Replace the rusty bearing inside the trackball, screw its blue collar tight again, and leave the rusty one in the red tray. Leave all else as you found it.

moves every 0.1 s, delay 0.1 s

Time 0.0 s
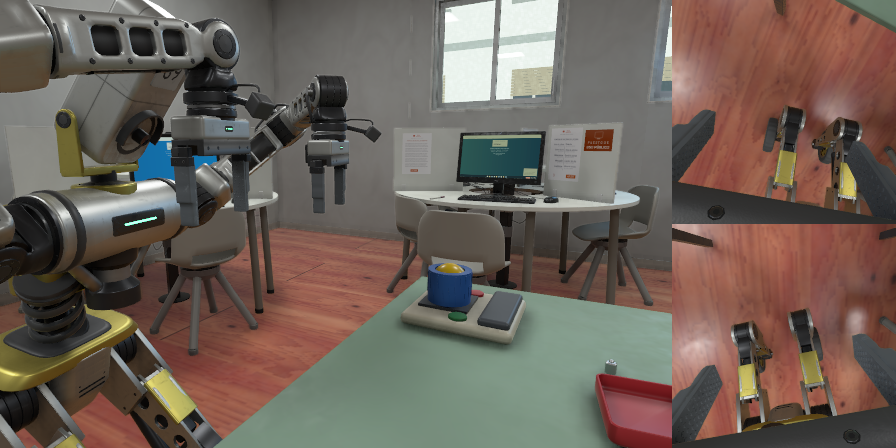C511 R457523396500600500468500405110e412481341 L494530462500600500468500405110e466488527

hold
L501499497497503498500
L501497493493508495500
L502495489489513492500
L503493485485518490500
L503492483483520488500
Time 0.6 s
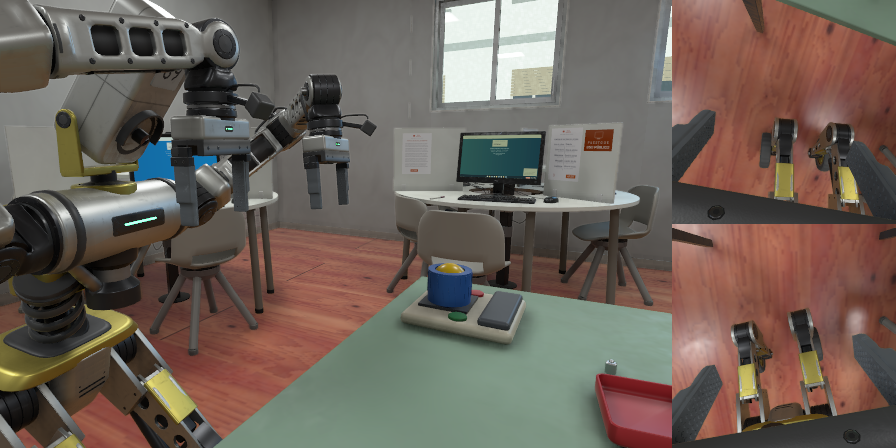C511 R457523396500600500468500405110e412481341 L495529459506599490458494410110e466490530

L502491482482520487500
L502491482482521488500
L502490482482521488500e496517517
L501490482482520488500e496517516
L500489483482520487500e497519514
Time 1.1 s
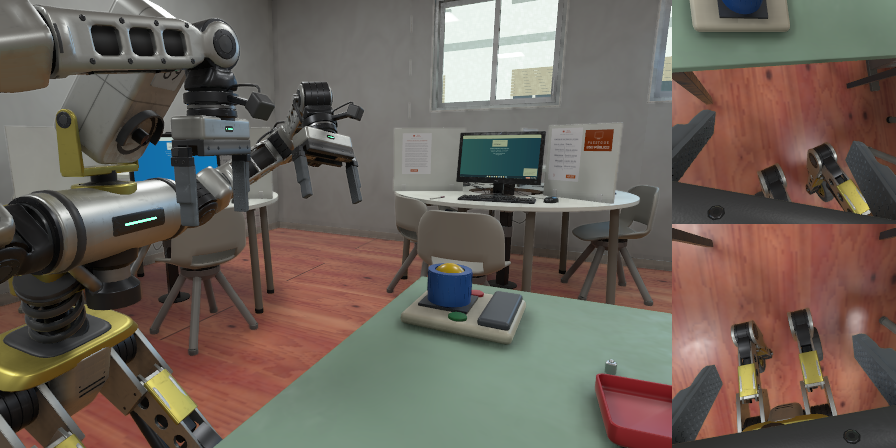C511 R457523396500600500468500405110e412481341 L496523449518585451422482441110e464499539

L500492487485517490500e499518511
L500494491490511494500e500511506
L499496493494507496500e504512502
L499497494495506496500e510521500
L499498495495506497500e516530496
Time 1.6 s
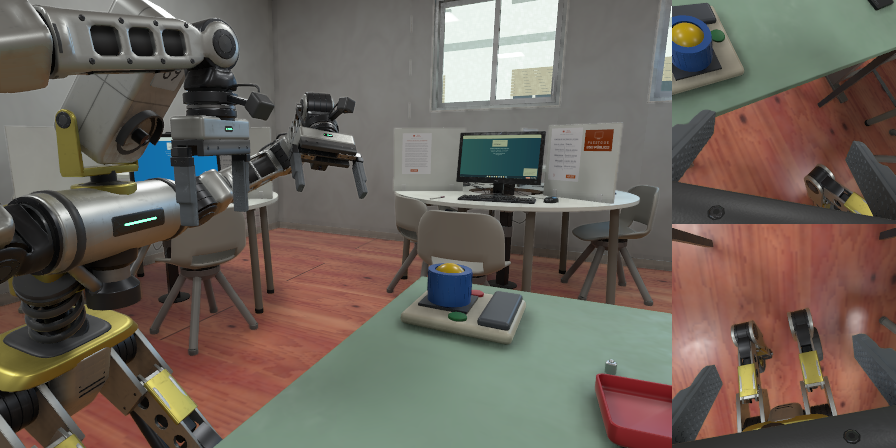C511 R457523396500600500468500405110e412481341 L496520443515571431408485465110e464507544

L500497496495506497500e519537493
L500497496495506497500e520539488
L500497495495505496500e521541482
L501498496496504497500e517535483
L501499499e509519490
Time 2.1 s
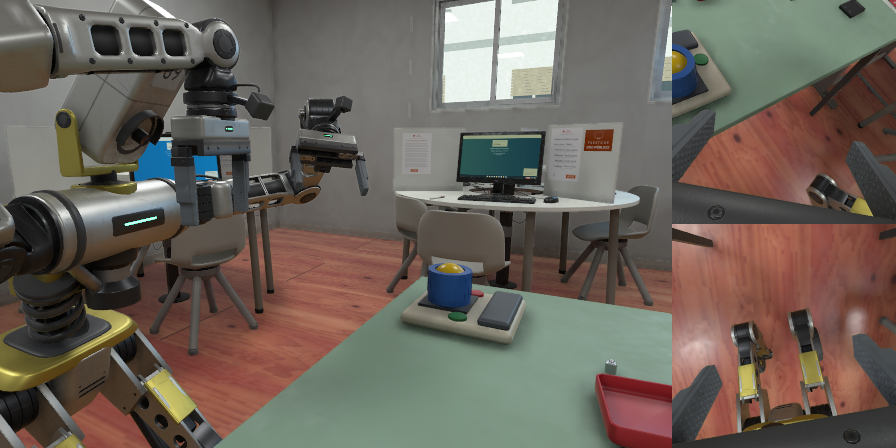C511 R457523396500600500468500405110e412481341 L496518440512563423404488476110e474526539

Le503506497
hold
hold
B503500502
B513500510
B527500520
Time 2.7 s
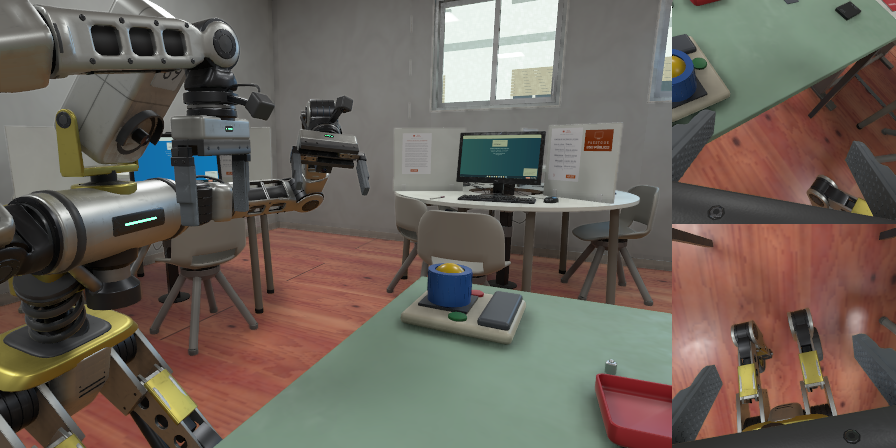C511 R457523396500600500468500405110e412481341 L496518440511562423403489477110e477531536

L502501500 B540501530
B550502537
R501500501 B558502543
B562503546
B562503547
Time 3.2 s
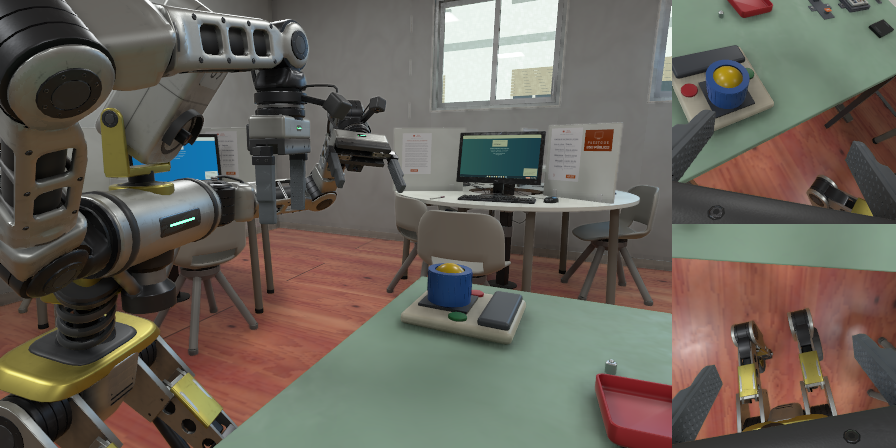C511 R479523398500600500477500403110e445481339 L514518446519562424406489467110e487531540

L500500501 B558503545
B552502540
B543501532
B531501523
B517500513
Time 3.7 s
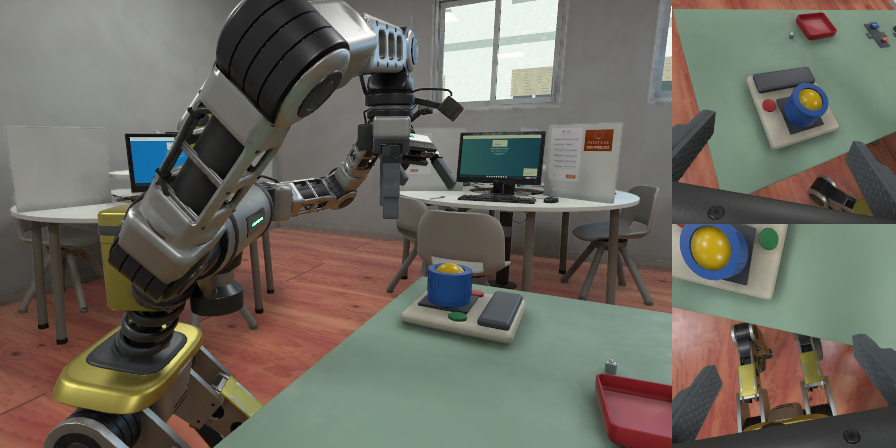C511 R519523407500600500494500400110e490481342 L544518460531562428413488452110e499531547

L499499499
hold
R499500499
hold
hold
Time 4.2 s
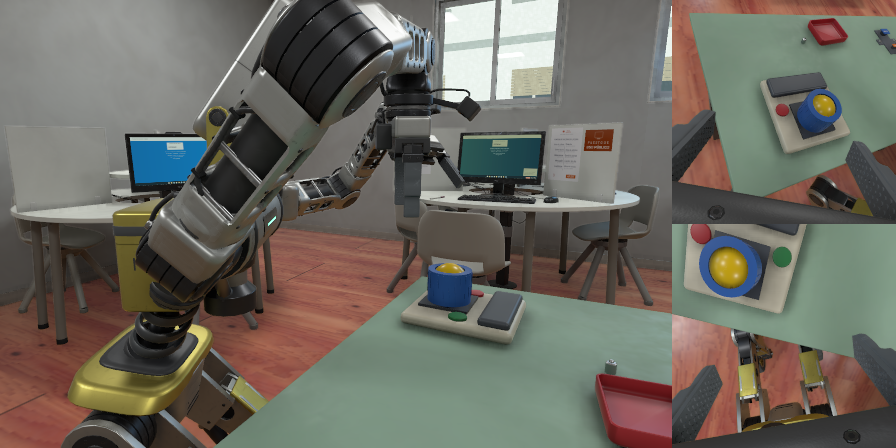C511 R523523409500600500497500400110e496481343 L548518462533562429414488450110e501531548

hold
R502501501500512500482 L498509494500501499460
R504503502500525500500 L496519487500502498460
R505505504500536500500e494491506 L494528481499503496460
R506506504500544500500e492488508 L492533477499503495460
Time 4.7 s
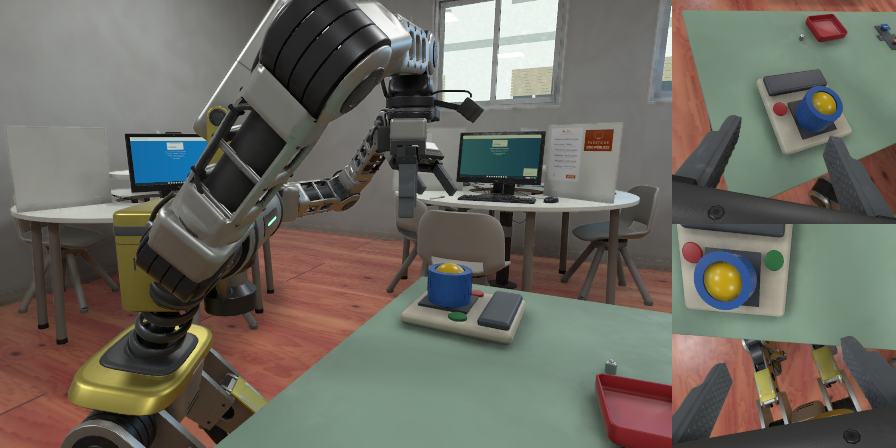C511 R524523409500600500479500402092e496480344 L547522459533562429413490451070e501532548

R507505504500547500500e492488510 L491537475499504495460
R508505504500548500500e493489510 L491537475499504495467
R508506504500548500500e493489511 L492534477499503495500
R507506504500547500500e493489512 L492529480500503496500
R507505504500547500500e493489513 L494522485500503497500
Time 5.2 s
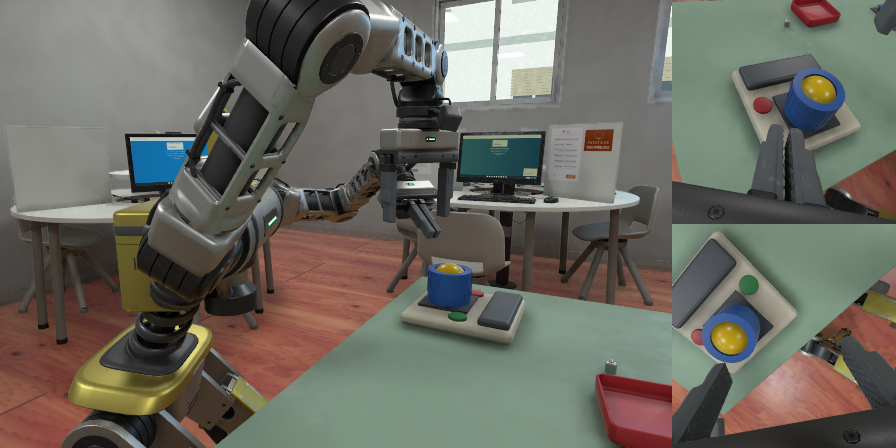C511 R528527412500600500408500460092e492474349 L542542445534557425410498457004e500541548

R507505505500548500500e494491512 L497514491
R507506505500548499500e500496509 L499507496
R507506504500548499500e504501506
R508506503500548500500e504500507
R508505504500547500500e505501506
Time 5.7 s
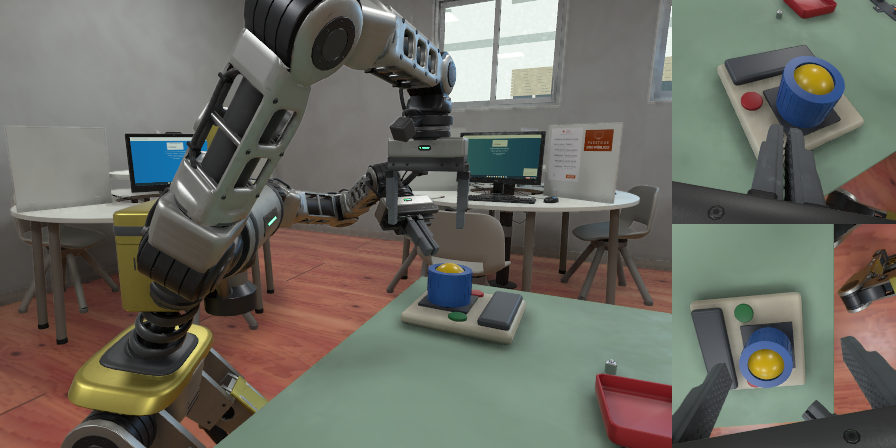C511 R532530414500600500411500546092e490471355 L541548442534557425409500459004e501544546

R507505505500547500500e503499508
R507506504500548500500e503500507 L500500500
R507505504500548500500e503500508
R507506504500548500500e504501507
R507506504500548500500e505501506
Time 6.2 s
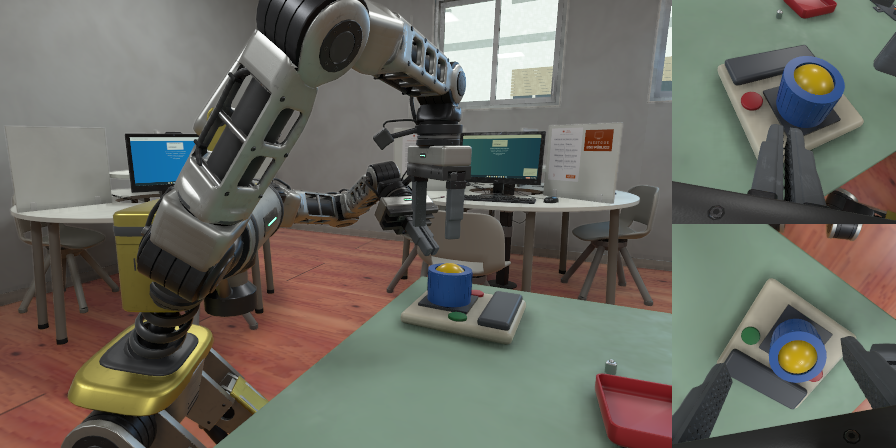C511 R536533416500600500480500598092e492471359 L541547442534557425409500459004e501544546

R507506504500547500500e505500507
R507505505500547500500e505502506
R507505505500548500500e504502507
R508506504500548500500e505502507
R507506504500547500500e505502506
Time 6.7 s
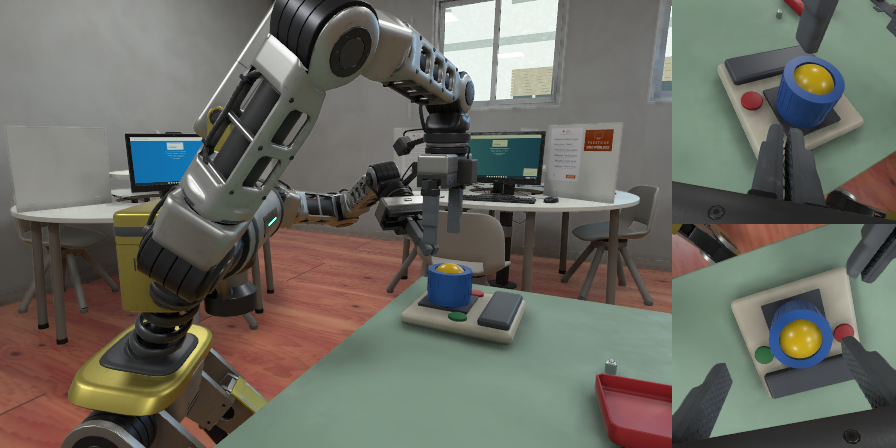C511 R540536419500600500563500577092e495471362 L541547442534557425409500459004e501544546

R507506504500545500500e504501507
R506505504499541500500e503501507
R505503503500531500500e504502503
R503502501500521500500e503502501
R502501500500511500500
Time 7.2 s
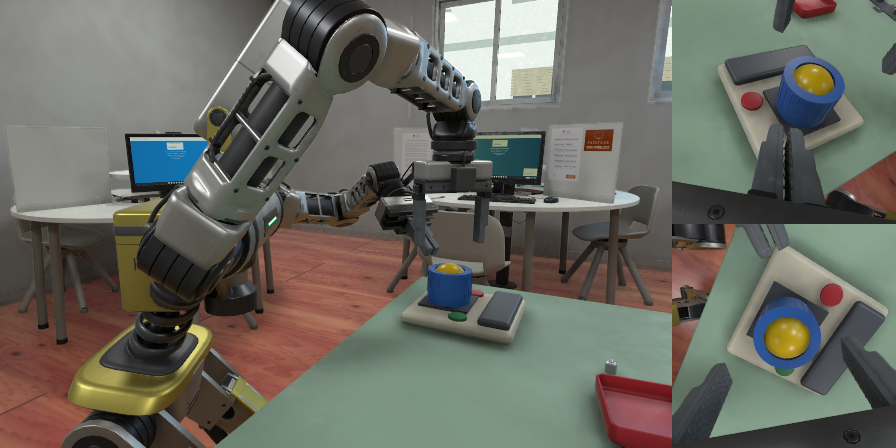C511 R543538420500600500598500517092e497472366 L541547442534557425409500459004e501544546

hold
hold
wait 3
R499500500
hold
hold
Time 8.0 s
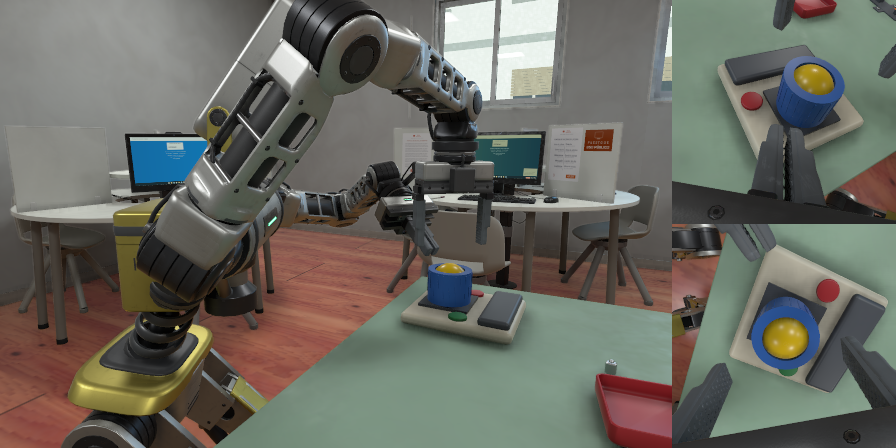C511 R543539420500600500599500511092e498473366 L541547442534557425409500459004e501544546

hold
R500512500500500500493 L503508493
R501524501 L506517487
R502530500 L509522484500501500500
R501528500 L509522485
R500524500 L506519489
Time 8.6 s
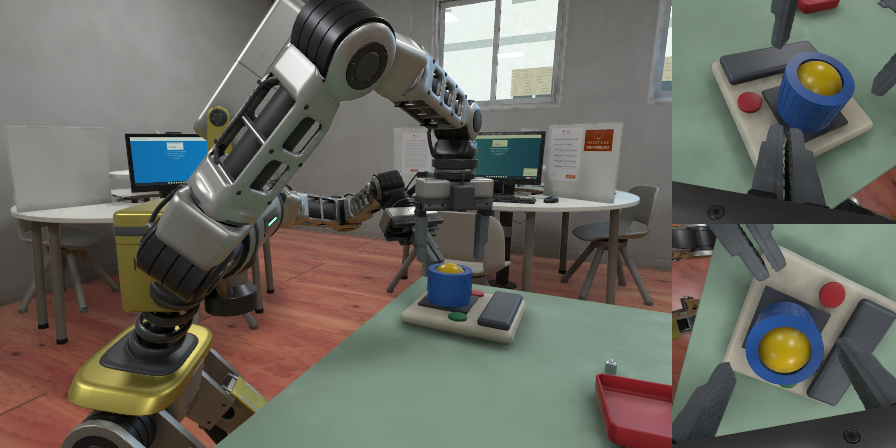C511 R544547421500600500599500511085e500474366 L544553438533557425409500460004e504548543

R500519500 L503515494
R500511500 L501513499
L500513501
L499512501
L499513501
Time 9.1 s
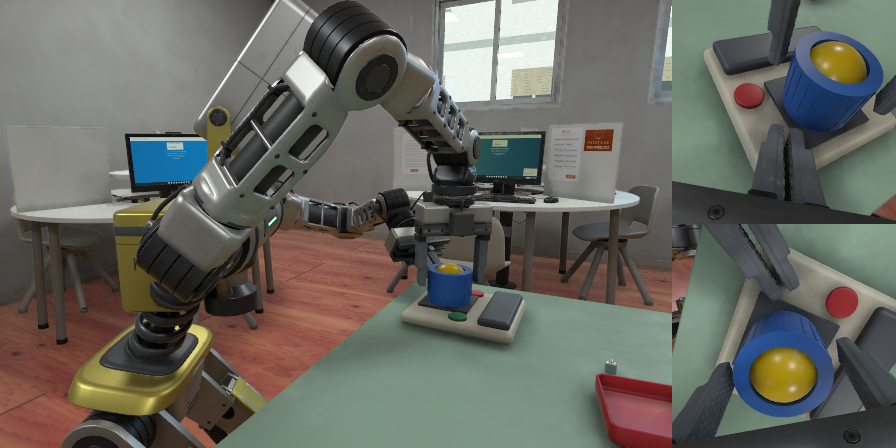C511 R544555421500600500599500511085e502476367 L545561434533556424408500460004e504552541

L500514502
hold
hold
hold
hold
hold
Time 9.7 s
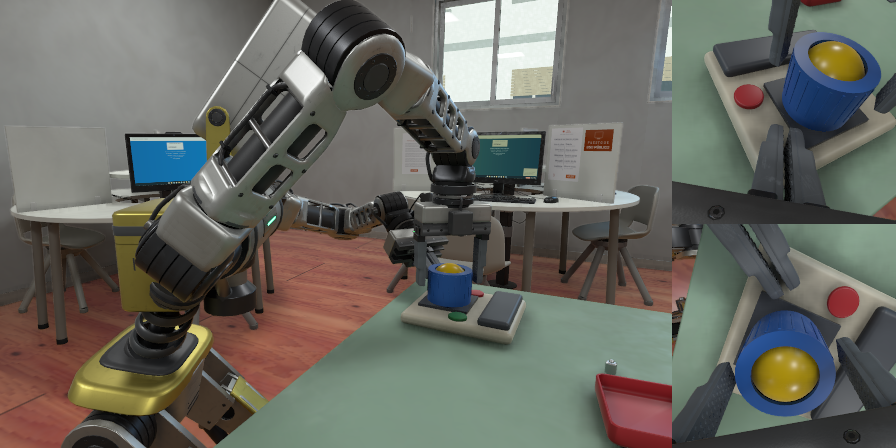C511 R543555421500600500599500511085e502476367 L545561435534553423408501460004e503553542

R502500500
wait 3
R501501500500500500470 L500515501
L500516501
R501504500500498500500
R501507500500496500500
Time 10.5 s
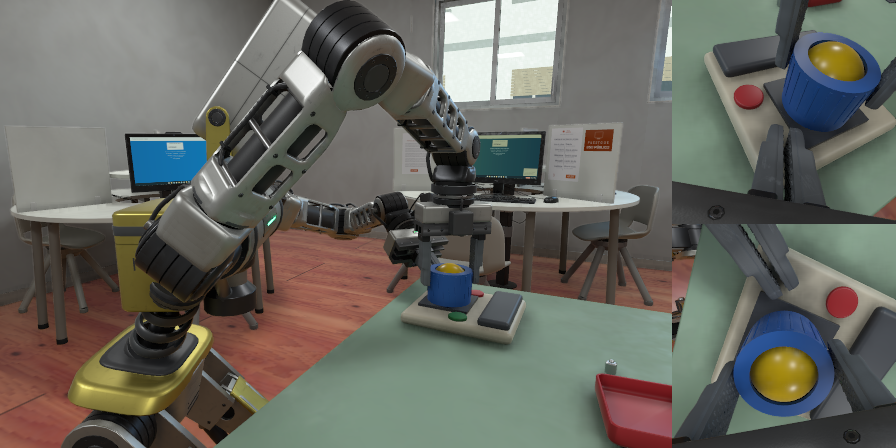C511 R544555421500600500599500511069e502477367 L545561435535553423408501460004e503553542

R501509500500490500500
R501509500500484500500
R501507500500481500500
R501505500500479500500
R501504500500474500500
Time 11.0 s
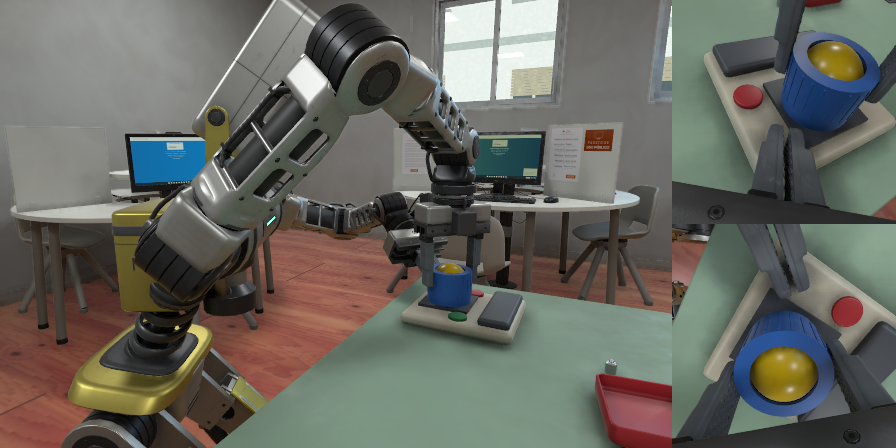C511 R544555421500600500596500527069e504478365 L545561435535553422408501460004e503553542

R501504500500467500500
R501504500500457500500 L500517501
R501504500500449500500
R501504500500445500500e509513491
R501504500500444500500e508513492
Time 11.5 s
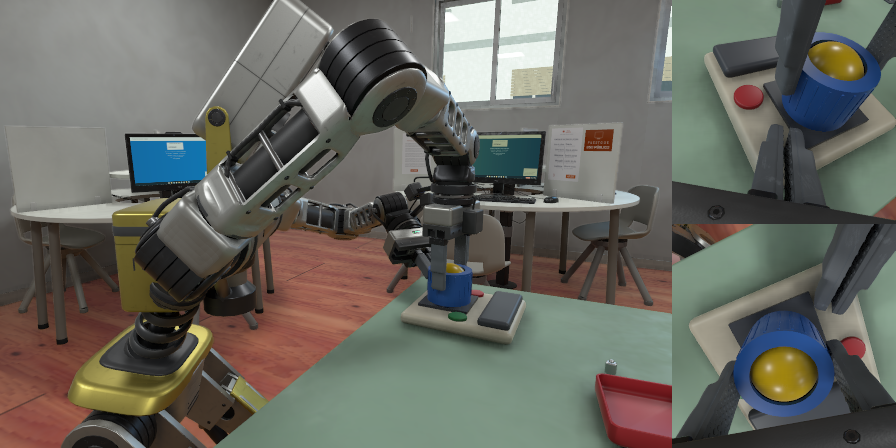C511 R544555421500600500564500577069e507483361 L545561435535553422408501460004e503553542

R501504500500444500500e508515492
R501504500500444500500e509515493
R501504500500444500500e508515493
R501504500500443500500e508514494
R501504500500443500500e507514495
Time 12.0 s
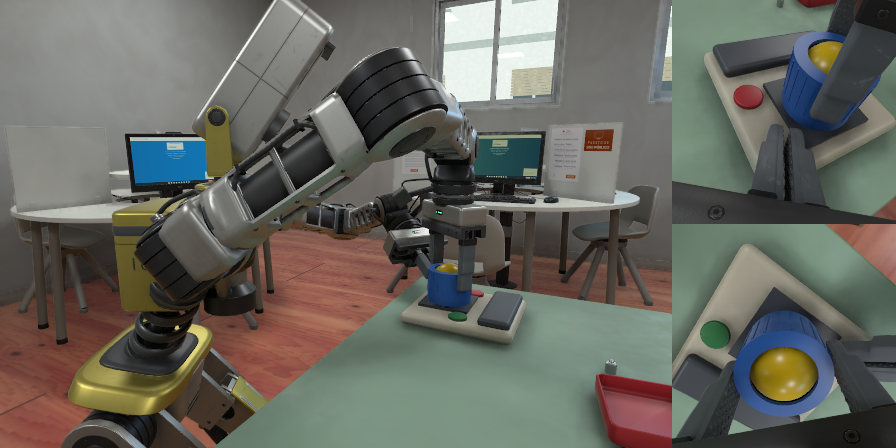C511 R544555421500600500458500591069e512490357 L545561435535553422408501460004e503553542

R501504500500444500500e507514496
R501504500500444500500e506514496
R501504500500444500500e506513496
R501504500500444500500e506513497
R501503500500444500500e505512497
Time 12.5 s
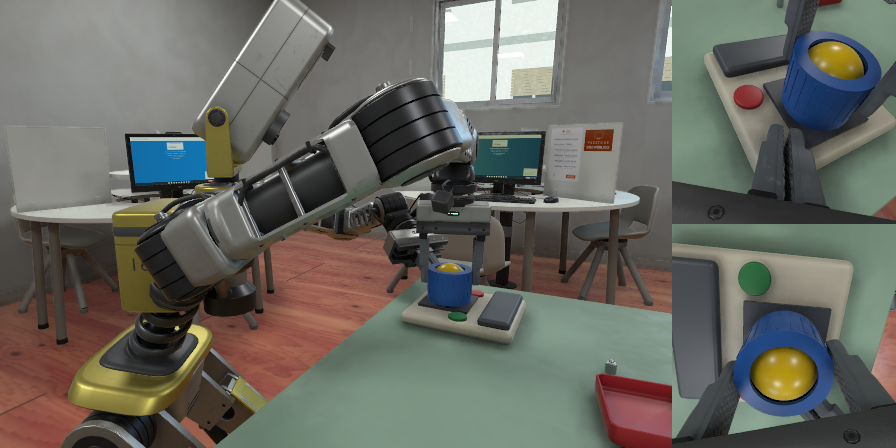C511 R544555421500600500401500511069e515497355 L545561435535553422408501460004e503553542

R501503500500444500500
R501503500500444500500
R501502500500444500500
R501502500500444500500e504509500
R501502500500443500500
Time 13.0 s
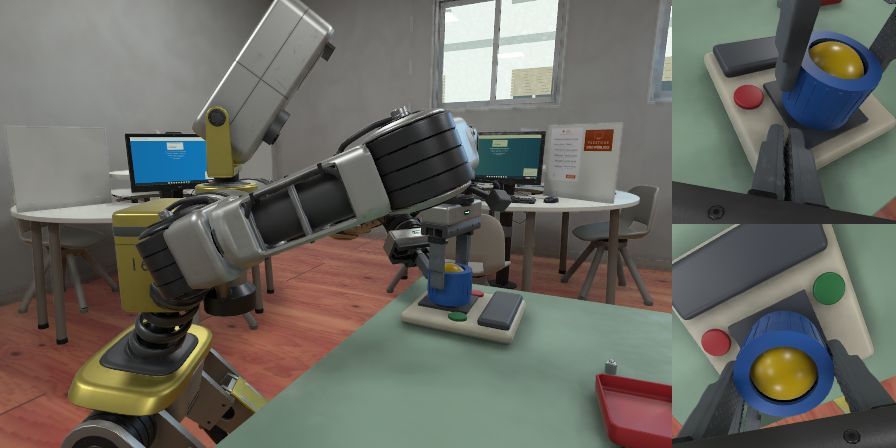C511 R544555421500600500439500421069e517503354 L545561435535553422408501460004e503553542

R501501500500443500500
R501501500500444500500
R501501500500447500500e502507499
R501500500500454500500
R501500500500464500500
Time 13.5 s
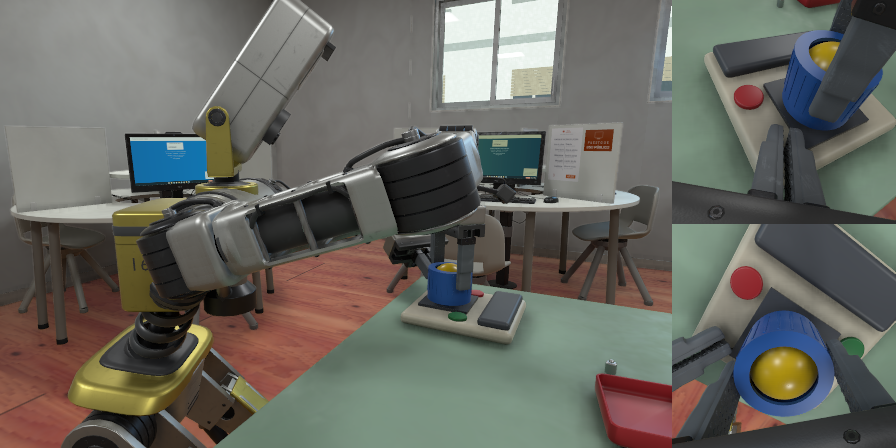C511 R544554421500600500537500407069e519508353 L545561435535553422408501460004e503553542

R501500500500480500500
R501500500500493500500
hold
hold
R501500500500500500513
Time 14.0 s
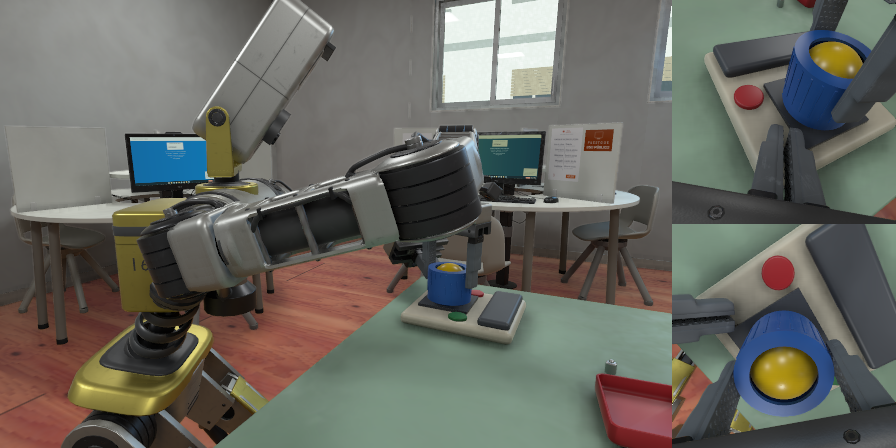C511 R544554421500600500566500425069e520510353 L545561435535553422408501460004e503553542

hold
hold
hold
R501501500500502500500
R501501500500513500500
R501501500500527500500
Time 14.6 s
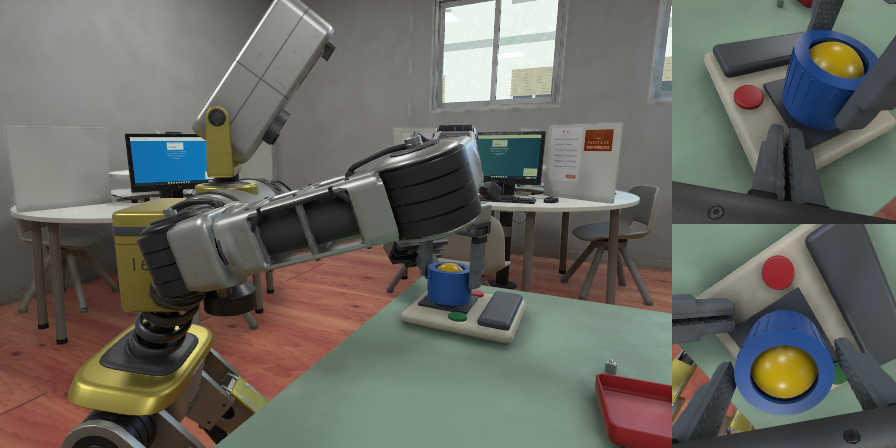C511 R544554421500600500565500424082e520509353 L545561435535553422408501460004e503553542

R502501500500539500500e497492500
R502501500500548500500
R501501500501552501500
R501501500501553501500
R501501500500553500500e496489501
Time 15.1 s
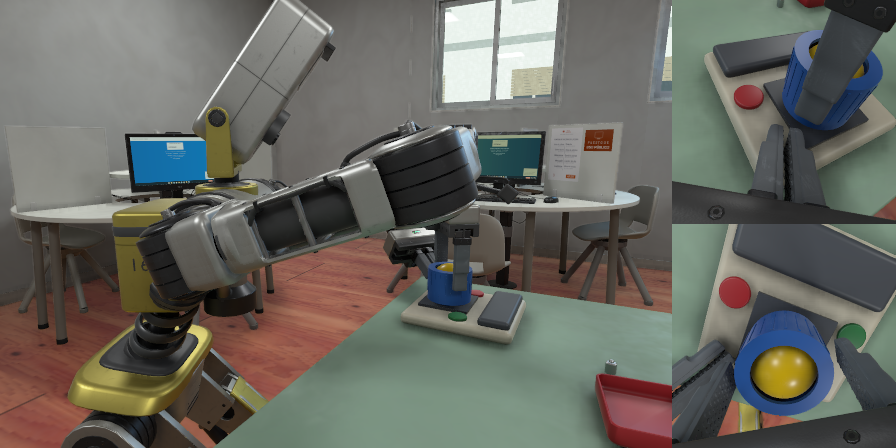C511 R544554421500600500497500400082e518506353 L545561435535553422408501460004e503553542

R501501500499552500500
R501501500500552500500
R501501500500553500500
R501501500500553500500e496489501
R501500500500552500500
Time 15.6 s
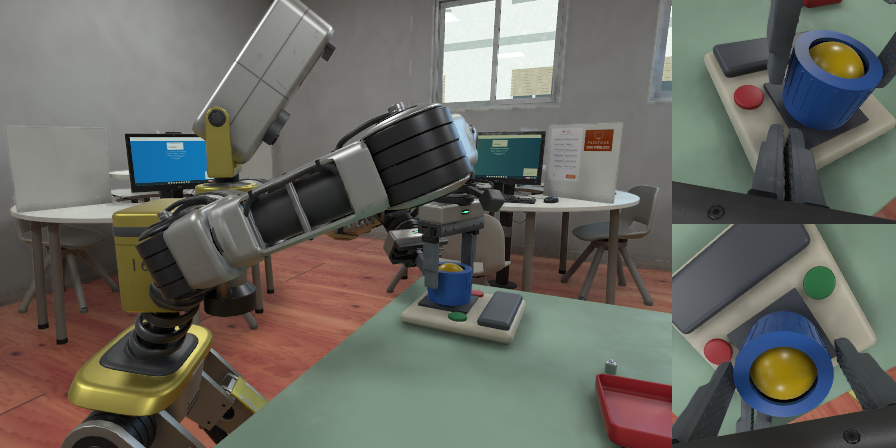C511 R544554420500600500421500438082e517501354 L545561435535553422408501460004e503553542

R501501500501552500500
R501501500501553500500e494488503
R501501500500553500500
R501500501500553501500
R501501500500552501500
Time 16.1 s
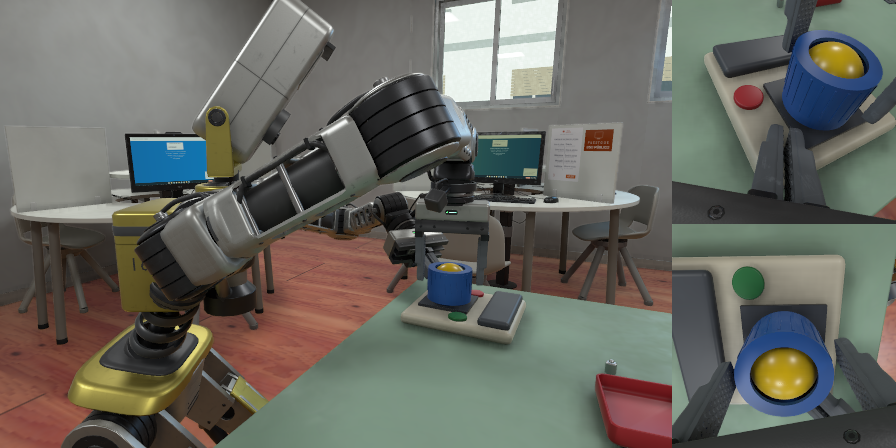C511 R544554420500600500405500531082e514495355 L545561435535553422408501460004e503553542

R502501500500552500500
R501501500500553500500e493486506
R501501500500553500500
R501501500500552500500
R501501500500551500500
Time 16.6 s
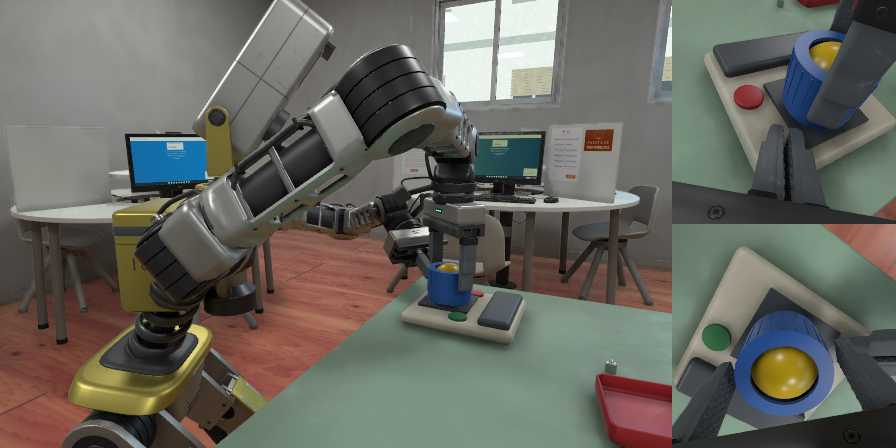C511 R544554421500600500482500598082e510488358 L545561435535553422408501460004e503553542

R501501500500544500500e492487508
R501500500500534501500
R501500500500519501500
hold
R502501500500501500500
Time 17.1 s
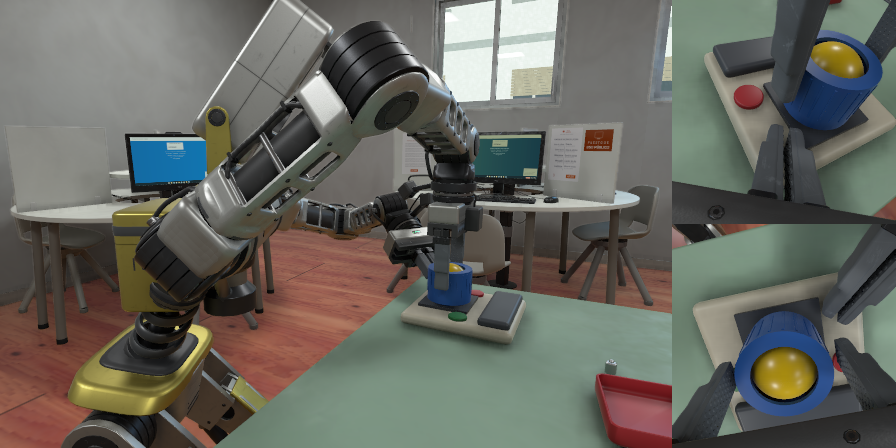C511 R544554421500600500550500587082e507483361 L545561435535553422408501460004e503553542

hold
hold
R501501500
hold
R501502500
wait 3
R501501500500500500473
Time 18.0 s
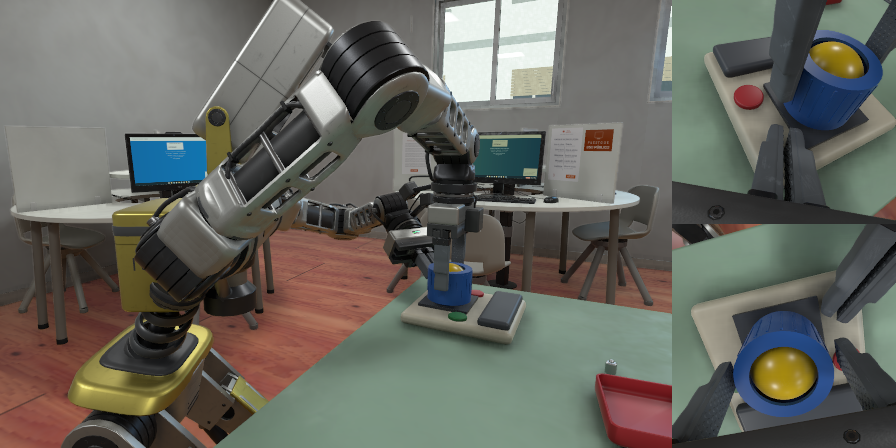C511 R544554421500600500551500586082e507483361 L545561435535553422408501460004e503553542

hold
hold
hold
R501501500500493500500
R501501500500480500500
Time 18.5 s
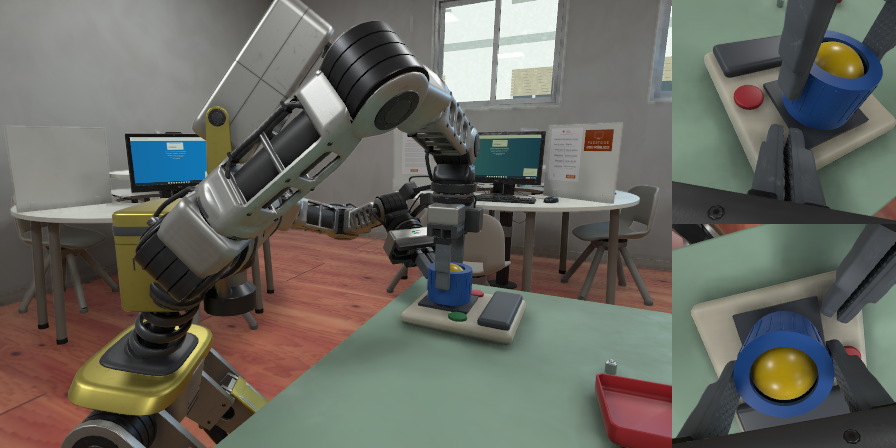C511 R544554421500600500550500587069e507483361 L545561435535553422408501460004e503553542

R501501500500467500500
R501502500500456500500
R501502500500449500500
R501502500500447500500
R501502500500448500500e506511496
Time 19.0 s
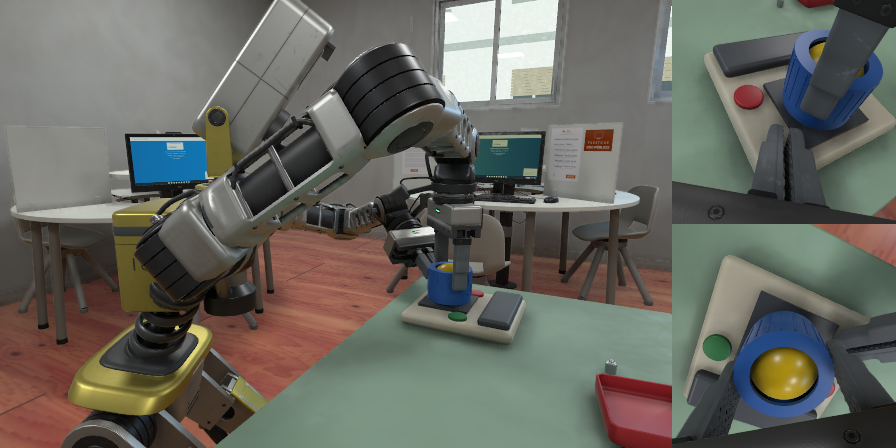C511 R544554421500600500478500598069e511489358 L545561435535553422408501460004e503553542

R501502500500448500500
R501502500500447500500
R501502500500447500500
R501502500500447500500e505510497
R501502500500447500500
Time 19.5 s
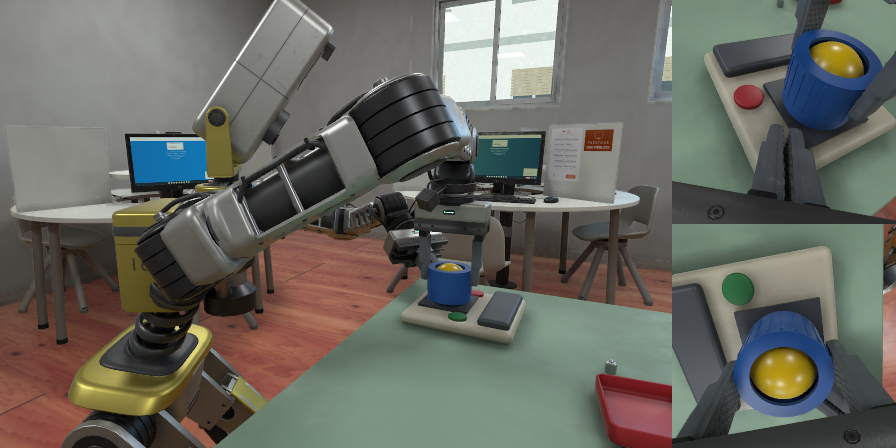C511 R544554421500600500407500537069e514495355 L545561435535553422408501460004e503553542

R501502500500447500500
R501503500500448500500
R501502500500448500500
R501502500500447500500e504509500
R501503500500447501500
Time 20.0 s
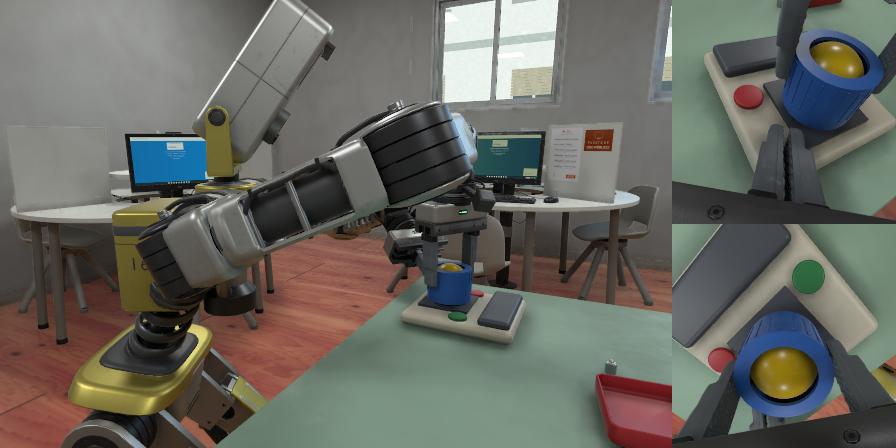C511 R544554421501600500417500444069e517501354 L545561435535553422408501460004e503553542

R501503500500447501500
R501502500500447500500
R501502500500447500500e502507499
R501502500500448501500
R501502500500448501500
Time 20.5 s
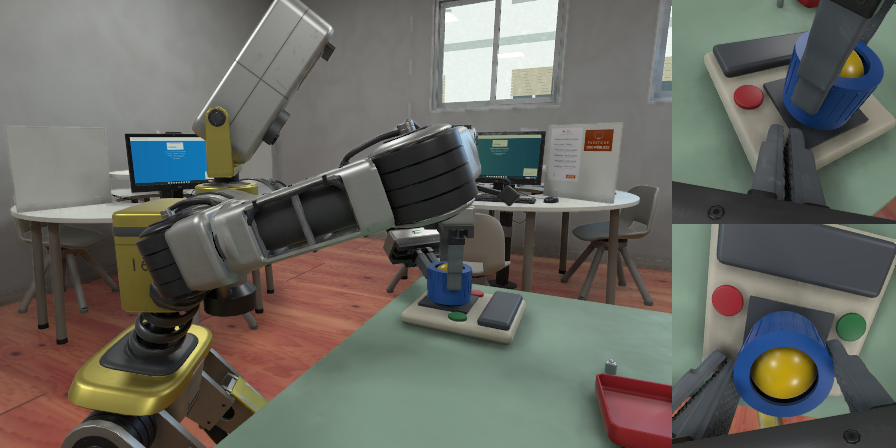C511 R544554421500600500501500400069e518506353 L545561435535553422408501460004e503553542

R501502500500452500500
R501502500500460500500
R501502500500473500500
R501502500500488500500
hold
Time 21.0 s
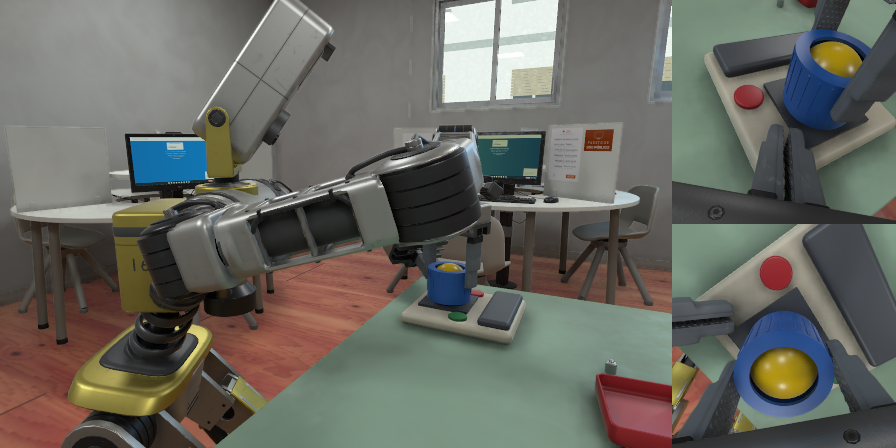C511 R544554421501600500565500424069e520510353 L545561435535553422408501460004e503553542

R501502500500500501500
hold
hold
R501490500500500500500e498491501
R501476500e496485503
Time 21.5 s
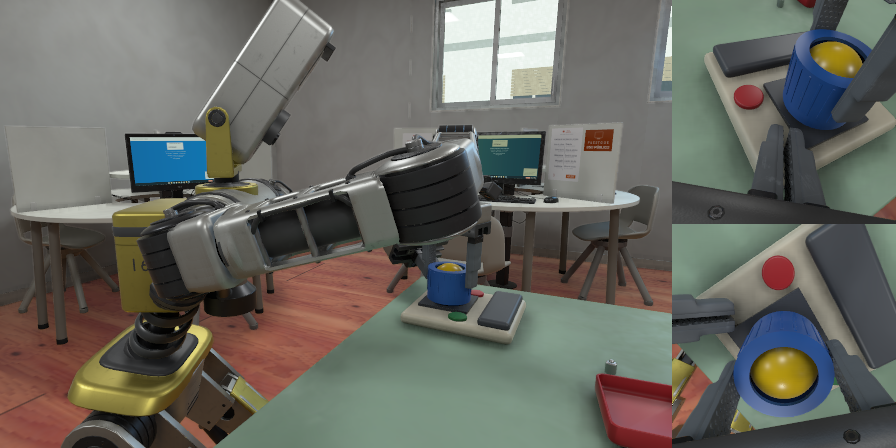C511 R544554421500600500566500425069e520510353 L545561435535553422408501460004e503553542

R500465499e495482504
R498463495e493481501
R492469483e490486488
R485480469
R480497460
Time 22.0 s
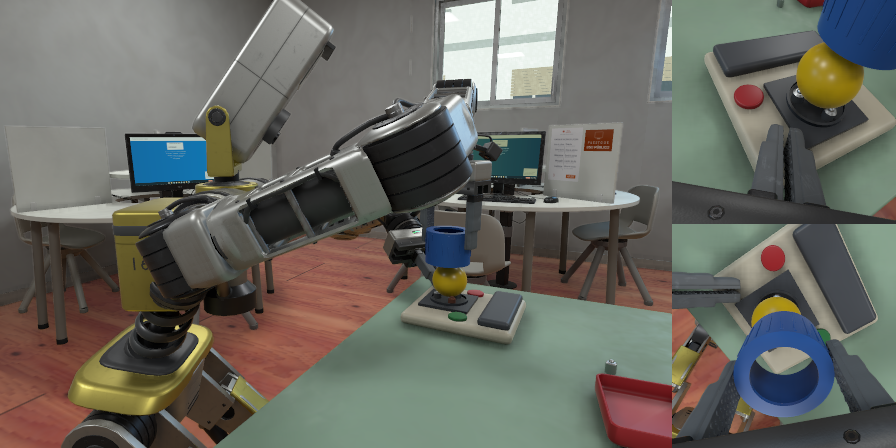C511 R541537416501600500566500425069e516502352 L545561435535553422408501460004e503553542

R478511458
R479521459
R480527461
R483533467e477519466
R487537474e480519473
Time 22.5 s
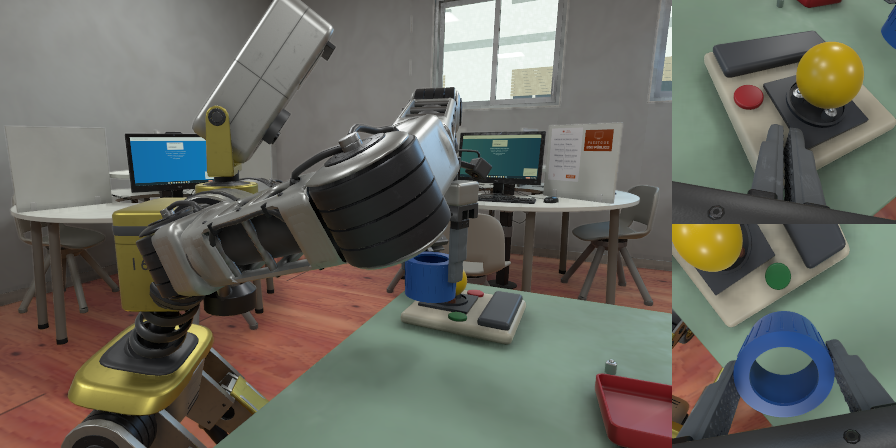C511 R530544396501600500566500425069e506509330 L545561435535553422408501460004e503553542

R493536486e489517484
R498532495e496514492
R501523500
R502515500
R502507501
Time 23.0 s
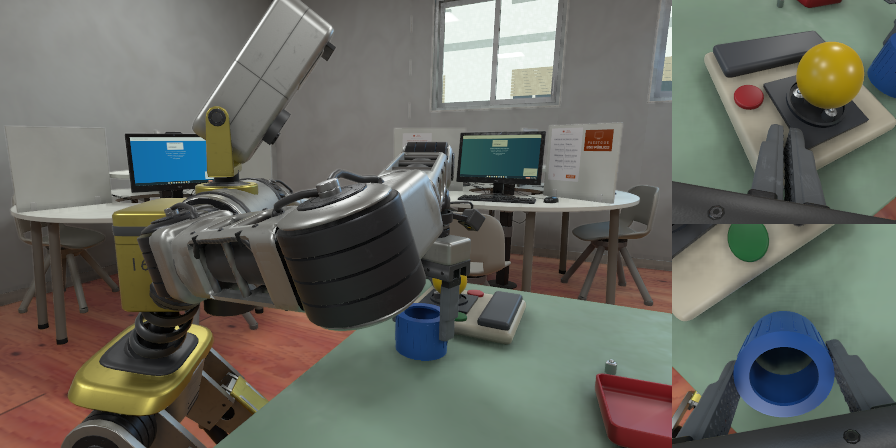C511 R526561389500600500566500425069e500517322 L545561435535553422408501460004e503553542

R501503500
hold
hold
R501501500
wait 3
R501501500500500500515
hold
hold
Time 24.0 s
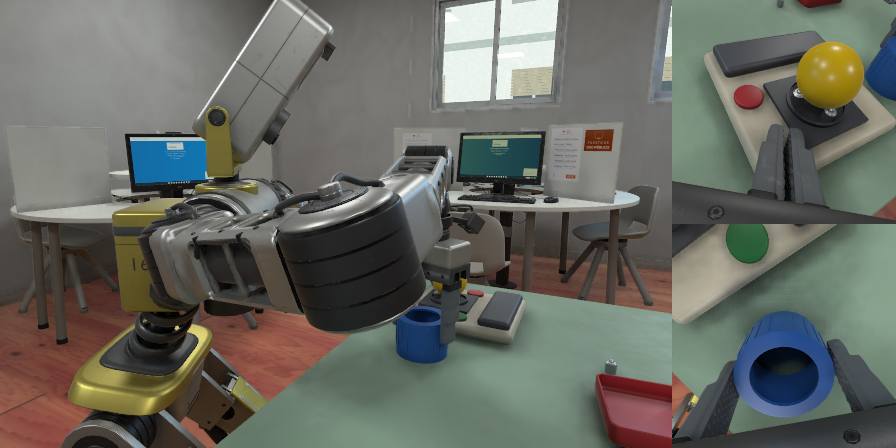C511 R526562389501600500566500425083e500517322 L545561435535553422408501460004e503553542

hold
R501496500
R501486501
R503475505
R508468513
R513467522
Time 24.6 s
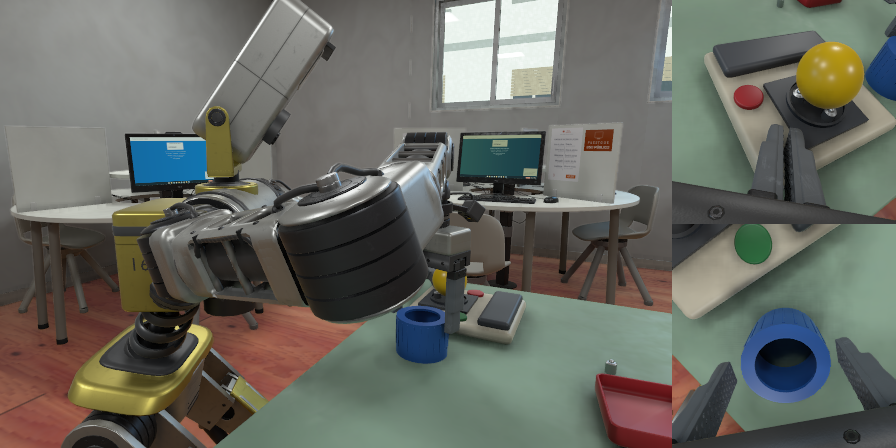C511 R527556389501600500566500425084e501515323 L545561435535553422408501460004e503553542

R519472532
R523479539e524481539
R525487543e523483543
R525496543
R524507542
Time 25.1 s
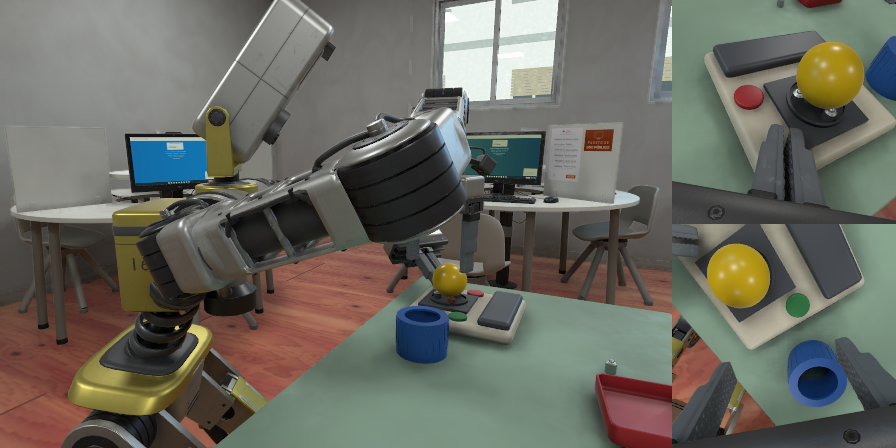C511 R536542407500600500566500425084e512505341 L545561435535553422408501460004e503553542

R520517534
R511527518
R504531505
R501527499
R501518499
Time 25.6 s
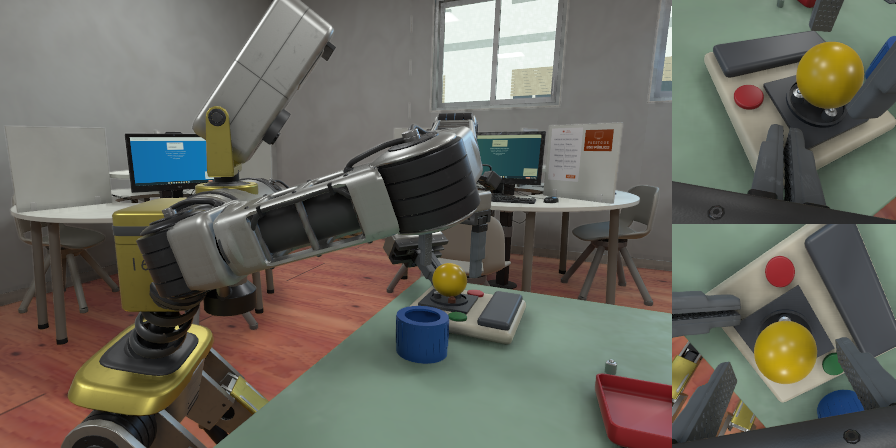C511 R543551421500600500566500425084e520509354 L545561435535553422408501460004e503553542

hold
R501503500
hold
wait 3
R502500500
hold
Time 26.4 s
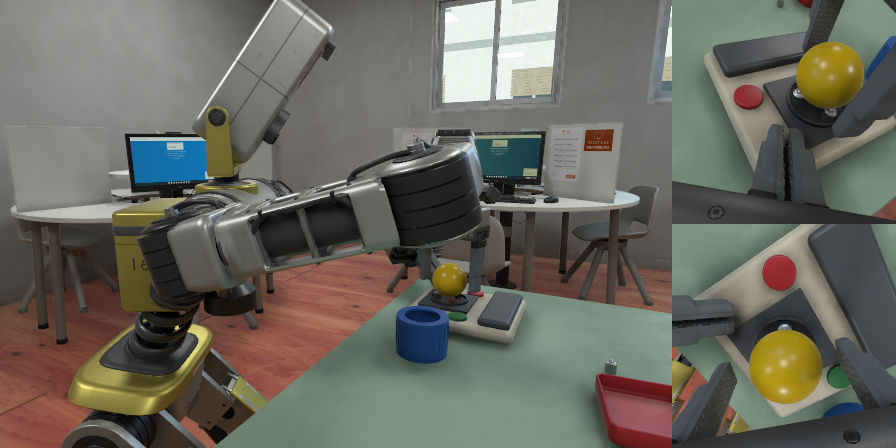C511 R543556421501600500566500425084e520511353 L545561435535553422408501460004e503553542

R502501500
hold
hold
R501501500500500501465
hold
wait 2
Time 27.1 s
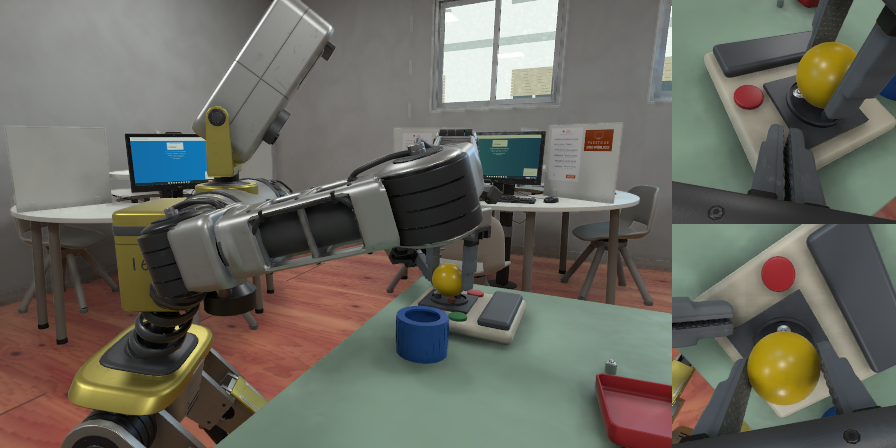C511 R544556421500600500566500425054e520511353 L545561435535553422408501460004e503553542

R501500500
R500491498500500500493
R498480495500500500504
R491478482e490489484
R483484467e483492468
R478491457e478498459
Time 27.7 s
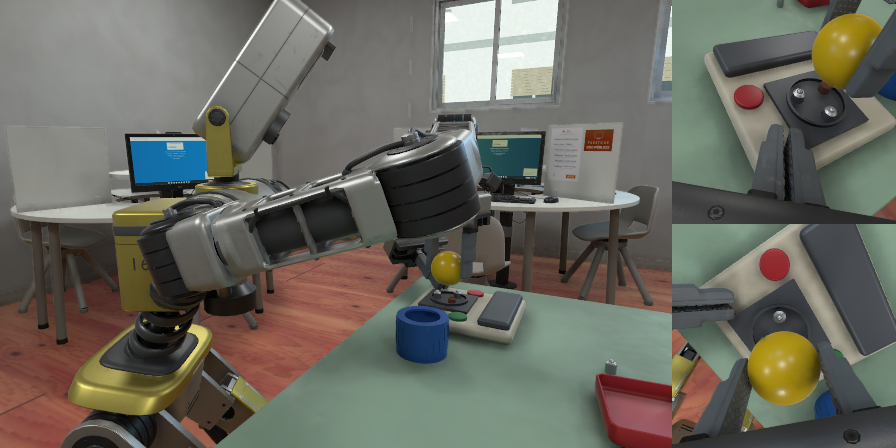C511 R542549417500600500566500425054e518508350 L545561435535553422408501460004e503553542

R477495455e475503457
R478498457e474505461
R479500460
R484502469
R490502479
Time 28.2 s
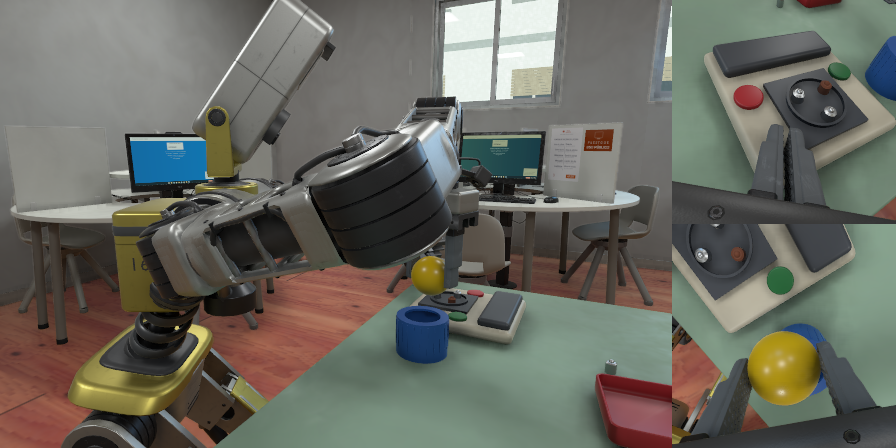C511 R531546397501600501566500425054e505509329 L545561435535553422408501460004e503553542

R495501489
hold
hold
hold
R502510500
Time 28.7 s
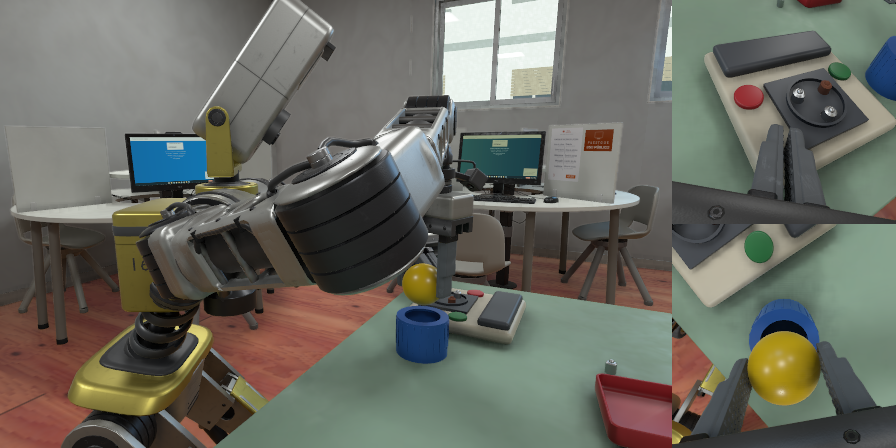C511 R526547389500600500566500425054e501511324 L545561435535553422408501460004e503553542

R502519500
R501520500
R501515500
R501509501
R501503500
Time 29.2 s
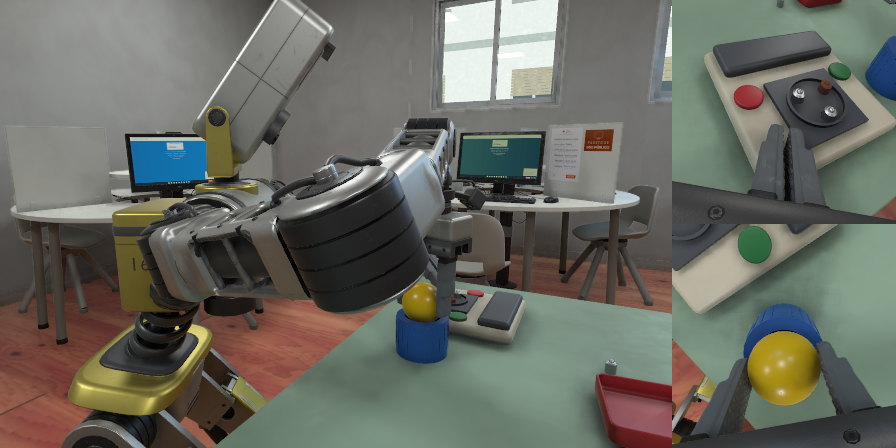C511 R526554389500600500566500425054e501514323 L545561435535553422408501460004e503553542

hold
hold
R501502500500500500514 L499520502
R501500500 L499523502
R501489500 L499524502
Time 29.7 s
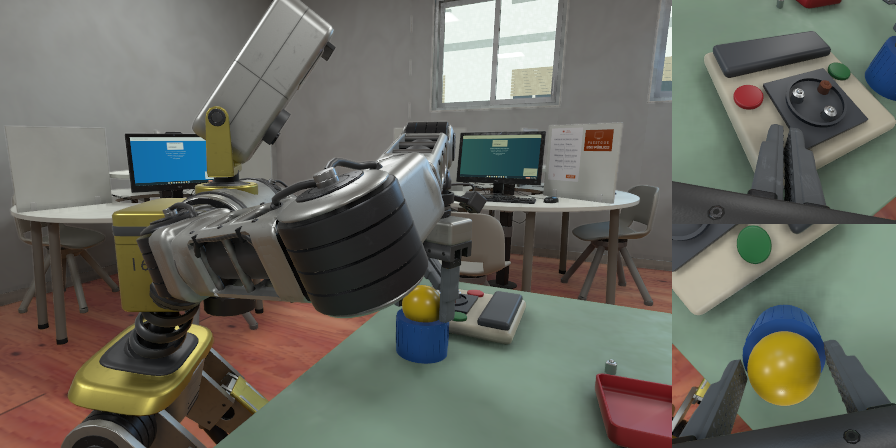C511 R526555389500600500566500425068e501515323 L545561435535552422408502460004e502553542

R503477502e500485505
R507470508e506481513
R511470517
R517482529
R523497539
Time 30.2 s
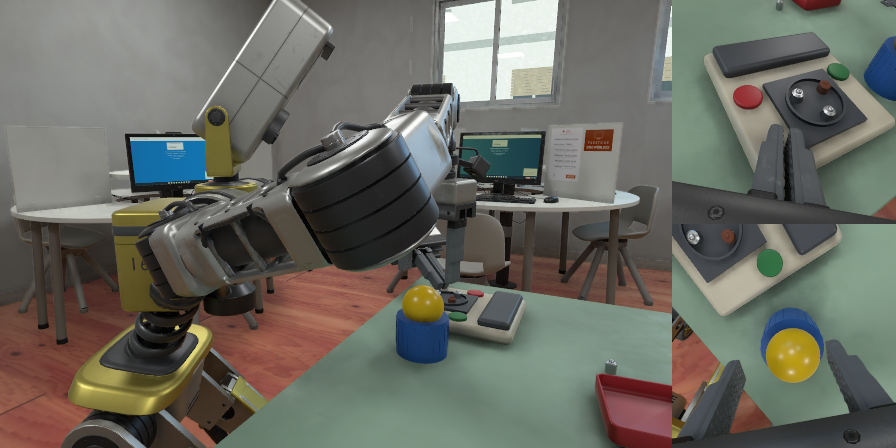C511 R529541394501600500566500425068e503508328 L545561435535551422408502460004e502553543

R525511542
R524519541e523500536
R522523537
R519523532
R515519523
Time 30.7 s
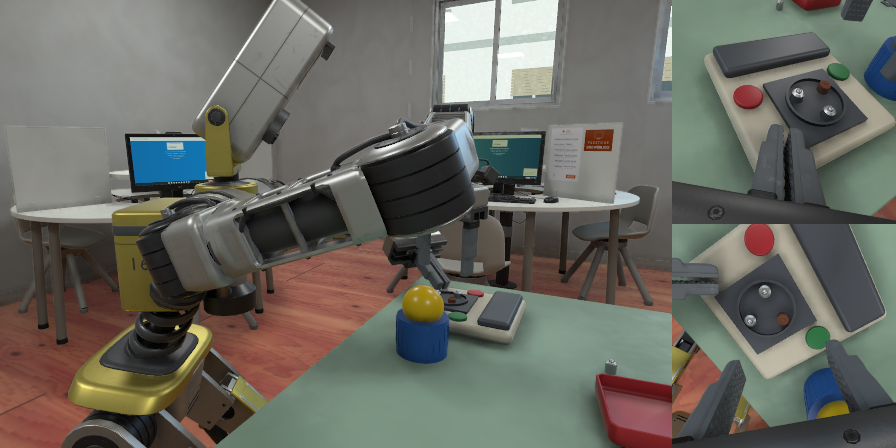C511 R540548415500600500566500425068e516507347 L545561435535551422408502460004e502553543

R511513515
R506507508
hold
hold
hold
R502505494500500500460 L500526502
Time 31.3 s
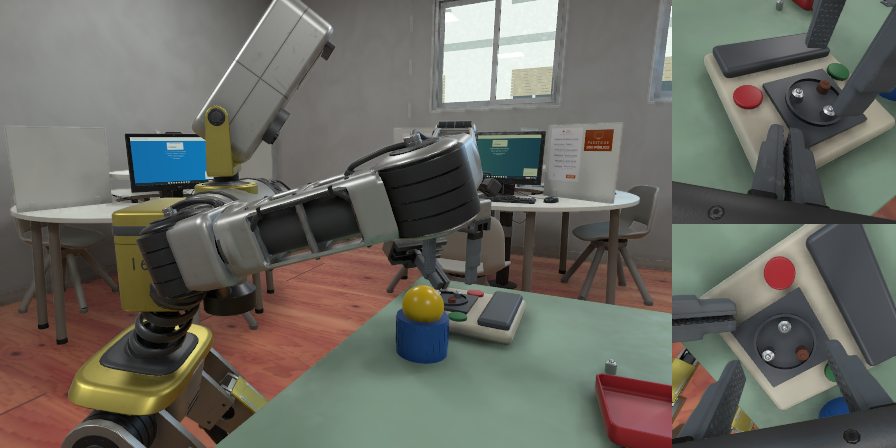C511 R544553421500600500566500425068e520509354 L545561435535551422408502460004e502553543

R501510489500500501460 L500528503
R501513488500500501460
R501513491500500500483
R502513494
R502512498
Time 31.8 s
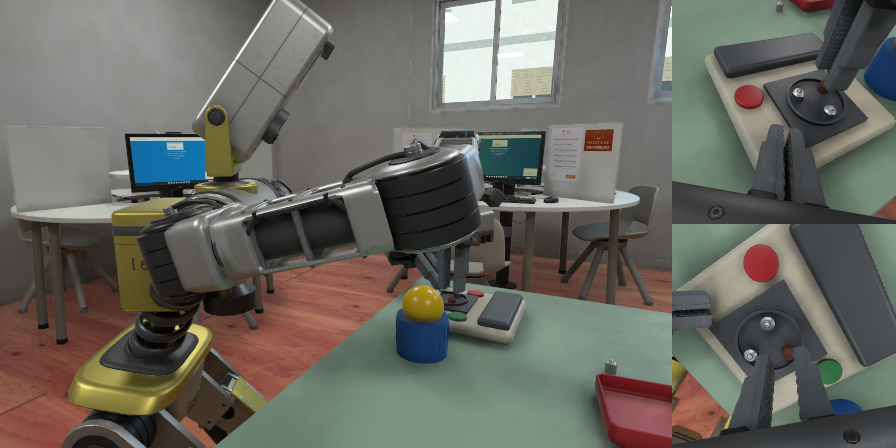C511 R544557417500600500566500425018e519512349 L545561435536550421408502460004e501553543

R502512500
R501511500
R502507500
hold
hold
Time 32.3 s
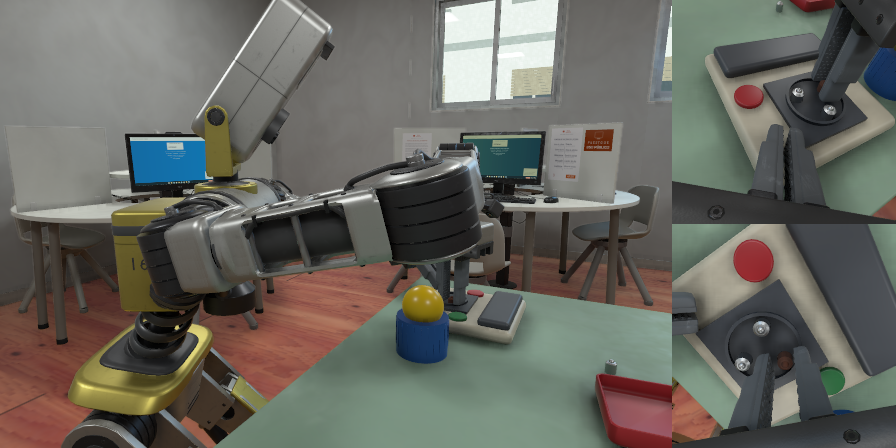C511 R544561416501600500566499425018e519514348 L545561435536550421408502460004e501553543

R502506500500500501482
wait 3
R501504500
R501500500
R501496500
R501493500
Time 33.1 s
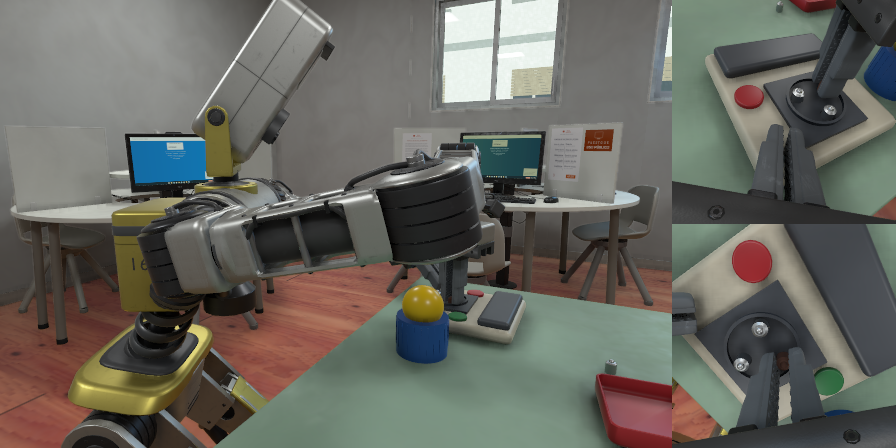C511 R544561416501600500566500425010e519514348 L545561435536550421408502460004e501553543

R501491500
hold
hold
hold
hold
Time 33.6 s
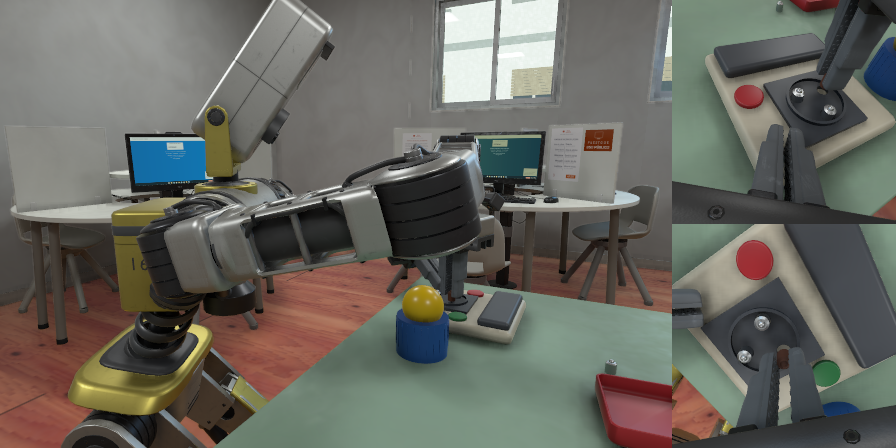C511 R543558416501600500566500425010e519513349 L545561435536550421408502460004e501553543

hold
hold
R503503501
hold
hold
hold
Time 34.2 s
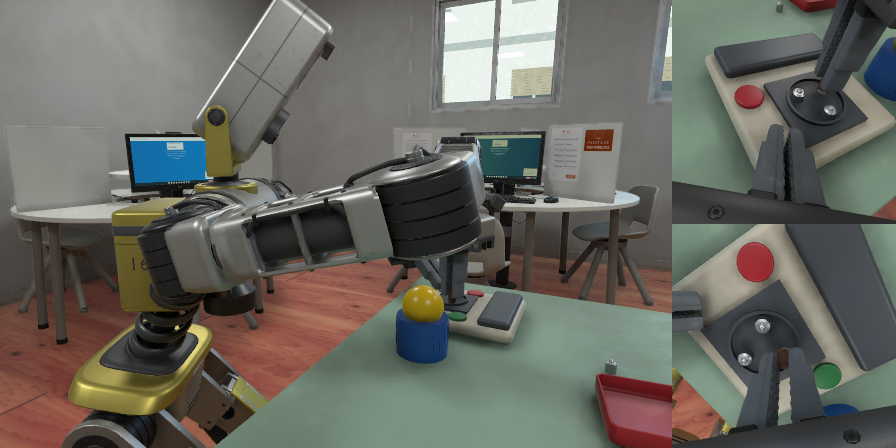C511 R544559416501600500566500425010e519513349 L545561435536550421408502460004e501553543

R503490496 L500524501
R506479491500502501500 L500520501
R513481477500508501500e491490488 L500516500
R520492462500514500500 L501513500
R524499453500517500500
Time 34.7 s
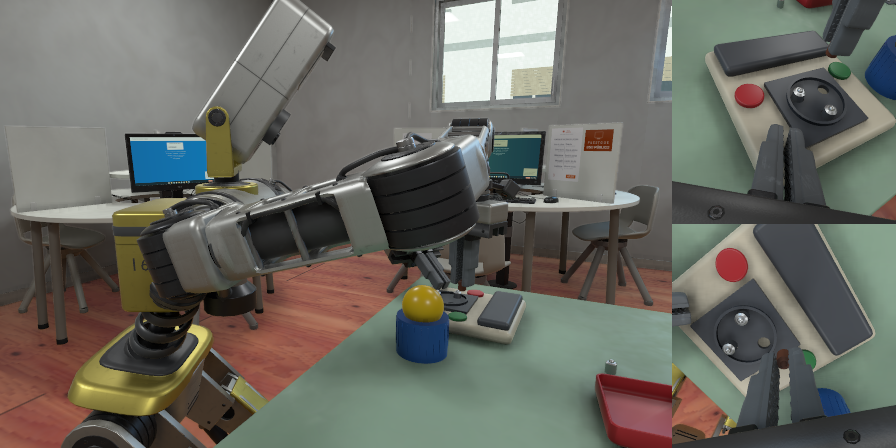C511 R547552409500600500559500420010e517510347 L545561435535553422408501460004e502553543

R524501452499517500500 L500512500
R524502452499517500500
R525503451500517500500
R525503451500517500500
R525502452499516500500
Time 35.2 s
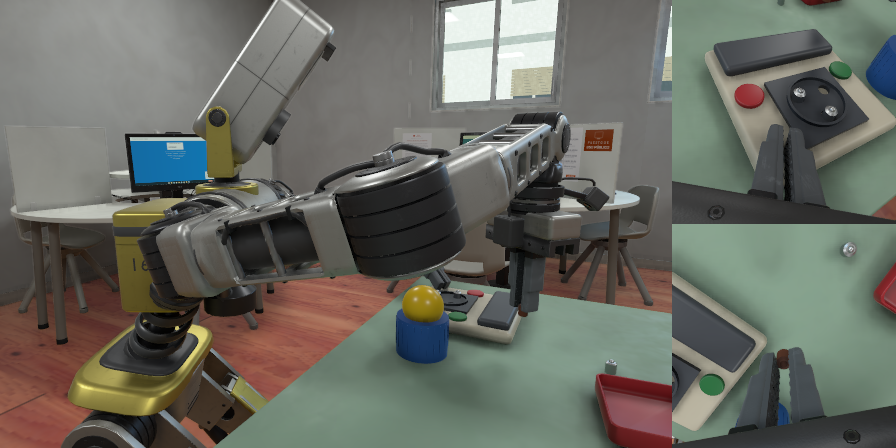C511 R560552383500600501531501405010e510512334 L545561435534554423408501460004e503553542

R524502452499516500500e494500492
R524503452500517500500e495499494
R523502454500516499500
R521502459499514500500
R517502469499511500500
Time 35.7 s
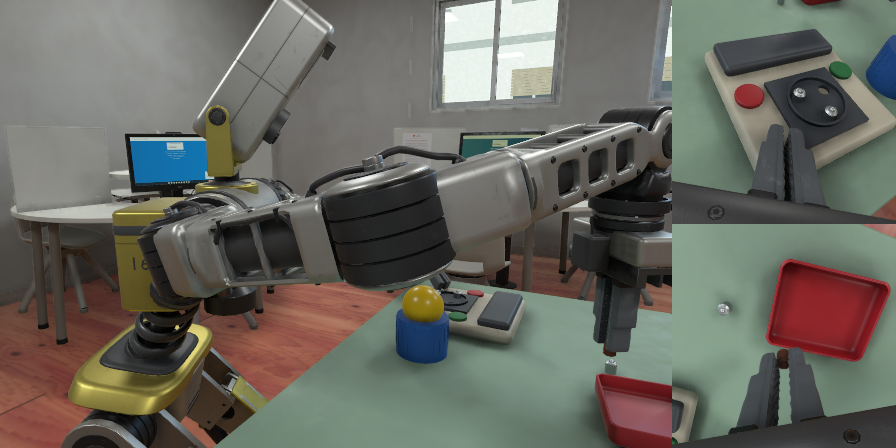C511 R573553357500600500501500400010e508513330 L545561435534554423408501460004e503552542

R511502480500507500500
R506501490500504500500
hold
R501501500
hold
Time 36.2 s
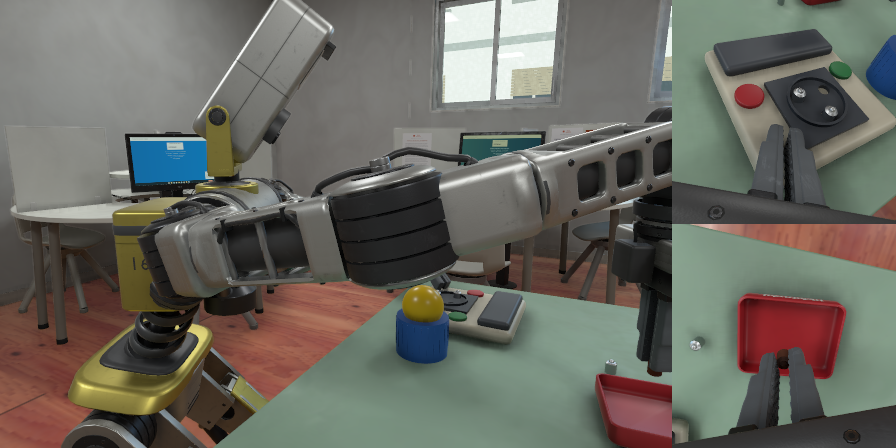C511 R577553350500600500491500400010e509514332 L545561435534554423408501460004e503553542

hold
hold
R500500501
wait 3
R501511500
R501522501
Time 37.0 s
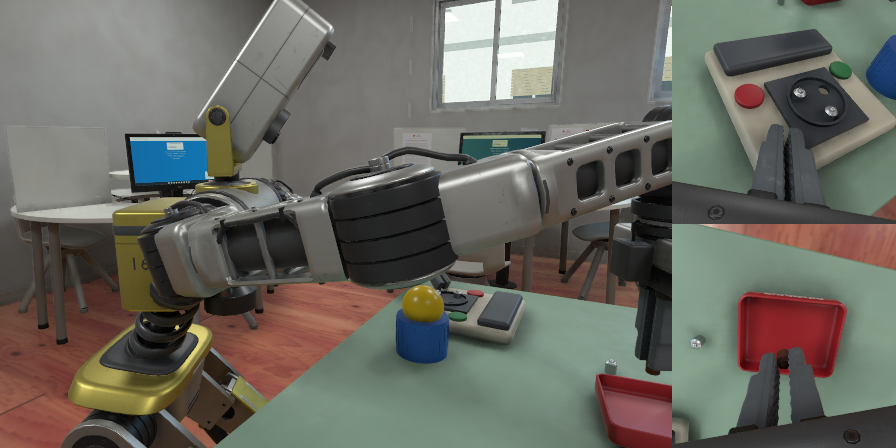C511 R576553350500600500492500400010e509514332 L545561435534554423408501460004e503553542

R501527501
R501525500
R501520500
R501513500
R501506500
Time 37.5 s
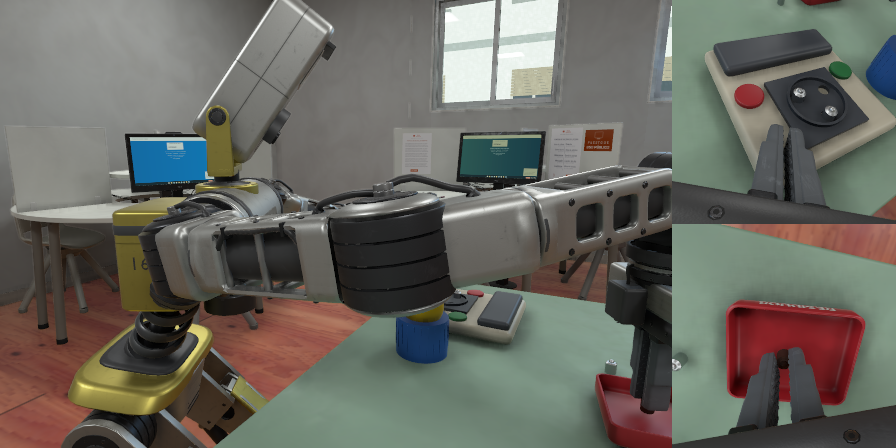C511 R576564350500600500492500400010e508519330 L545561435534554423408501460004e503553542

R500503500
R500503500500500500500
hold
R501501500
hold
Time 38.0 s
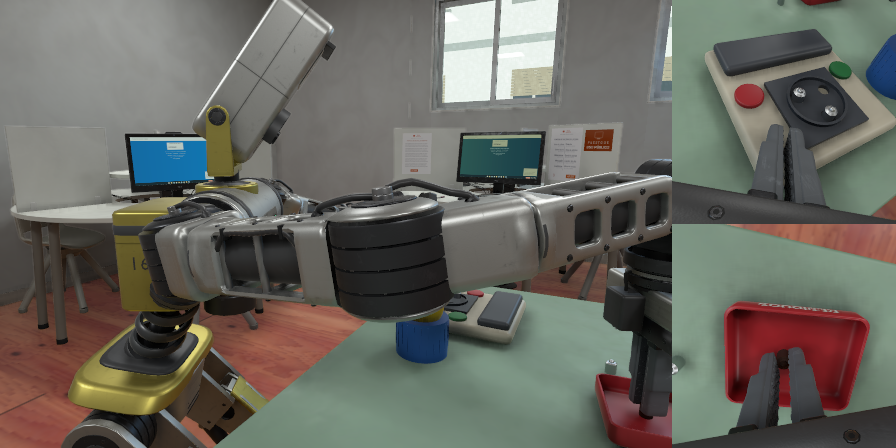C511 R576565350500600500491500400010e508519329 L545561435534554423408501460004e503553542

hold
hold
R501501500500500500518
hold
hold
hold
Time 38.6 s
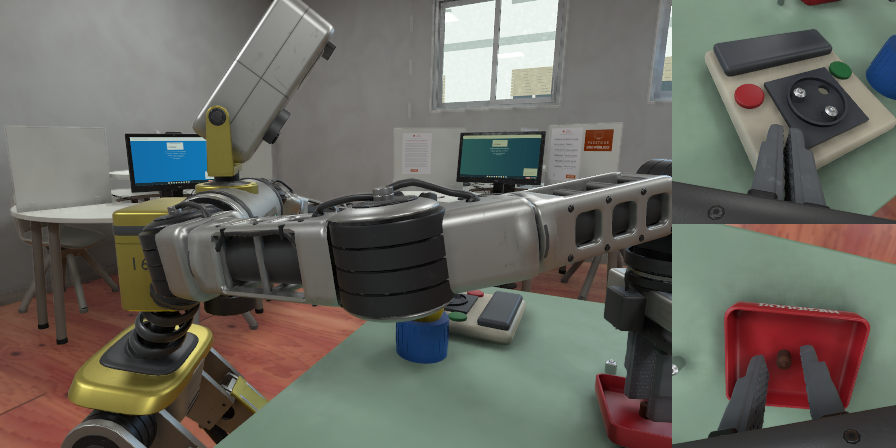C511 R577565350500600500491500400028e508519329 L545561435534554423408501460004e503553542

R501500500
R501492502
R501481505
R505476518
R509479533
R511485542
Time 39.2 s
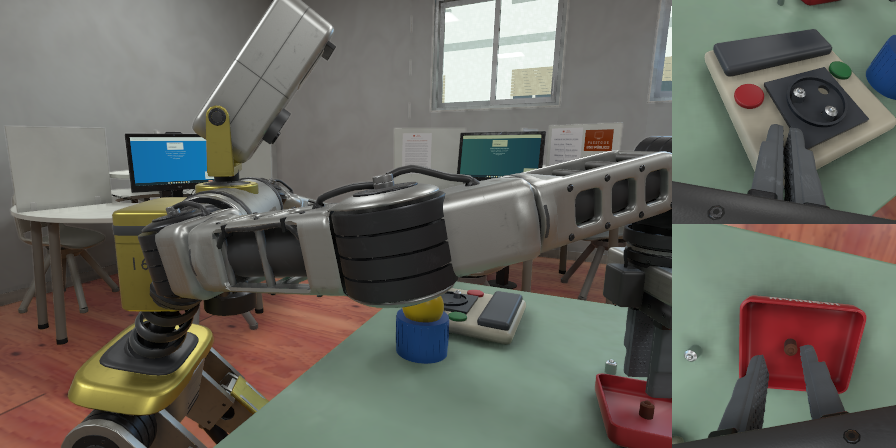C511 R577558353500600500491500400028e510516332 L545561435534554423408501460004e503553542

R510490542
R508494534
R506497523
R504499512
hold
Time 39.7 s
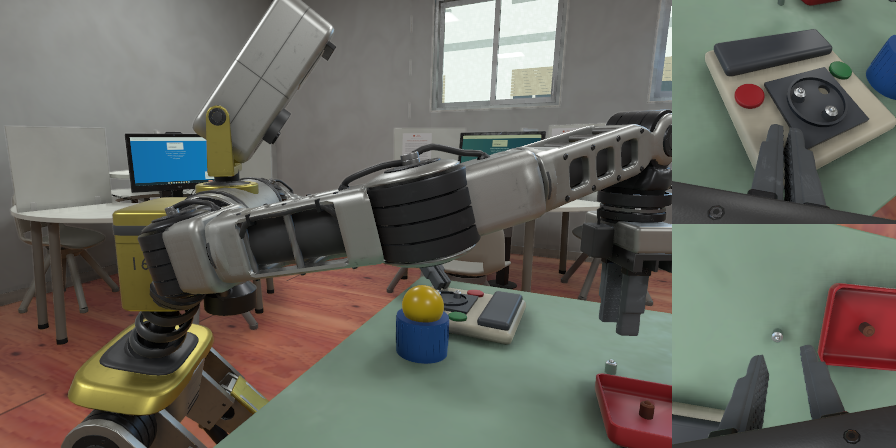C511 R581553372500600500492500400028e517513344 L545561435534554423408501460004e503553542

hold
hold
R501501500
R501502500
R501511500
R501522500
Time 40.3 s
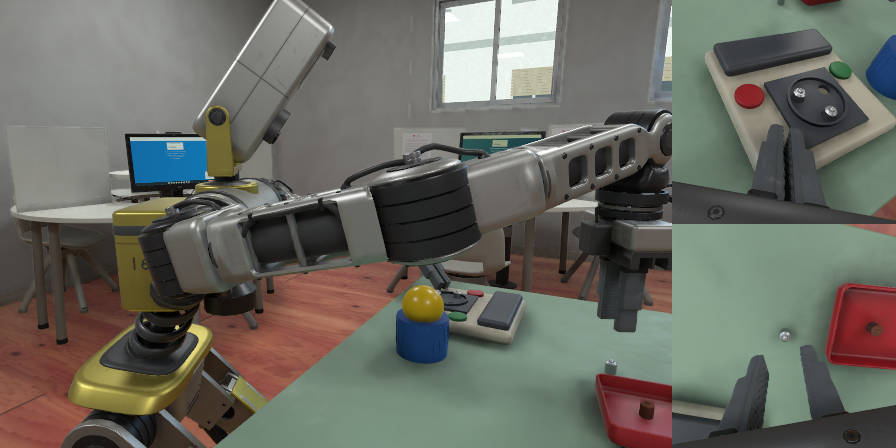C511 R582553374500600500491500400028e517513345 L545561435534554423408501460004e503553542

R501526499
R501523500
R501519500
R501516500
R500511500
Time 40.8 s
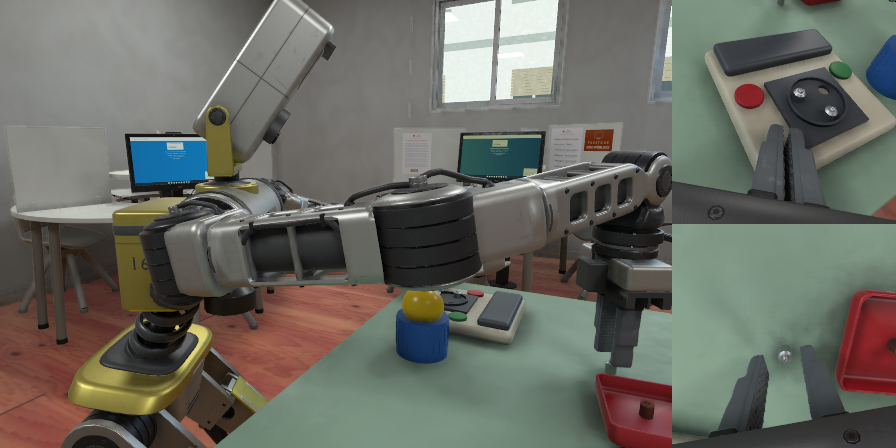C511 R582564374500600500491500400028e517518343 L545561435534554423408501460004e503553542

hold
hold
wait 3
R501500500500500500472
hold
hold
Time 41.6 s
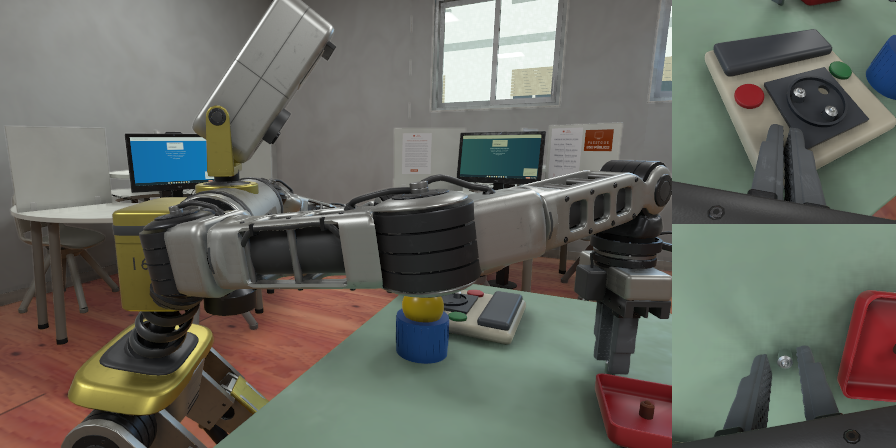C511 R582566374500600500491500400011e517519342 L545561435534554423408501460004e503553542

hold
R500495501
R498483504
R491474512500498500500
R480471523500496501500
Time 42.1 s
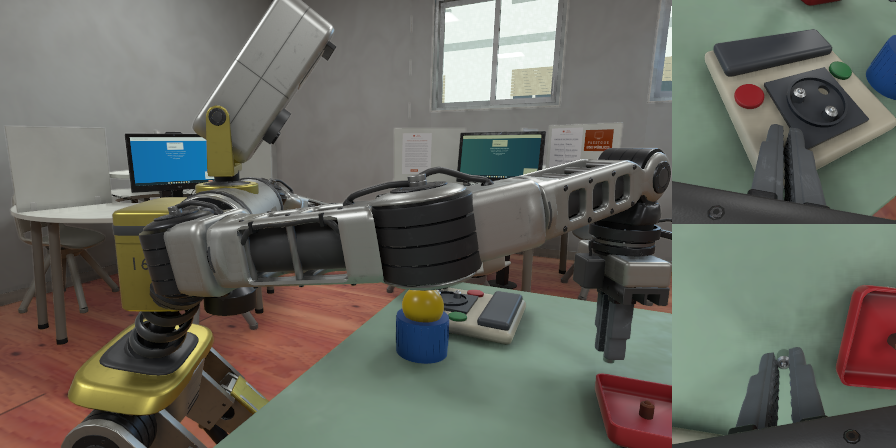C511 R581563374500600500491500400011e517518343 L545561435534554423408501460004e503553542

R472476531500495501500
R469485536500494500500e496488498
R467493538500494500500
R466496539500495501500
R466498539500496501500
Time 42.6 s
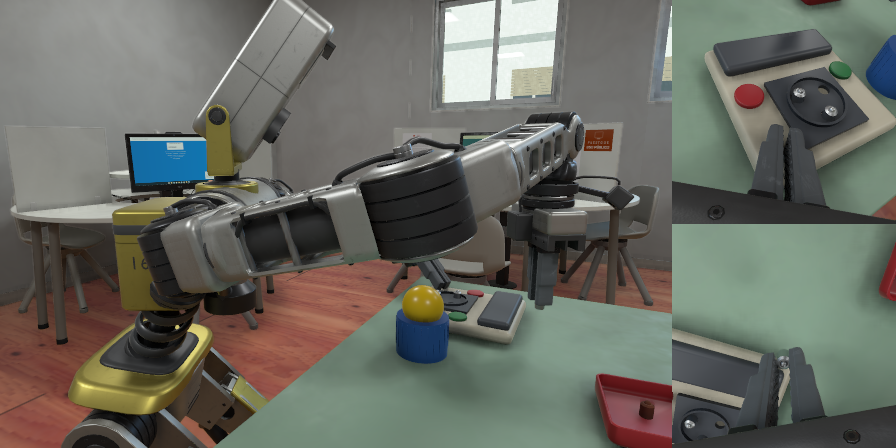C511 R567552391501600500501500400011e515511342 L545561435534554423408501460004e503552542

R466499539500496501500
R467499538501495501500
R469500536501495501500
R476503529500496500500
R485508518
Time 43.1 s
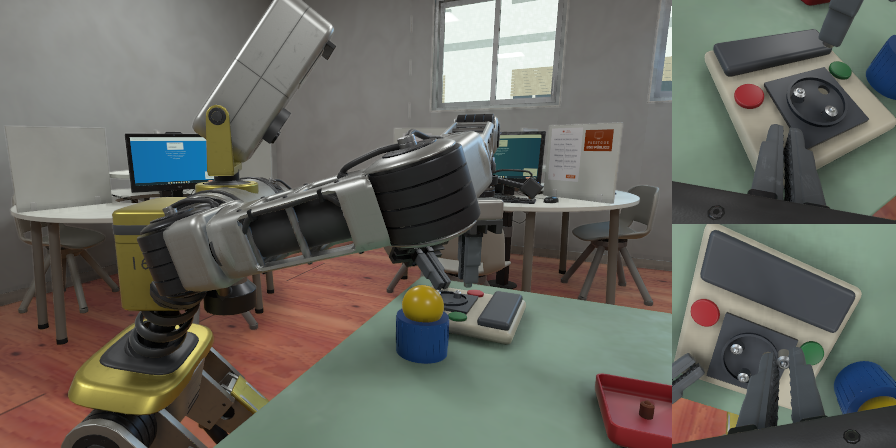C511 R548551411500600500509500400011e517509347 L545561435534554423408501460004e503552542

R493508508
R499505502501500501500
R501502501
hold
hold
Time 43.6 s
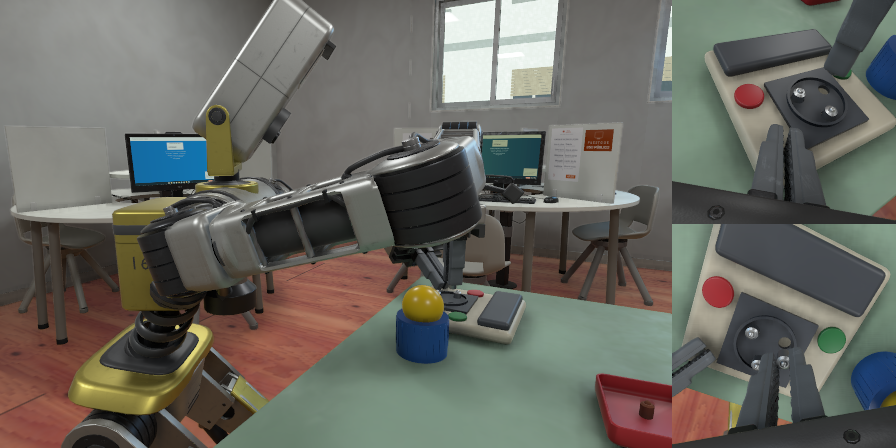C511 R544553416500600500511500401011e518510349 L545561435534554423408501460004e503552542

R501508500e499499499
R501514500e500503499
R501515499
R501513500
R500508500
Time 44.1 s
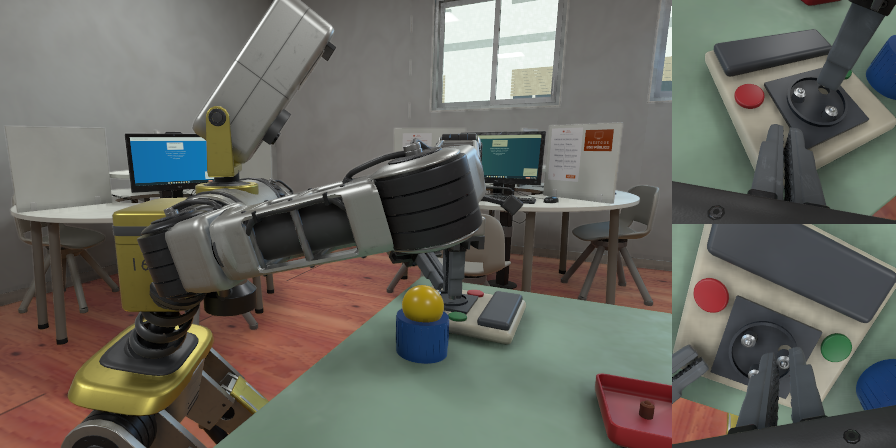C511 R544558416500600500511500401011e518511349 L545561435534554423408501460004e503553542

hold
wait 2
R501501500
R502502500
R501504499
R501506500
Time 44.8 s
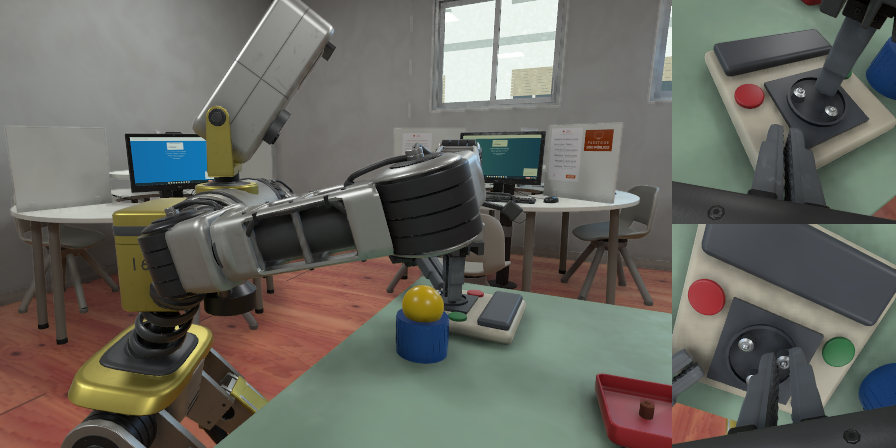C511 R544560416500600500511500401011e519512349 L545561435534554423408501460004e503553542

R501507500
R501508500
hold
hold
hold
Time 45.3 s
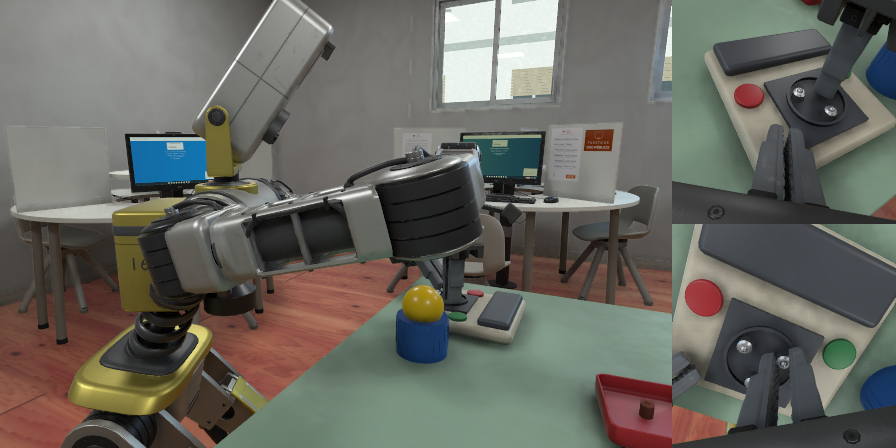C511 R544561416500600500511500401011e519513348 L545561435534554423408501460004e503553542

R500509500
R500513500
R500515500
R500517500
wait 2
R500512500
R500508500
R501505500
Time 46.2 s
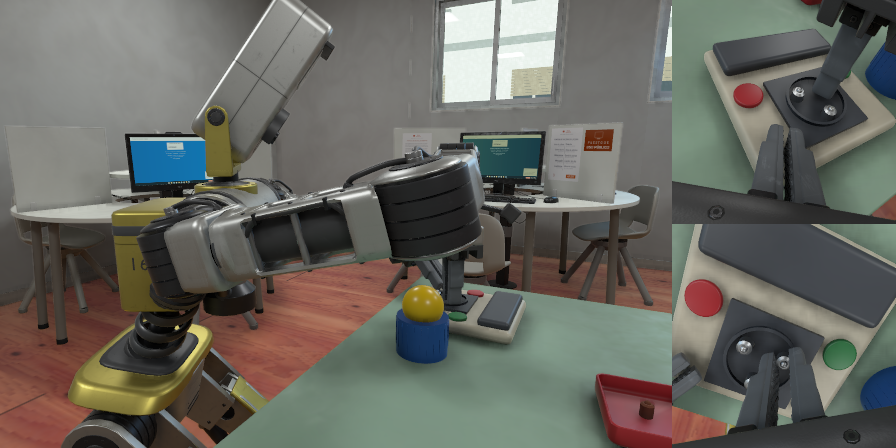C511 R544561416501600500511500401011e519513348 L545561435534554423408501460004e503553542

R501503500
R501502500
hold
hold
R501502500500500500511
hold
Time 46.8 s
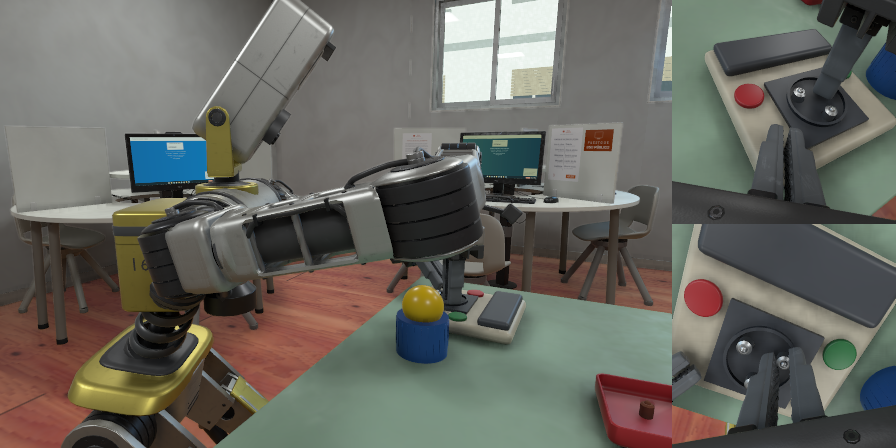C511 R544561416500600500511500401011e519513348 L545561435534554423408501460004e503553542

hold
hold
R501499500
R501493500
R501489500
R500490500
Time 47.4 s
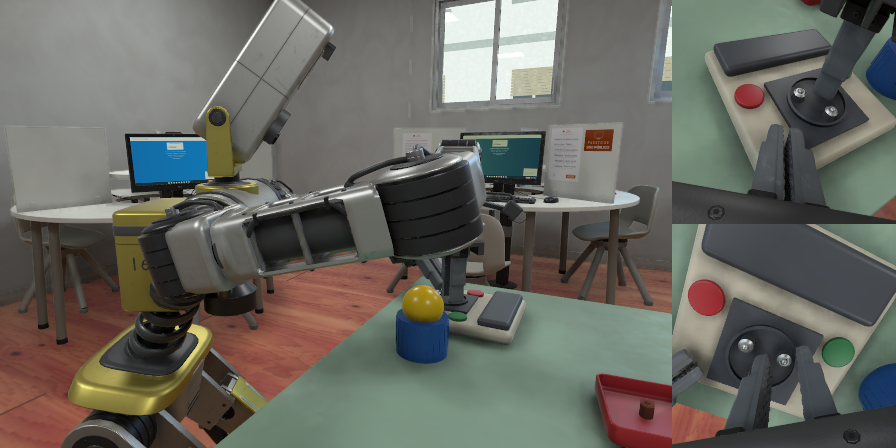C511 R544559416500600500511500401022e519512349 L545561435534554423408501460004e503553542

R501493500
R501497500
hold
hold
R501501500500500500487
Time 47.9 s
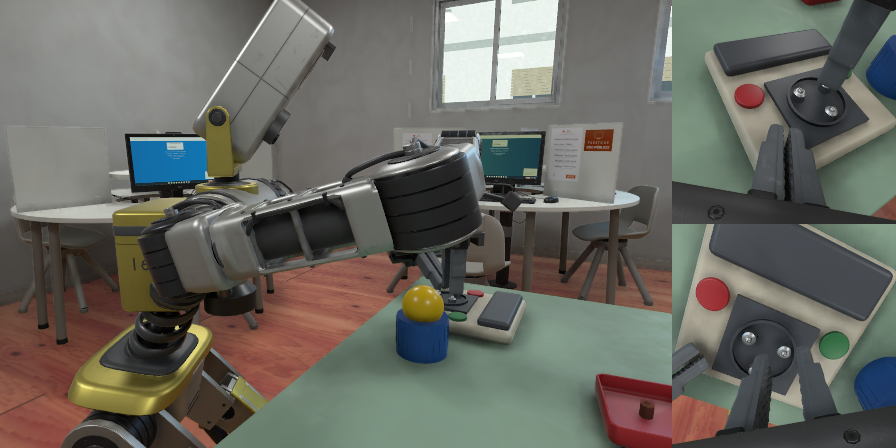C511 R544556416500600500511500401022e518511349 L545561435534554423408501460004e503553542

hold
hold
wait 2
R501505500
R501509500
R501510500
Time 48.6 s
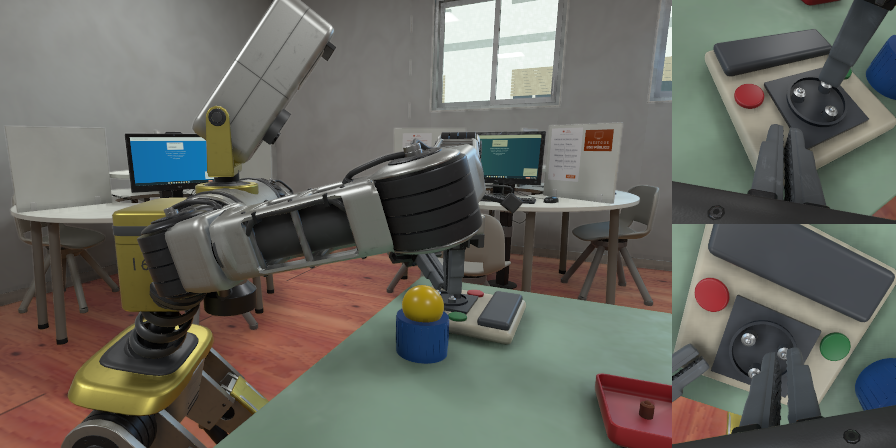C511 R544558416500600500511500401007e518511349 L545561435534554423408501460004e503553542

R500509500
R500510500
R500512499
R500515499
R499518499
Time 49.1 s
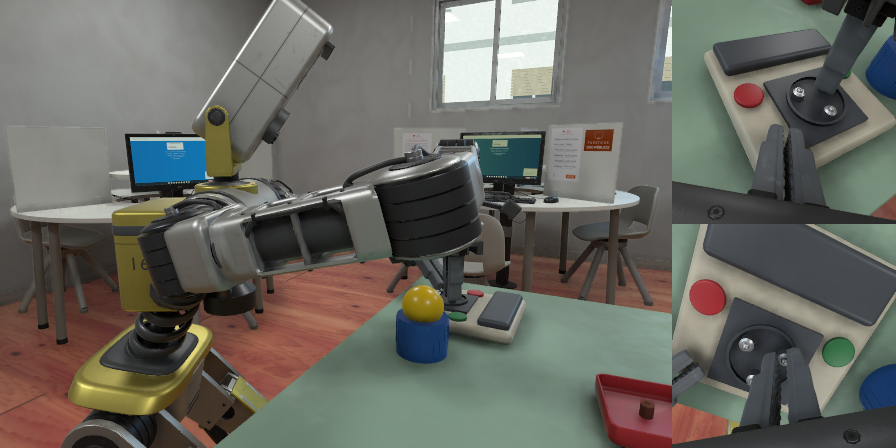C511 R544560416502600501511501401007e519513348 L545561435534554423408501460004e503553542

R499520499
R499521499
R499522499
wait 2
R500515499
R500509499
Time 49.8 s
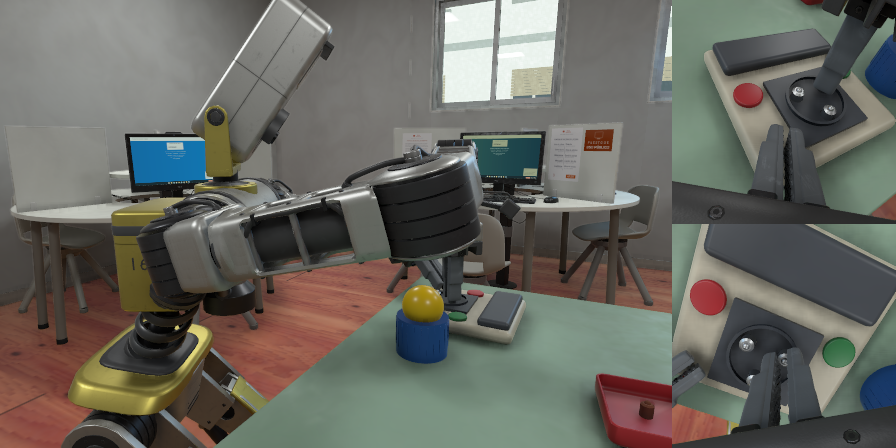C511 R544560416503600501511501401008e518513348 L545561435534554423408501460004e503553542

R500501499e500496502
R501494500
R501489500
R500488500
R500493500
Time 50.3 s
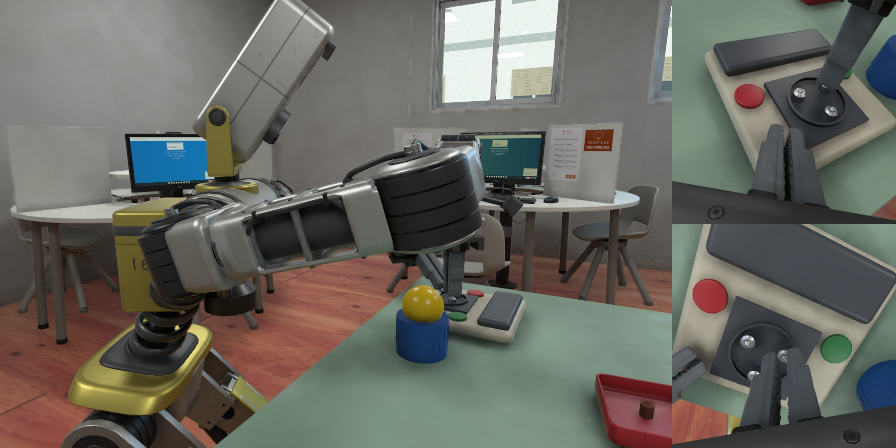C511 R544557416501600500511500401007e518511349 L545561435534554423408501460004e503553542

R501498500
hold
hold
R497492494500498501540
R493483488500495501540
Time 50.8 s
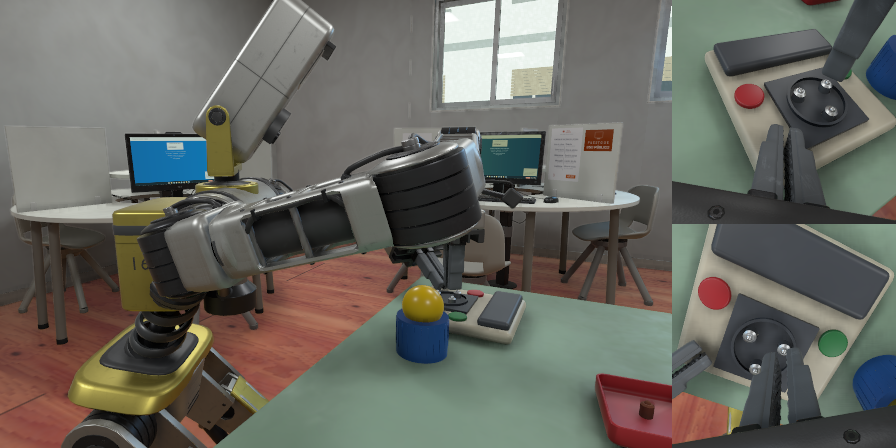C511 R543555416500600500512500401008e518510349 L545561435534554423408501460004e503552542

R488475480500493500540
R483472473500492500531
R480476467500491500500e479491472
R478484464499491500500e473489468
R478493465499491501500e473494469
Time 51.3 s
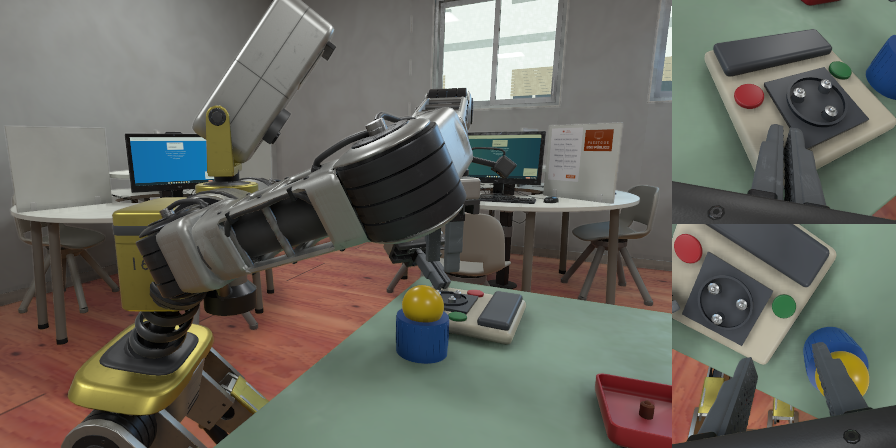C511 R535542402501600500526500403062e511506338 L545561435534554423408501460004e503553542

R480498469500493501500e477502473
R486501476500495501500e483506479
R491501485500497500500
R496501493
hold
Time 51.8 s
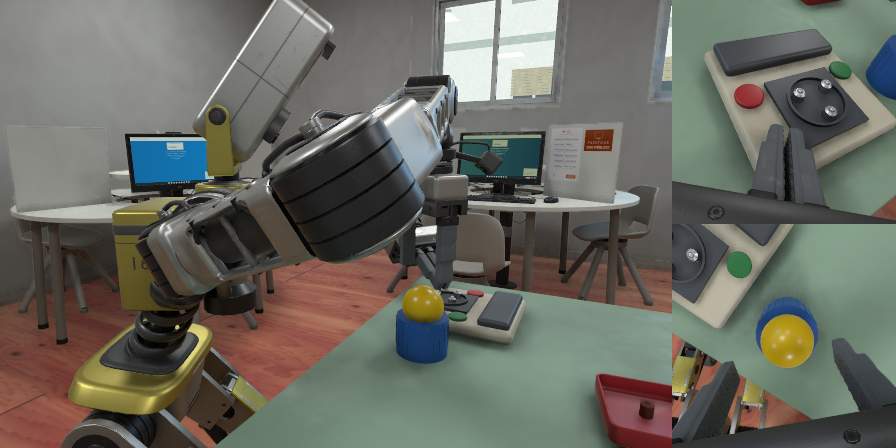C511 R526541389501600501535500406078e500506325 L545561435534554423408501460004e503552542

R501501500
hold
R501503500
R501510500
R501518500500499501500
R501524500
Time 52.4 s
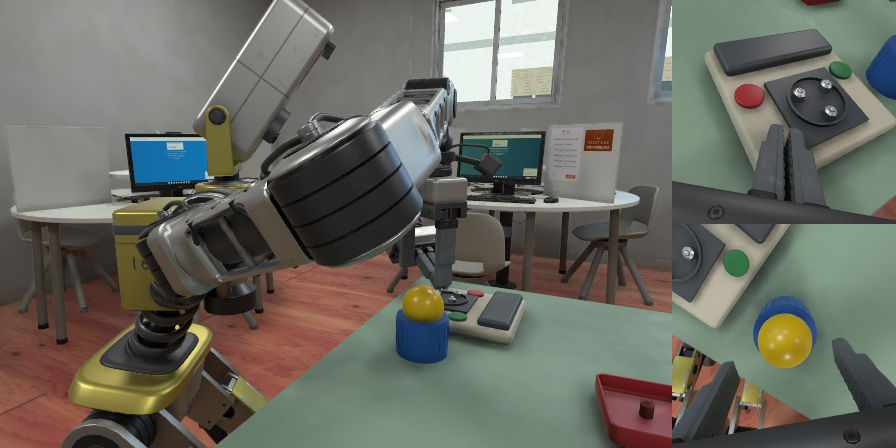C511 R526542389500600500535500406078e499507325 L545561435534554423408501460004e503552542

R501525500500500500500
R501522500
R501516500
R501509500
hold
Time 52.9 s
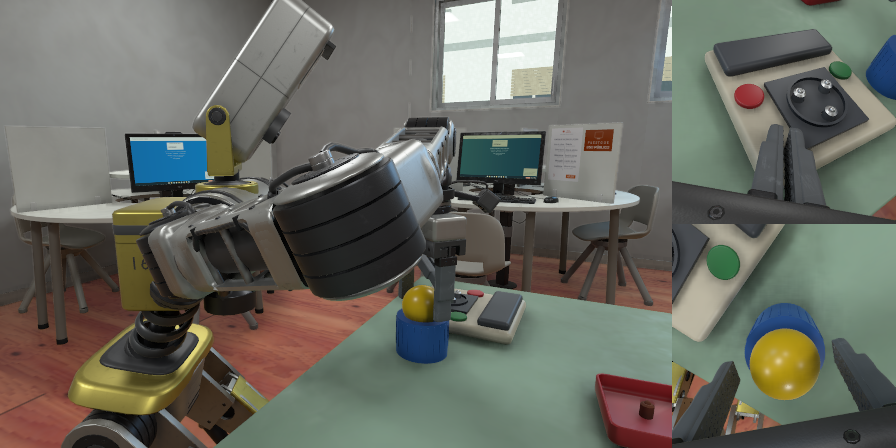C511 R526554389500600500536500407078e500512323 L545561435534554423408501460004e503552542

hold
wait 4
R501500499
hold
R501500500
hold
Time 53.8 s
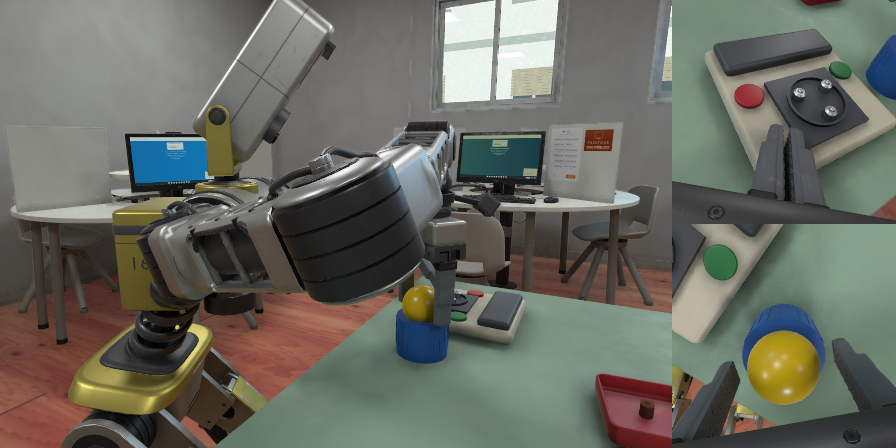C511 R526554389500600500536500407078e500512323 L545561435534554423408501460004e503552542

R501501500500500500471
R501501500
hold
hold
R501498501
R502488502500500500493e500491504
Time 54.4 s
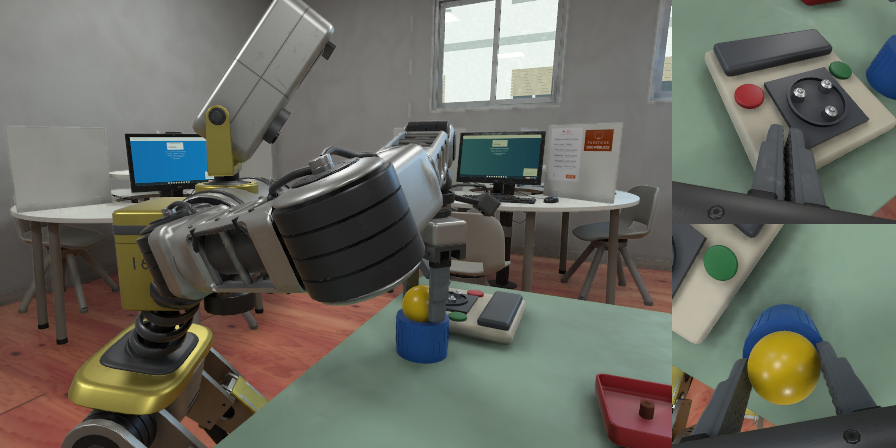C511 R526554389500600500536500407054e500512323 L545561435534554423408501460004e503552542

R505479506500499500504
R512481521500495500500
R520488536500491500500
R525495544500490500500
R526500546500490500500e528493543
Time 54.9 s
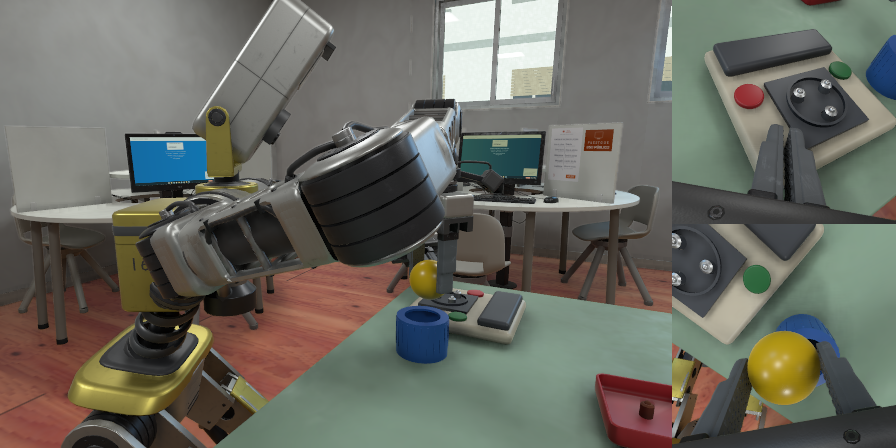C511 R531547397500600500542500409054e506507331 L545561435534554423408501460004e503553542

R526504545500490500500e524494543
R524507543500491500500
R517516530501493500500
R510523516
R505521505
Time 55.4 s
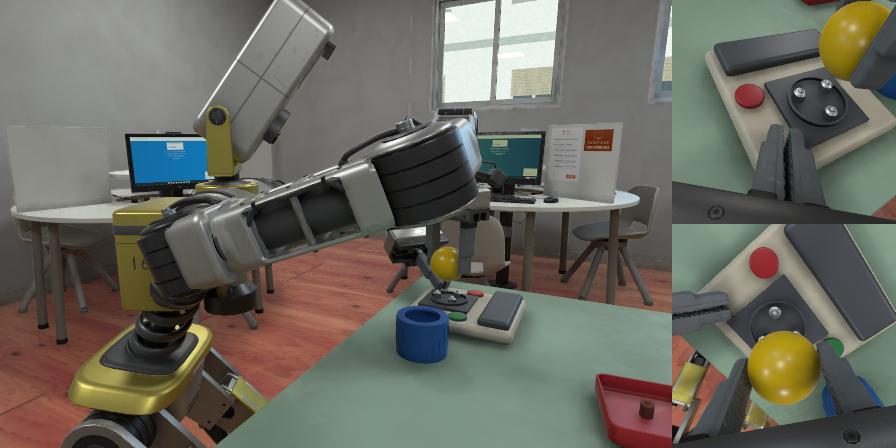C511 R543550419499600500557500418054e518506353 L545561435534554423408501460004e503552542

R502515501
hold
hold
R501502500
hold
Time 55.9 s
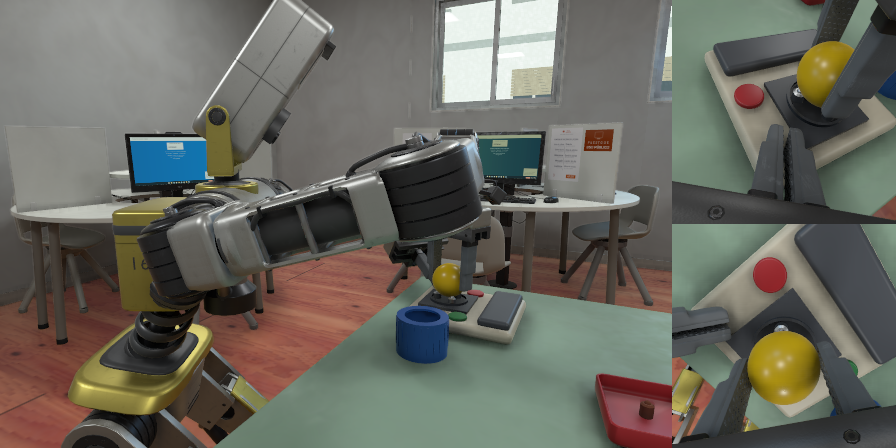C511 R544556421500600500557500418054e520509353 L545561435534554423408501460004e503552542

R501502500500499500531
hold
hold
hold
R501499500
R501489500
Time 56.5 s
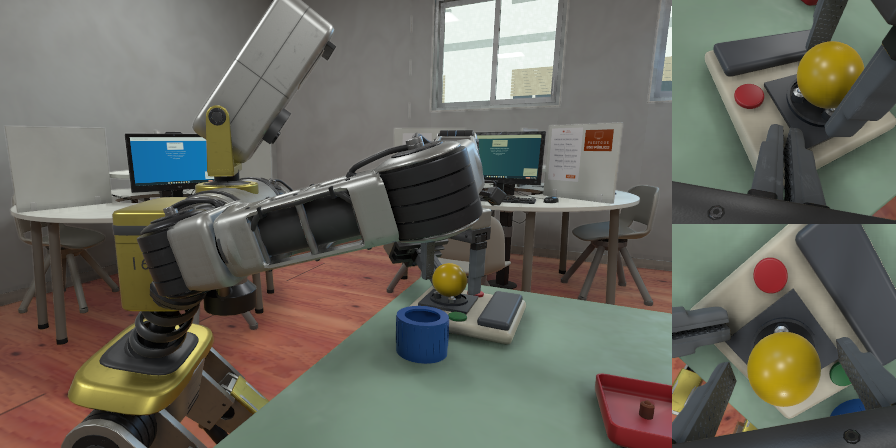C511 R544556421500600500558500419085e520510353 L545561435534554423408501460004e503552542

R500477499
R497470493
R492470485
R486480472499499500500
R480493462499498500500
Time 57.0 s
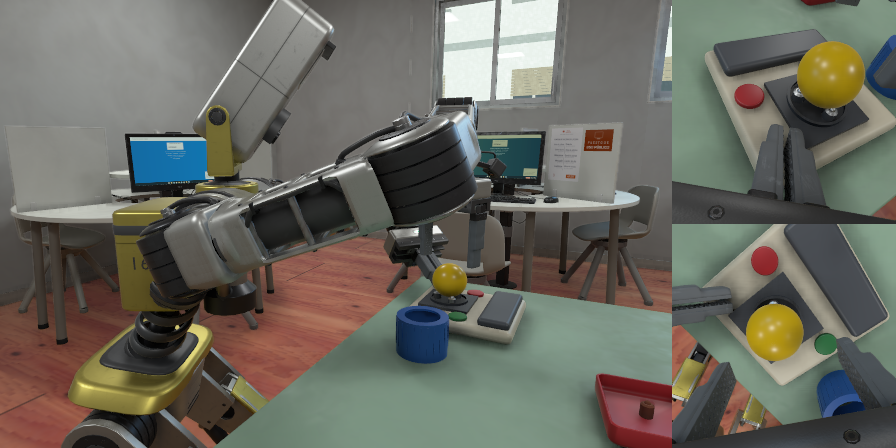C511 R541543416500600501558500419085e517505351 L545561435534554423408501460004e503552542

R478503458e478504459
R478509459500498501500e476508459
R480513462500498501500e476511463
R482515466
R487512475500499501500
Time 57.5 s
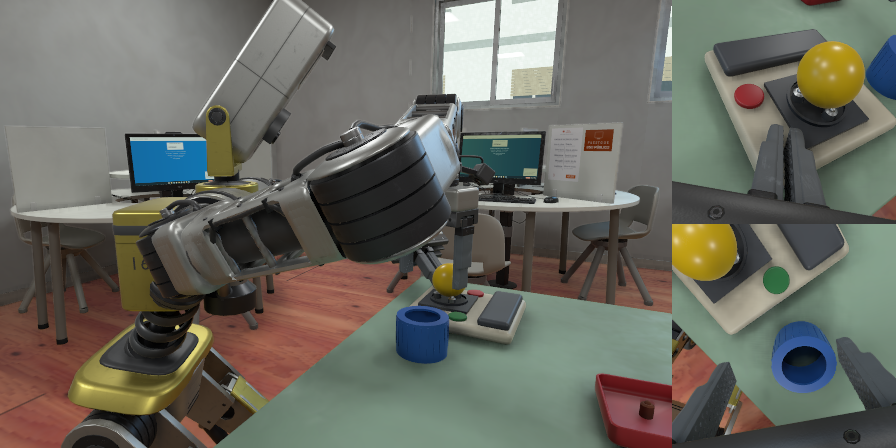C511 R530546395500600500561500421085e506508331 L545561435534554423408501460004e503552542

R492508484
R497504493
R500502498499500500500
hold
hold
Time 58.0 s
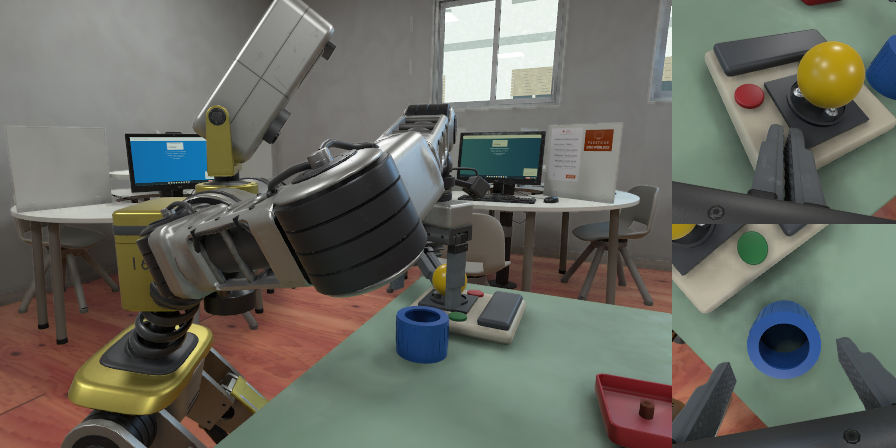C511 R526549389500600500562500421085e500511324 L545561435534554423408501460004e503552542

R501509500
R501518500
R501523500
R501523500
R500520500
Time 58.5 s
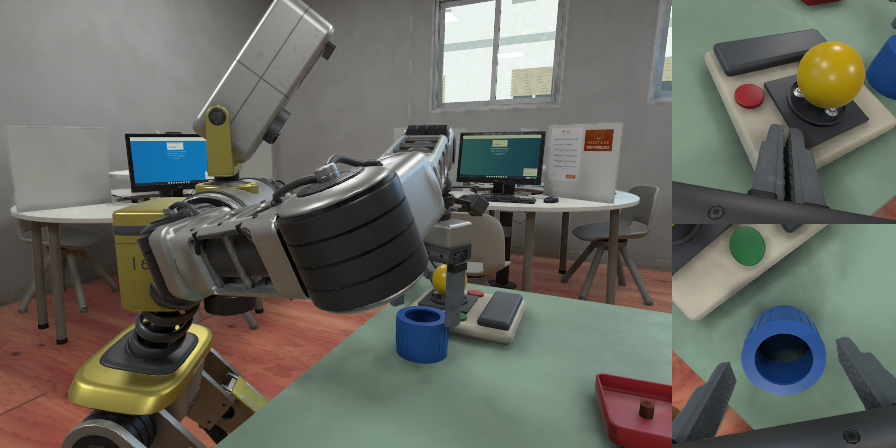C511 R526557389500600500562500421085e501514323 L545561435534554423408501460004e503552542

R500515500
R501508500
hold
hold
hold
R501500500500500500470
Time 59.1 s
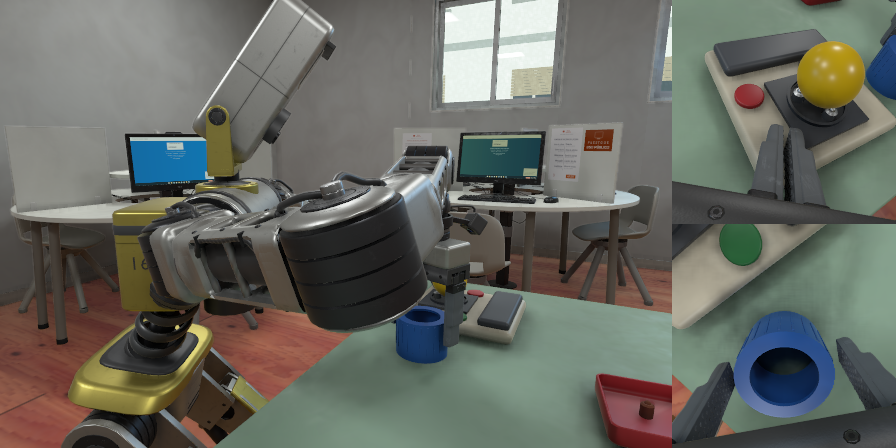C511 R526562389500600500562500421085e501517322 L545561435534554423408501460004e503552542

hold
hold
hold
R501494500
R501482500
R502470503e501483506
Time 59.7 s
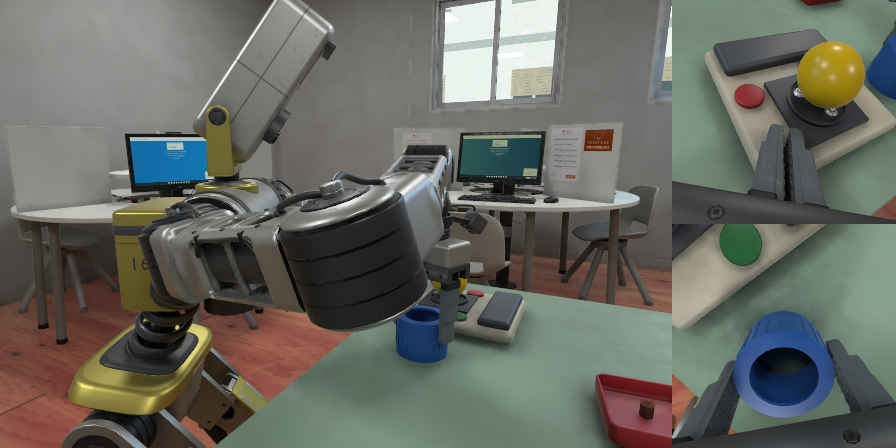C511 R526561389500600500562500421069e501517322 L545561435534554423408501460004e503552542

R505463508500498500500
R511462518500496500500
R516465528500494501500
R521472536500493501500
R523479541500493500500e523484541
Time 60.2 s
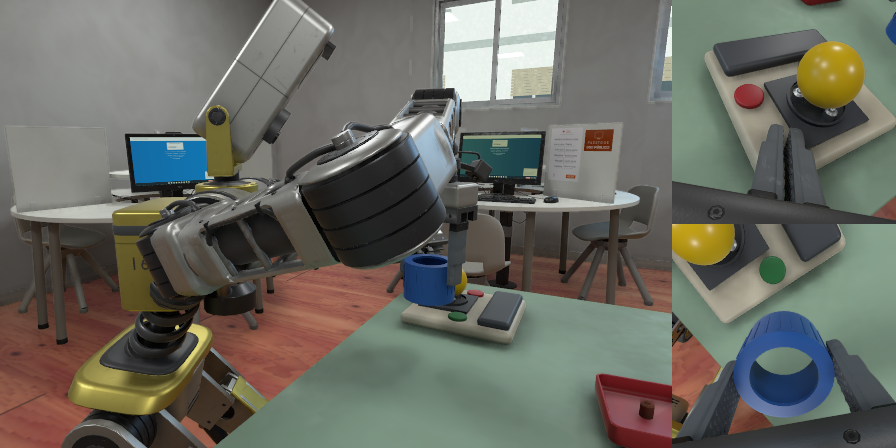C511 R530542396500600500566500425069e506507331 L545561435534554423408501460004e503552542

R524487542500493499500e520486542
R523494541500493499500e517491540
R520499534501494500500
R515502524501496500500
R509502514
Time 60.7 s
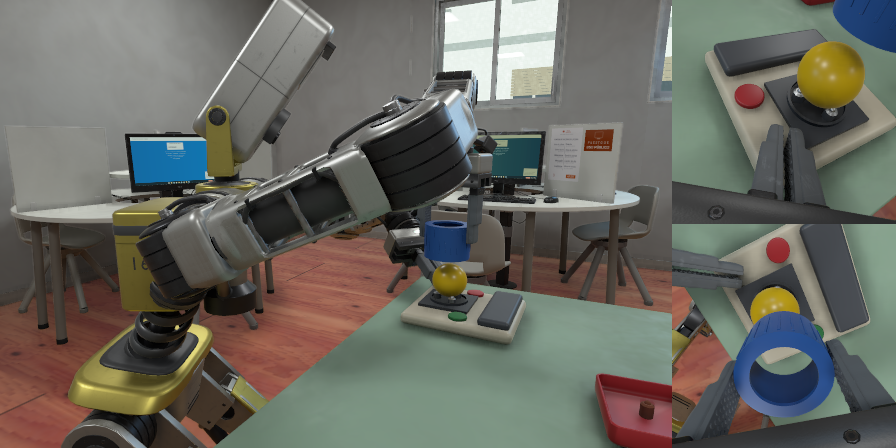C511 R542535417500600500575500434069e516501353 L545561435534554423408501460004e503553542

hold
R502501501
hold
hold
R501510500
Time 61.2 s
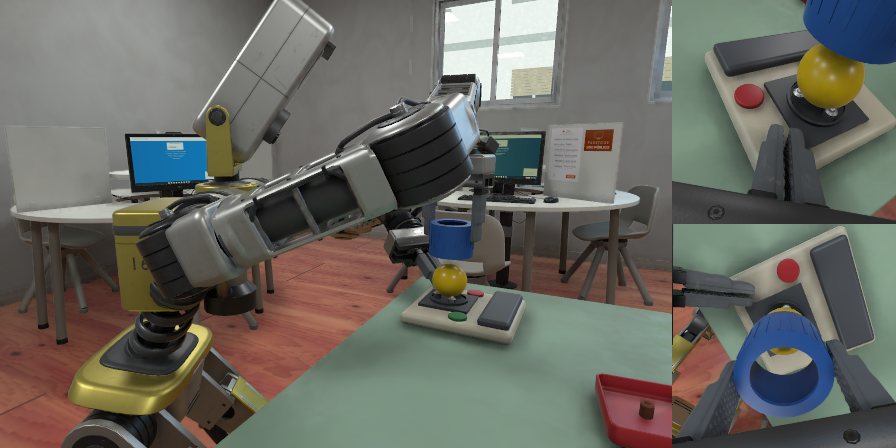C511 R544536421500600500576500435069e518501357 L545561435534554423408501460004e503553542

R501520500
R501525499
R500525500
R500524500
R501523500500499500500
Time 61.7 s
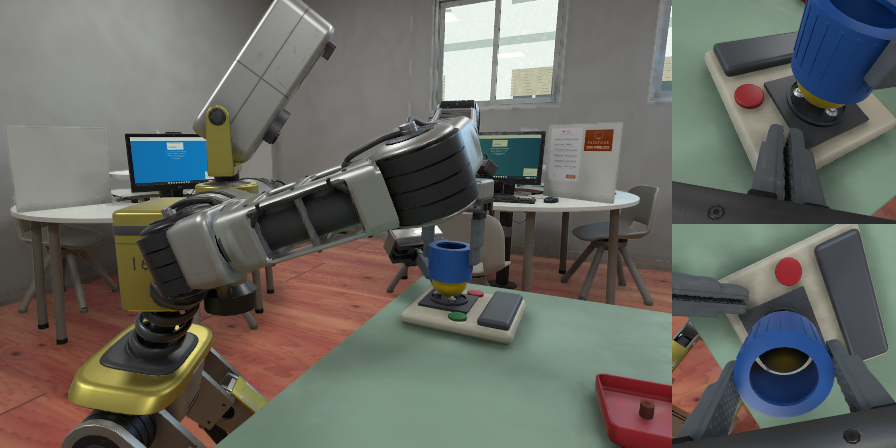C511 R544545421500600500576500435069e519506355 L545561435534554423408501460004e503553542

R501519500
R501515500
R501510500
R501508500
hold
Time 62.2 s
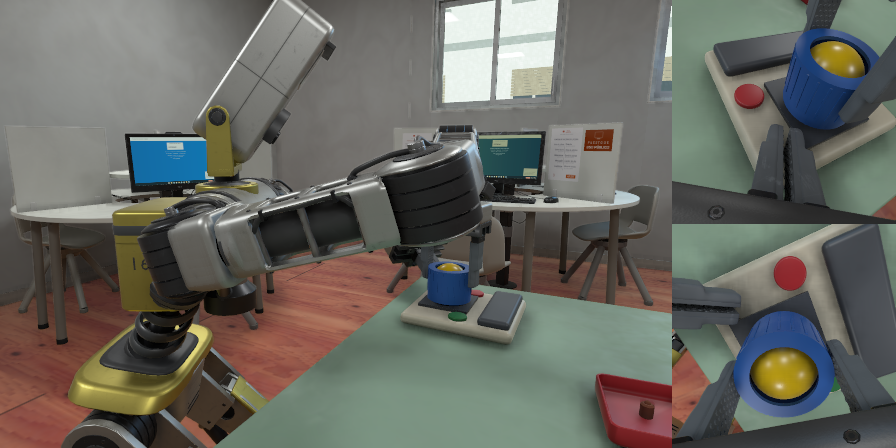C511 R544554421500600500576500436069e520511353 L545561435534554423408501460004e503553542

hold
R501505500500514500500e498496498 L500516502
R501505500500528500500 L500520503
R501505500500540500500 L499521503
R501505500500549500500
R501505500500553501500 L500521502
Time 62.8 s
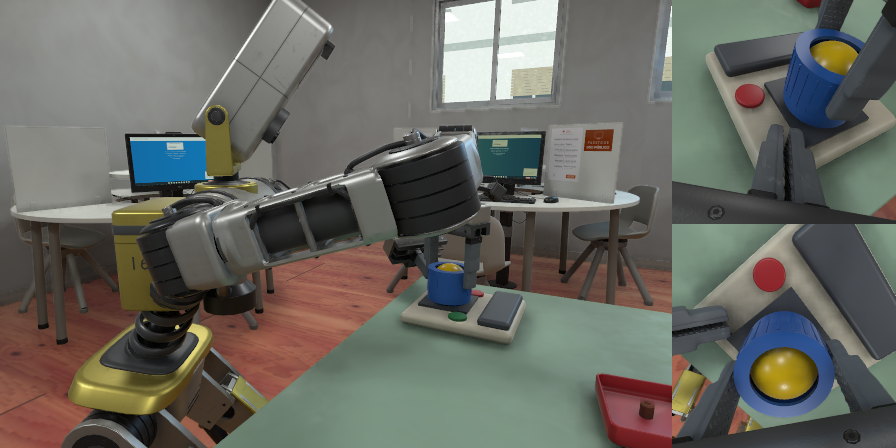C511 R544554421500600500549500413069e519508353 L545561435535552422408502460004e502553543

R501505500500554501500e497492500
R501505500500554500500e496490500
R501505500500554500500e497492500
R501505500500554501500e497492500
R501505500501553500500
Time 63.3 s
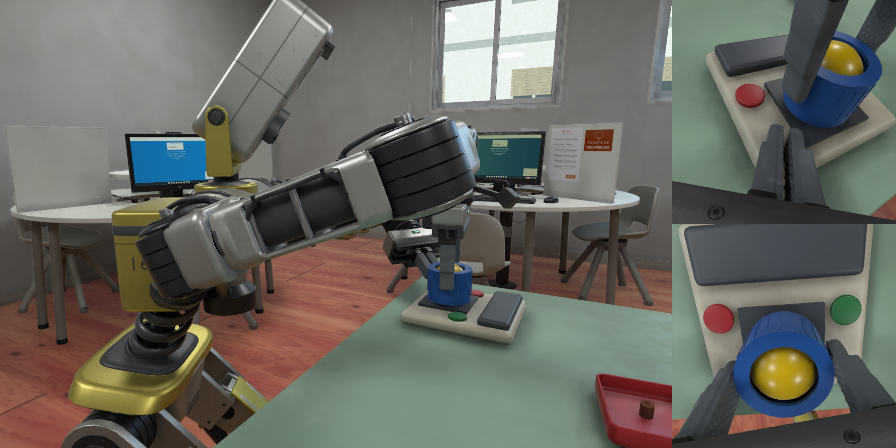C511 R544555421500600500454500411069e518504354 L545561435535552422408502460004e502553543

R501505501501553500500
R501505501500554500500
R501505501500554500500e495489502
R501505500501554500500
R501505500500554500500
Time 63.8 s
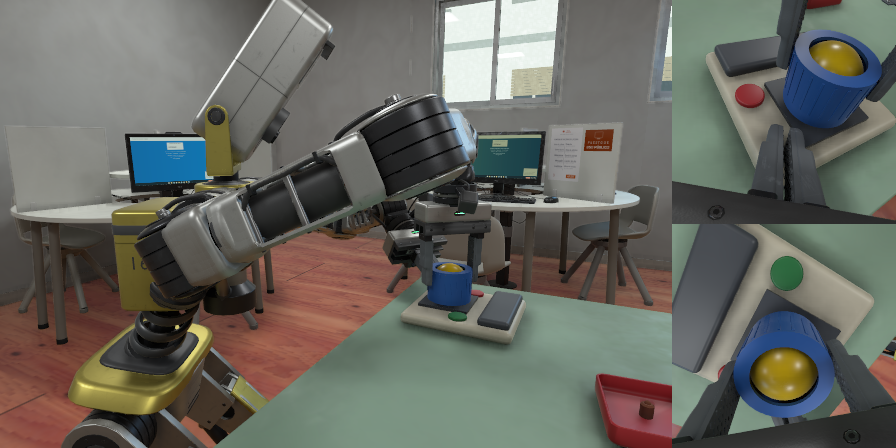C511 R544555421500600500401500489069e516499354 L545561435535552422408502460004e502553543

R501505500500554500500
R501505500500554500500
R501505500500554500500e494487505
R501505500500554500500e493486506
R501504500500554501500e494487506
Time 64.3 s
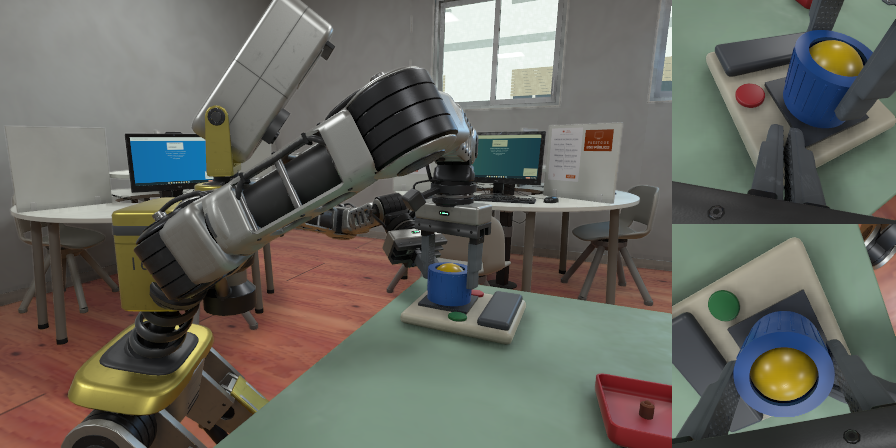C511 R544555421500600500436500577069e513493356 L545561435535552422408502460004e502553543

R501504500500553501500e494487506
R501504500500553500500
R501503500500554500500
R501503500500554501500
R501503500500554500500
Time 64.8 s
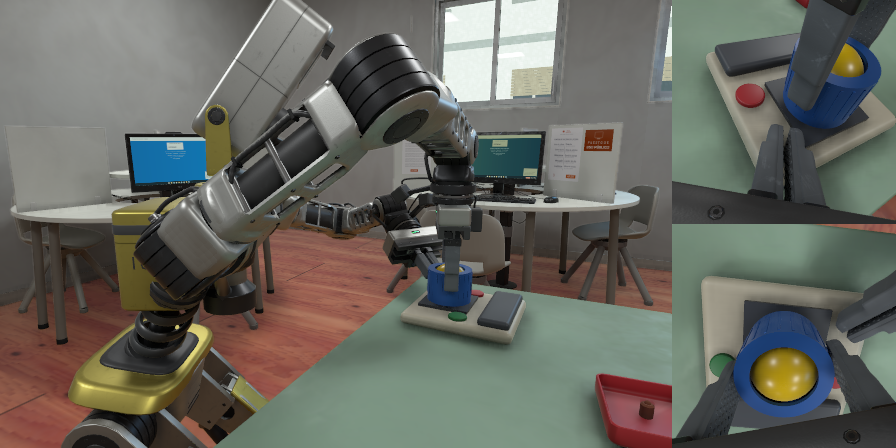C511 R544555421500600500529500596069e509486359 L545561435535552422408502460004e502553543

R501502500500554500500
R501502500500554500500e489485512
R501502500500553500500
R501501500500545500500
R501501500500534500500
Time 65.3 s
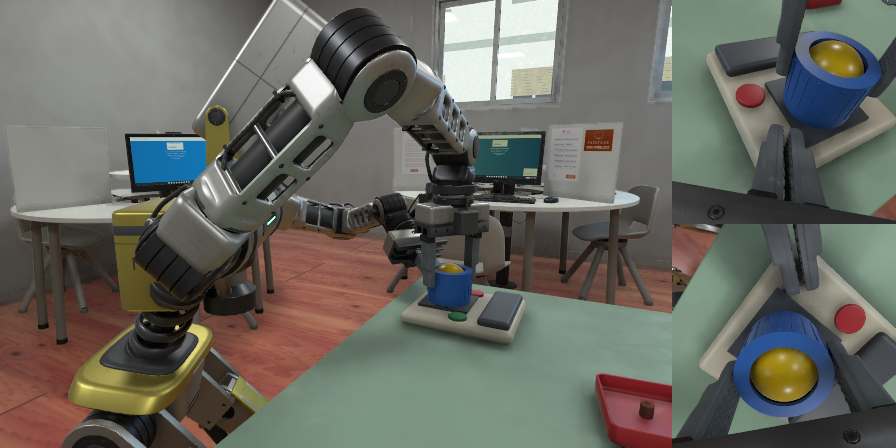C511 R544555421500600500593500538069e504479364 L545561435535552422408502460004e502553543

R501501500500519500500
R501501500500507500500
hold
hold
R501501500500500500513
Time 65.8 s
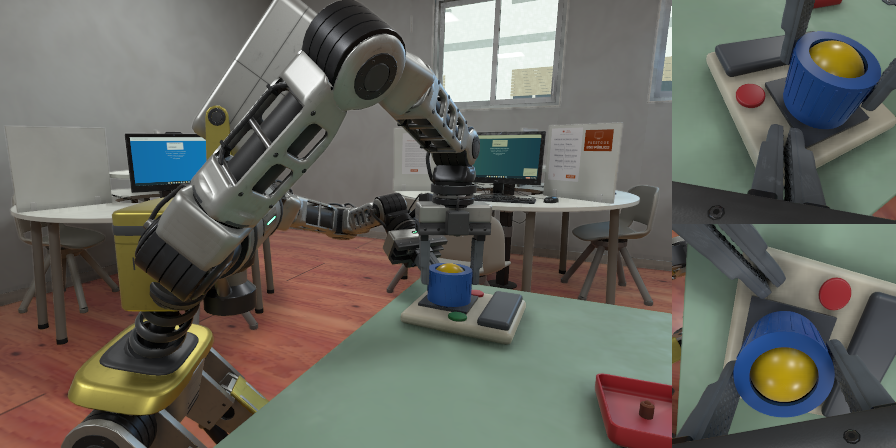C511 R544555421500600500600500496069e503476367 L545561435535552422408502460004e502553543

hold
hold
hold
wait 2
R502501500500498500500
R502501500500488500500
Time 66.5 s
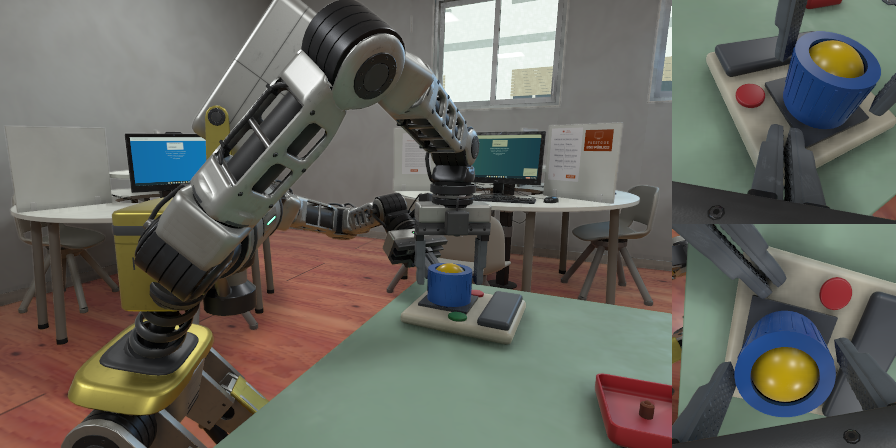C511 R544555421500600500600500496082e502476367 L545561435535552422408502460004e502553543

R502501500500476500500
R502501500500464501500
R501501500500456501500
R501501500500453500500
R501501500500453500500e507510492
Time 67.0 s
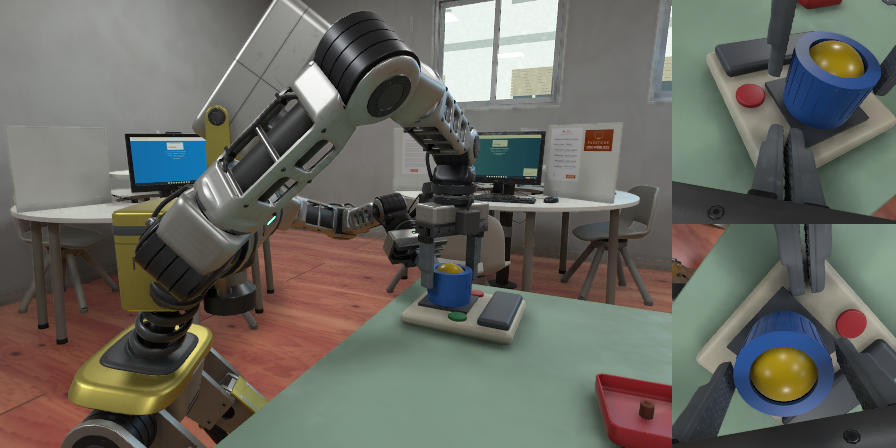C511 R544555421500600500585500552082e506480363 L545561435535552422408502460004e502553543

R502501500500460500500
R502502500500469500500
R501502500500482500500
hold
hold
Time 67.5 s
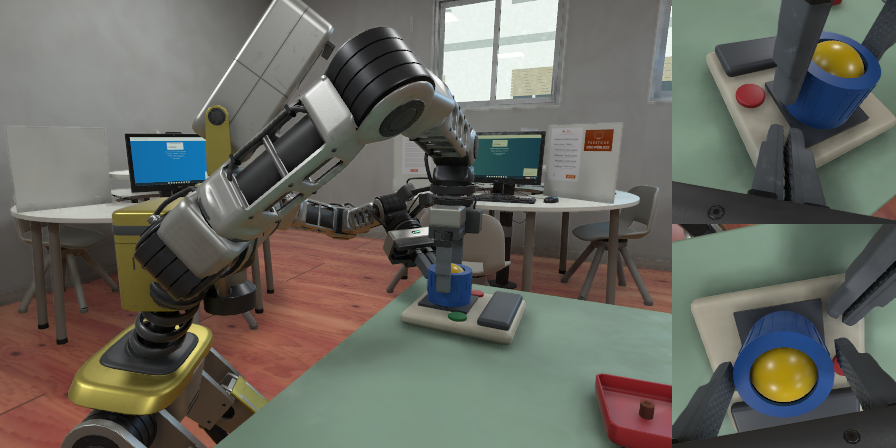C511 R544555421501600500544500590082e509485360 L545561435535552422408502460004e502553543

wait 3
R502501500
hold
R502502500500500501500
hold
hold
R501501500500500500473
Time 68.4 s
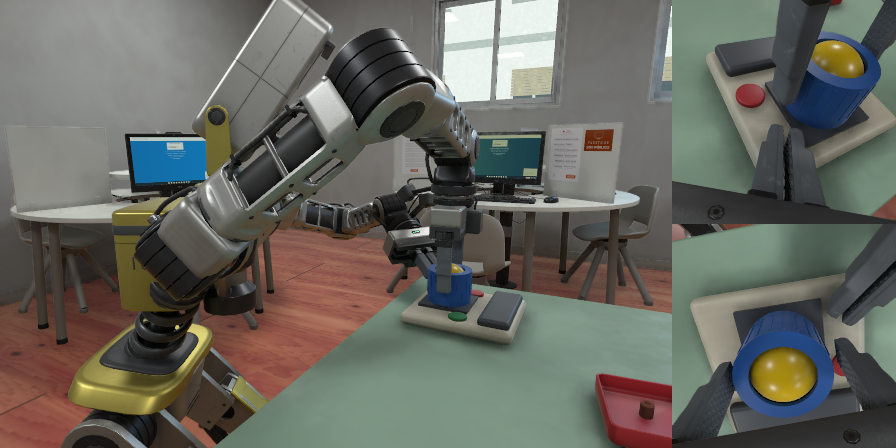C511 R544555421500600500544500590082e509485360 L545561435535552422408502460004e502553543

hold
hold
hold
R502501500500501500500
R502505500500508500500
R502509500500516500500
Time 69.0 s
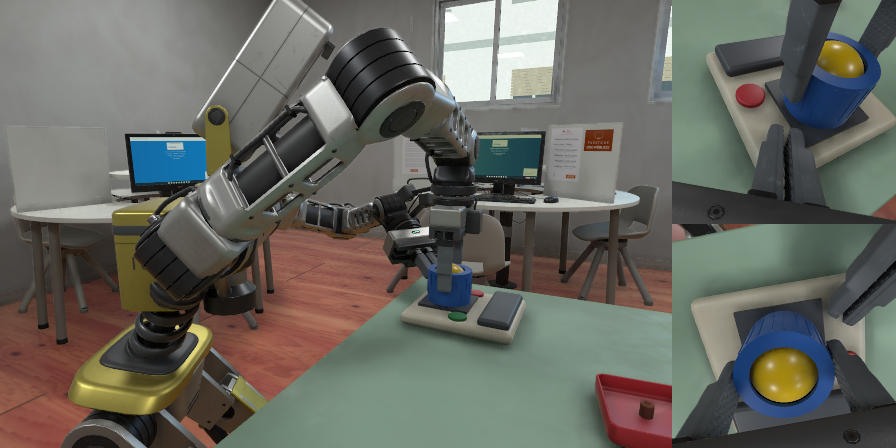C511 R544555421500600500546500589069e509485360 L545561435535552422408502460004e502553543

R502510500500523500500
R502510500500527500500
R501510500500524500500
R502510500500519500500
R502509500500514500500
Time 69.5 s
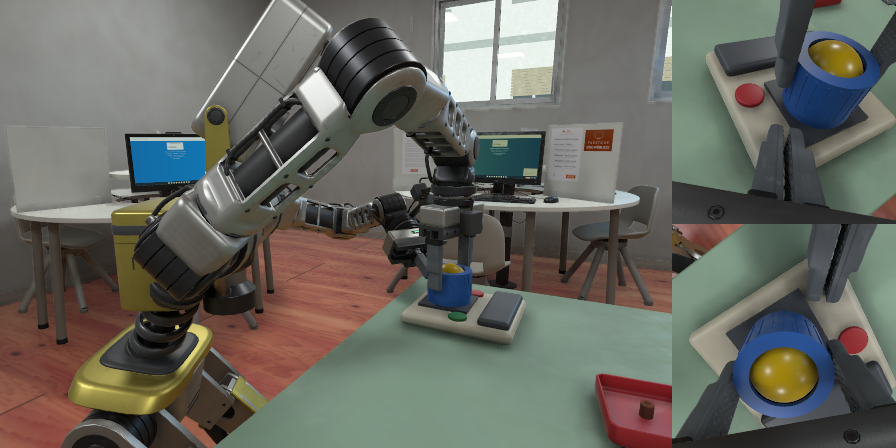C511 R544555421500600500577500563069e507482361 L545561435535552422408502460004e502553543

R502509501500510500500
R502509501500508500500
R502509500500508500500
R502509500500509500500
R502509500500509500500
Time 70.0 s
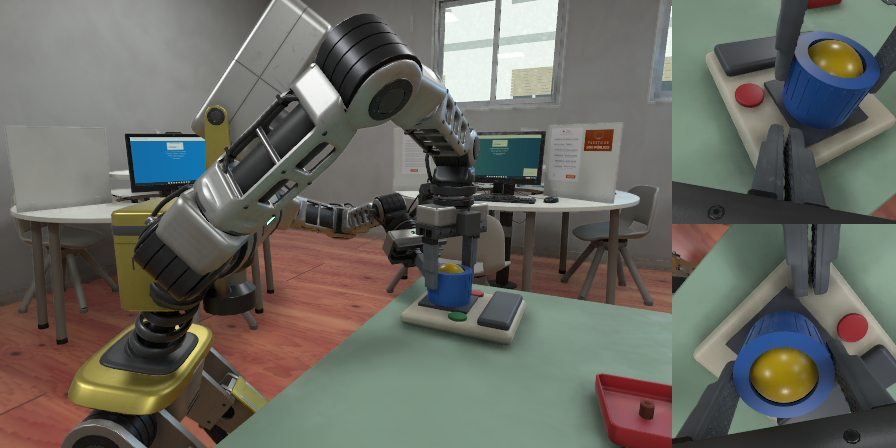C511 R544555421500600500587500548069e506481363 L545561435535552422408502460004e502553543

R502509501500508500500
R502509501500508500500
R502509501500509500500
R502509501500509500500
R502509500500508500500
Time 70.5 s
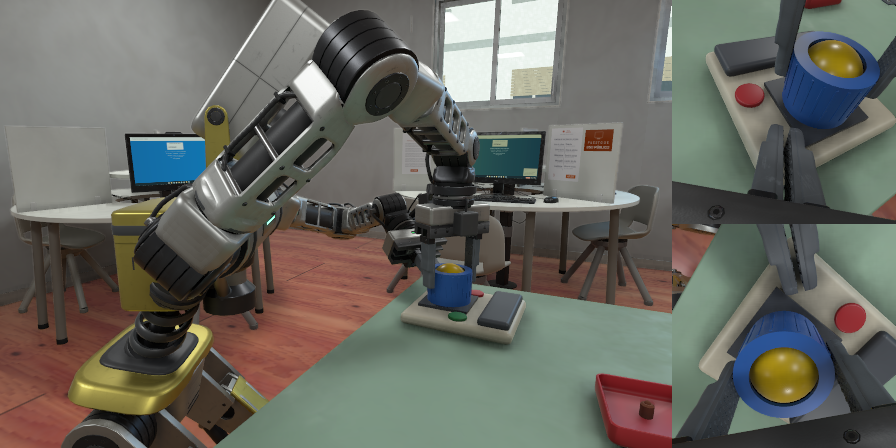C511 R544555421500600500594500535069e506480363 L545561435535552422408502460004e502553543

R502509501500508500500
R502509501500509500500e498497505
R502509501500509500500
R502509501500509500500
R502509501500509500500
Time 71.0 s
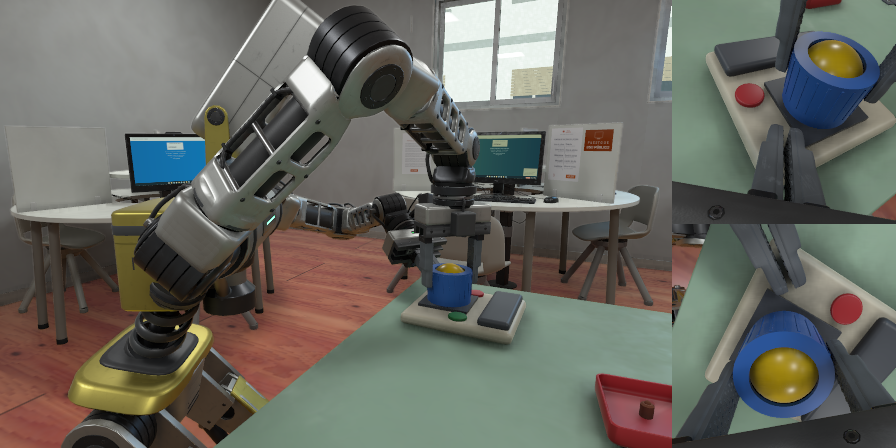C511 R544555421500600500598500521069e504479365 L545561435535552422408502460004e502553543

R502509501500509500500
R502509501500509500500
R502509501500509500500
R502509501500510500500
R502501500500499501500 L502502500500500500500
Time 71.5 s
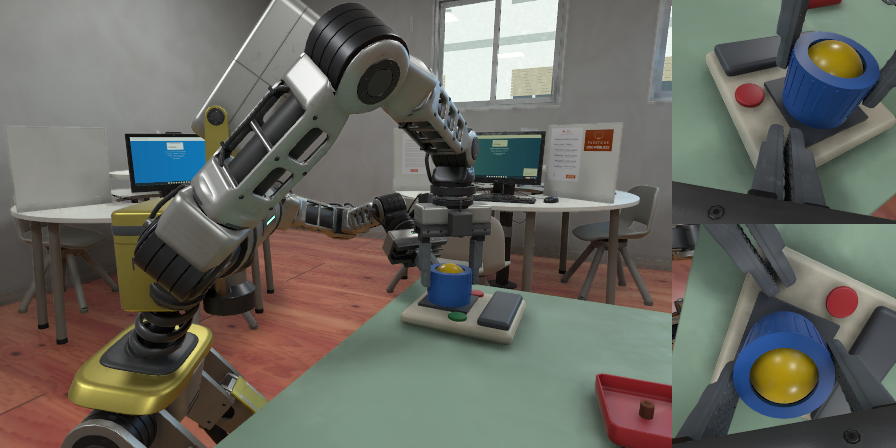C511 R544555421501600500599499510070e504478366 L545561435535552422408502460004e502553543

hold
hold
L500502500
L500502500501500501500
R501501500500500500518 L500499500
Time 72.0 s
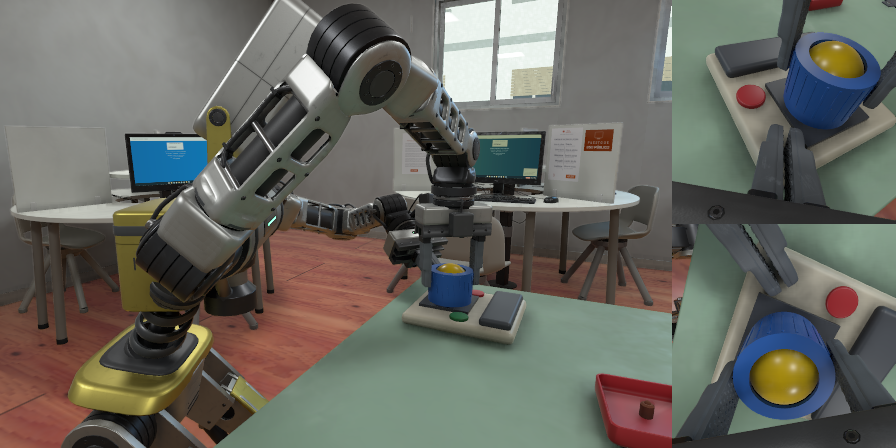C511 R544556421500600500599500511070e503478366 L546561435535551422408502460004e501553543

L500491500
R500498500 L499482502
R500488500 L497478506
R500480500 L496479509
R499480500 L496483510
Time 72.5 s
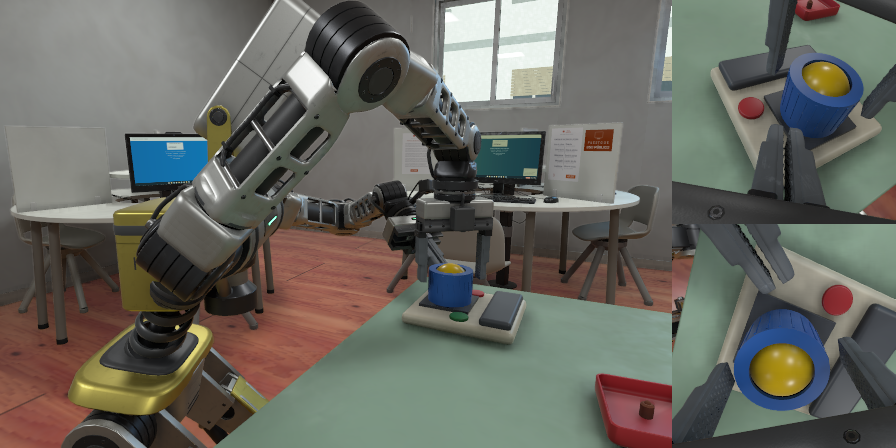C511 R544552421500600500599500511088e503477366 L545554437535552422408501460004e502550544

R499482500 L496488510
R499483500 L495490510
R499483499 L495491509501501500500e491472513
R498482499 L496491509500500500500e486457518
R497480498 L497491509e487472513
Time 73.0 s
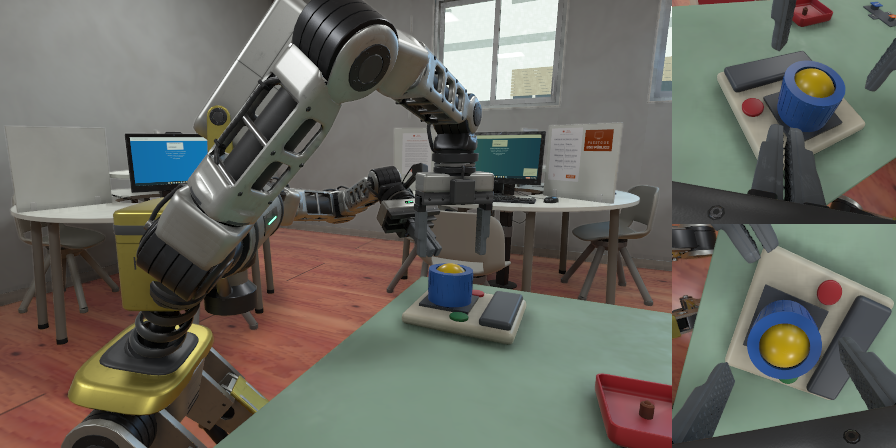C511 R544543420500600500599500511088e500474365 L542548442534552422408502461004e499542548

R495478498 L497492509499498500500e493505504
R495479497 L499494509499498501500e497522499
R495483498 Le499516498
R496489498 L501500502
hold
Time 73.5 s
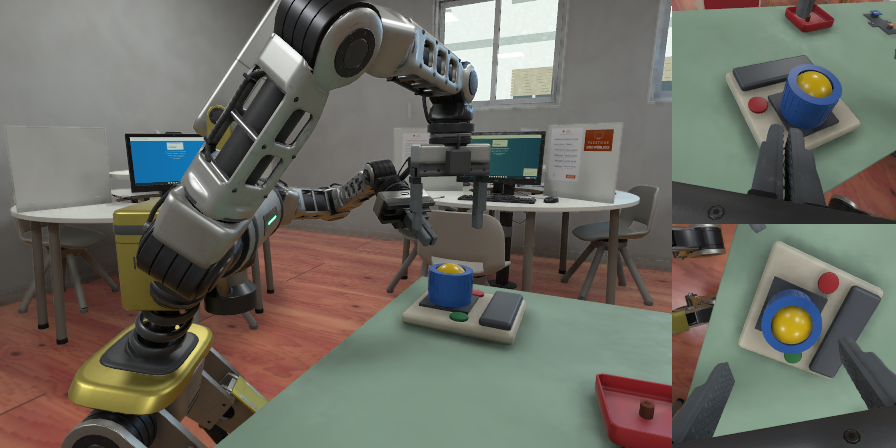C511 R541531419501600500599499511088e496471364 L541544446536551422409500458004e495541551

hold
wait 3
R499500500
hold
hold
hold
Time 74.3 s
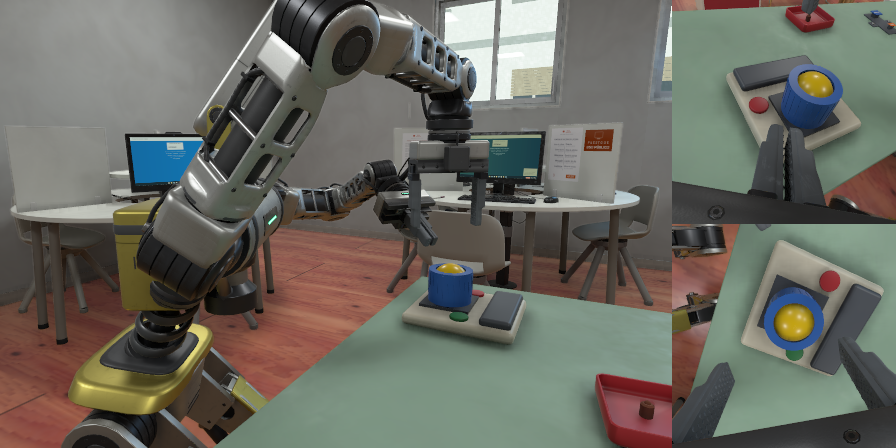C511 R541531419500600500599500511088e495471363 L541544446536551422409500458004e495541551

L500500500500500500540
L500500500500500500540
L500500500500500500540
L500500500500500500537
hold
hold
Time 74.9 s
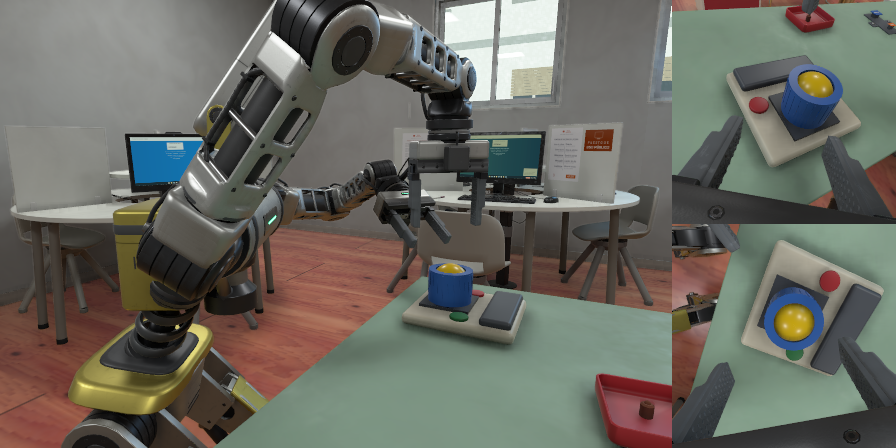C511 R541531419500600500599500511088e495471363 L542544446536551422409500458079e495541551

hold
hold
hold
hold
hold
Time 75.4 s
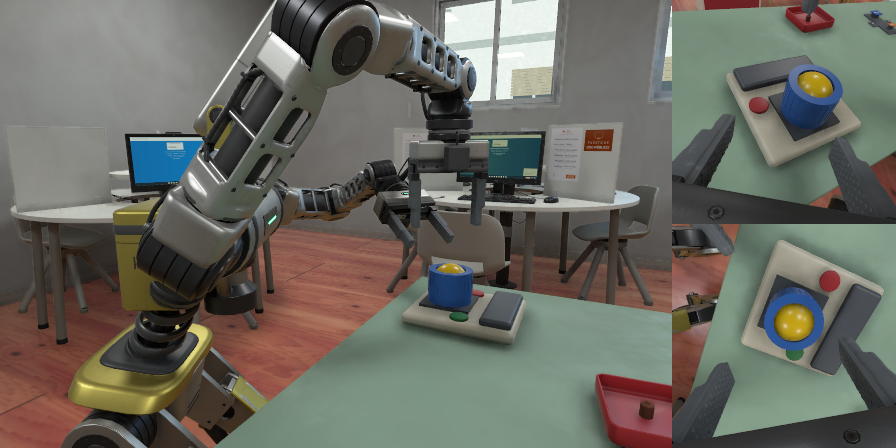C511 R541531419500600500599500511088e495471363 L542544446536551422409500458080e495541551

hold
hold
hold
hold
hold
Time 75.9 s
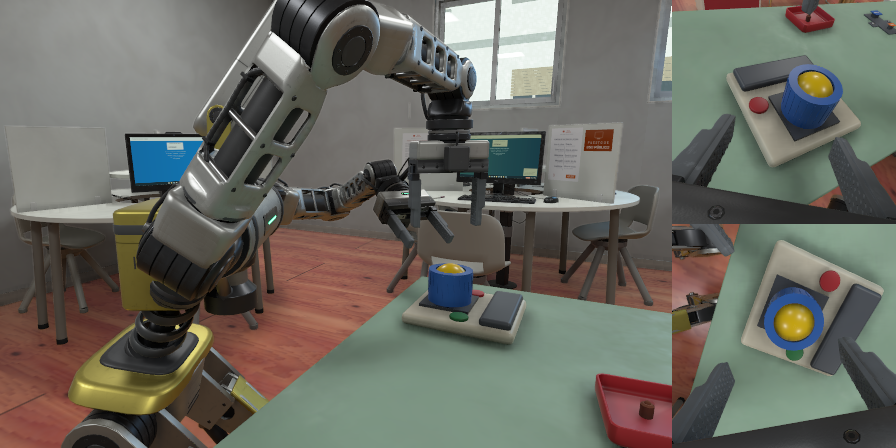C511 R541531419500600500599500511088e495471363 L541544446536551422409500458080e495541551

done
